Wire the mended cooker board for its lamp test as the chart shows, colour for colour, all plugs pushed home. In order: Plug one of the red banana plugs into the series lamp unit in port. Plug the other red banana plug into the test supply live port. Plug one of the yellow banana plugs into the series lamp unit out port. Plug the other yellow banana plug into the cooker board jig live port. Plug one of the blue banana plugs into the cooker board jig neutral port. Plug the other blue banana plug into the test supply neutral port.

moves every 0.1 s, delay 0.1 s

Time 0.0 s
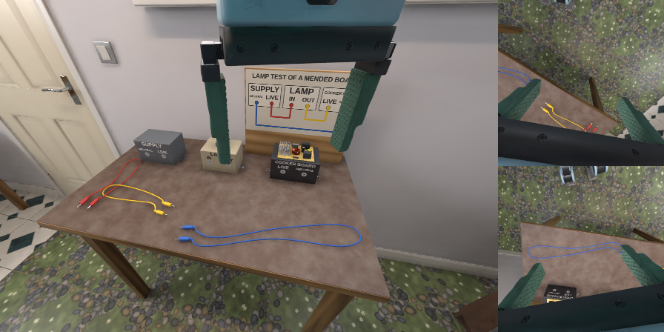C537 R508525292500600501401500483110e581495292 L412541278500600500402500482110e373494213 E490538

hold
R502501501500503500500 L500501500
R505502503499508500500 L501502500499500500500
R510505505498517500500 L502503500498500500500
R514509506497527500500 L503505500497499499500
R516513507496534500500e520501494 L504507499497499499500
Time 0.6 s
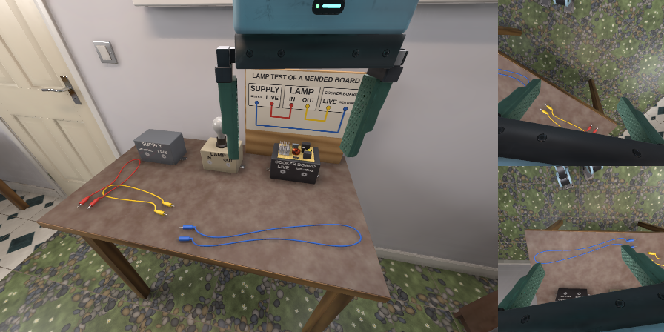C537 R510527293500600499400500497110e583496292 L413542278500600498402499482110e373494213 E490538

R515514508496538501500e522501492 L505509499496500499500
R515514508496540501500e521510498 L504509499496500499500
R514514507496541502500e522514500 L503509499496499499500
R513514508497541503500e523514498 L503509499496499499500
R512514508497541503500e523515498 L503509499496500499500
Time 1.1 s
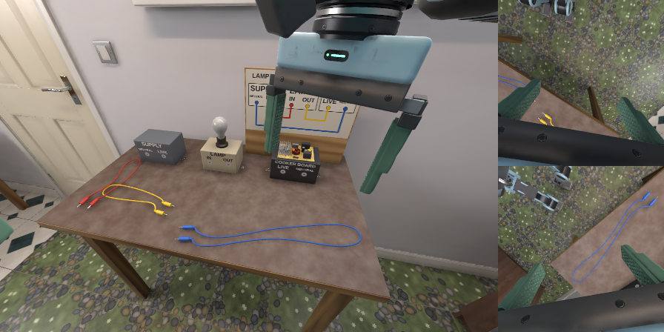C537 R518534297494600493423500564110e595500290 L415546278502600491402500480110e374494217 E490538

R512516507497542504500e522520500 L503509499496500500500
R511515508498541504500e522517497 L504509499496499500500
R512515508499541504500e521518496 L504510499496499499500
R511514508500541504500e520515494 L503509499496499499500
R511514508501541504500e519513493 L503509499496500499500
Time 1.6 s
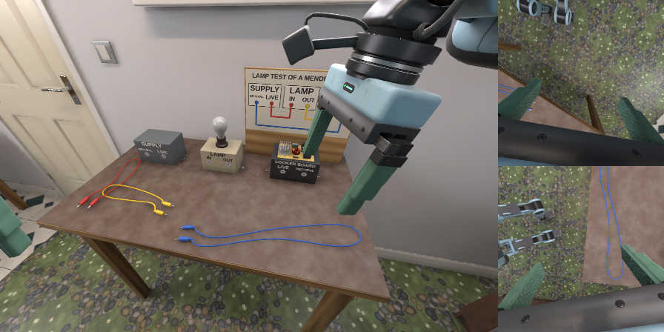C537 R525543302482598500499500600110e607509288 L417552277503598483402500479110e375494220 E490538

R512514509501541504500e516513494 L503509499496500499500
R512514509501541504500 L503509499496499499500
R512515509502541504500 L503509499496499499500
R512514509503541503500e509506495 L503508499496499499500
R512514508504541502500e505506499 L503509499495499499500
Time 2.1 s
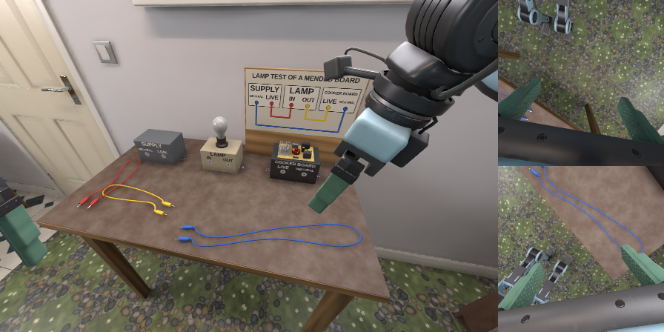C537 R532551307481596519570500571110e616515284 L419557277505597475402500478110e375494225 E490538

R513514508504541502500e501501499 L502509500495500499500
R514514508504541502500e498498500 L502509500496500499500
R514513508505541501500e493495503 L503509499496499498500
R514514507505541500500e490492505 L503509498496499498500
R513514506504541499500e487492508 L502509499496500499500
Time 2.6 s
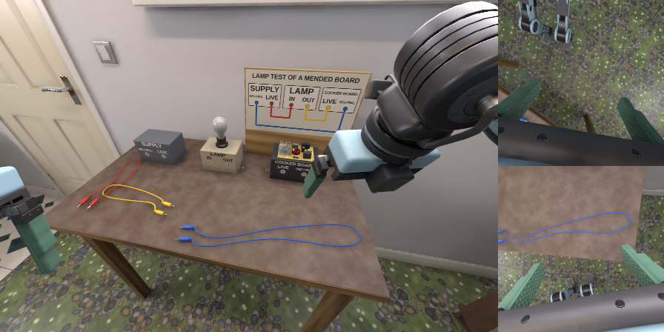C537 R539559311500594535600500501110e616515284 L420562277508594467403500477110e376495229 E490538

R513513505504541498500e484492510 L503509499496500499500e499507510
R514513504504541498500e482493510 L503509499495499499500e497510510
R513512504504542497500e482494511 L502508500496499499500e497510510
R513511503504541497500e480491509 L502508500496499499500e498508509
R512511501503541496500e480490508 L502508499495499499500
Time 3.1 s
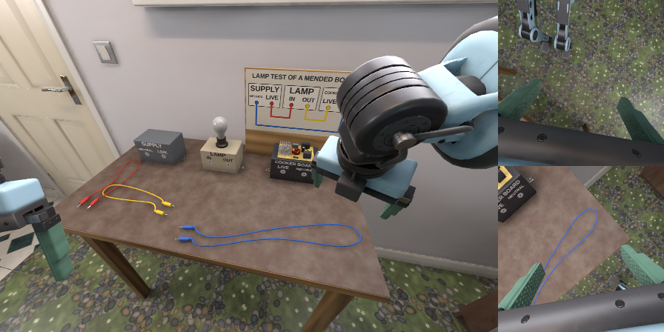C537 R547566314530590530571500430110e608511289 L422567276510591460403500476110e376499234 E490538

R510510500502539496500 L503507499495500499500
R508508499502536496500 L503507499495500498500
R506506499501529497500 L502505499496499499500
R503503499500519498500 L501503499498499499500e498506504
R501501499500510499500 Le496507502
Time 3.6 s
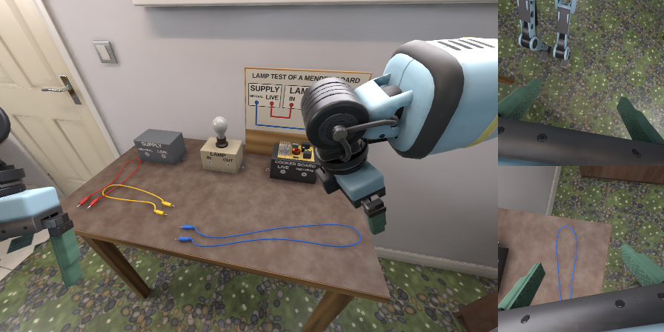C537 R552571314549587507514500401110e599509294 L423570276512587452403500475110e376501239 E490538

R500500499 L500501500500500500500
hold
R500500500500500500500
hold
B504501496
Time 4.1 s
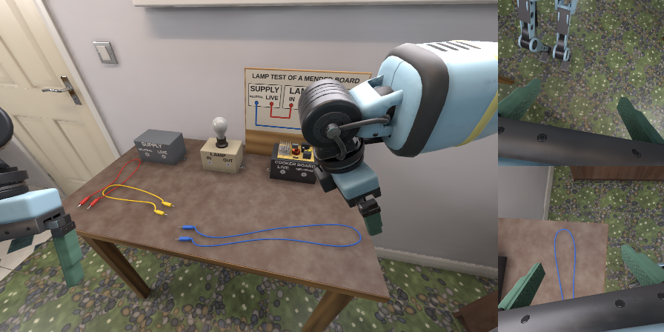C537 R552571314550587504508500400110e598510295 L423571276513587452403500475110e375503240 E490538

B514504485
B527507470
B540510457
B550512447
B556514441
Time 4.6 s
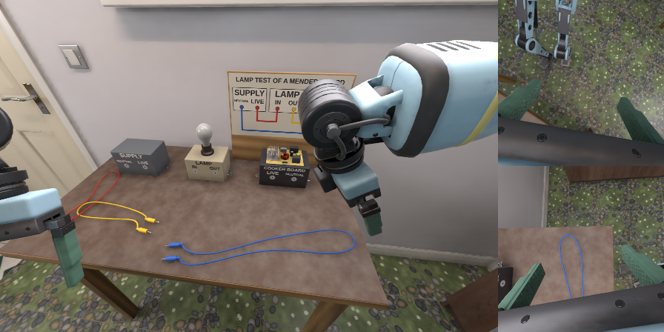C537 R552571314550587504508500400110e597510294 L423571276513587452403500475110e376503235 E490538

B558514438
B557513438
B553512443
B545511452
B534509463
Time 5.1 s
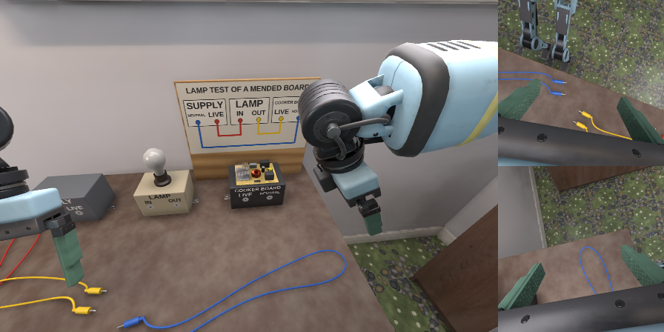C538 R552571314550587504508500400110e598510294 L423571276513587452403500475110e376503239 E490538

B521506476
B508502490
hold
hold
hold
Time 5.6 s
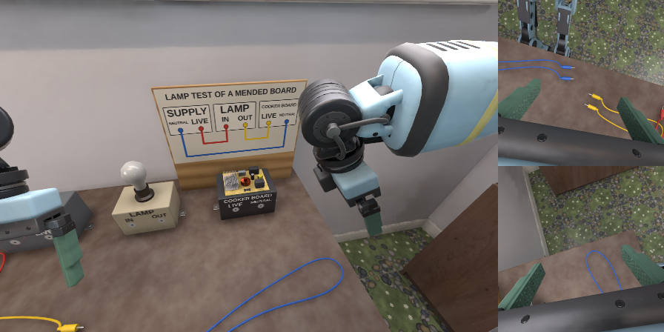C537 R552571314550587504508500400110e598510295 L423571276513587452403500475110e375503240 E490538

hold
hold
hold
hold
E506508
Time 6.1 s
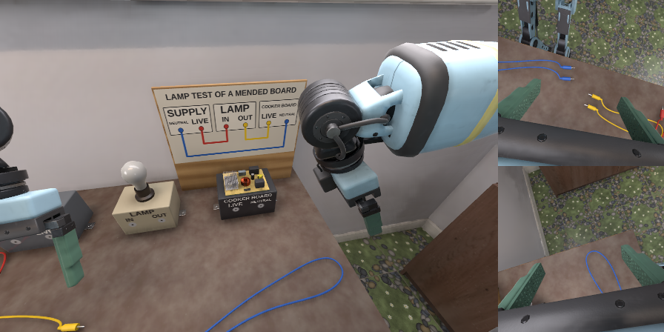C537 R552571314550587504508500400110e598510295 L423571276513587452403500475110e375503240 E490538

E520529
E536551
E542560
E533547
hold
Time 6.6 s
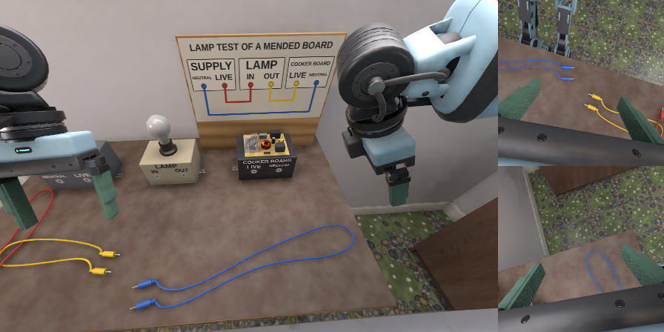C549 R563567308550587497494500400110e606506282 L430567288506587451401500489110e378499259 E498549

hold
hold
hold
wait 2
L492502500500500500460
L482505500500500500460
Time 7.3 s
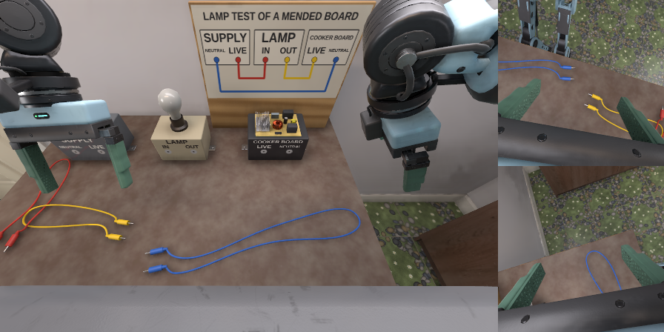C552 R566566306550587495490500401110e608505279 L433566292504587450400500493110e379498265 E500553

L466510501500500500460
L451515501500501500460
L442521501500501500460
L439525501500501500464
L439527501
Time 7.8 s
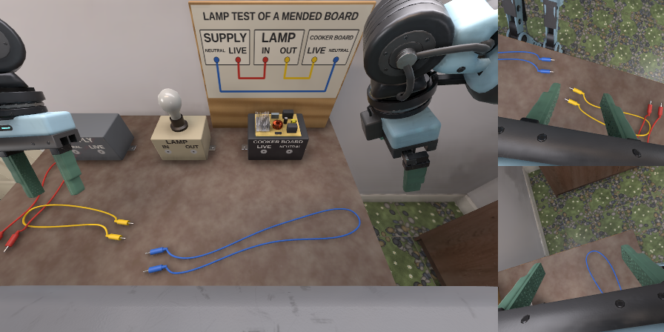C552 R566566306550587495490500401110e608505279 L412573292504587450400500493051e369506257 E500553

L439529501
L439531502501501501500
L440532502e488524488
L440534501
L441536501500501501500
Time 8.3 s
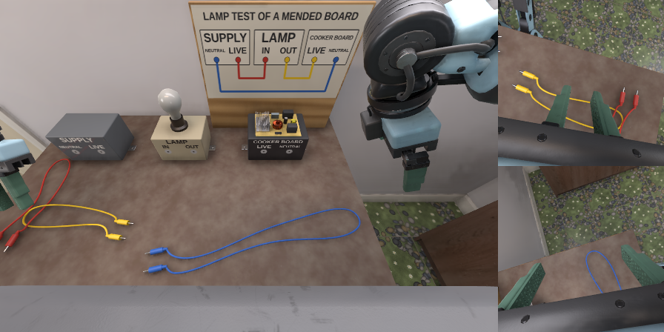C552 R566566306550587495490500401110e608505279 L378589293504587450400501494030e359520248 E500553

L447536501
L454534501
L469527501
L483519501501501501500
L493510501
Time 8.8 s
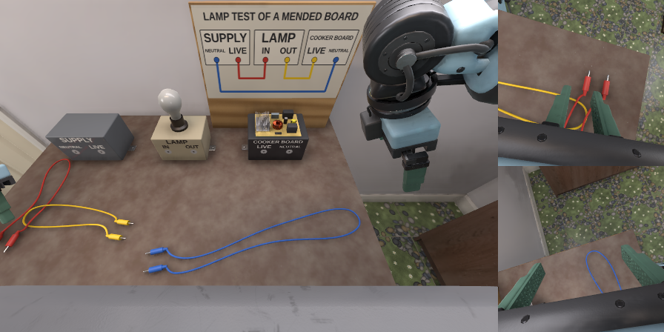C552 R566566306550587495490500401110e608505279 L353607292503586450400501494030e359527250 E500553

hold
L500500501
hold
L500501500500501500496
L500506497
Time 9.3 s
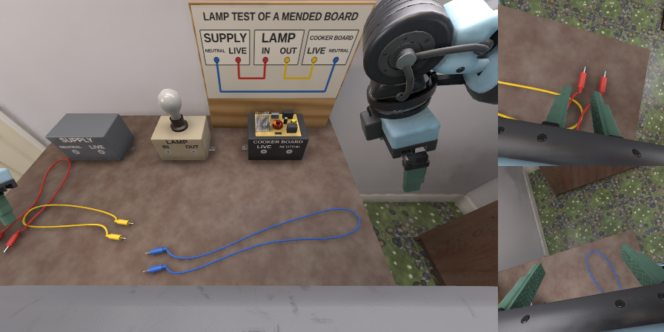C552 R566566306550587495490500401110e608505279 L351609293502587450400500495030e359528251 E500553

L500512493
L500517490
L500519489
L500517490
L500513492
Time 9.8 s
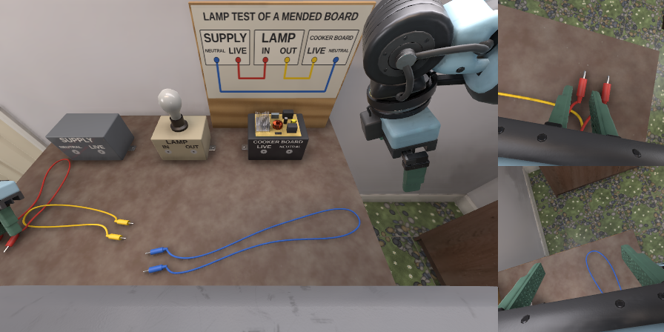C552 R566566306550587495490500401110e608505279 L351616289502587450400500496026e358530250 E500553

L500508495
L500505497
L500503498
hold
hold
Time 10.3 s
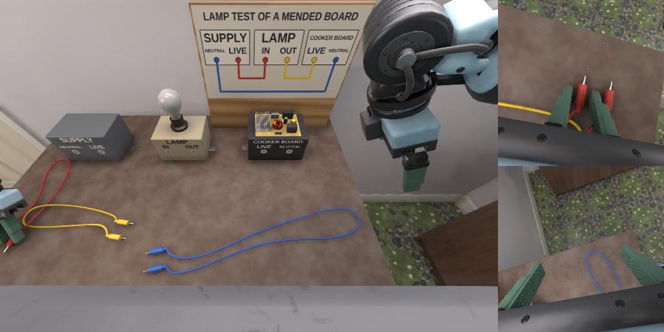C552 R566566306550587495490500401110e608505279 L351621286502587450400500496026e357531249 E500553

L500500500500500500474
hold
hold
hold
hold
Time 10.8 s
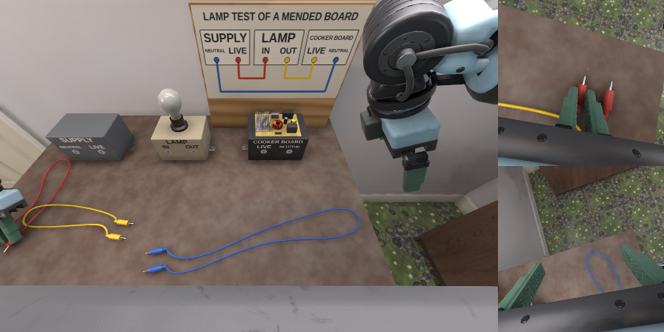C552 R566566306550587495490500401110e608505279 L351621286502587450400500496011e357531249 E500553

hold
L503493501
L507485504500501500500
L519480509500505500500
L530478513500512500500
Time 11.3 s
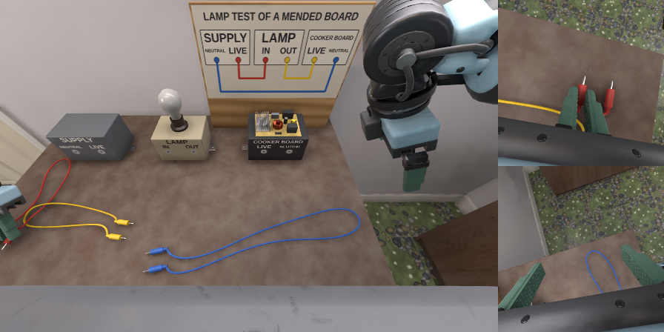C552 R566566306550587495490500401110e608505279 L352618287501587450400500497011e357530248 E500553

L532481515500522500500
L531486516500529500500
L528491515500532500500
L526492515500533499500e511488517
L526494516500534499500e511492517
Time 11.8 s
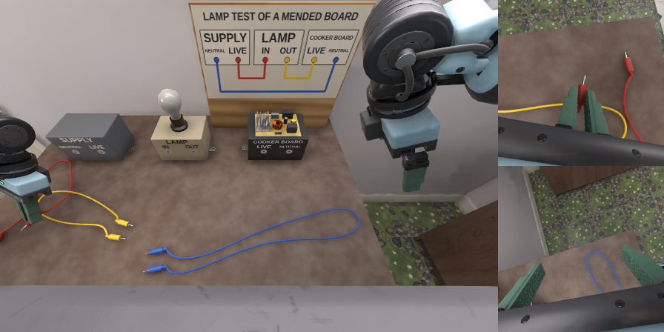C552 R566566306550587495490500401110e608505279 L370608296477587456411500545011e362523255 E500553

L525495516500534500500
L525496516500534500500
L525496516501533500500
L525497516501533500500
L525497517501534499500
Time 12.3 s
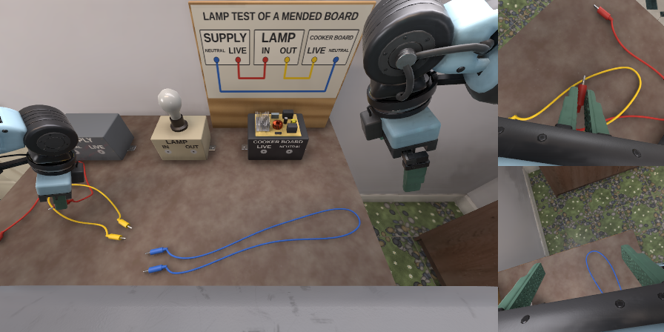C552 R566566306550587495490500401110e608505279 L384606305455586478456500590011e368517264 E500553

L526498517500534500500
L526498517500533500500
L526498517500534499500
L527498517501534499500
L527499517501534500500e507498506
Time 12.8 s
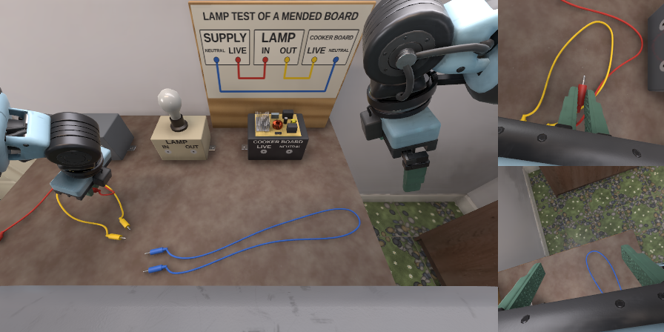C552 R566566306550587495490500401110e608505279 L398605314451587510520500598011e375512270 E500553

L527500518501534500500e504499504
L528501518501534499500e504498503
L528500517500533499500e504498503
L529501517500533500500e503499503
L529502518501534500500
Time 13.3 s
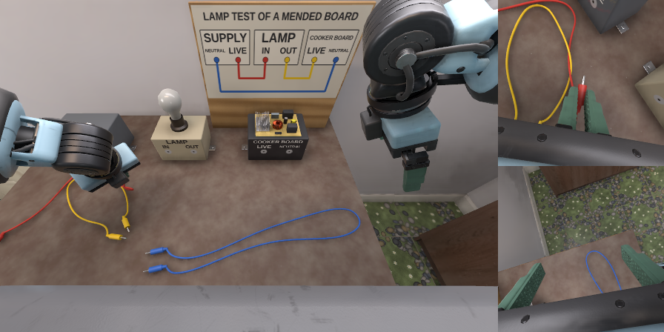C552 R566566306550587495490500401110e608505279 L413605325467587537575500566011e378511273 E500553

L530503518501534499500
L529502519501533499500e501500502
L527504520501531499500e497512503
L525506520500527499500e500512506
L517508518500516499500e505508509
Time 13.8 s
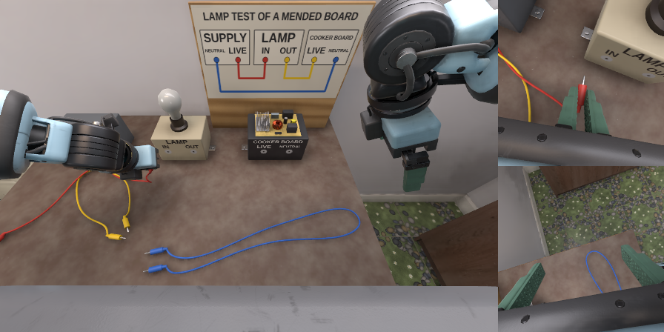C552 R566566306550587495490500401110e608505279 L429607335495587550599500510011e379512275 E500553

L510507515501506500500e505509509
L505505508e501509505
hold
hold
hold
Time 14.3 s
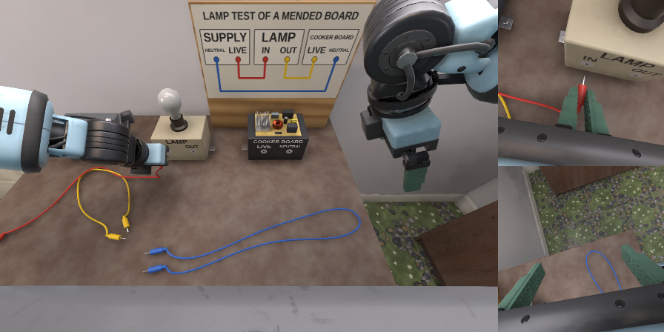C552 R566566306550587495490500401110e608505279 L433609340500586550600500500011e381516279 E500553

L500502502
L500504505e499507502
L501504507e499511503
L500503507500499500500e500509503
L500502507e500504502
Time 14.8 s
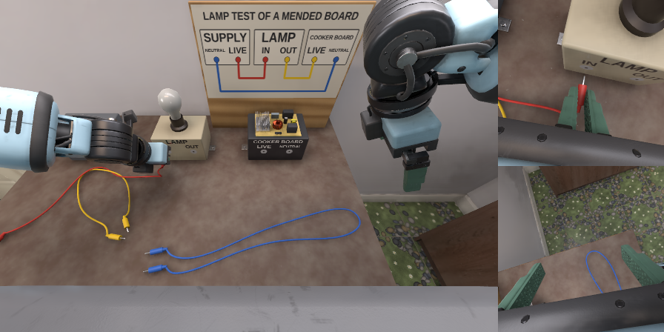C552 R566566306550587495490500401110e608504279 L434611342500586550600500500011e381518279 E500553

L500501507e501502502
L500500505
L500500504
L500500504
L500500504
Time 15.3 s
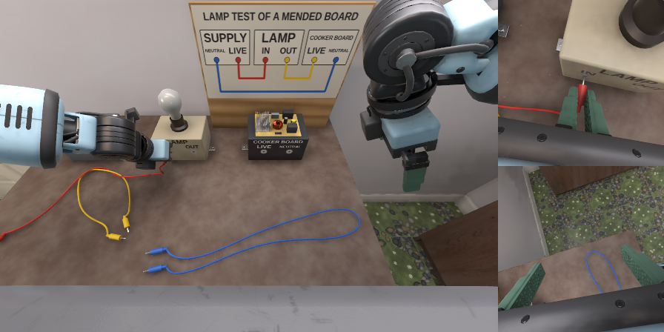C552 R566566306550587495490500401110e608505279 L434611345499586550600500501011e382520281 E500553

L500500507
L499499511
L499499514e502504503
L499499514e501507503
L499500513
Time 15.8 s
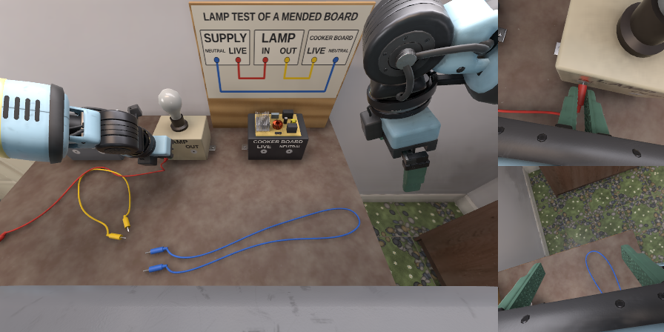C552 R566566306550587495490500401110e608505279 L434611349500587549600500501011e383520282 E500553

hold
L499499504
L499499500e493507496
L500499499
L500499499
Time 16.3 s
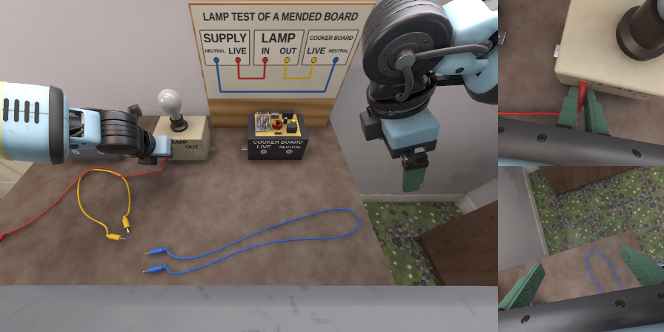C553 R566566306550587495490500401110e608505279 L434612348499587549600500501011e382522281 E500553

hold
hold
L500499499501500500515
hold
L500499499500500500500
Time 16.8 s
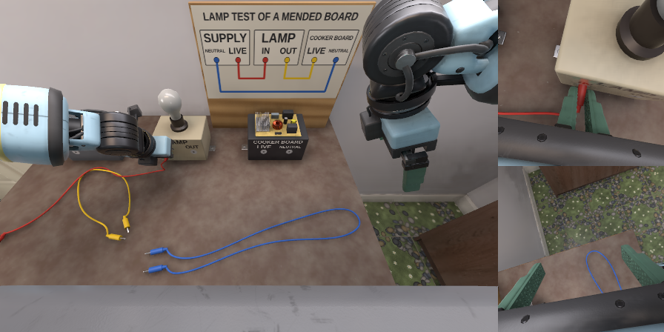C553 R566566306550587495490500401110e608505279 L434612348500586550600500501012e381523281 E500553

hold
hold
hold
L498495493500500500504
L494490485
L484484475500498500500
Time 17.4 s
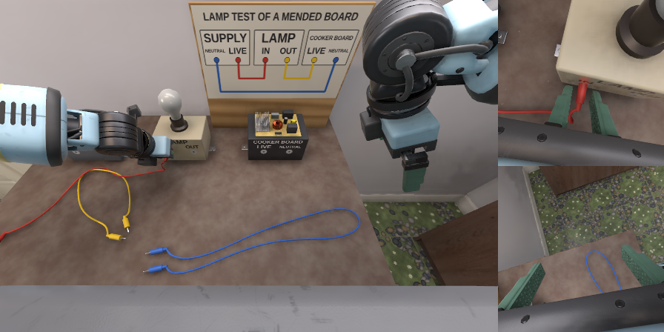C553 R566566306550587495490500401110e608505279 L433611347500586550600500501028e380522280 E500553

L472482466500494500500
L461484463500484500500e467502460
L454488464499473500500
L452491467499465500500
L452493469499461500500
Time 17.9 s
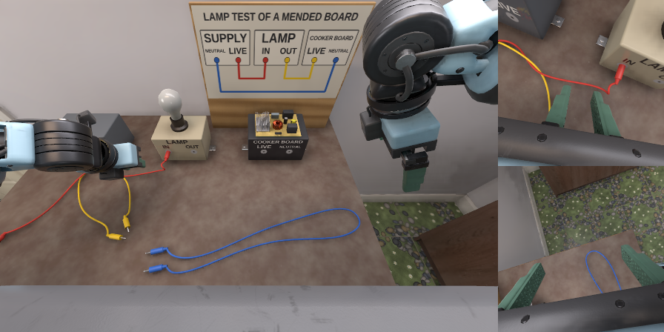C552 R566566306550587495490500401110e608505279 L417602330488586549597500524030e366522263 E500553

L452496471499461501500
L453497472499460501500e490508482
L454498473499458500500e491511484
L456498475499458500500
L457499476499458501500
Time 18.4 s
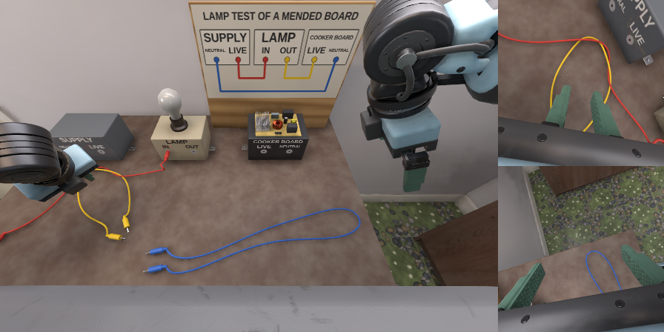C552 R566566306550587495490500401110e608504279 L394599315461587531562499579030e359526250 E500553

L458501476499458501500
L460501477499458501500
L461502478499458500500
L462503480499458500500e496511491
L464504481499459500500
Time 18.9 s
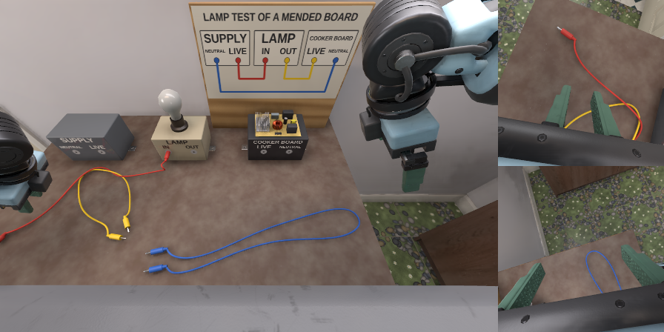C552 R566566306550587495490500401110e608505279 L369600300451587489479500598030e356530243 E500553

L466505482499458500500
L467505485499458500500
L469507488499458500500
L470510491500458501500
L474513496500461501500
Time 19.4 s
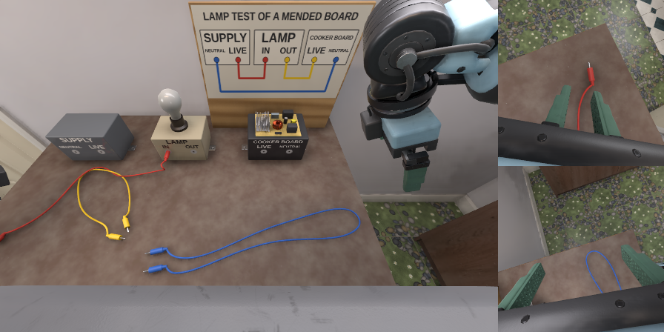C552 R566566306550587495490500401110e608505279 L352602291471587459419501559030e355533241 E500553

L479514501500466500500
L487513506500477500500
L493511508500489500500
L498507506500496500500
hold
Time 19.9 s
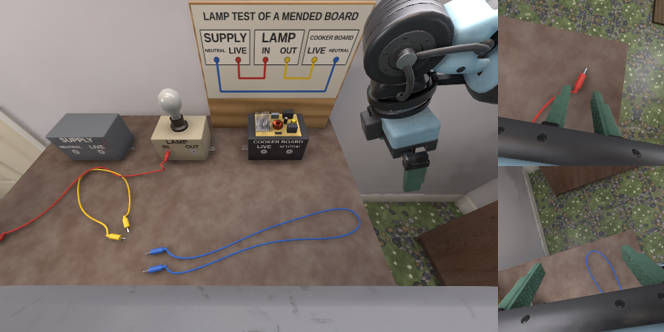C552 R566566306550587495490500401110e608505279 L341609292499586450400501502030e357533249 E500553

hold
hold
hold
L500501499500505500496
L502502497500509500500
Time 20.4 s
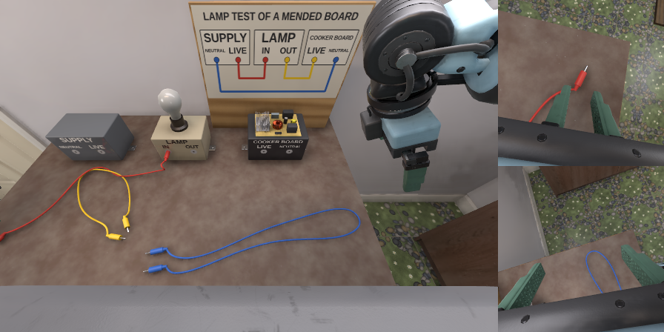C552 R566566306550587495490500401110e608505279 L341610292500587450400501501030e358533250 E500553

L503505495500511500500
L502507494500512501500
L502509493501511501500
L501512492501510500500
L499514492500506500500
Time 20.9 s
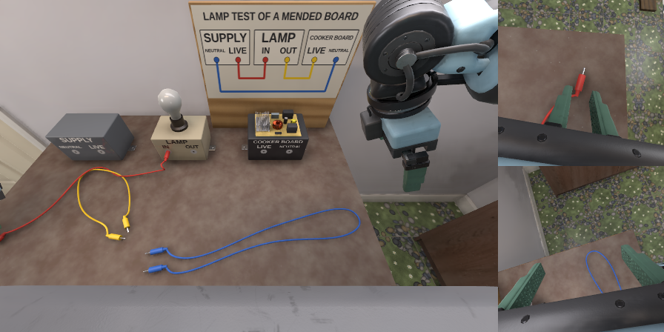C552 R566566306550587495490500401110e608505279 L342613290489587451402500521026e356534246 E500553

L499514492
L499513493500501500500
L498510494
L499507496
L500504497
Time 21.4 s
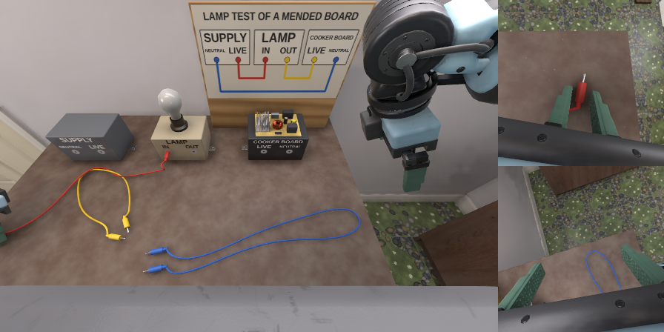C552 R566566306550587495490500401110e608505279 L341620286486587452404500527026e355536244 E500553

L500503499
hold
hold
hold
L500501500500500500474
hold
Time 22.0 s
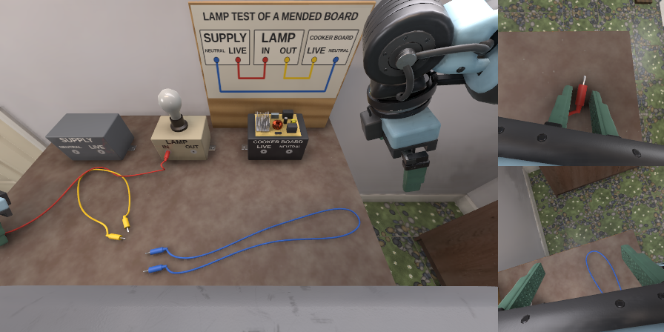C552 R566566306550587495490500401110e608505279 L341621285486587452404500527026e355536244 E500553

hold
hold
hold
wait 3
L501494501
L503485503500501500500e499500494
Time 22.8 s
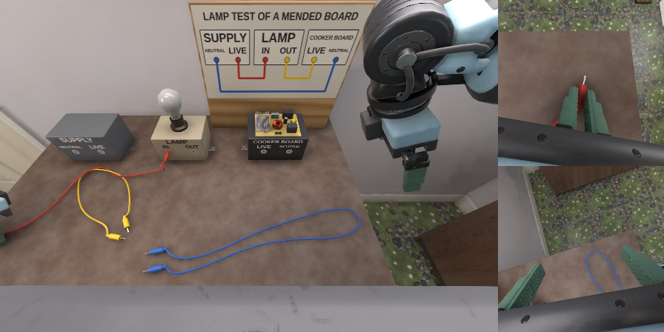C552 R566566306550587495490500401110e608505279 L341621285486587452404500527011e355536244 E500553

L510478511500508500500e498497498
L516475518500517500500
L517480521500526500500
L515487520500533500500
L514491520500536500500
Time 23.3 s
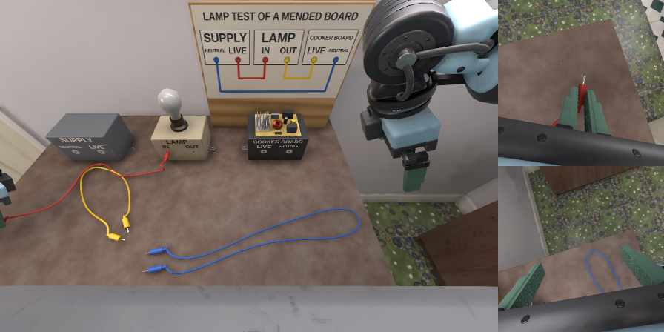C552 R566566306550587495490500401110e608505279 L347611292475587457413500549011e355533244 E500553

L513493520500535500500
L513494520501535500500
L514495520501536500500
L514496520501536500500e498503495
L514497520500535500500
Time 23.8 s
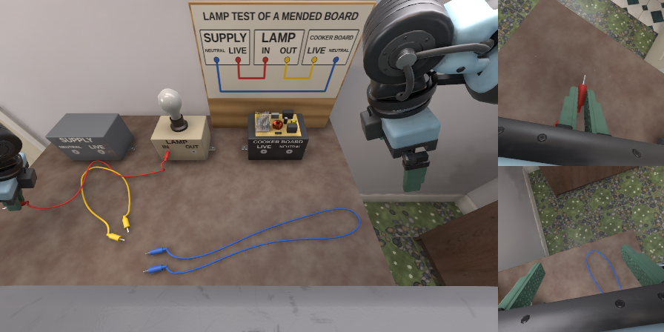C552 R566566306550587495490500401110e608505279 L355606304452587485471500596011e356531245 E500553

L514498520500535500500
L515498520501536500500
L516498520501536500500
L516499520501536500500
L516500520501535500500
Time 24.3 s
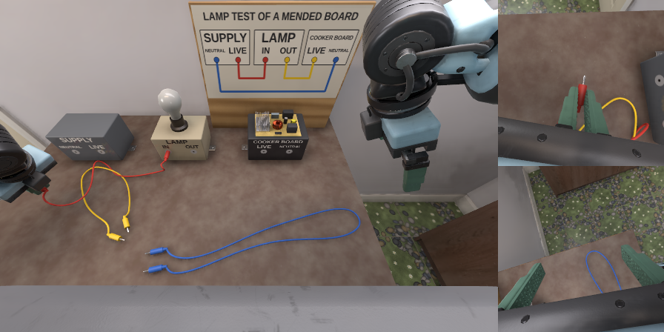C552 R566566306550587495490500401110e608505279 L363605314453587515531500595011e355532241 E500553

L517500521501535500500
L517500521501536500500
L518501520501536500500
L518502520501535500500
L518503522501535500500e500501503
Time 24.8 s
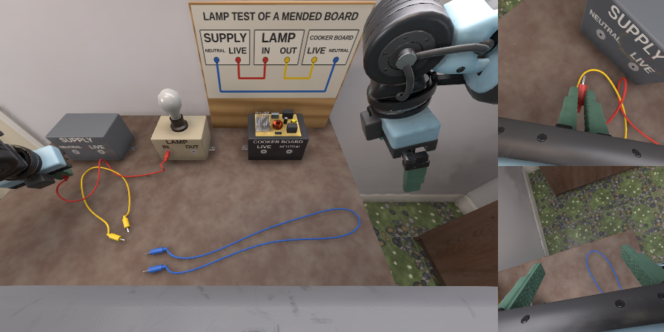C552 R566566306550587495490500401110e608505279 L373606327476587544588500548011e354534237 E500553

L517505523500533500500e502497510
L515507522500529500500
L511508520501518500500
L506509515500507500500
L503505508
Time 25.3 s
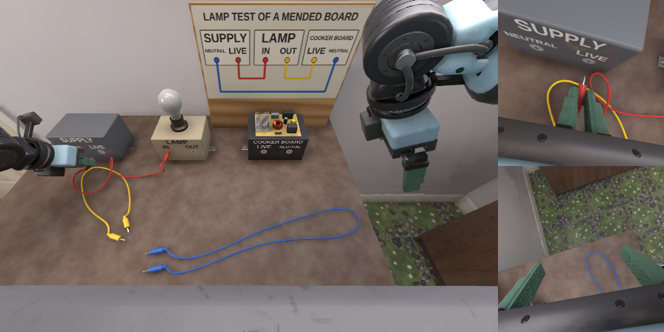C552 R566566306550587495490500401110e608505279 L380609338499587550600500502011e356532243 E500553

L501501503
hold
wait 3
L500500499
L499500499
hold
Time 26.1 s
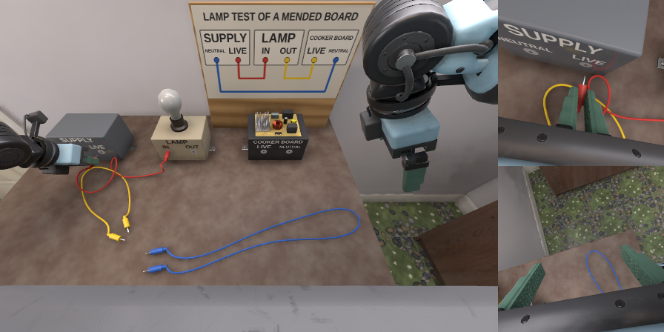C552 R566566306550587495490500401110e608505279 L381610340499587550600500501011e357530247 E500553

hold
hold
L500502504
L500504507
L500503508
L500501508
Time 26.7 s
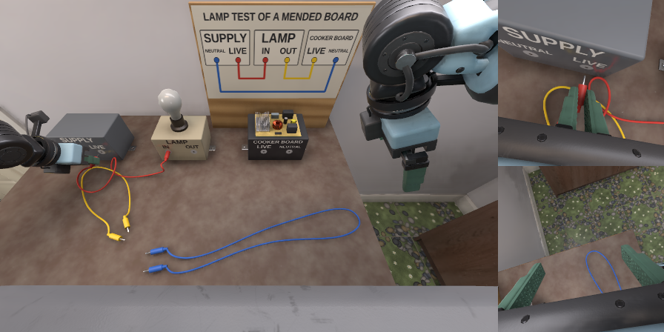C552 R566566306550587495490500401110e608505279 L381611341499587550600500501011e357530248 E500553

L500500506
L500500504
L500500503
L500500504
L500500507
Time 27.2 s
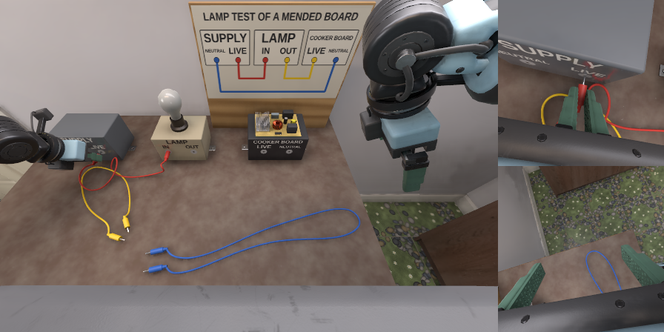C552 R566566306550587495490500401110e608505279 L381612344499587550600500501011e359529252 E500553

L500499510
L500499513
L500499513
L499499512
L499499508
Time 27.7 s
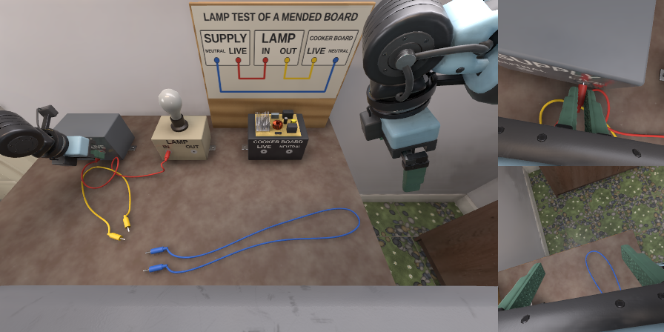C552 R566566306550587495490500401110e608505279 L381612347500588548600500501011e361528256 E500553

L499499502
L499499498
L500499497
hold
hold
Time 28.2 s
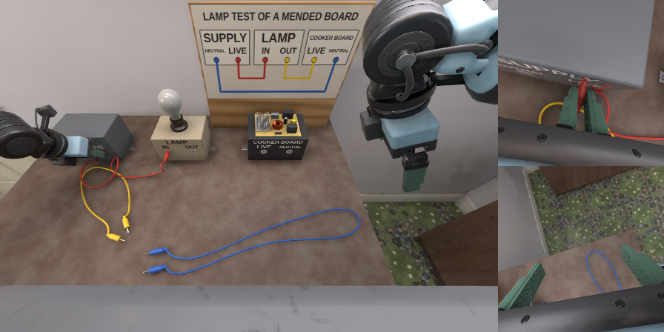C553 R566566306550587495490500401110e608505278 L381612347500587550600500501011e360528254 E500553

L500499498500500500515
hold
L500499497
hold
hold
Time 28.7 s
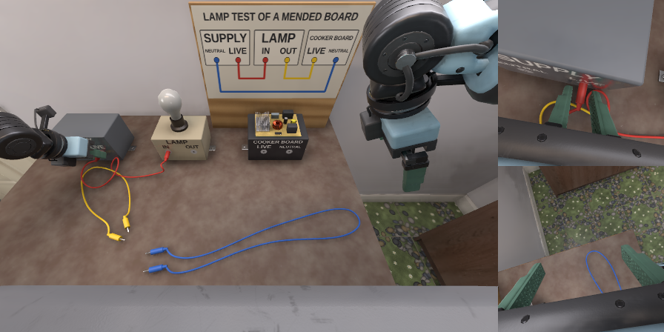C552 R566566306550587495490500401110e608505279 L381612347500587550600500501026e360528254 E500553

hold
hold
L501495494500500500504
L502490487500498500500
L505487477499491500500
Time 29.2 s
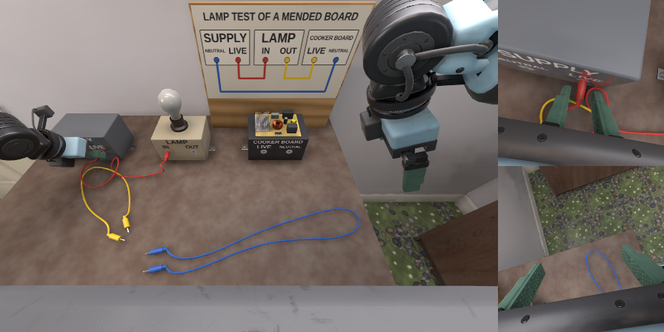C553 R566566306550587495490500401110e608505279 L381610345499587550600500501030e359528253 E500553

L507487469499482500500e491509478
L506490471500472500500e494509486
L504494476500464500500
L504496479499460500500
L504498478499458500500
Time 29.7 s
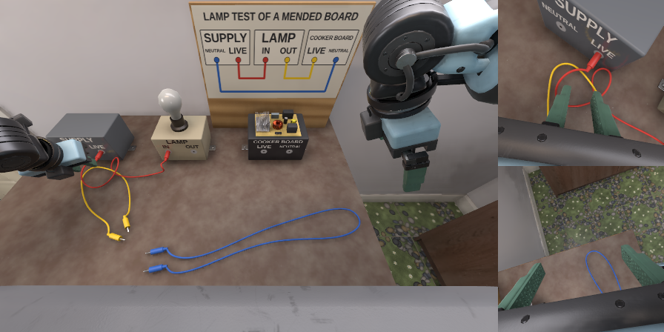C552 R566566306550587495490500401110e608505279 L384605332480587546591500541030e356530246 E500553

L504499478499458500500
L504500478499458500500e515492529
L505500479499457500500e515495528
L505500479498457500500
L506500479498457500500
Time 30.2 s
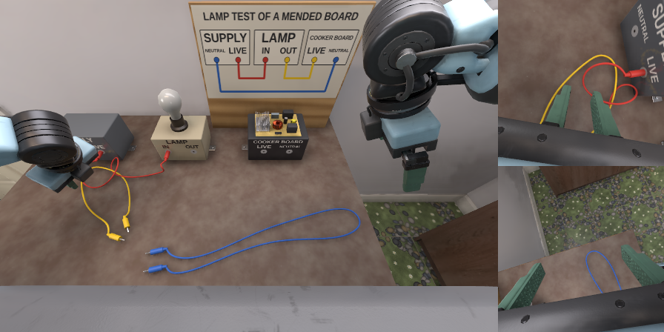C552 R566566306550587495490500401110e608505279 L387603319452587514527499596030e363525259 E500553

L507501479499457500500
L508500480499457500500
L508500481499458500500
L509501482499458500500e502506505
L510501482500458500500e499508501
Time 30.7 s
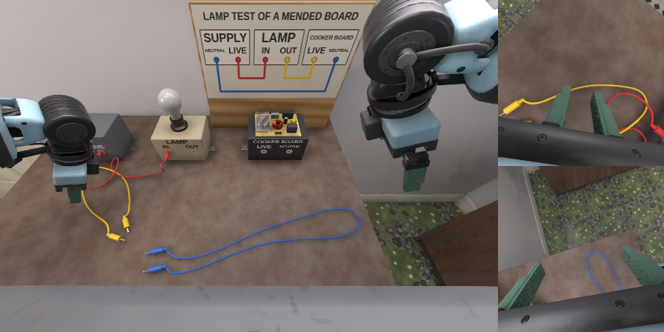C552 R566566306550587495490500401110e608505279 L391603308457587475449500586030e369523268 E500553

L511502482500457500500e496508497
L511501484499458499500
L511502485499457499500
L512502486500458500500
L512502487500458500500
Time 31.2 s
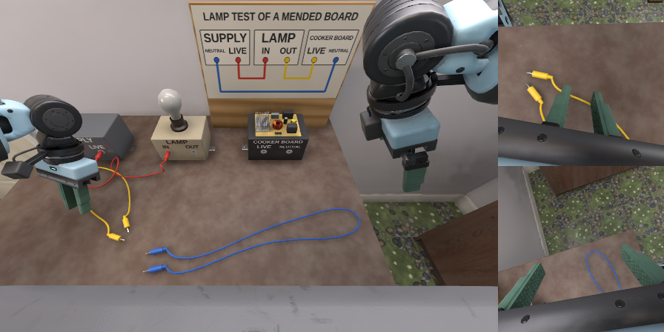C552 R566566306550587495490500401110e608505279 L397605299489587451402500522030e366527265 E500553

L512502488499458499500
L512502490499458499500
L512503491500458500500e483513467
L511504492500458500500
L510504493500457499500
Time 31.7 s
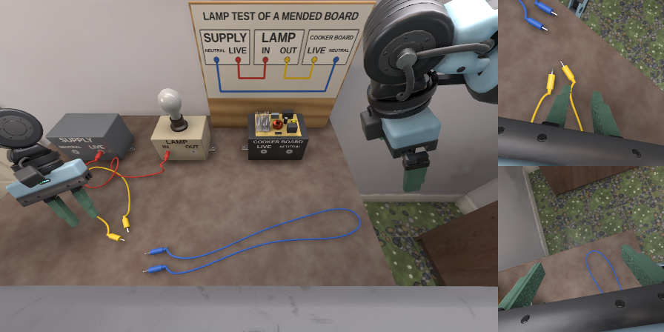C552 R566566306550587495490500401110e608504279 L404606293527587458417500445030e359531252 E500553

L509504494500459499500
L507506495499464499500
L505506498499474500500
L503506499500483500500
L502504500500492500500
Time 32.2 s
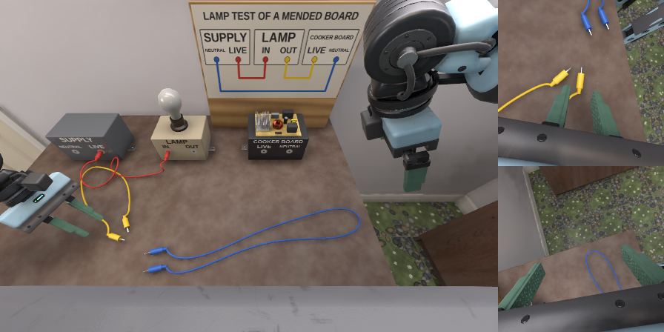C552 R566566306550587495490500401110e608505279 L408609290547586483466500406030e353540232 E500553

L501501499500498500500
L500500500
hold
L500501500500500500496
L502506499
L505511498
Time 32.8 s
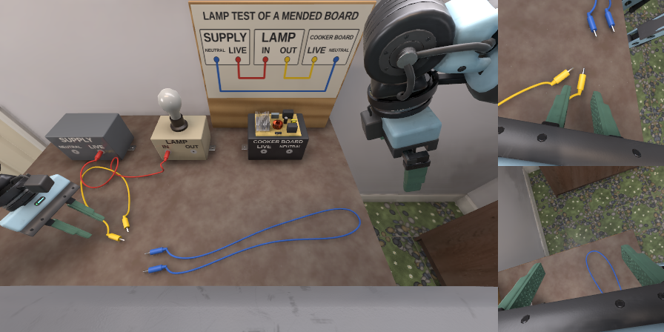C552 R566566306550587495490500401110e608504279 L408610290548586485471500404029e352541230 E500553

L507516497
L509519497
L509518497
L507514497500499500500
L505509498
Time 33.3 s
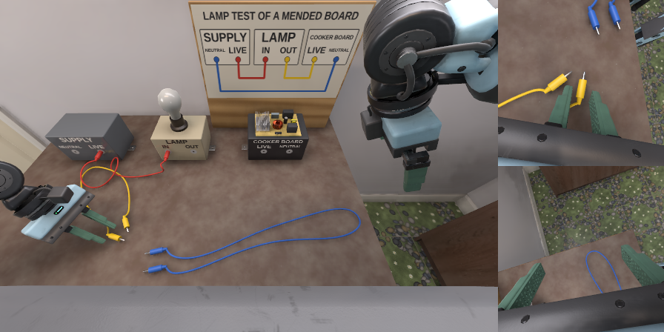C552 R566566306550587495490500401110e608504279 L411617289548587485470500405026e353540234 E500553

L503506499
L502503500
L501501500
hold
L500500500500500500474
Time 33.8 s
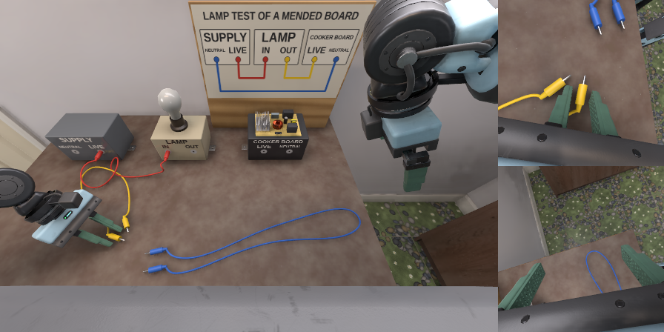C552 R566566306550587495490500401110e608504279 L413621288548587486471500404026e353540235 E500553

hold
hold
hold
hold
hold
L501493501
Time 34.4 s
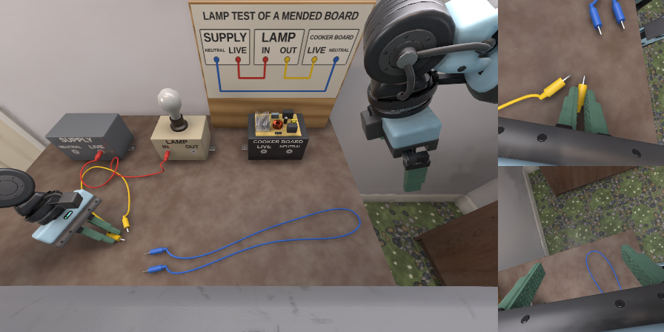C552 R566566306550587495490500401110e608504279 L413621288548587486471500404011e353540236 E500553

L504485503500502500500
L510479507500509500500
Re501500500 L515478511500517500500e508486530
L515483511500525500500e512485540
L513490508500532500500
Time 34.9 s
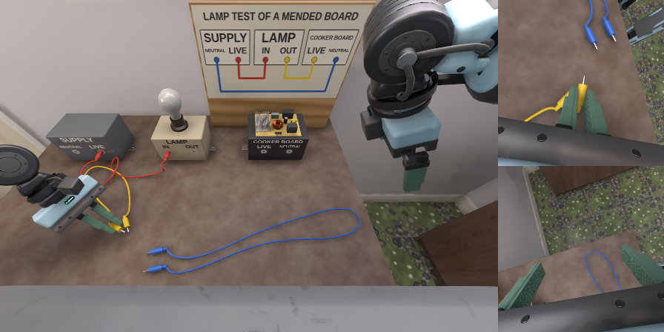C552 R566566306550587495490500401110e608505279 L418612292544587477454500411011e355536242 E500553

L510493508500534500500
L508494508500534500500
L508495507500534500500
L508496507501535501500e524493535
L507497508501535501500e525494532
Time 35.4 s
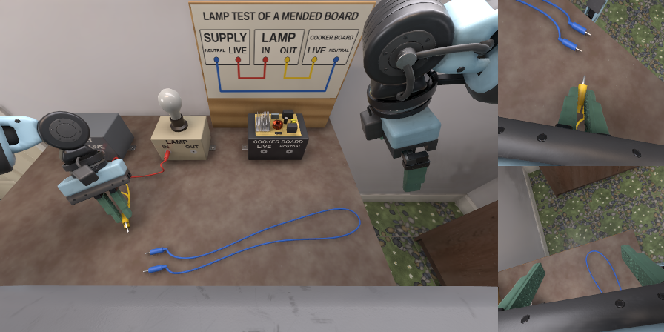C552 R566566306550587495490500401110e608505279 L424609296522586454409500458011e366528265 E500553

L506497509500535500500e525494529
L506497510500535500500e526495527
L506497510501535500500e526494524
L505498510500534500500e523496520
L506497511500534500500
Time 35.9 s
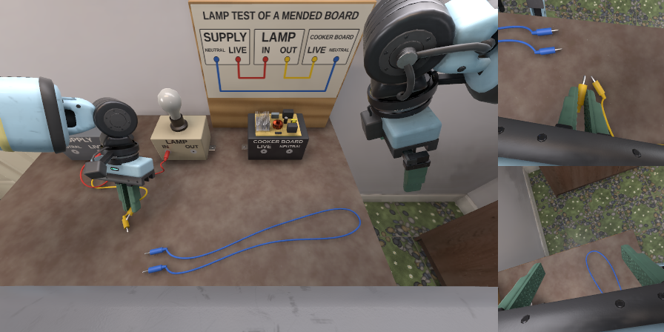C553 R566566306550587495490500401110e608505279 L427607301489587451403500523011e380525281 E500553

L506499511501535500500
L507499512501535500500
L507498513500535500500
L507499513500535500500e516500510
L507499514501535500500e507510507
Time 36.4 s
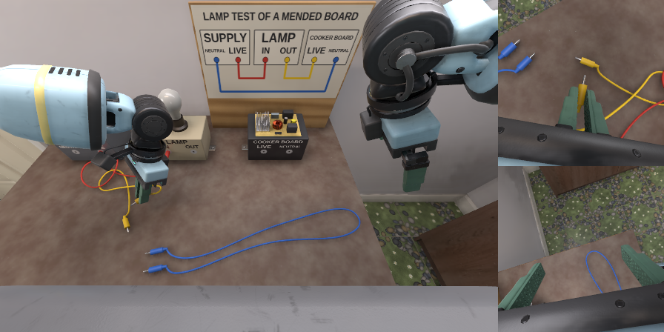C552 R566566306550587495490500401110e608505279 L431606308463587466433501574011e393523290 E500553

Re501501500 L508499514501535500500e502517505
L508500514501534500500e502517504
L509500514501534500500e502513503
L510500514501535500500e499509501
L511499515501535500500e499503500
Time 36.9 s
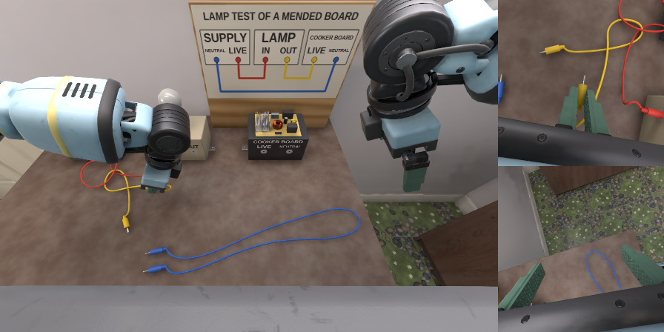C552 R566566306550587495490500401110e608505279 L435606315450587496493500600011e395530292 E500553

L511500515500535500500e498497499
L512501515500535500500e499496499
L512501514500535500500e496495497
L512500514500534500500e492495495
L513501515501534499500e492495494
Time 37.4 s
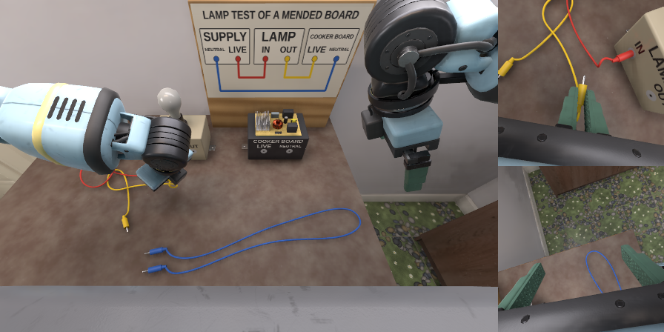C553 R566565306550587495490500401110e608505279 L442605323458586528557501582011e394529292 E500553

L514503515501535499500e489499493
L515502515500536500500
L514503514500534500500
L514502516501532499500
L512506515500529499500e490504493
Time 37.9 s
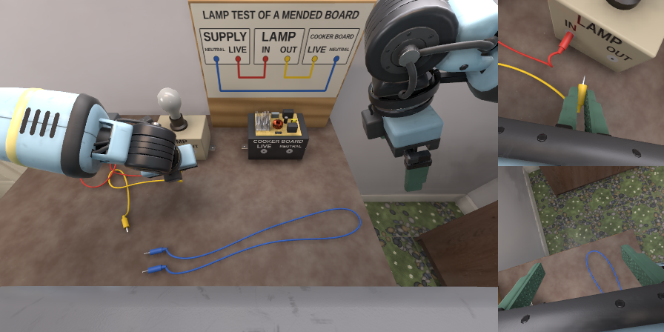C552 R566565306550587495490500401110e608505279 L450606333487587548597501524011e389527288 E500553

L509507515500518500500
L505508515
L503505509500501500500
hold
hold
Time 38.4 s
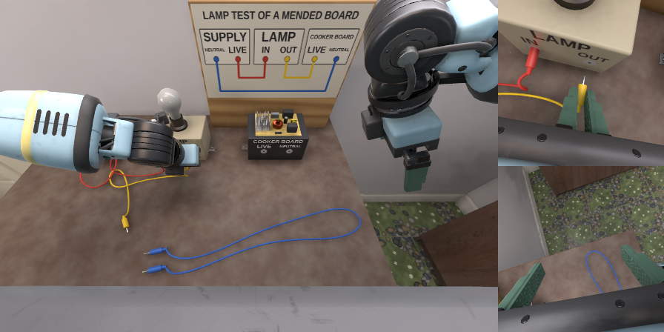C553 R566565306550587495490500401110e608505278 L453610339498587550600501502011e388528288 E500553

L500500497
L500500495
L500500490
L501500484
L503501479
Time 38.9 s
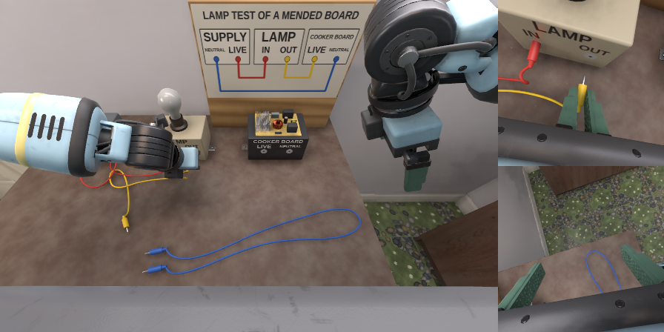C552 R566565306550587495490500401110e608505279 L454610336499587550600501502011e388528288 E500553

L506504479
L507513491500500500500e505512505
L507521504
L505522506
L503517504
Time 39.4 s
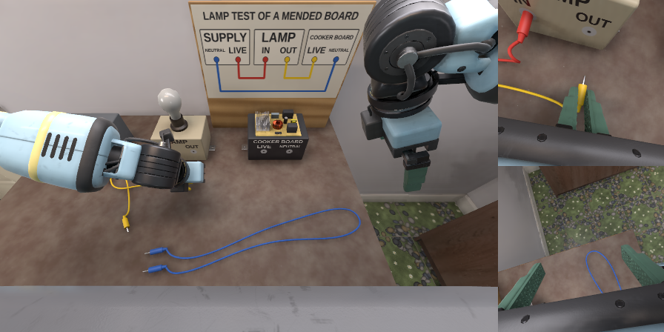C552 R566566306550587495490500401110e608505279 L457617331498587550600501502011e390532289 E500553

L501511502
L500507500500500499519
hold
hold
hold
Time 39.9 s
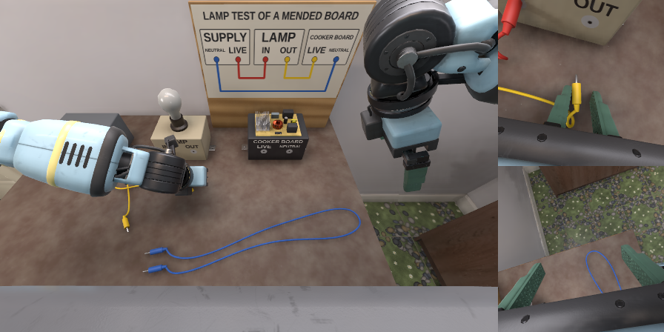C552 R566566306550587495490500401110e608505279 L457621332499587550600500502030e392535291 E500553

hold
hold
L500495497
L500489493
L500480489e494490495
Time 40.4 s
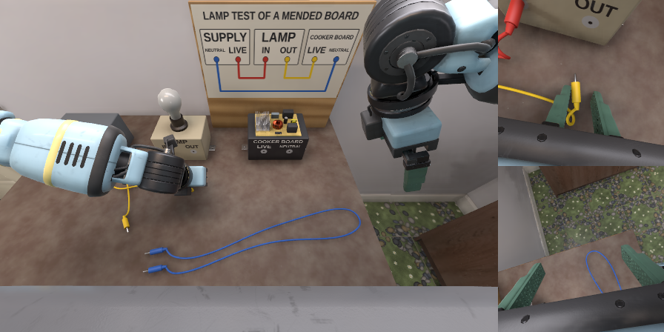C552 R566566306550587495490500401110e608505279 L457620331499587550600500502030e391535290 E500553

L500475486e494488494
L500478487e496487495
L500486491e498491497
L500494496e498497498
L500498499
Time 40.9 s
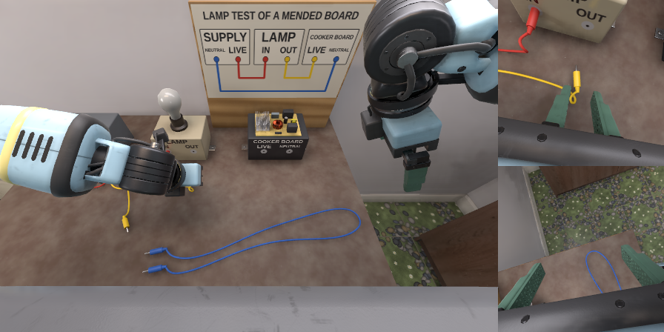C553 R566566306550587495490500401110e608505279 L457610325499587550600500502030e388529288 E500553

hold
hold
hold
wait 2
L501499501
hold
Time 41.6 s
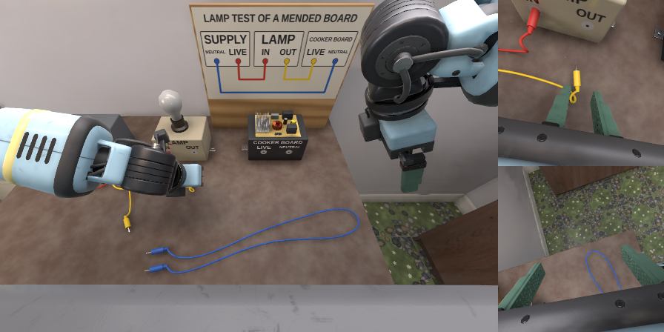C552 R566567306550587495490500401110e608505279 L457611325499587550600500502030e388530288 E500553

hold
hold
L499501500500496501496
L499503501500491501500
L499506503500488500500
L498508505500487500500
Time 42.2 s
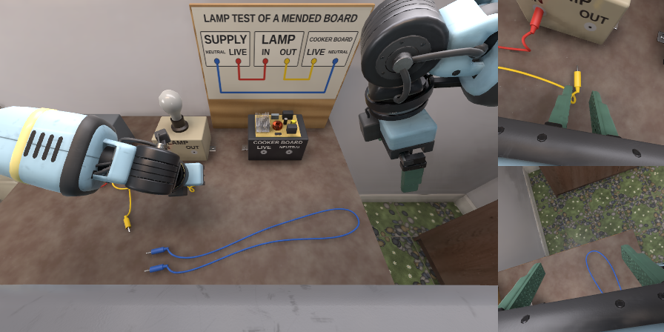C552 R566567306550587495490500401110e608505279 L457611326496587550600500506026e390530290 E500553

L497511506500489500500
L497513507500491500500e508511506
L497515508500494500500e504514504
L498515508e501514502
L498512508e499511500
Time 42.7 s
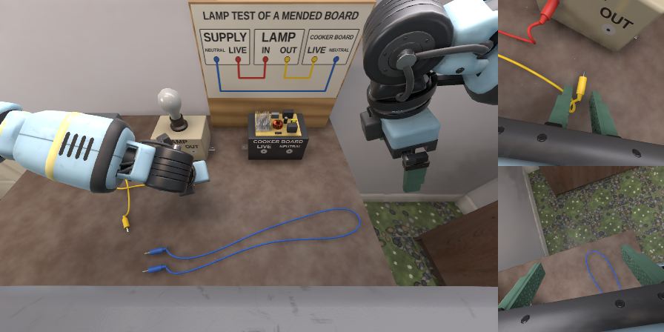C553 R566566306550587495490500401110e608505279 L456616329486587548596500527026e395534293 E500553

L498512506500500500500e499511500
L499507505
L500505502
hold
L499502501500500500474
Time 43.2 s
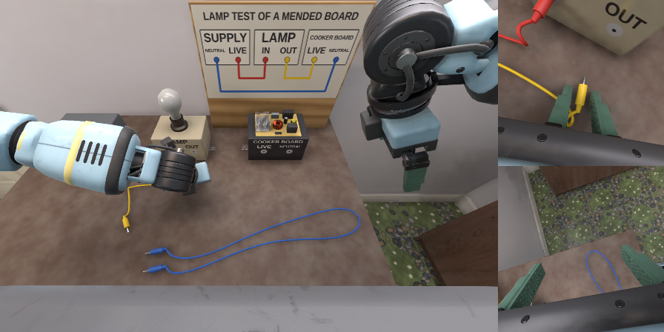C552 R566566306550587495490500401110e608505279 L455621332486586548596500527026e395539293 E500553

hold
hold
hold
hold
hold
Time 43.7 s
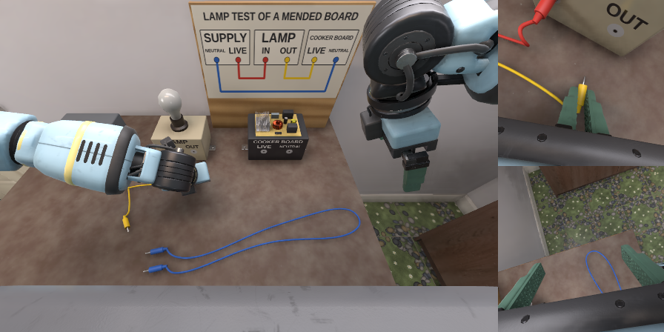C552 R566566306550587495490500401110e608505279 L455621332485586548596501528011e395539293 E500553

L501494501
L500484501
L498469500500505500500e488481492
L497461499500510500500e482479487
L497474507501516500500
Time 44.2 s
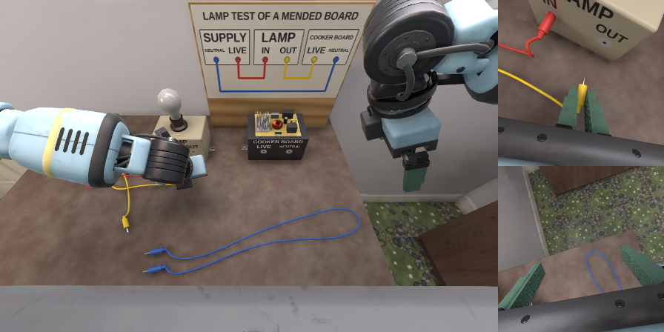C553 R566566306550587495490500401110e608505279 L454612332489586549597500522011e392534291 E500553

L497494517501520500500
L498507519500514500500
L499509516
L500506508500501500500
hold
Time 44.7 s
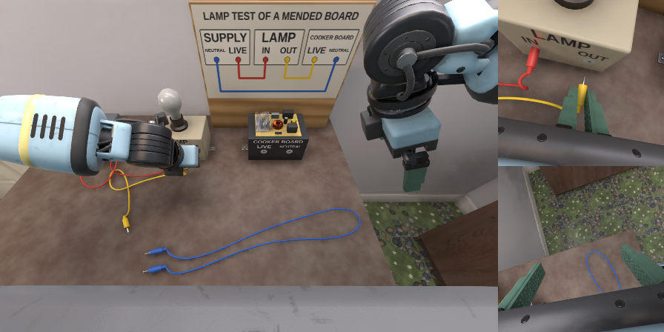C553 R566566306550587495490500401110e608505279 L453610339499586550600500501011e387531287 E500553

L500500500
hold
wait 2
L501502505
L502504509
L502503510
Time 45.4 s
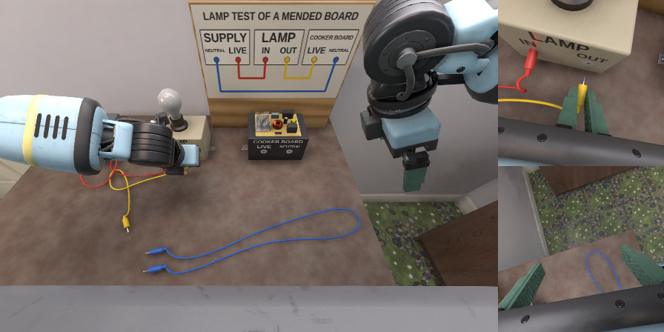C552 R566566306550587495490500401110e608505279 L454611341499586551600500500011e388531288 E500553

L501501509
L500500507e501503501
L500500505
L500500504
L500499504
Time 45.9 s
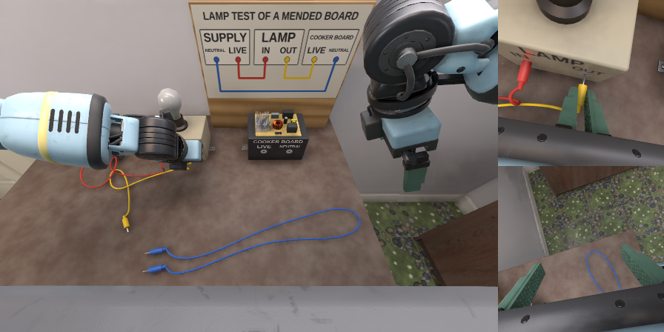C552 R566566306550587495490500401110e608505279 L454612345499586550600500500011e389532289 E500553

L500500507
L500500510
L500500513
L500500514
L500500515
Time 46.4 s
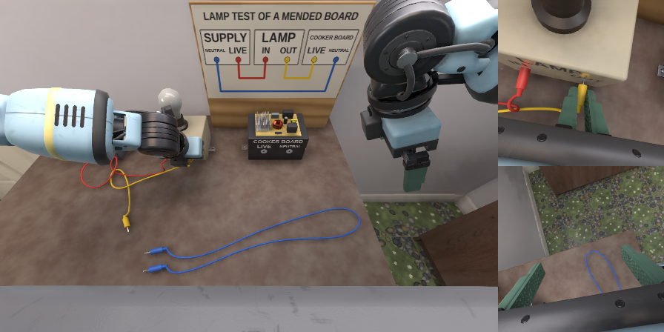C552 R566566306550587495490500401110e608505279 L454611347499587549600500500011e391531290 E500553

L499500514
L499500509
L500500504
L500500503
hold
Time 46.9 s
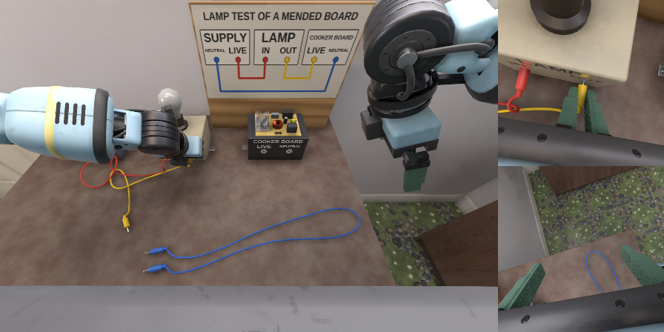C552 R566566306550587495490500401110e608505279 L454611347499587549600501500011e391531290 E500553

hold
L500499502497500500500e500500500
L500498500492500500500e500498500
L500498500494500500500
hold
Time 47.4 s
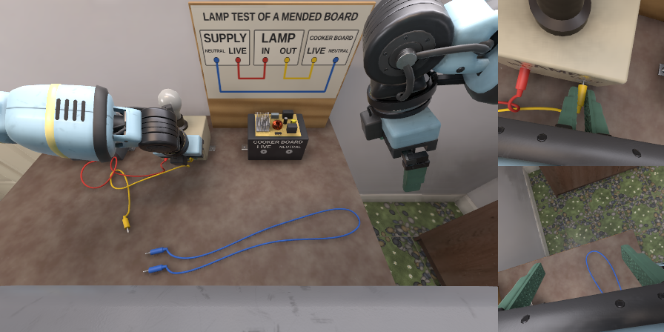C552 R566566306550587495490500401110e608505279 L454612347499589546600500500011e391531290 E500553

L500499504
L500499507
L500499511
L500499514
hold
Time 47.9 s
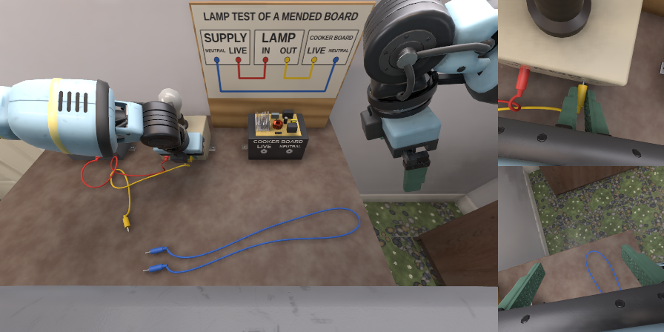C552 R566566306550587495490500401110e608505279 L454611348499591542600501500011e392531291 E500553

hold
L499499509
L499499504
hold
L500498504
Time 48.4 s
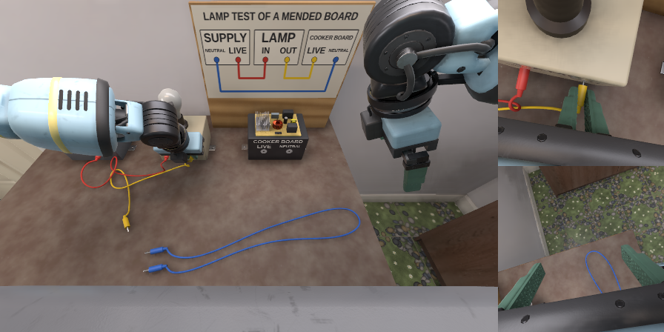C552 R566566306550587495490500401110e608505279 L454611347499591542600501500011e392530291 E500553

hold
hold
L500501502511500500500
L500502499519500500500
L500501499513500499500
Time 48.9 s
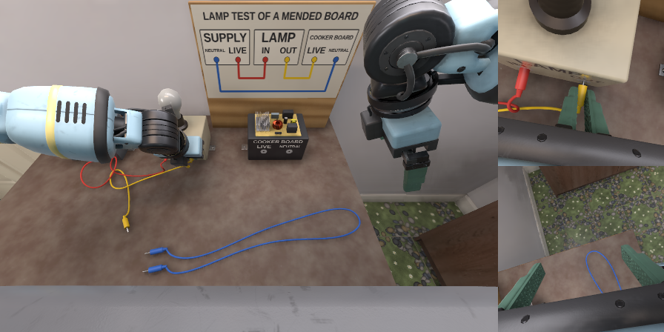C552 R566566306550587495490500401110e608505279 L454612347499586552600501500011e391531290 E500553

L500499500
L500498503501500500500
L500498506e502503501
L500498510e501503501
L500498513
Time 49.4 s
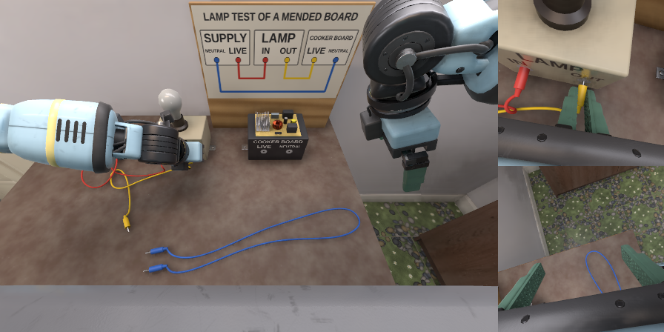C552 R566566306550587495490500401110e608505279 L454613348499583556600500500011e390534290 E500553

L500498513
hold
L500499506
L500499502
L500498501
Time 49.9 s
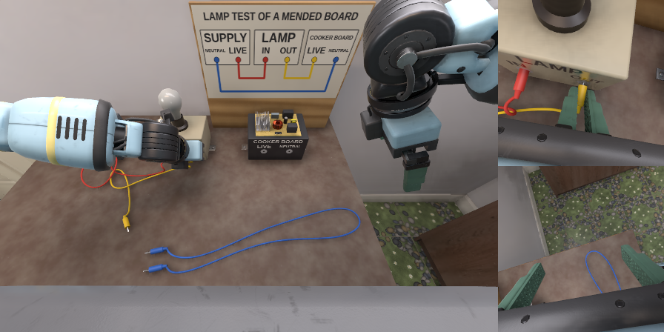C552 R566566306550587495490500401110e608505279 L454612348499583556600500501011e390533290 E500553

L500498501
hold
hold
L500498499
L500498495
L500498488
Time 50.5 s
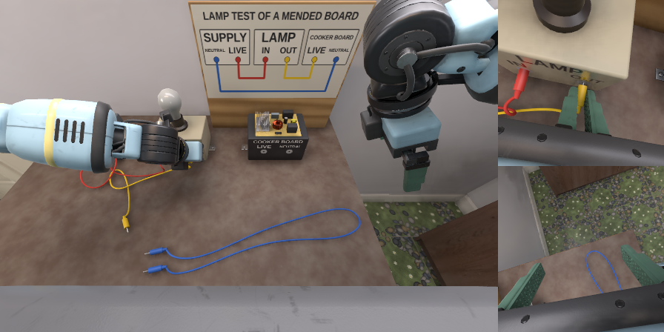C553 R566566306550587495490500401110e608505278 L454612347500582557600500500011e390533289 E500553

L500498480500500500500
L500498474498500500500e493500495
L500502472496500500500e492502495
L500510477495500500500
L500517483494500501500
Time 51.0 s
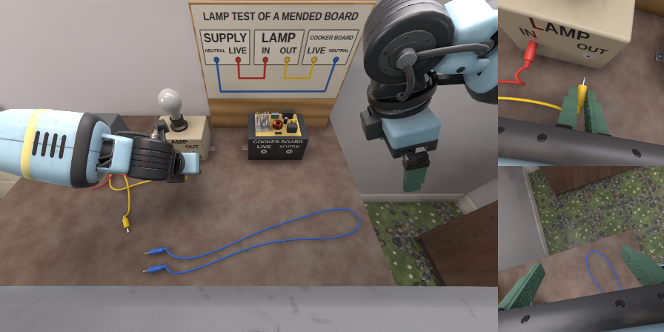C552 R566566306550587495490500401110e608505279 L454612336500583555600500500011e387533287 E500553

L500519491495500500500
L500518497
L500513500499500500500
L500508500500500500519
L500503500500500500500
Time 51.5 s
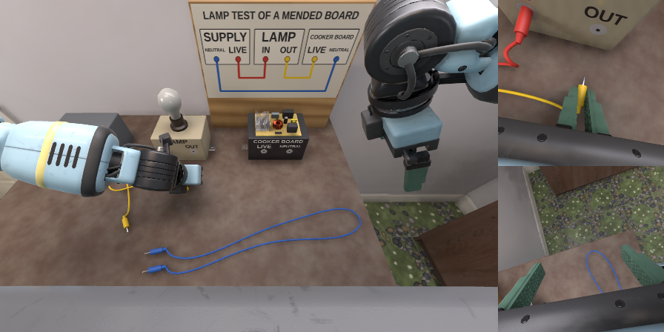C552 R566565306550587495490500401110e608505279 L454620333500586550600500500012e388536288 E500553

L500501500
hold
hold
hold
L500495497
L500489493e497495497
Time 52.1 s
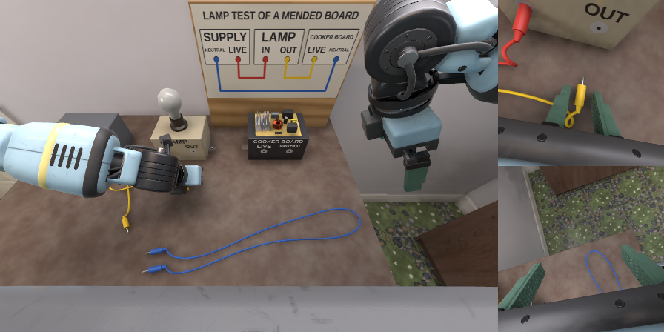C552 R566566306550587495490500401110e608505279 L454621333500586551600500500030e388537289 E500553

L500480489e493492494
L500475486e492489493
L500478487
L500485491
L500493496
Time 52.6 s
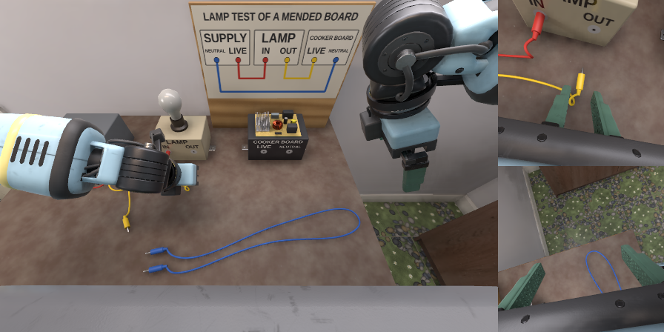C552 R566566306550587495490500401110e608505279 L454612327500586551600500500030e385532286 E500553

hold
hold
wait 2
L500507504500499500496
L500514508500498500500
L500519510500498500500
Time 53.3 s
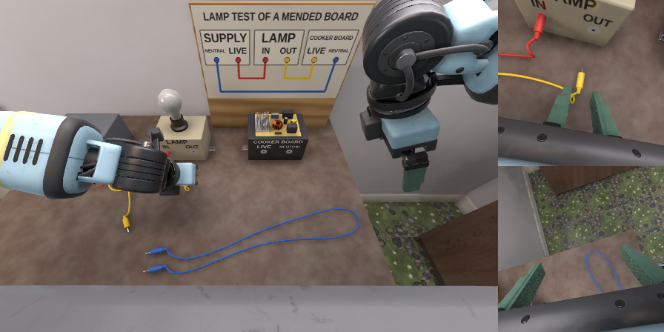C552 R566566306550587495490500401110e608505279 L454610326500586551600500501028e385532286 E500553

L499519512500498500500
L499517510500498500500
L500513508
L500509505e503508502
L500506503e499507500
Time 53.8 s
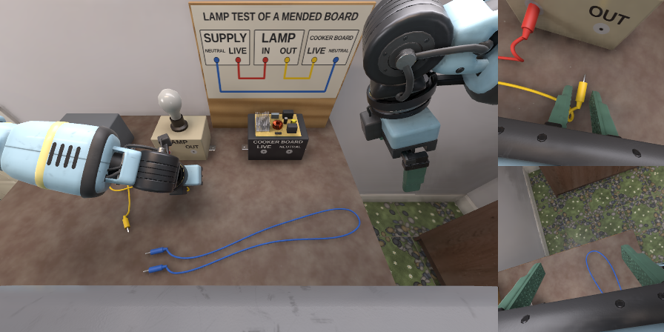C552 R566566306550587495490500401110e608505279 L454620332497586550600500505026e388536289 E500553

hold
L500502501
L500502501500500500474
hold
hold
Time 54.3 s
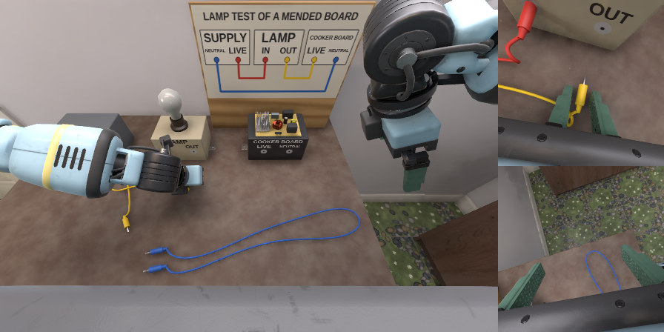C552 R566566306550587495490500401110e608505279 L454621333497586551600501505025e388538289 E500553

hold
hold
hold
hold
L501495501
L501487500
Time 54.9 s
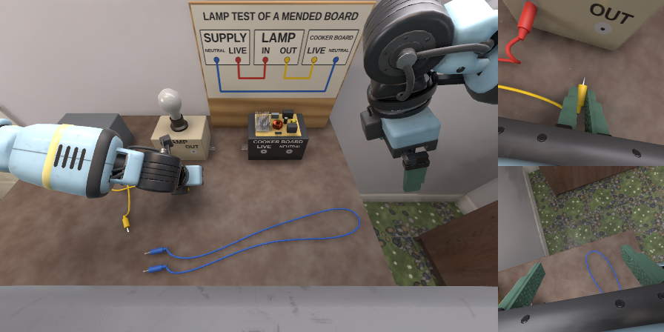C552 R566566306550587495490500401110e608505279 L454621333497586551600501505011e388538289 E500553

L500473499
L500465500500501500500e495480494
L500474509500503500500e496486495
L500490518500504500500e500494499
L500502519e505500503
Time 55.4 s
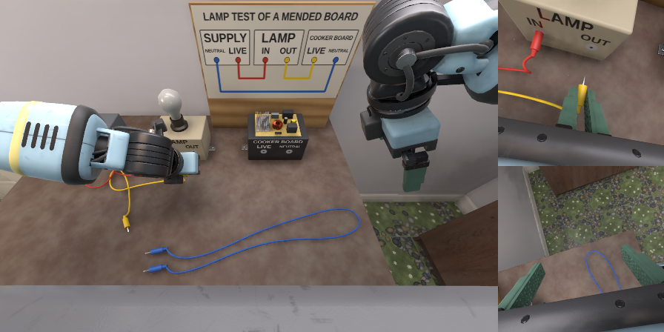C552 R566566306550587495490500401110e608505279 L454609334499586551600500502011e386531287 E500553

L501507513e505504504
L501504507
hold
hold
hold
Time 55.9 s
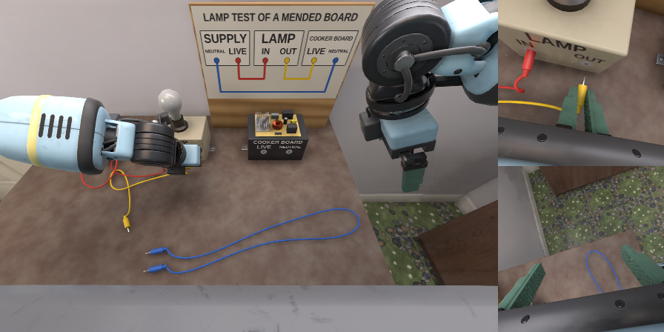C552 R566566306550587495490500401110e608505279 L454611340500586550600500500011e388532288 E500553

L499502504
L499504509
L500503510
L501501508
L500500506
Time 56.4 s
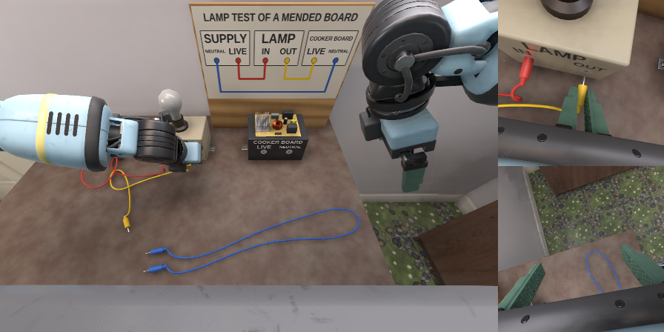C552 R566566306550587495490500401110e608505279 L454612344500586550600500500011e389532289 E500553

L500500505
L500500504
L500500503
L500500503
L500500504
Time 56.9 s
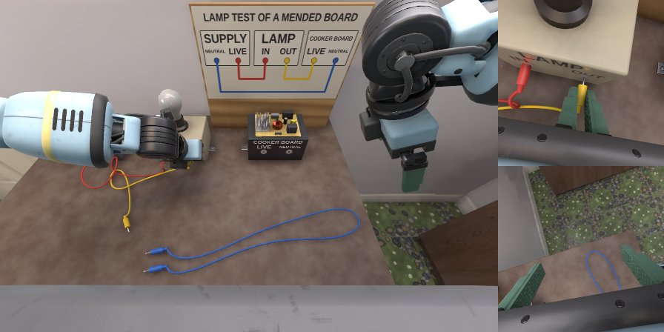C552 R566566306550587495490500401110e608505279 L454612346500586550600500500011e390532290 E500553

hold
hold
L500500506
L500500511
L500500513e502504502
L500500514
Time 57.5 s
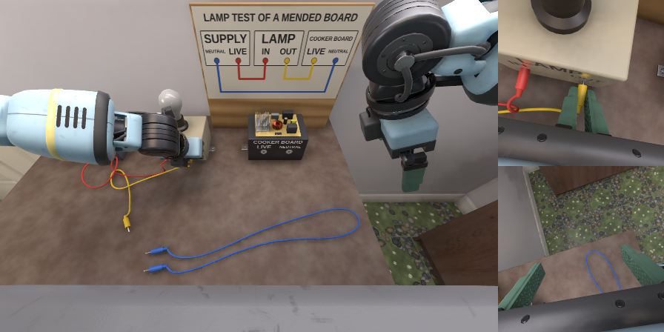C552 R566566306550587495490500401110e608505279 L454612348500587549600500500011e391532290 E500553

L499500514
L499499512
L499499508
L500499503
L500499502
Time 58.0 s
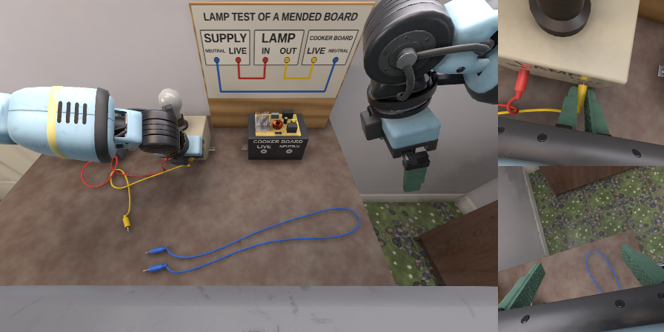C552 R566566306550587495490500401110e608505279 L454612348500587549600500500011e391532291 E500553

hold
hold
L500499501498500500500
L500498500495500500500
L500498500495500500500
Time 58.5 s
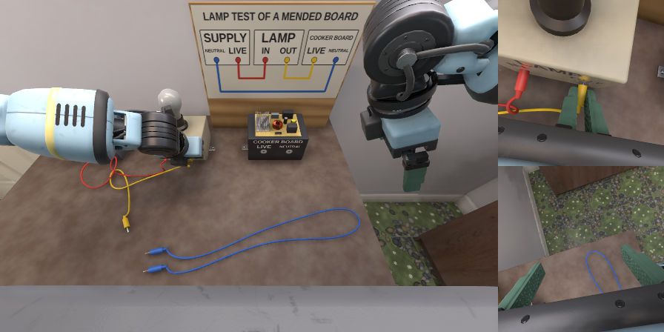C552 R566566306550587495490500401110e608505279 L454612347500587549600500500011e391531290 E500553

L500498501
L500499504
L500499507
L500499510
L499499513
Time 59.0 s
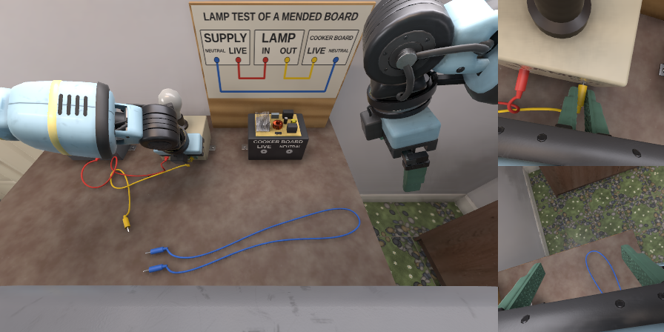C552 R566566306550587495490500401110e608505279 L454612348500590544600500500011e392531291 E500553

hold
hold
L499498508
L499498503
L500498502
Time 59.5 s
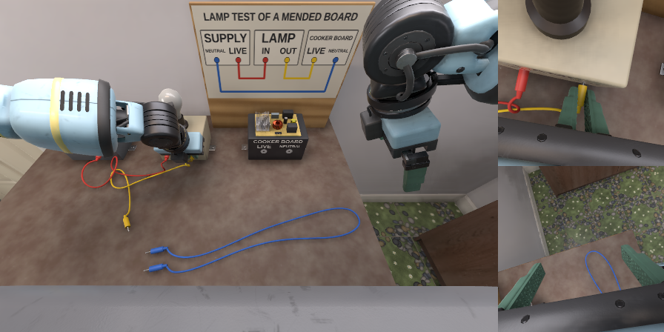C552 R566566306550587495490500401110e608505279 L454612348500591542600500500011e392530291 E500553

hold
L500498503
hold
L500498503503500500500
L499500501509500500500
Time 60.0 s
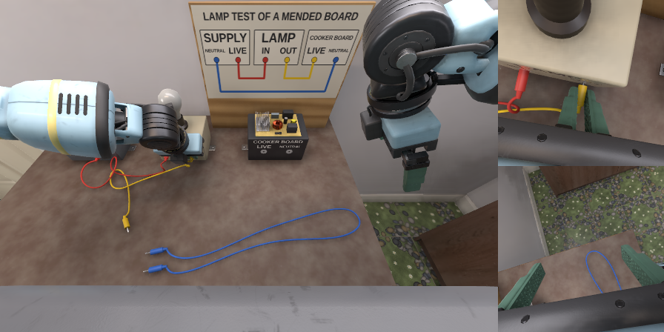C552 R566566306550587495490500401110e608505279 L454612348500590544600500500011e392530291 E500553

L500500500513500500500e494508497
L500499500509499500500
hold
L500498503502500500500
L500498507
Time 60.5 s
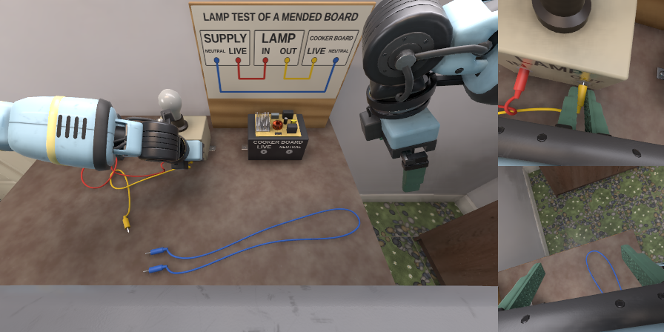C552 R566566306550587495490500401110e608505279 L454613348499584555600500501011e390533290 E500553

L500498510
L500498512
hold
hold
L499498507
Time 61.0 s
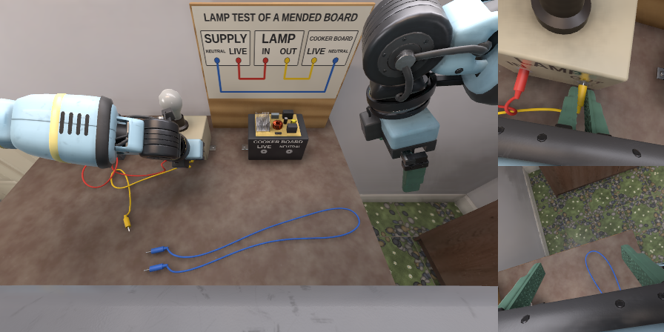C552 R566566306550587495490500401110e608505280 L454613349499584554600500500011e391532291 E500553

L500499498
L500499498
L500498498
hold
hold
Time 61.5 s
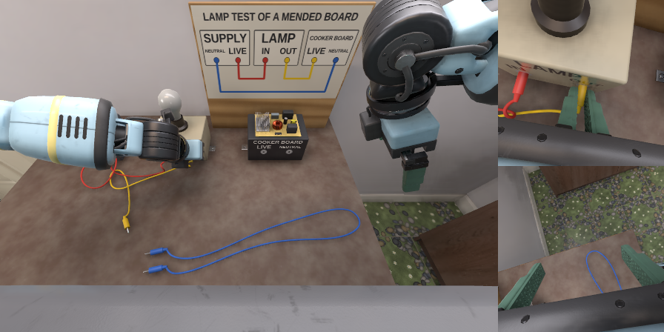C553 R566566306550587495490500401110e608505279 L454612348499583556600500501011e390533290 E500553

L500498498500500500515
hold
hold
hold
hold
hold
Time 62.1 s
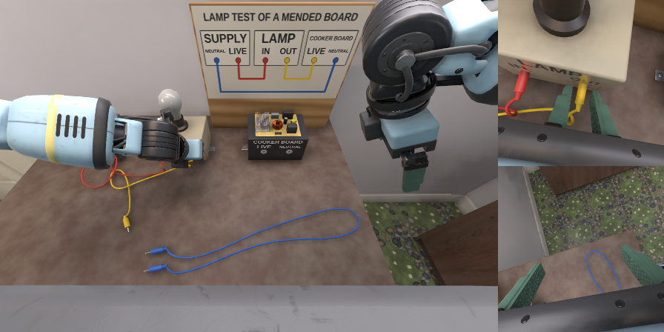C552 R566566306550587495490500401110e608505279 L454612348499583556600500501026e390532290 E500553

hold
hold
L500502499
hold
hold
hold
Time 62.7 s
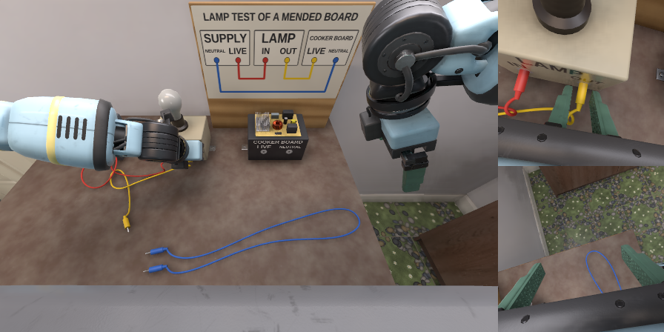C552 R566566306550587495490500401110e608505279 L454612348499583556600500501026e390533290 E500553

L500495495500500500504
L500488488e493496495
L499479476e489490491
L499472466e486485488
L500470461e487485488
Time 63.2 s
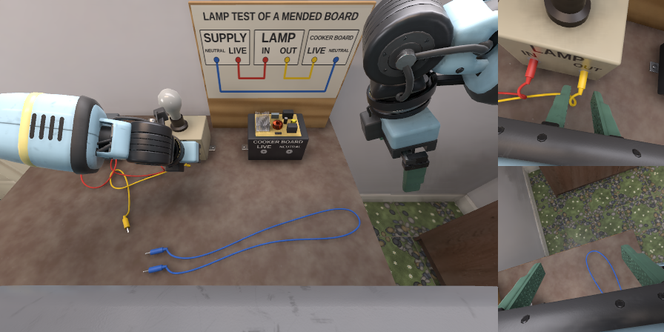C552 R566566306550587495490500401110e608505279 L454605340500583556600500500030e387530287 E500553

L500474460
L500482469
L500491481
L500495491
hold
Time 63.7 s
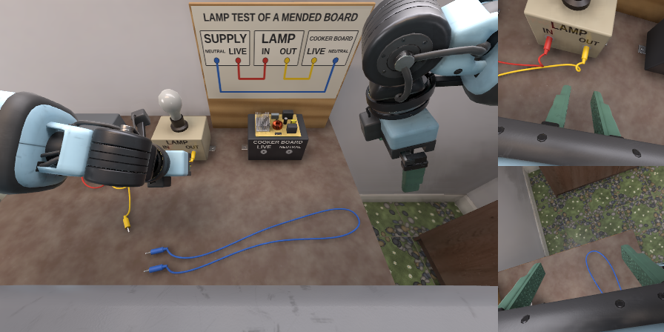C552 R566566306550587495490500401110e608505279 L454595324500583556600500501030e382523282 E500553

hold
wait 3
B499501500
B499504500
B499507500
B499511500
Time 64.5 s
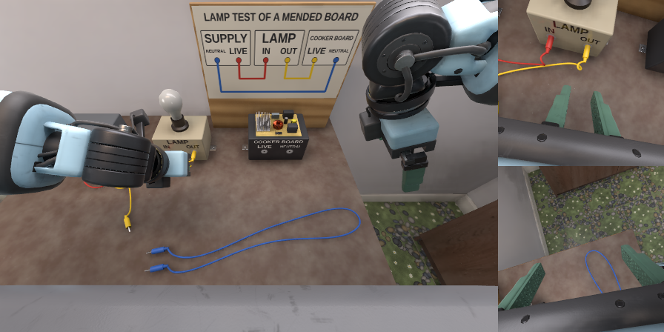C552 R566566306549587495490500401110e608505279 L454595324499583556600500501030e382523282 E500553

B499514500
B498516500
B498518500
B498521500
B497524500
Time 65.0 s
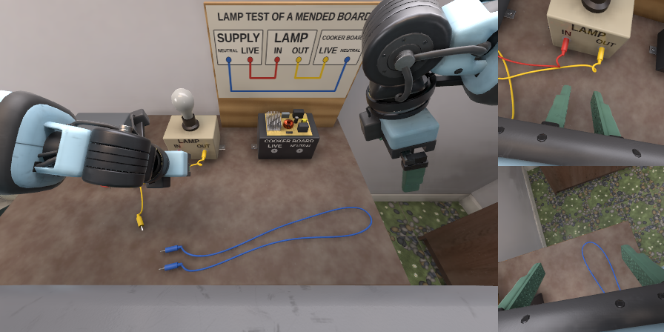C552 R566566306549587495490500401110e609505279 L454595324499583556600500501030e383523282 E500553

B497526500
B497528500
B496530500
B496532500
B496533500
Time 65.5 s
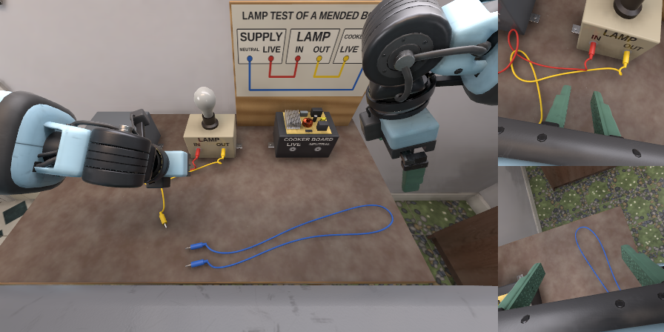C553 R566566306549587495490500401110e608505279 L454595324499583556600500501030e382523282 E500553

B496535501
B496536501
B496537500
B496538500
B496538500
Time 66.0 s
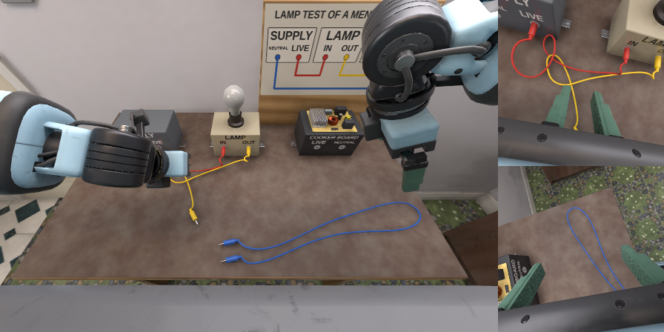C552 R566566306550587495490500401110e608505279 L454595324499583556600500501030e382523282 E500553

B496539500
B495539500
B495539500
B496538500
B496538500
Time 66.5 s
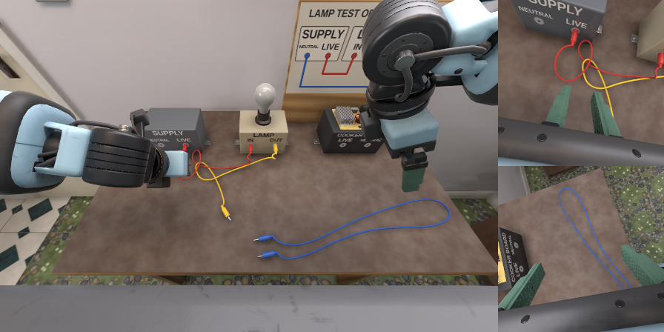C552 R566566306550587495490500401110e611505279 L454595324500583556600500501030e384523282 E500553

B496537500
B496536500
B496535500
B496533500
B496531500
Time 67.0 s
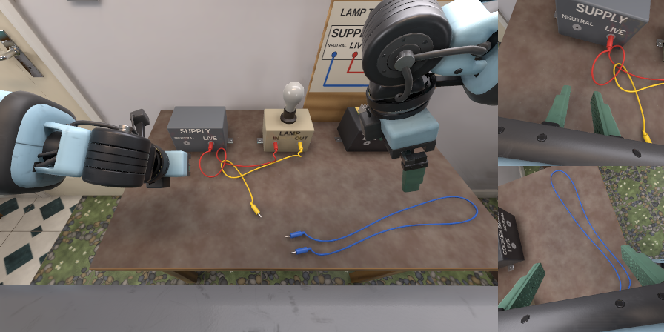C552 R566566306550587495490500401110e610505279 L454595324500583556600500501030e384523282 E500553

B496529500
B497528500
B497526500
B498523500
B498520500
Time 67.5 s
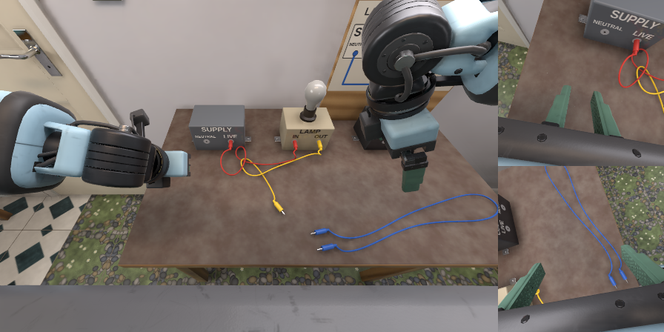C552 R566566306550587495490500401110e608505279 L454595324500583556600500501030e382523282 E500553

B498517500
B498515500
B498512500
B499509500
B500506500
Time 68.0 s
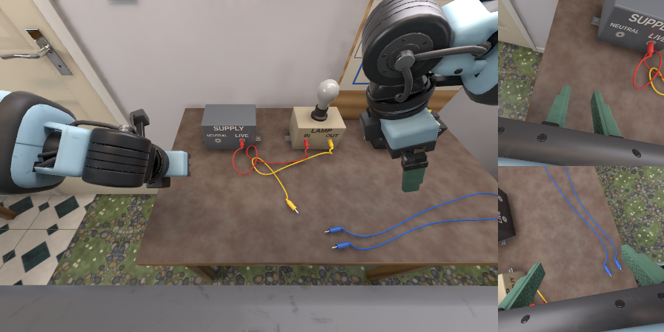C552 R566566306550587495490500401110e608505279 L454595324500583556600500501030e382523282 E500553

B500504500
hold
hold
hold
hold
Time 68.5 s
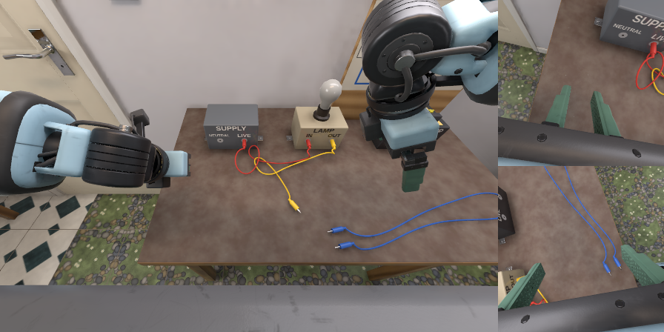C552 R566566306550587495490500401110e608505279 L454595324500583556600500501030e382523282 E500553

hold
L500500500
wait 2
B504502500
B515507500
B526512500
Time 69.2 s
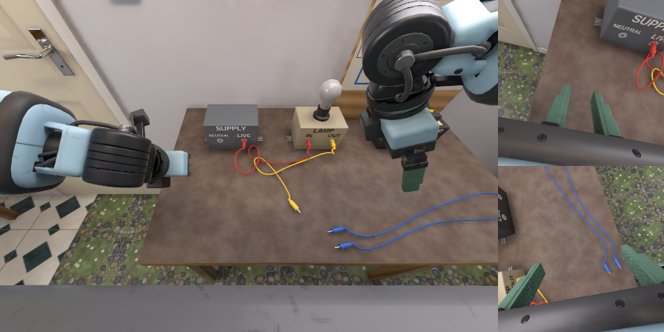C552 R566566306549587495490500401110e608505280 L454595324499583556600500501030e382523283 E500553

B531514500
B525512500
hold
hold
hold
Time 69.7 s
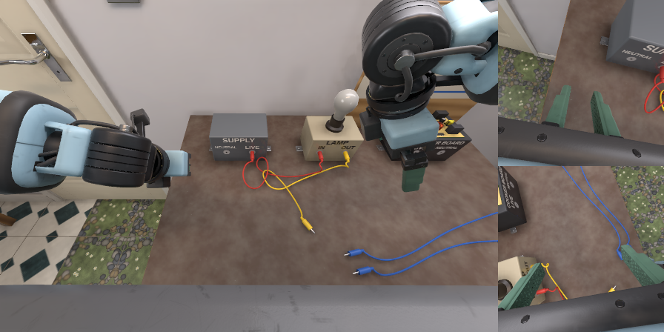C553 R566567306550587494490499401110e609505277 L454596324500583555600500501030e383523280 E500553

hold
hold
hold
hold
hold
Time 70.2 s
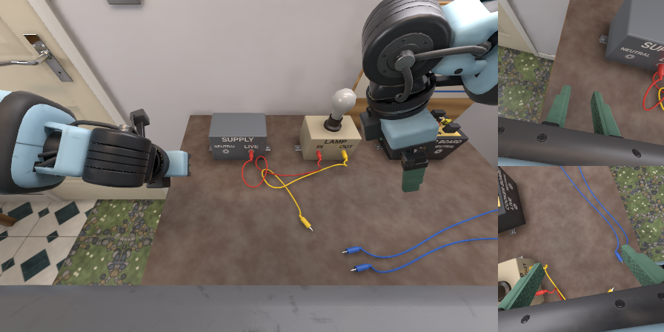C553 R566566306550587495490500401110e608505279 L454595324500583556600500501030e382523282 E500553

B500497500
B500490500
B500482500
B500477500
B500475500
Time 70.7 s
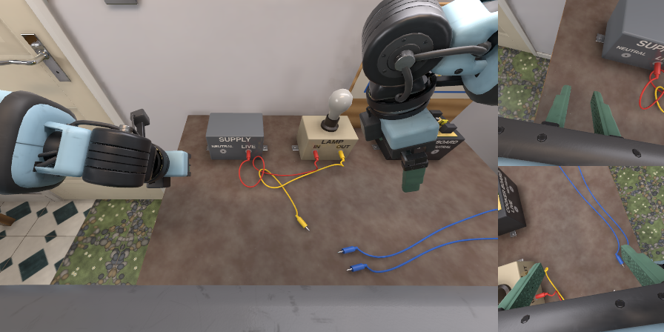C552 R566566306550587495490500401110e609505279 L454595324500583556600500501030e383523282 E500553

B500479500
B500487500
hold
hold
hold
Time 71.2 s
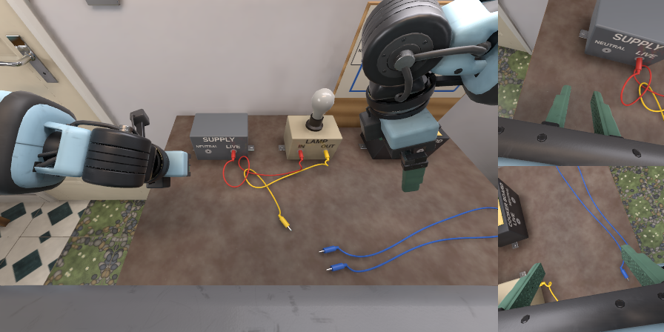C552 R566567306549587495490500401110e608505279 L454595324499583556600500501030e382523282 E500553

hold
hold
hold
hold
hold
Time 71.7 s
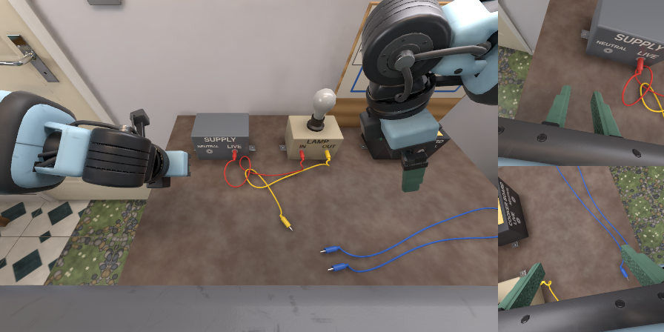C552 R566566306550587495490500401110e608505279 L454595324499583556600500501030e382523282 E500553

B493502500
B479506500
B464511501
B456513501
B455513501
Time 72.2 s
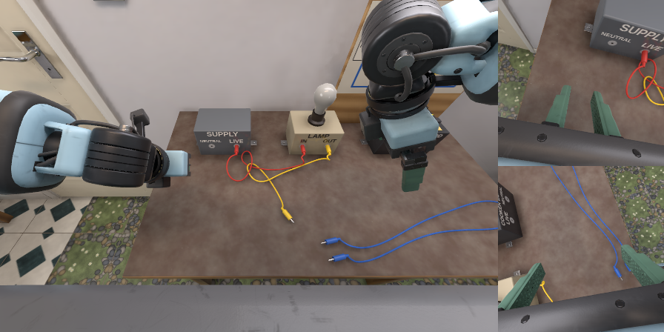C553 R566567306549587494490499401110e608505278 L454595324499583555600500501030e382523281 E500553

B463511500
B478507500
hold
hold
hold
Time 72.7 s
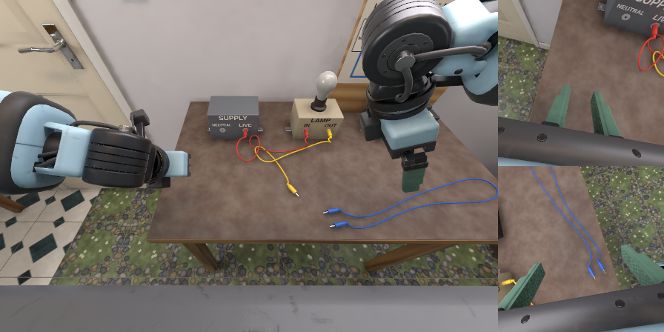C552 R566566306550587495490500401110e609505280 L454595324500583556600500501030e383523283 E500553

hold
hold
hold
hold
hold
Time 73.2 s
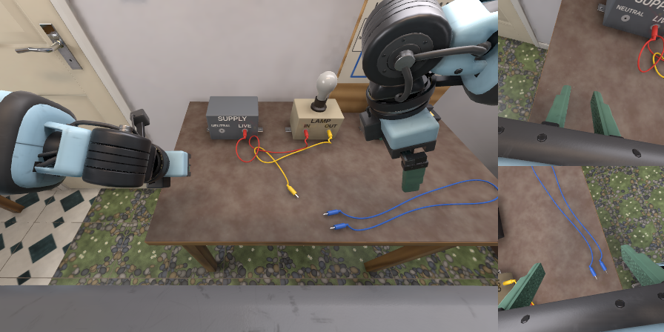C552 R566566306550587495490500401110e608505279 L454595324500583556600500501030e382523282 E500553

hold
hold
B502498500
B507492500
B514484500
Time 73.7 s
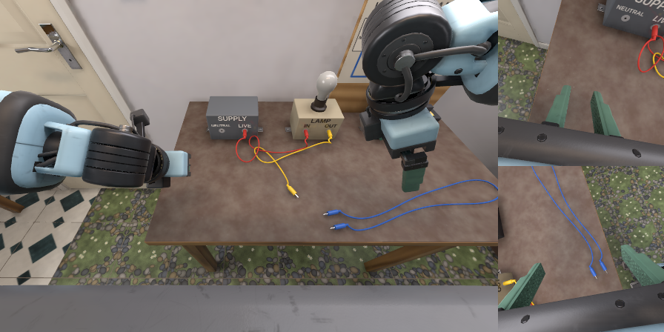C552 R566566306550587495490500401110e609505279 L454595324500583556600500501030e383523283 E500553

B520477500
B521475500
B519477500
B514484500
B506493500
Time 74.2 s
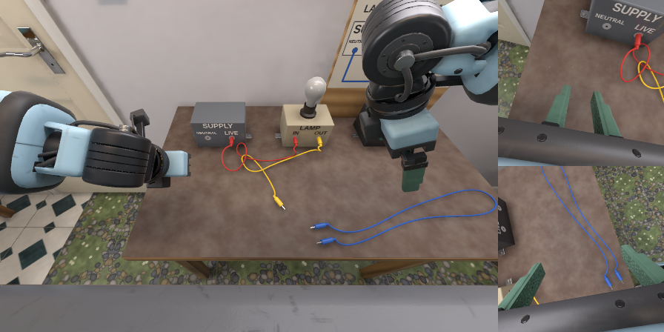C553 R566567306549587495490500401110e608505279 L454595324499583556600500501030e382523282 E500553

hold
hold
hold
hold
hold
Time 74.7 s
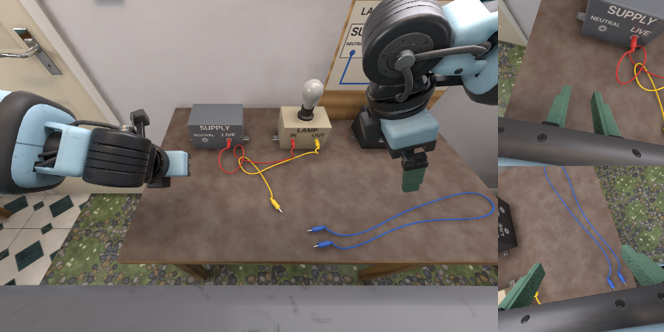C552 R566566306550587495490500401110e609505279 L454595324500583556600500501030e383523283 E500553

hold
hold
B503498500
B513493500
B525486500
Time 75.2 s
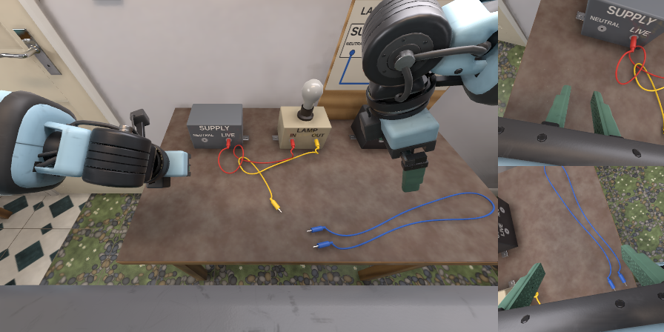C552 R566566306550587495490500401110e609505280 L454595324500583556600500501030e383523283 E500553

B531482500
B526485500
B513492500
hold
hold
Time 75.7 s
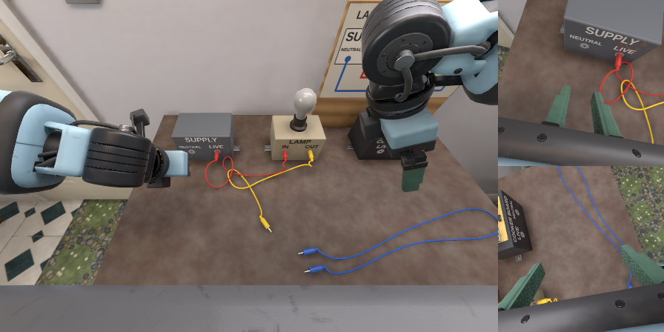C553 R566567306549587494490499401110e607505277 L454595324499583555600501501030e381523280 E500553

hold
hold
hold
hold
hold
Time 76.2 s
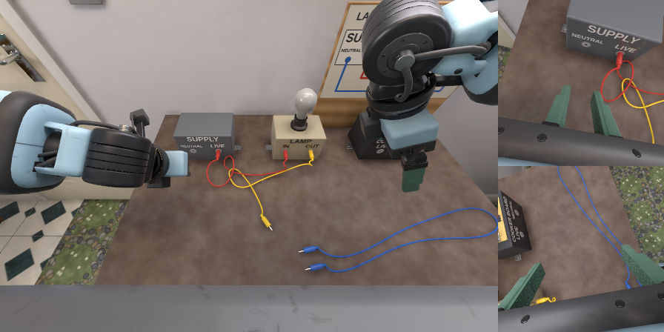C553 R566567306550587495490500401110e608505279 L454595324499583556600500501030e382523282 E500553

B497498500
B488492500
B477485500
B471482501
B475484501
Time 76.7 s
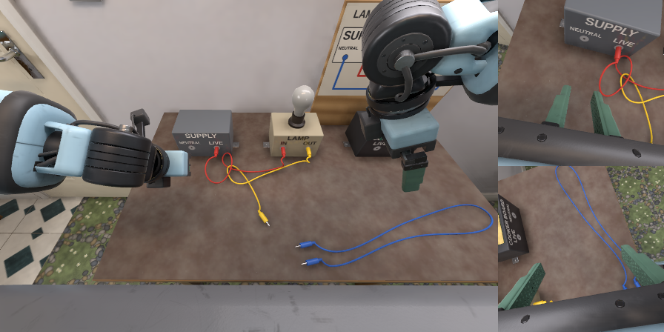C553 R566566306550587494490499401110e609505278 L454596324500583555600500501030e383523281 E500553

B487492500
hold
hold
hold
hold
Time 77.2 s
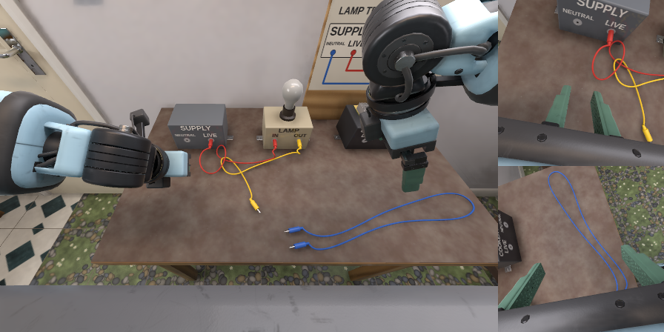C553 R566566306550587495490500401110e608505279 L454595324499583556600500501030e382523282 E500553

hold
hold
hold
B500502500
B500506500
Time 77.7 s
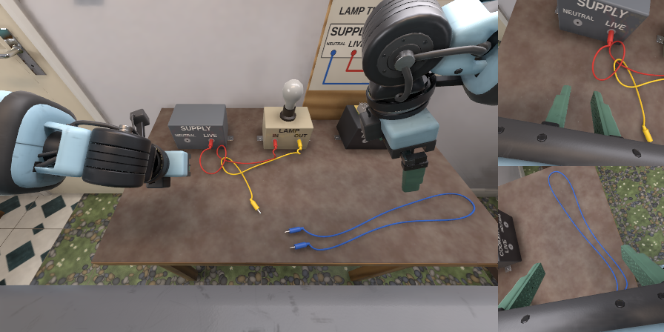C553 R566566306550587495490500401110e608505279 L454595324500583556600500501030e382523282 E500553

B500514500
B500521500
B500527500
B500530500
B500532500
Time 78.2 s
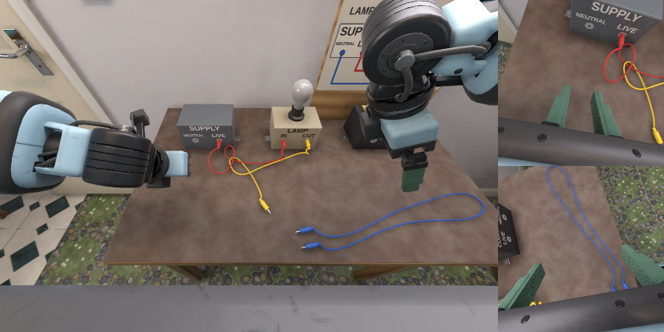C552 R566566306550587495490500401110e608505279 L454595324499583556600500501030e382523282 E500553

B500531500
B500527500
B500523500
B500516500
B500509500
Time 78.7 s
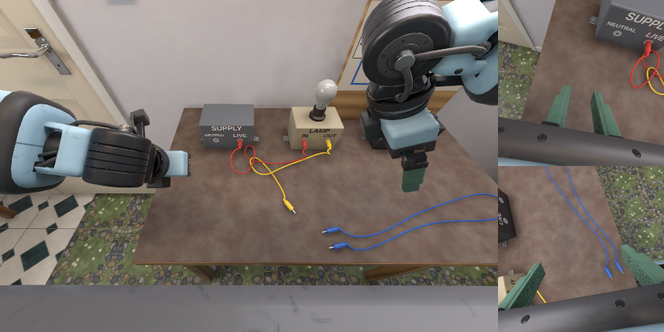C552 R566566306550587495490500401110e608505279 L454595324500583556600500501030e382523282 E500553

hold
hold
hold
hold
hold
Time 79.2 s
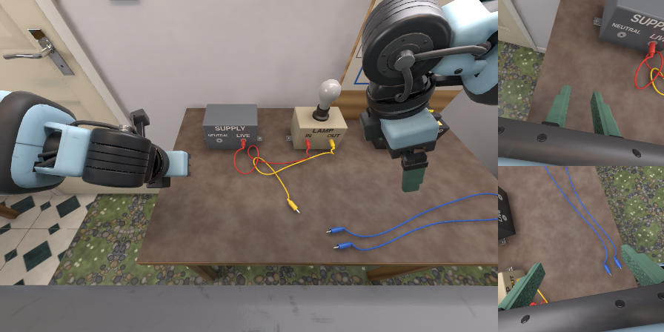C552 R566566306550587495490500401110e608505279 L454595324500583556600500501030e382523282 E500553

hold
hold
R497501502500495500460
R494503504500488500460
R489506506500477500460
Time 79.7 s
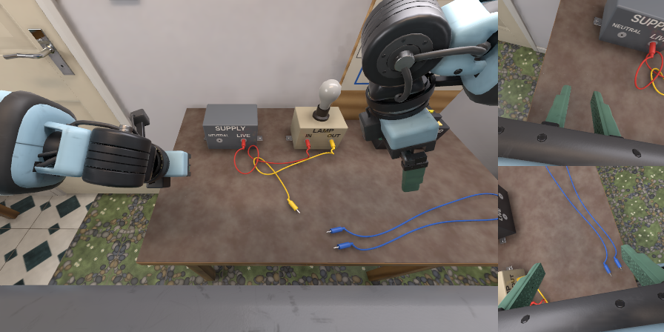C552 R566567306550587496493500400106e608505279 L454595324499583556600500501030e382523282 E500553

R486508508500468500460
R484510509500462500460e500501501
R483510509500458501467
R483510509500457501500
R484511509500457501500
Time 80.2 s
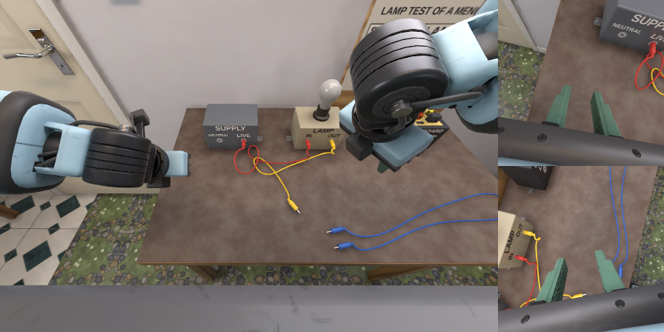C552 R558571311543587526552500415034e608507280 L454595324500583556600500501030e382523282 E500553

R483512508500457500500e517510492
R483511507501457500500e519511489
R483510505500457501500e522515486
R483511504500457501500e523516484
R483511504500457501500e522516484
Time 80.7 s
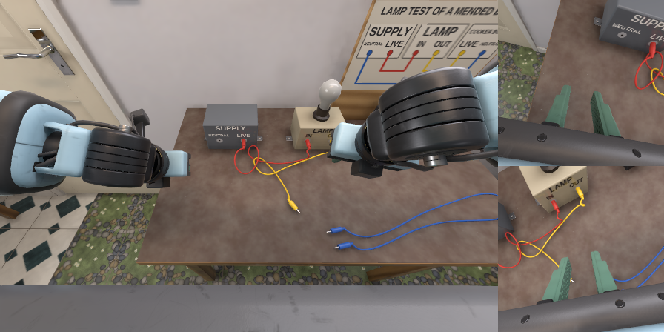C552 R548577315510587549598500481030e617514276 L454595324500583556600500501030e382523282 E500553

R483511503500456501500e520517484
R484511502500457501500e516514486
R485512501500459501500
R486510500500461501500
R488510500500462501500
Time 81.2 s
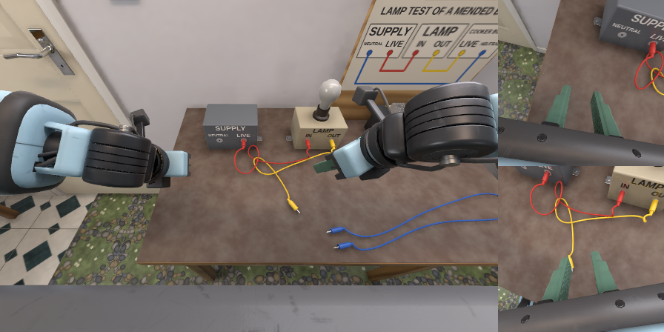C552 R539583316471587540582500558030e626521269 L454595324500583556600500501030e382523282 E500553

R489509500500464500500
R489509499501464500500
R490509498501464501500
R490509498500463501500
R491510498500463500500
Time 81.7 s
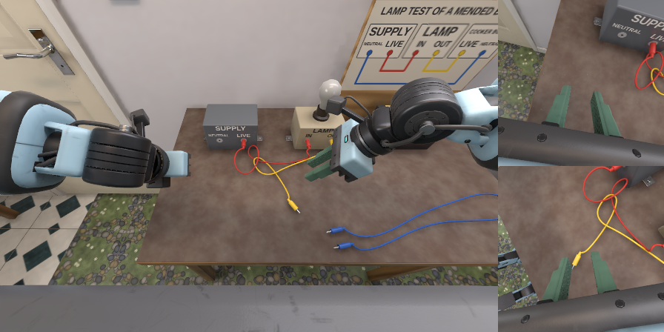C552 R534588316453587516532500595030e625528271 L454595324499583556600500501030e382523282 E500553

R491511498501461500500
R491512498501458500500
R492512498500456501500e471510527
R493512498500456501500
R494512499501456500500
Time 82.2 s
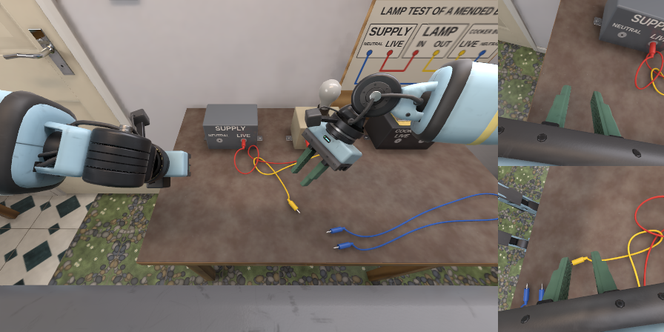C552 R528595315456587476451500587030e614535284 L454595324499583556600500501030e382523282 E500553

R495513499501457500500
R495513500500457500500e460507522
R496513501500456500500e459505519
R497513502501456500500e458505517
R497514502501457500500e461505513
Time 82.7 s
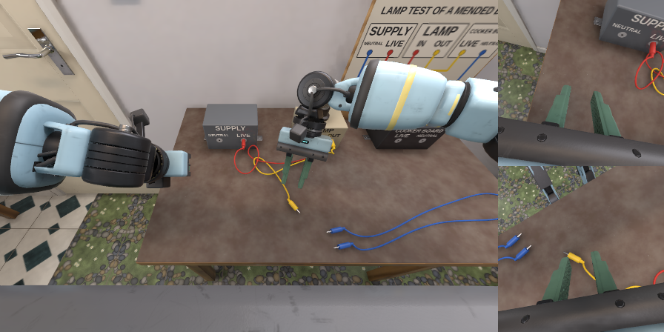C553 R526601315489586451403500523030e593540297 L454595324499583556600500501030e382523282 E500553

R498514503500459500500e464505510
R499513503500462500500e470504507
R499512502501471500500e479503504
R499510502501482500500
R500506502500491500500
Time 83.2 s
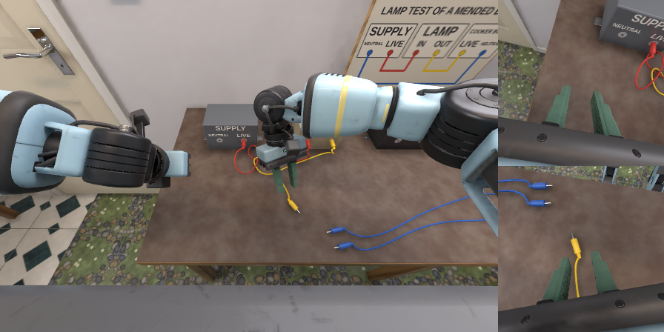C552 R525608316522586455410500456030e575542302 L454595324499583556600500501030e382523282 E500553

hold
hold
R504506496501501500496
R508513492
R510518490
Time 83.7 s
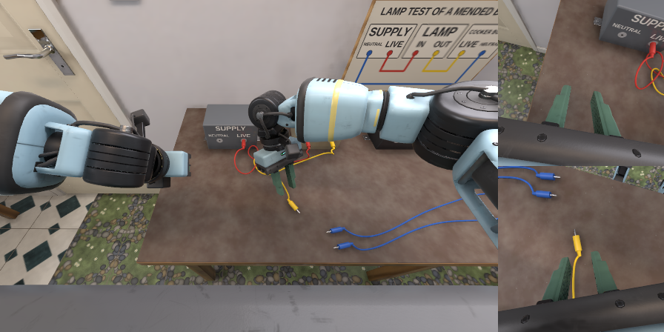C552 R525611316527587458416500446030e574544302 L454595324499583556600500501030e382523282 E500553

R510519490
R509518491
R506514493
R504510495
R502506497
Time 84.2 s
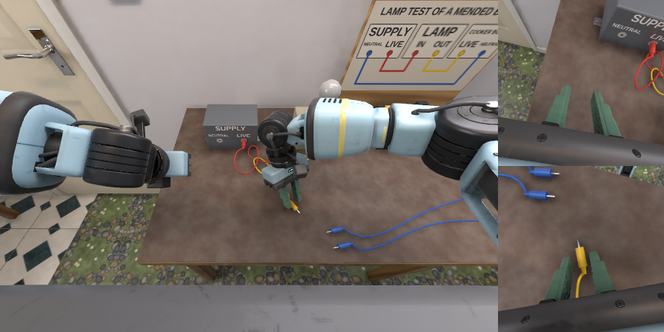C552 R530620311527587458416501446026e580548301 L454595324500583556600500501030e382523282 E500553

R501504498
hold
R501504498499500500474
hold
hold
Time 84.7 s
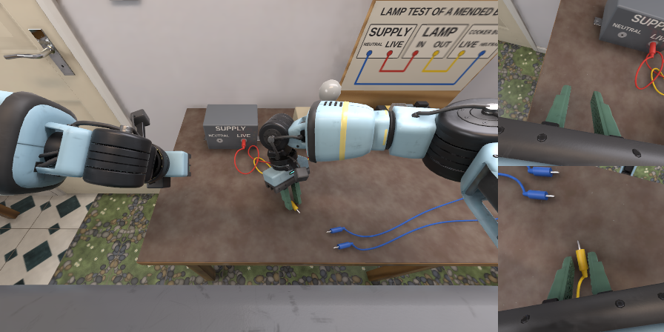C552 R531622311527587459416501446021e580549301 L454595324500583556600500501030e382523282 E500553

hold
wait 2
R503497498
R508489500499501501500
R520481505500506501500
R531478508500512500500e530484492
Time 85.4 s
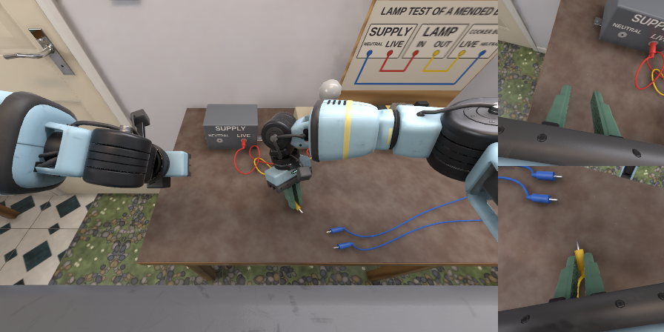C553 R532620310527587458415500447011e582548300 L454595324500583556600500501030e382523282 E500553

R534481508500521500500e536485488
R531487508500529499500
R528491508499533499500
R527493509499534500500
R525494509500534500500
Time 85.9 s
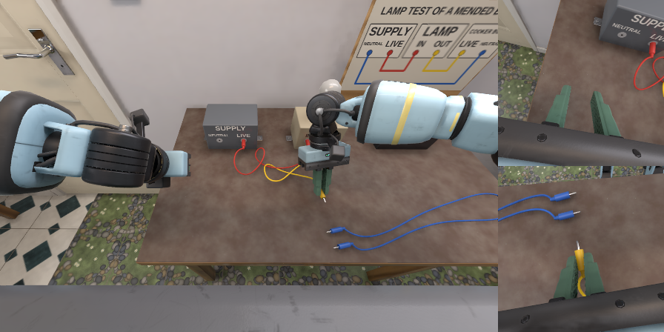C552 R549611314506587451401500488011e601542293 L454595324500583556600500501030e382523282 E500553

R524495509500534500500
R524495509500533500500e529497478
R524496510500534500500e527496478
R523496510500534500500
R523497510500534500500
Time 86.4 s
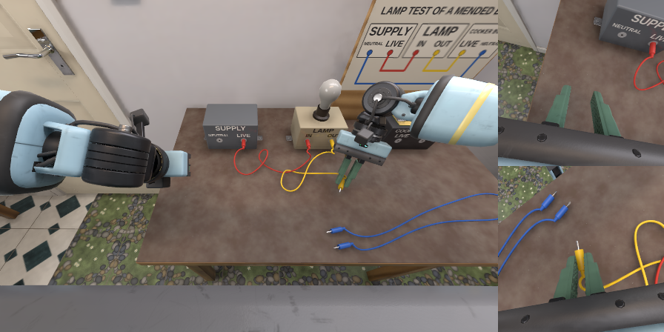C552 R561608319478587455410500544011e618541281 L454595324500583556600500501030e382523282 E500553

R523497511500533500500
R524498512500533500500
R524498512500534500500
R524498512500534500500e518496474
R524499512500533499500e515495476
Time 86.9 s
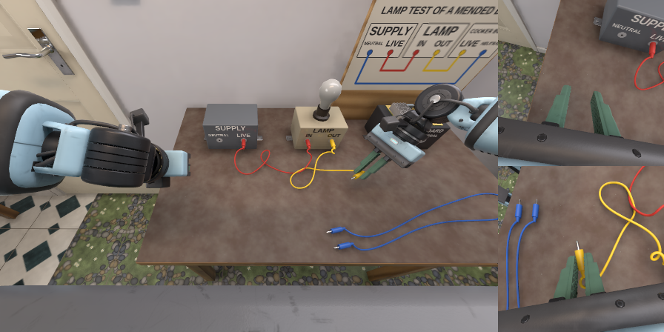C552 R575606325454587481462500593011e630542267 L454595324500583556600500501030e382523282 E500553

R524499513500534499500e514497475
R525499513500534500500
R526500513500534500500
R527500513500534500500
R527500513500534500500
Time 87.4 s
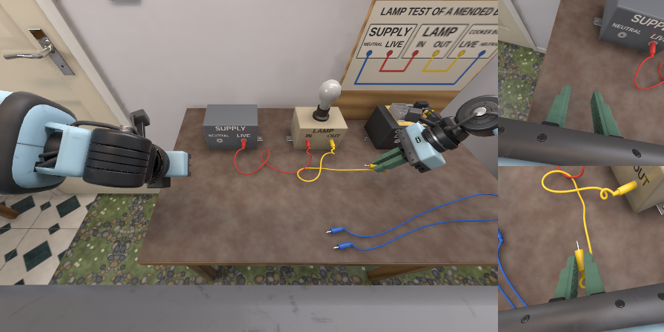C552 R589606332452587513526500597011e637541254 L454595324500583556600500501030e382523282 E500553

R527500513500534500500
R528501513500534500500
R528502513500534500500
R528502513500534499500
R528502513500534499500e501496498
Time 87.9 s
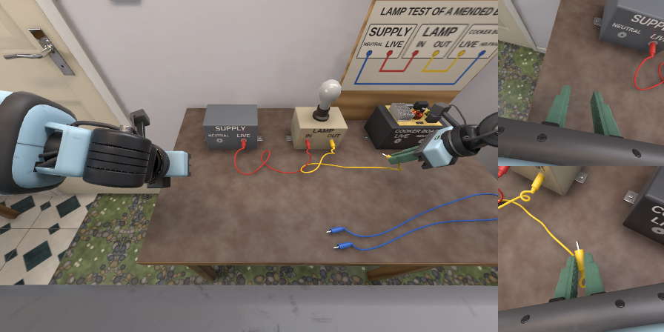C552 R605606340469586540579500561011e641541246 L454595324500583556600500501030e382523282 E500553

R529503514500534500500e499496503
R528505515500532500500e497498509
R525507515499528500500
R518507515500517500500
R511508513500506500500
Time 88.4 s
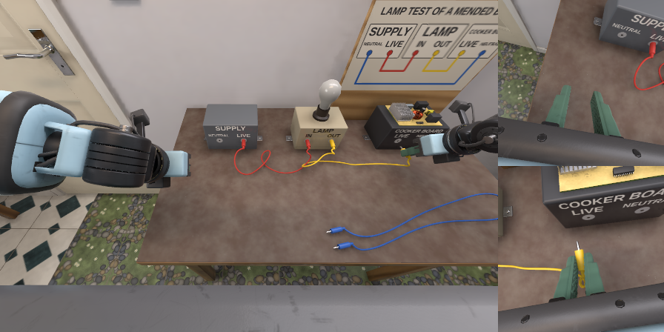C552 R620609347497587550600500505011e640540249 L454595324499583556600500501030e382523282 E500553

R505505507
R501501502
hold
hold
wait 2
R500502504500501500500
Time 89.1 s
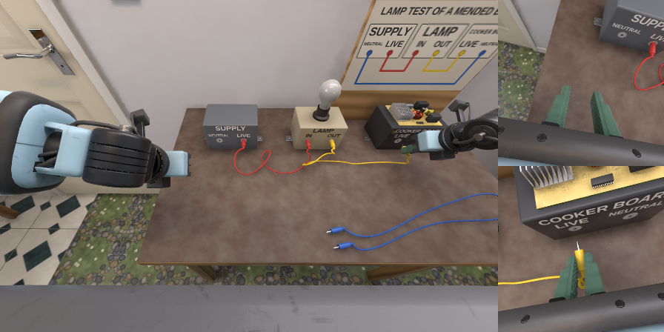C552 R623611351500587550600500500011e638540252 L454595324500583556600500501030e382523282 E500553

R500503508
R500502510500501500500
R500501509
R500500507
R501500504
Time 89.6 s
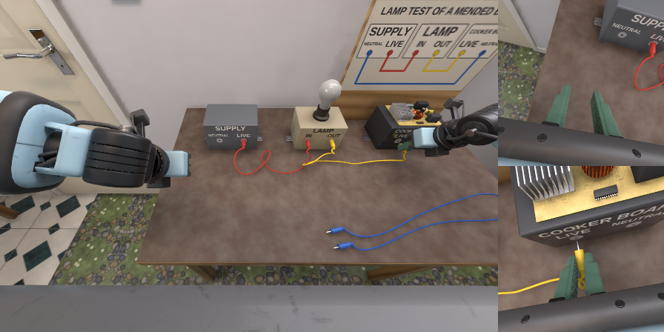C552 R623612355500587550600500499011e637540255 L454595324499583556600500501030e382523282 E500553

R500500503
R499500504
R500500507
R500500510
R500500513
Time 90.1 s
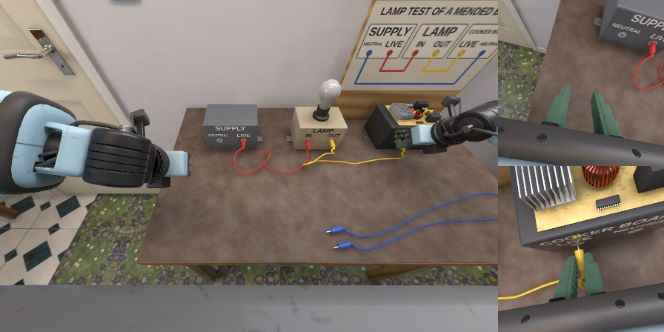C552 R623612358500587549600500499011e635541258 L454595324500583556600500501030e382523282 E500553

R500500513
R500499512
hold
R500499503
R500499498
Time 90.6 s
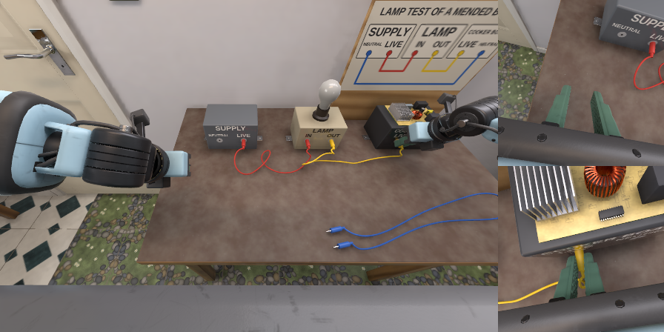C552 R623612360501588548600500499011e634541261 L454595324500583556600500501030e382523283 E500553

R500499498
R500499498
hold
hold
R500499498500500500515
hold
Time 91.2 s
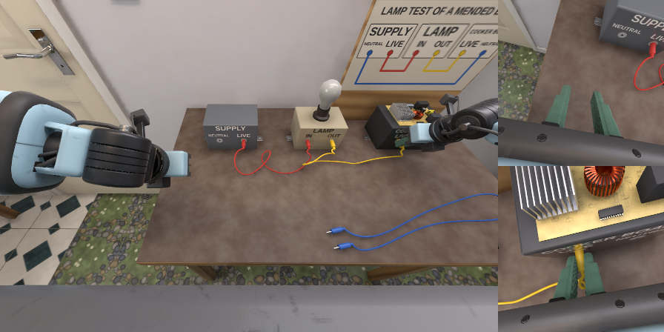C553 R623612359501587550600500499011e635541259 L454595324499583556600500501030e382523282 E500553

hold
hold
hold
hold
hold
R498495494500500500504
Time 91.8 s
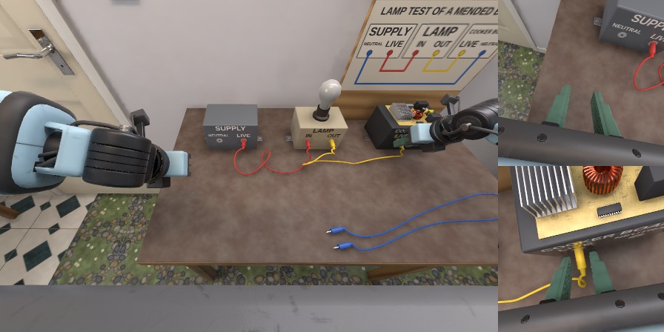C552 R623611359501587550600500499026e635541259 L454595324499583556600500501030e382523282 E500553

R494490486500499500500
R484486474500495500500e511493477
R473485464500490500500e513493470
R464488458500481500500
R459492456499472500500
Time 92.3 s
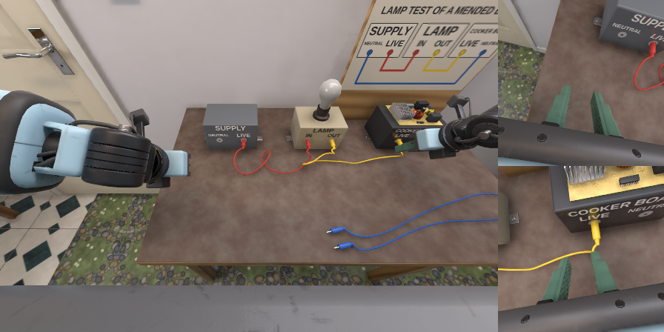C552 R616606348497586550600500506030e639538249 L454595324500583556600500501030e382523282 E500553

R457495457499466500500
R456497458500464501500
R456499460500463501500
R457500460499461500500
R458502461499460500500
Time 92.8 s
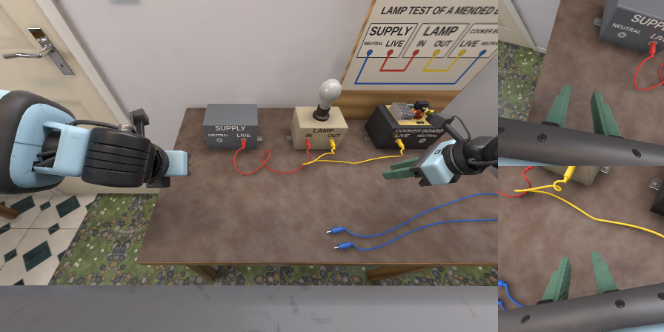C552 R592603325469587540578499562030e643540236 L454595324500583556600500501030e382523282 E500553

R460503462500461501500
R461504462500460501500e498498511
R463505463499460501500e496496518
R466507467499463501500e494497523
R472510471499467501500
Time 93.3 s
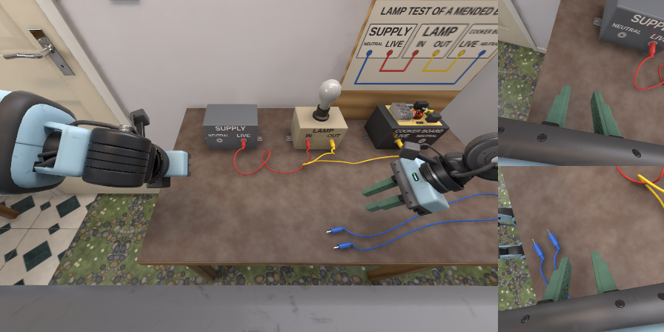C552 R571605305451587508514499599030e642540240 L454595324499583556600500501030e382523282 E500553

R481510480500476500500
R490509489500486500500
R496505495500494500500
R499501499500498500500
R500500500
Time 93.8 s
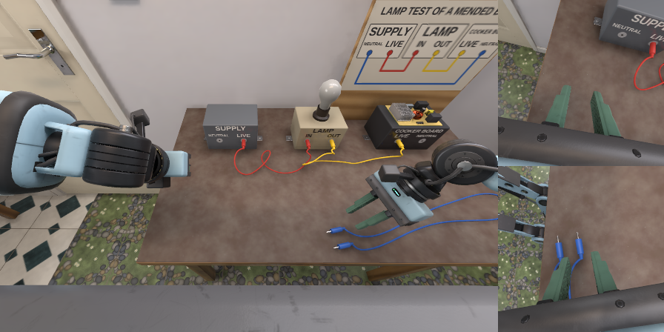C552 R561609295452587488476500597030e640540249 L454595324499583556600500501030e382523282 E500553

hold
R500501500499500500496
R497507499500501500500
R494514497500502500500
R491519496500503500500
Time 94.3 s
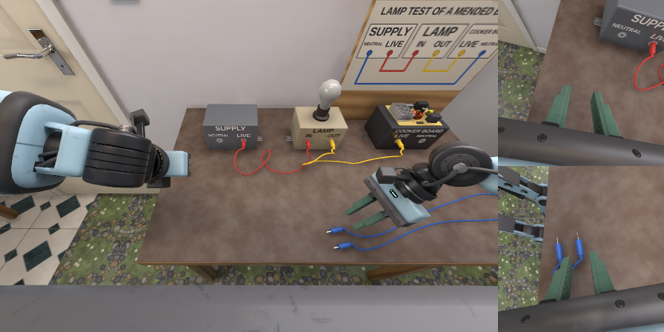C552 R560612295452587488477500597026e639541249 L454595324500583556600500501030e382523282 E500553

R489521496
R490518496
R493514497500501500500
R495510499e498499506
R497506499
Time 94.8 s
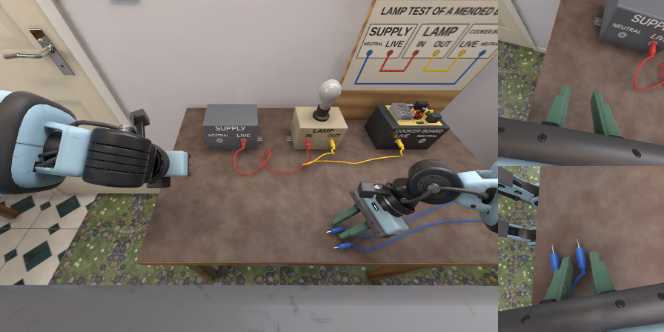C552 R556620293451587489479500598026e638544253 L454595324499583556600500501030e382523282 E500553

R498502500
R499502500
hold
R499502500500500501474
hold
hold
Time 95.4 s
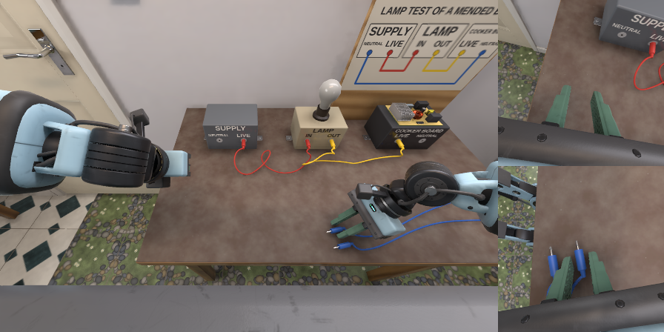C552 R555621293451586490480500598017e637543254 L454595324500583556600500501030e382523282 E500553

hold
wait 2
R502495500
R507487503
R519480511500503500500
R533477518500508500500
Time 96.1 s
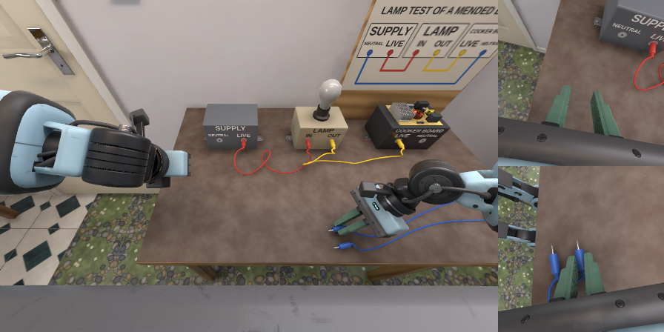C552 R556619293450586490480500598011e638542253 L454595324500583556600500501030e382523282 E500553

R542479525500516500500
R545484527500522500500
R545488528500526499500
R544491529500529499500
R544493528500529500500
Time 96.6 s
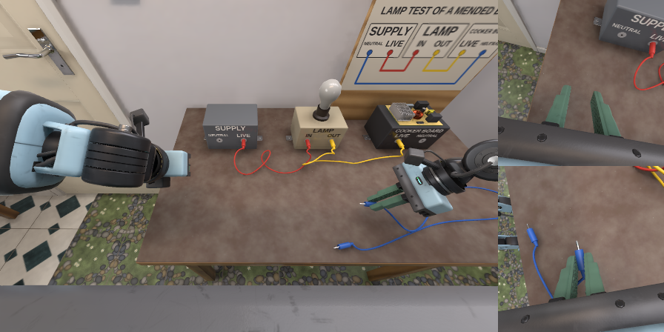C552 R578609306450586506512500599011e643541238 L454595324500583556600500501030e382523282 E500553

R544495528500529500500
R544497527500529499500
R544497528500530499500
R543497528500530500500
R543498528500530500500
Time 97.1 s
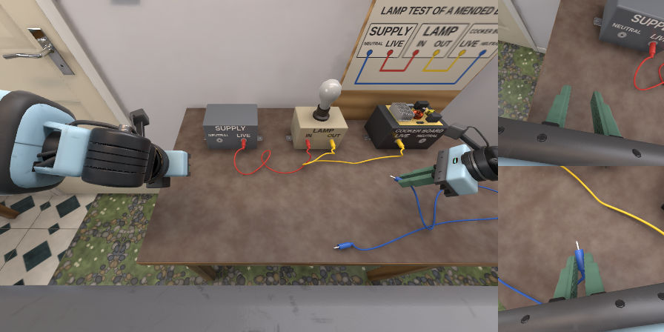C552 R603606321461587532564500577011e644541232 L454595324500583556600500501030e382523282 E500553

R544500528500530499500
R543501528500530499500e499497510
R543502529501529499500e498495515
R542503530501529499500e496495520
R539506530500526500500
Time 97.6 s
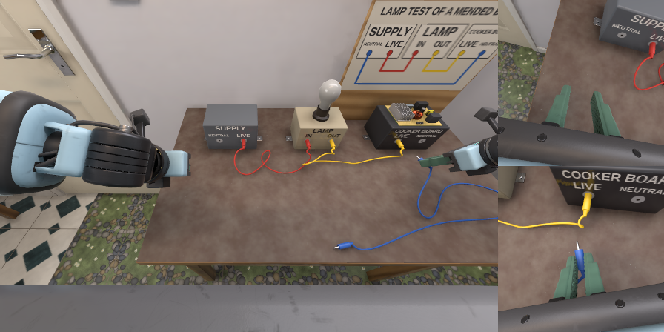C552 R627606337484586548595500531011e643541236 L454595324500583556600500501030e382523282 E500553

R534508529500522500500
R522510523500513499500
R511508516
R504505508
R500501503500500500500
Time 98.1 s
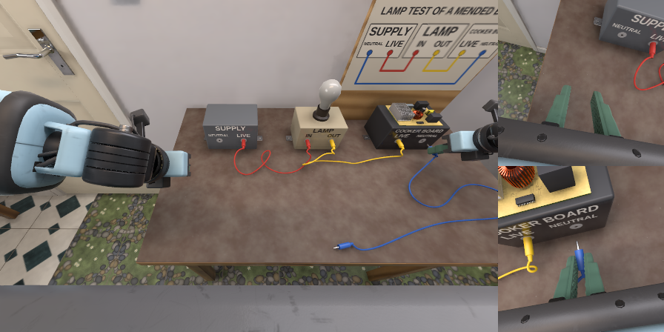C553 R642610349500586550600500499011e639540249 L454595324499583556600500501030e382523282 E500553

hold
R500500500
R500501500
R500503504500501500500
R500504508
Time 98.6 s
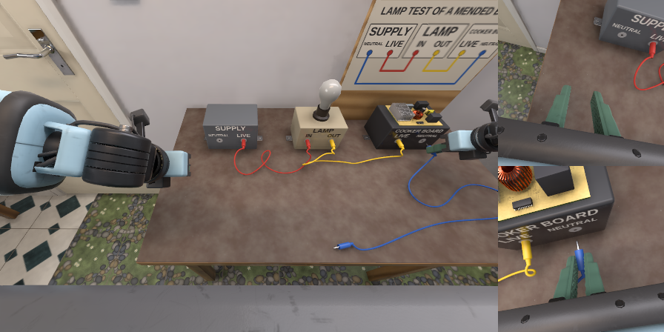C552 R642610351500586550600500499011e639540250 L454595324500583556600500501030e382523282 E500553

R501503509
R500501508
R500500506
R500500504
R500500503
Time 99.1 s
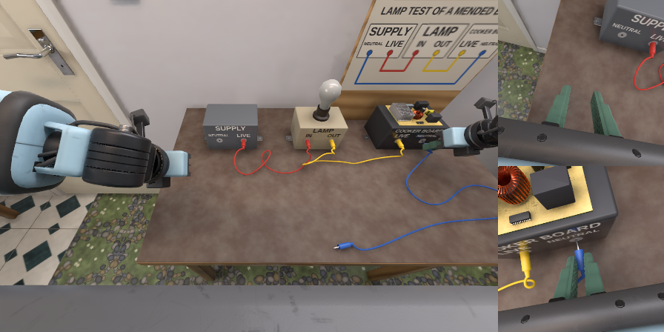C552 R643612355501586550600500498011e637541254 L454595324499583556600500501030e382523282 E500553

R500500504
R500500507
R500500510
R500500513
R500500513
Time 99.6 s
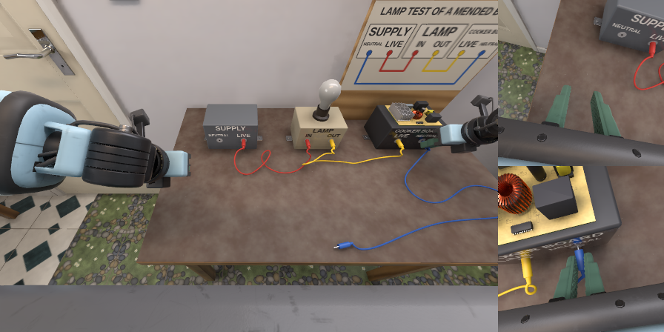C552 R643612358501587549600500498011e636541258 L454595324500583556600500501030e382523283 E500553

R500500512
hold
R500500503
R500500498
R500500498
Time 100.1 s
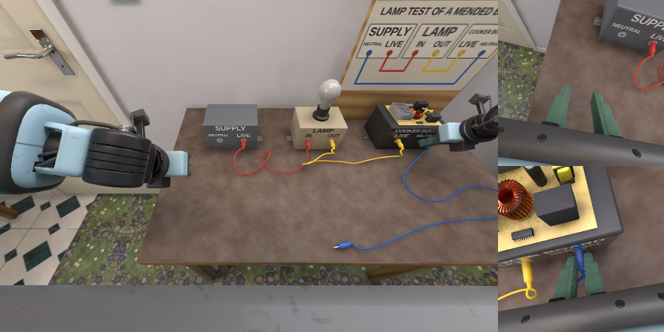C552 R643612359501587550600500498011e635542259 L454595324500583556600500501030e382523282 E500553

hold
hold
R499499499500500500515
hold
hold
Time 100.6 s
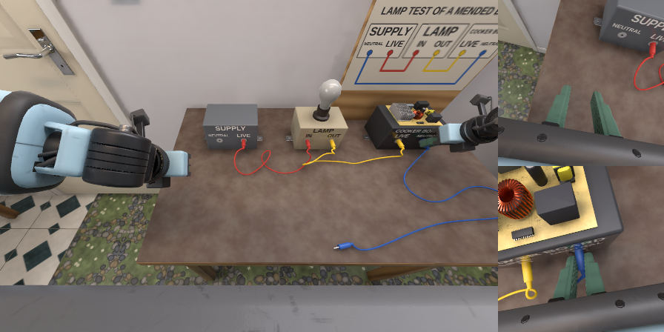C553 R642612359501586550600500498019e635541258 L454595324499583556600500501030e382523282 E500553

R501500499
hold
hold
hold
R498495494500500500504 L494500500
R493490486 L486500500
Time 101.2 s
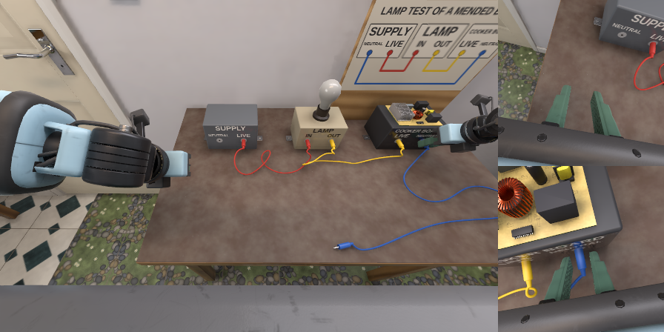C552 R643611358501586550600500498026e636541258 L454595324500583556600500501030e382523282 E500553

R482487474500497500500 L474499500
R470486464500493500500 L463499499
R460487459500485500500 L458499499e466511462
R454491458500477500500 L461499500
R452495458499472501500 L470500501
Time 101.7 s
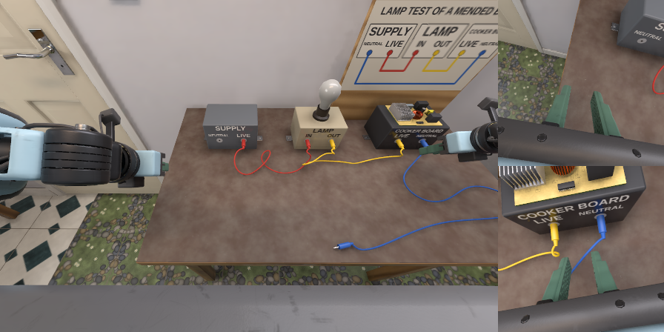C552 R633606346497586551600500506030e642540242 L441595324500583556600500501030e369525269 E500553

R452496458499469501500 L482500501
R451498459500467501500 L492500500
R451499460500467500500 L498500500
R451500459499465500500
R452501459499465501500
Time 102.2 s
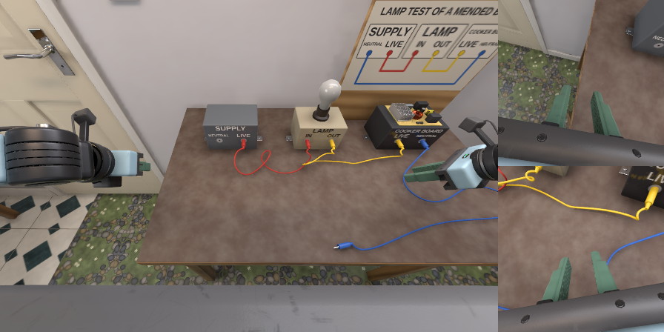C552 R604603321469586540579499562030e644542227 L429595324500583555600500500030e363528260 E500553

R453502461500465501500
R455503461500464501500
R455504460499463501500
R456505462499463500500
R460508465499465500500e497497527
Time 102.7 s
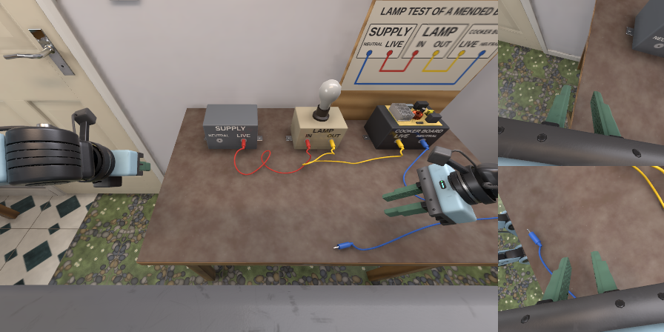C552 R581604301452587515530499595030e644542228 L429595324499583555600500501030e363527260 E500553

R467509470499469501500e495495530
R478509479500477501500
R489508489500487500500
R495504495500494500500
hold
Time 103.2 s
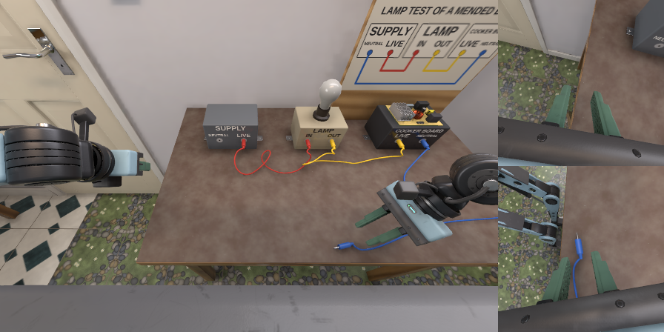C552 R563609285452587487474500597030e642540240 L429595324499583555600500501030e363527260 E500553

hold
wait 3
L500500501
hold
hold
hold
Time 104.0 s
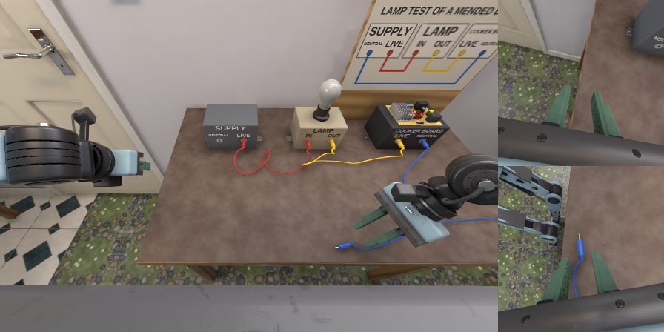C552 R563609285452587486472500596030e642540241 L429595324499583555600500501030e363527260 E500553

R497508499500502500496
R494515497500504500500
R492519496500504500500
R491521496500504500500
R492518497500503500500
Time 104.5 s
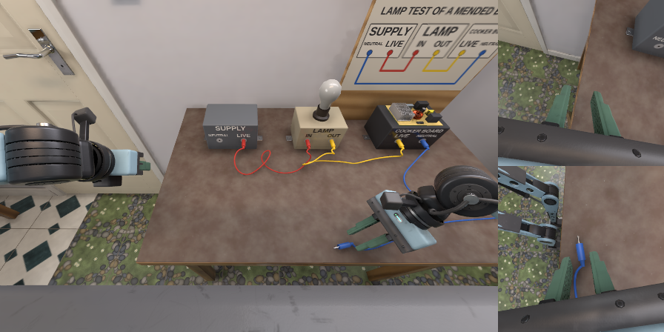C552 R560615284451587488477500597026e641542243 L429595324499583555600500501030e363527260 E500553

R493514498
R495510499500501500500
R497506500
R499503500
R499502500500500500474
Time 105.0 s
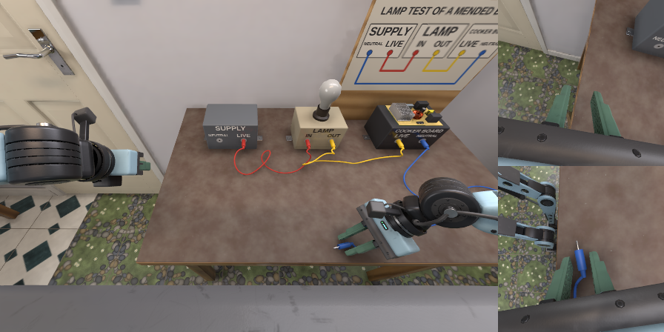C552 R557622283451587490480500598026e640543246 L429595324499583555600500501030e363527260 E500553

hold
hold
hold
hold
hold
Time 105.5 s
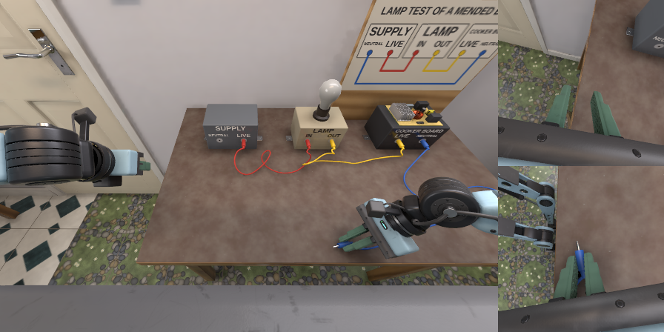C552 R557622284451587490480500598011e640544246 L429595324499583555600500501030e363527260 E500553

hold
R497495500
R492487503
R480479513500503500500e493491519
R467477521500508500500e486489533
R457480528500515500500e481488541
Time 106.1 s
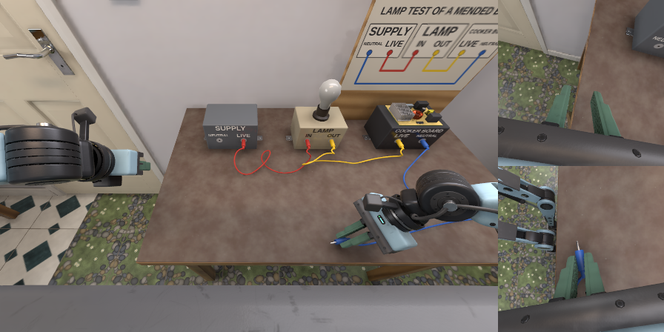C552 R554618285451587490481500598011e639542250 L429595324499583555600500501030e363527260 E500553

R454484531500522500500
R455487531500526500500
R458491529500526500500e473504537
R458493530501528501500e471518534
R458494532501530501500e465521535
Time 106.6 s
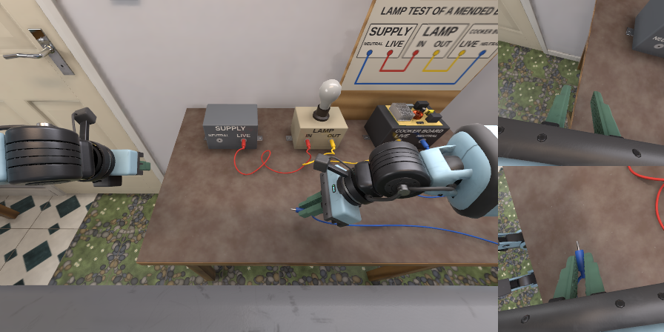C552 R529608302452587510521501598011e625538273 L429595324499583555600500501030e363527260 E500553

R458495533501530500500e458514537
R459497533500530500500e452510536
R460498533500531500500e447509533
R461499532501531500500e443509529
R461499533501531499500e440508525
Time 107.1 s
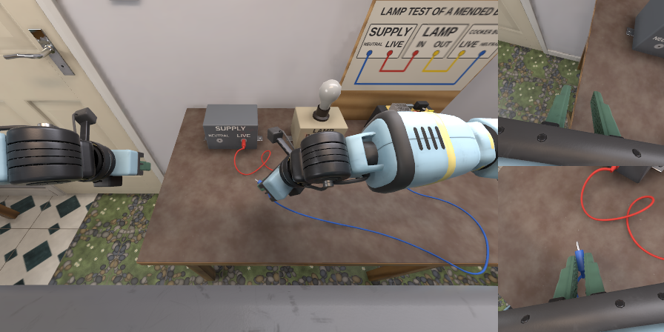C552 R506606320464587534570501571011e601546293 L429595324499583555600500501030e363527260 E500553

R462500533500531499500e437507520
R463502533500530500500e437507514
R464504534501530500500e436508508
R466506535500528499500e436507503
R470508533500524499500
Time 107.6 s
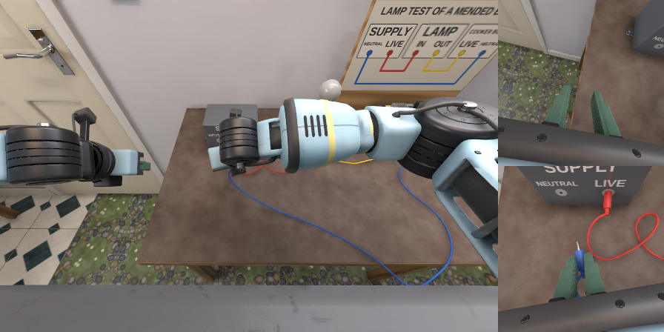C552 R487606336486587548596501528011e567550302 L429595324499583555600500501030e363527260 E500553

R479509527501515500500
R490509519501506500500
R498507511
R501503505
hold
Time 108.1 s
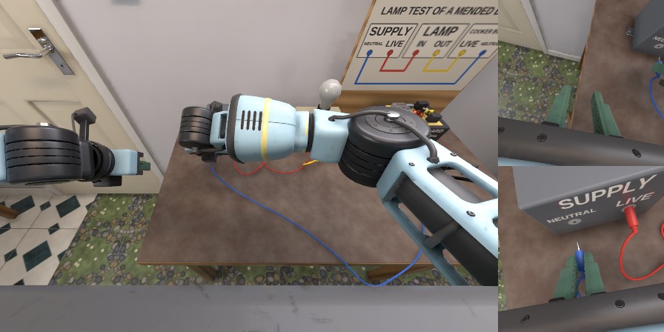C552 R475610350501586550600500498011e547553301 L429595324499583555600500501030e363527260 E500553

hold
hold
hold
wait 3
R501502507500499500500
R502503513
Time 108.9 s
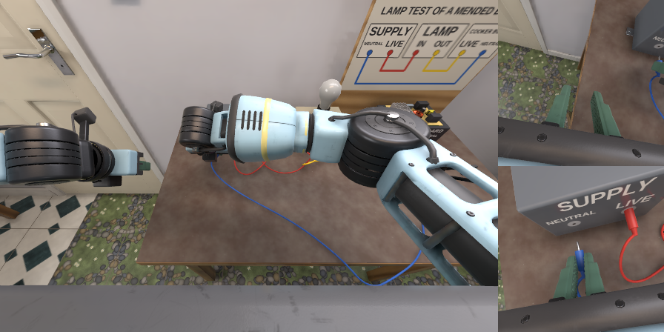C552 R475610351501586550600500498011e547553301 L429595324499583555600500501030e363527260 E500553

R501502514
R500500512
R499500508
R499500505
R500500504
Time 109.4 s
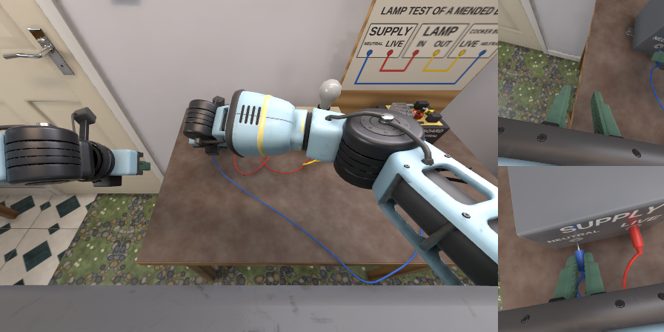C552 R475611357500586550600500499011e546553301 L429595324499583555600500501030e363527260 E500553

R500500504
R500500507
R501499511
R501499513
R501500513
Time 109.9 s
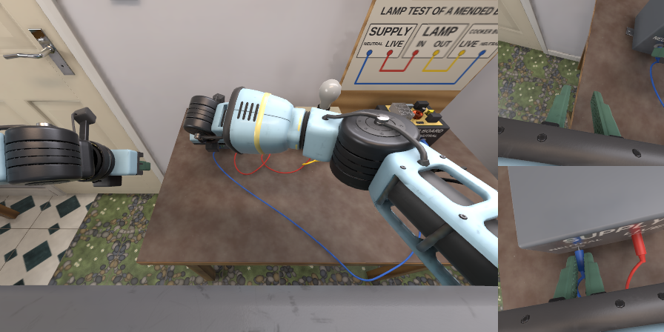C552 R475611360500587549600500499011e544553300 L429595324499583555600500501030e363527260 E500553

R501500513
R501500509
R501499503
R501499499
R501499498
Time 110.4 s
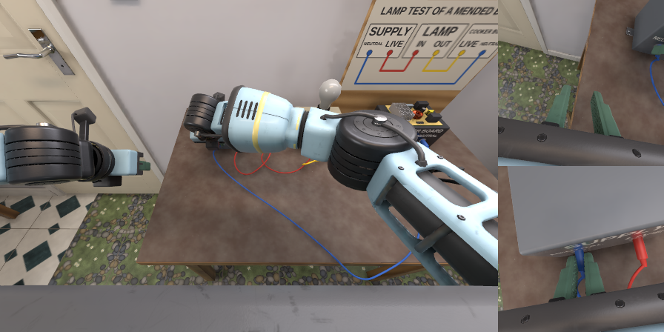C552 R475611361500587550600500499011e543553300 L429595324499583555600500501030e363527260 E500553

R501499498
hold
R501499498500500500500
hold
R501499498500500500515
hold
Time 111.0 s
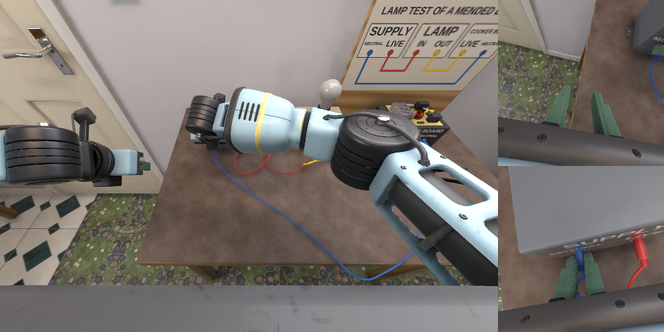C553 R475611361500586551600501500011e544553300 L429595324499583555600500501030e363527260 E500553

hold
hold
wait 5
R499500500
hold
R499500500
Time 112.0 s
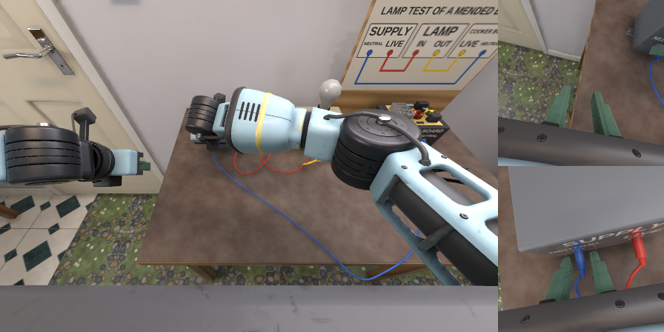C552 R475611361500586551600500500026e544553300 L429595324499583555600500501030e363527260 E500553

hold
hold
hold
R503495495500500500504
R508488490
R520480487
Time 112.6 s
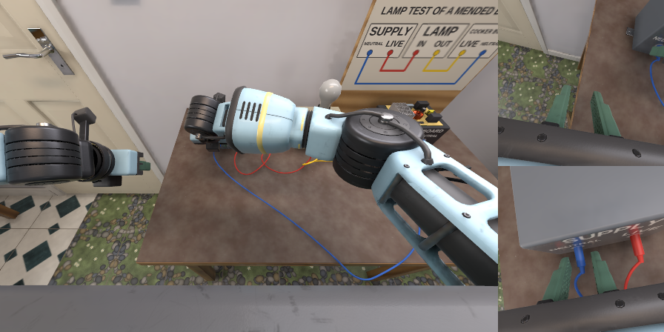C552 R476610360500586550600500500030e545553300 L429595324499583555600500501030e363527260 E500553

R533474484
R545473483
R551473484
R554474485e555482496
R555475487e555482491
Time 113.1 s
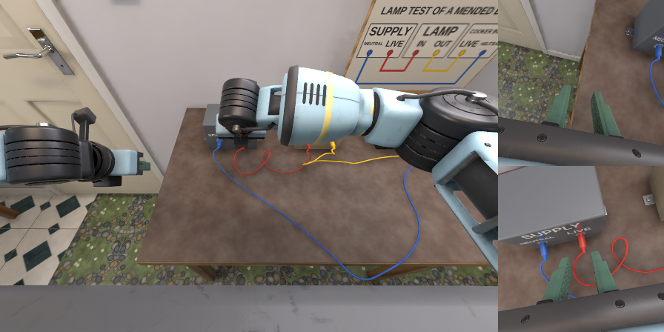C552 R497595350499586551600501500030e569546302 L429595324499583555600500501030e363527260 E500553

R556476488e556485486
R556477488e554487482
R557478489e552488478
R557479490e550489474
R557478490
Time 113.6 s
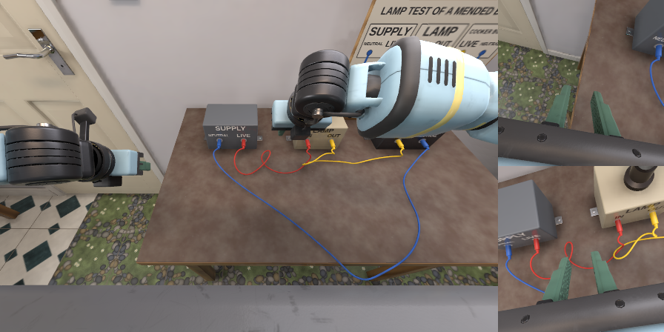C552 R525584344499586551600501500030e599538294 L429595324499583555600500501030e363527260 E500553

R558478490
R558480490
R557480491500500499500
R553481492e534494461
R547483493e527493464
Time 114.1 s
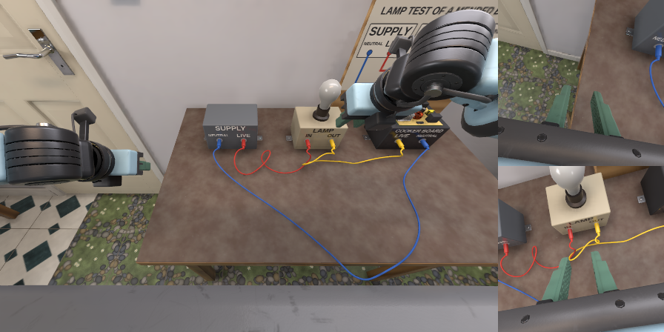C552 R556572338500586551600501500030e624535275 L429595324499583555600500501030e363527260 E500553

R534488495e518497474
R521493498
R510498500 L499501500500500500500
hold
R500500500
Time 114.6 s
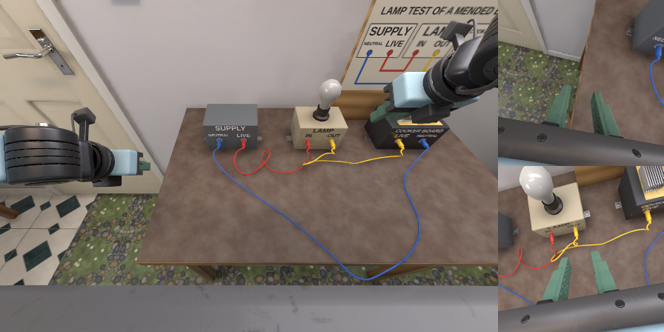C552 R572566336500586551600500500030e633533262 L429595324499583555600500501030e363527260 E500553

hold
hold
hold
hold
hold
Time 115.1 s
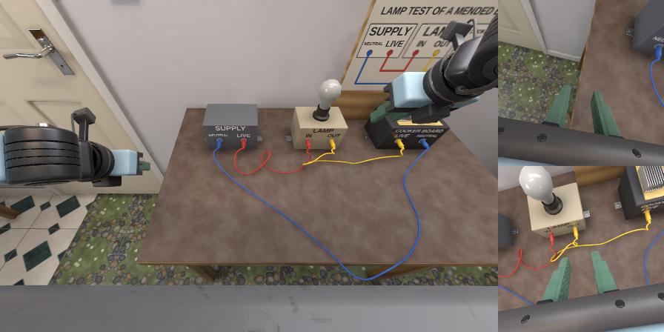C552 R572566336500586551600500500030e633533262 L429595324499583556600500501030e363527260 E500553

hold
hold
hold
hold
hold
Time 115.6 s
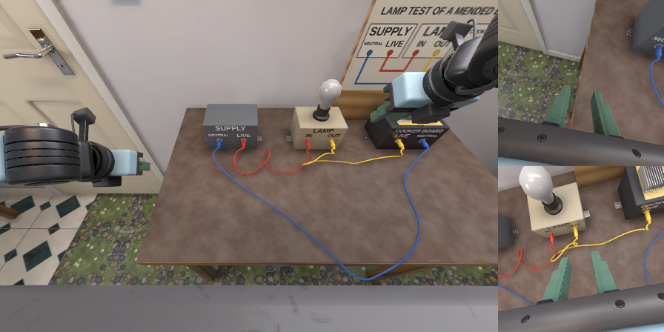C552 R572566336500586551600500500030e633533262 L429595324499583556600500501030e363527260 E500553

done
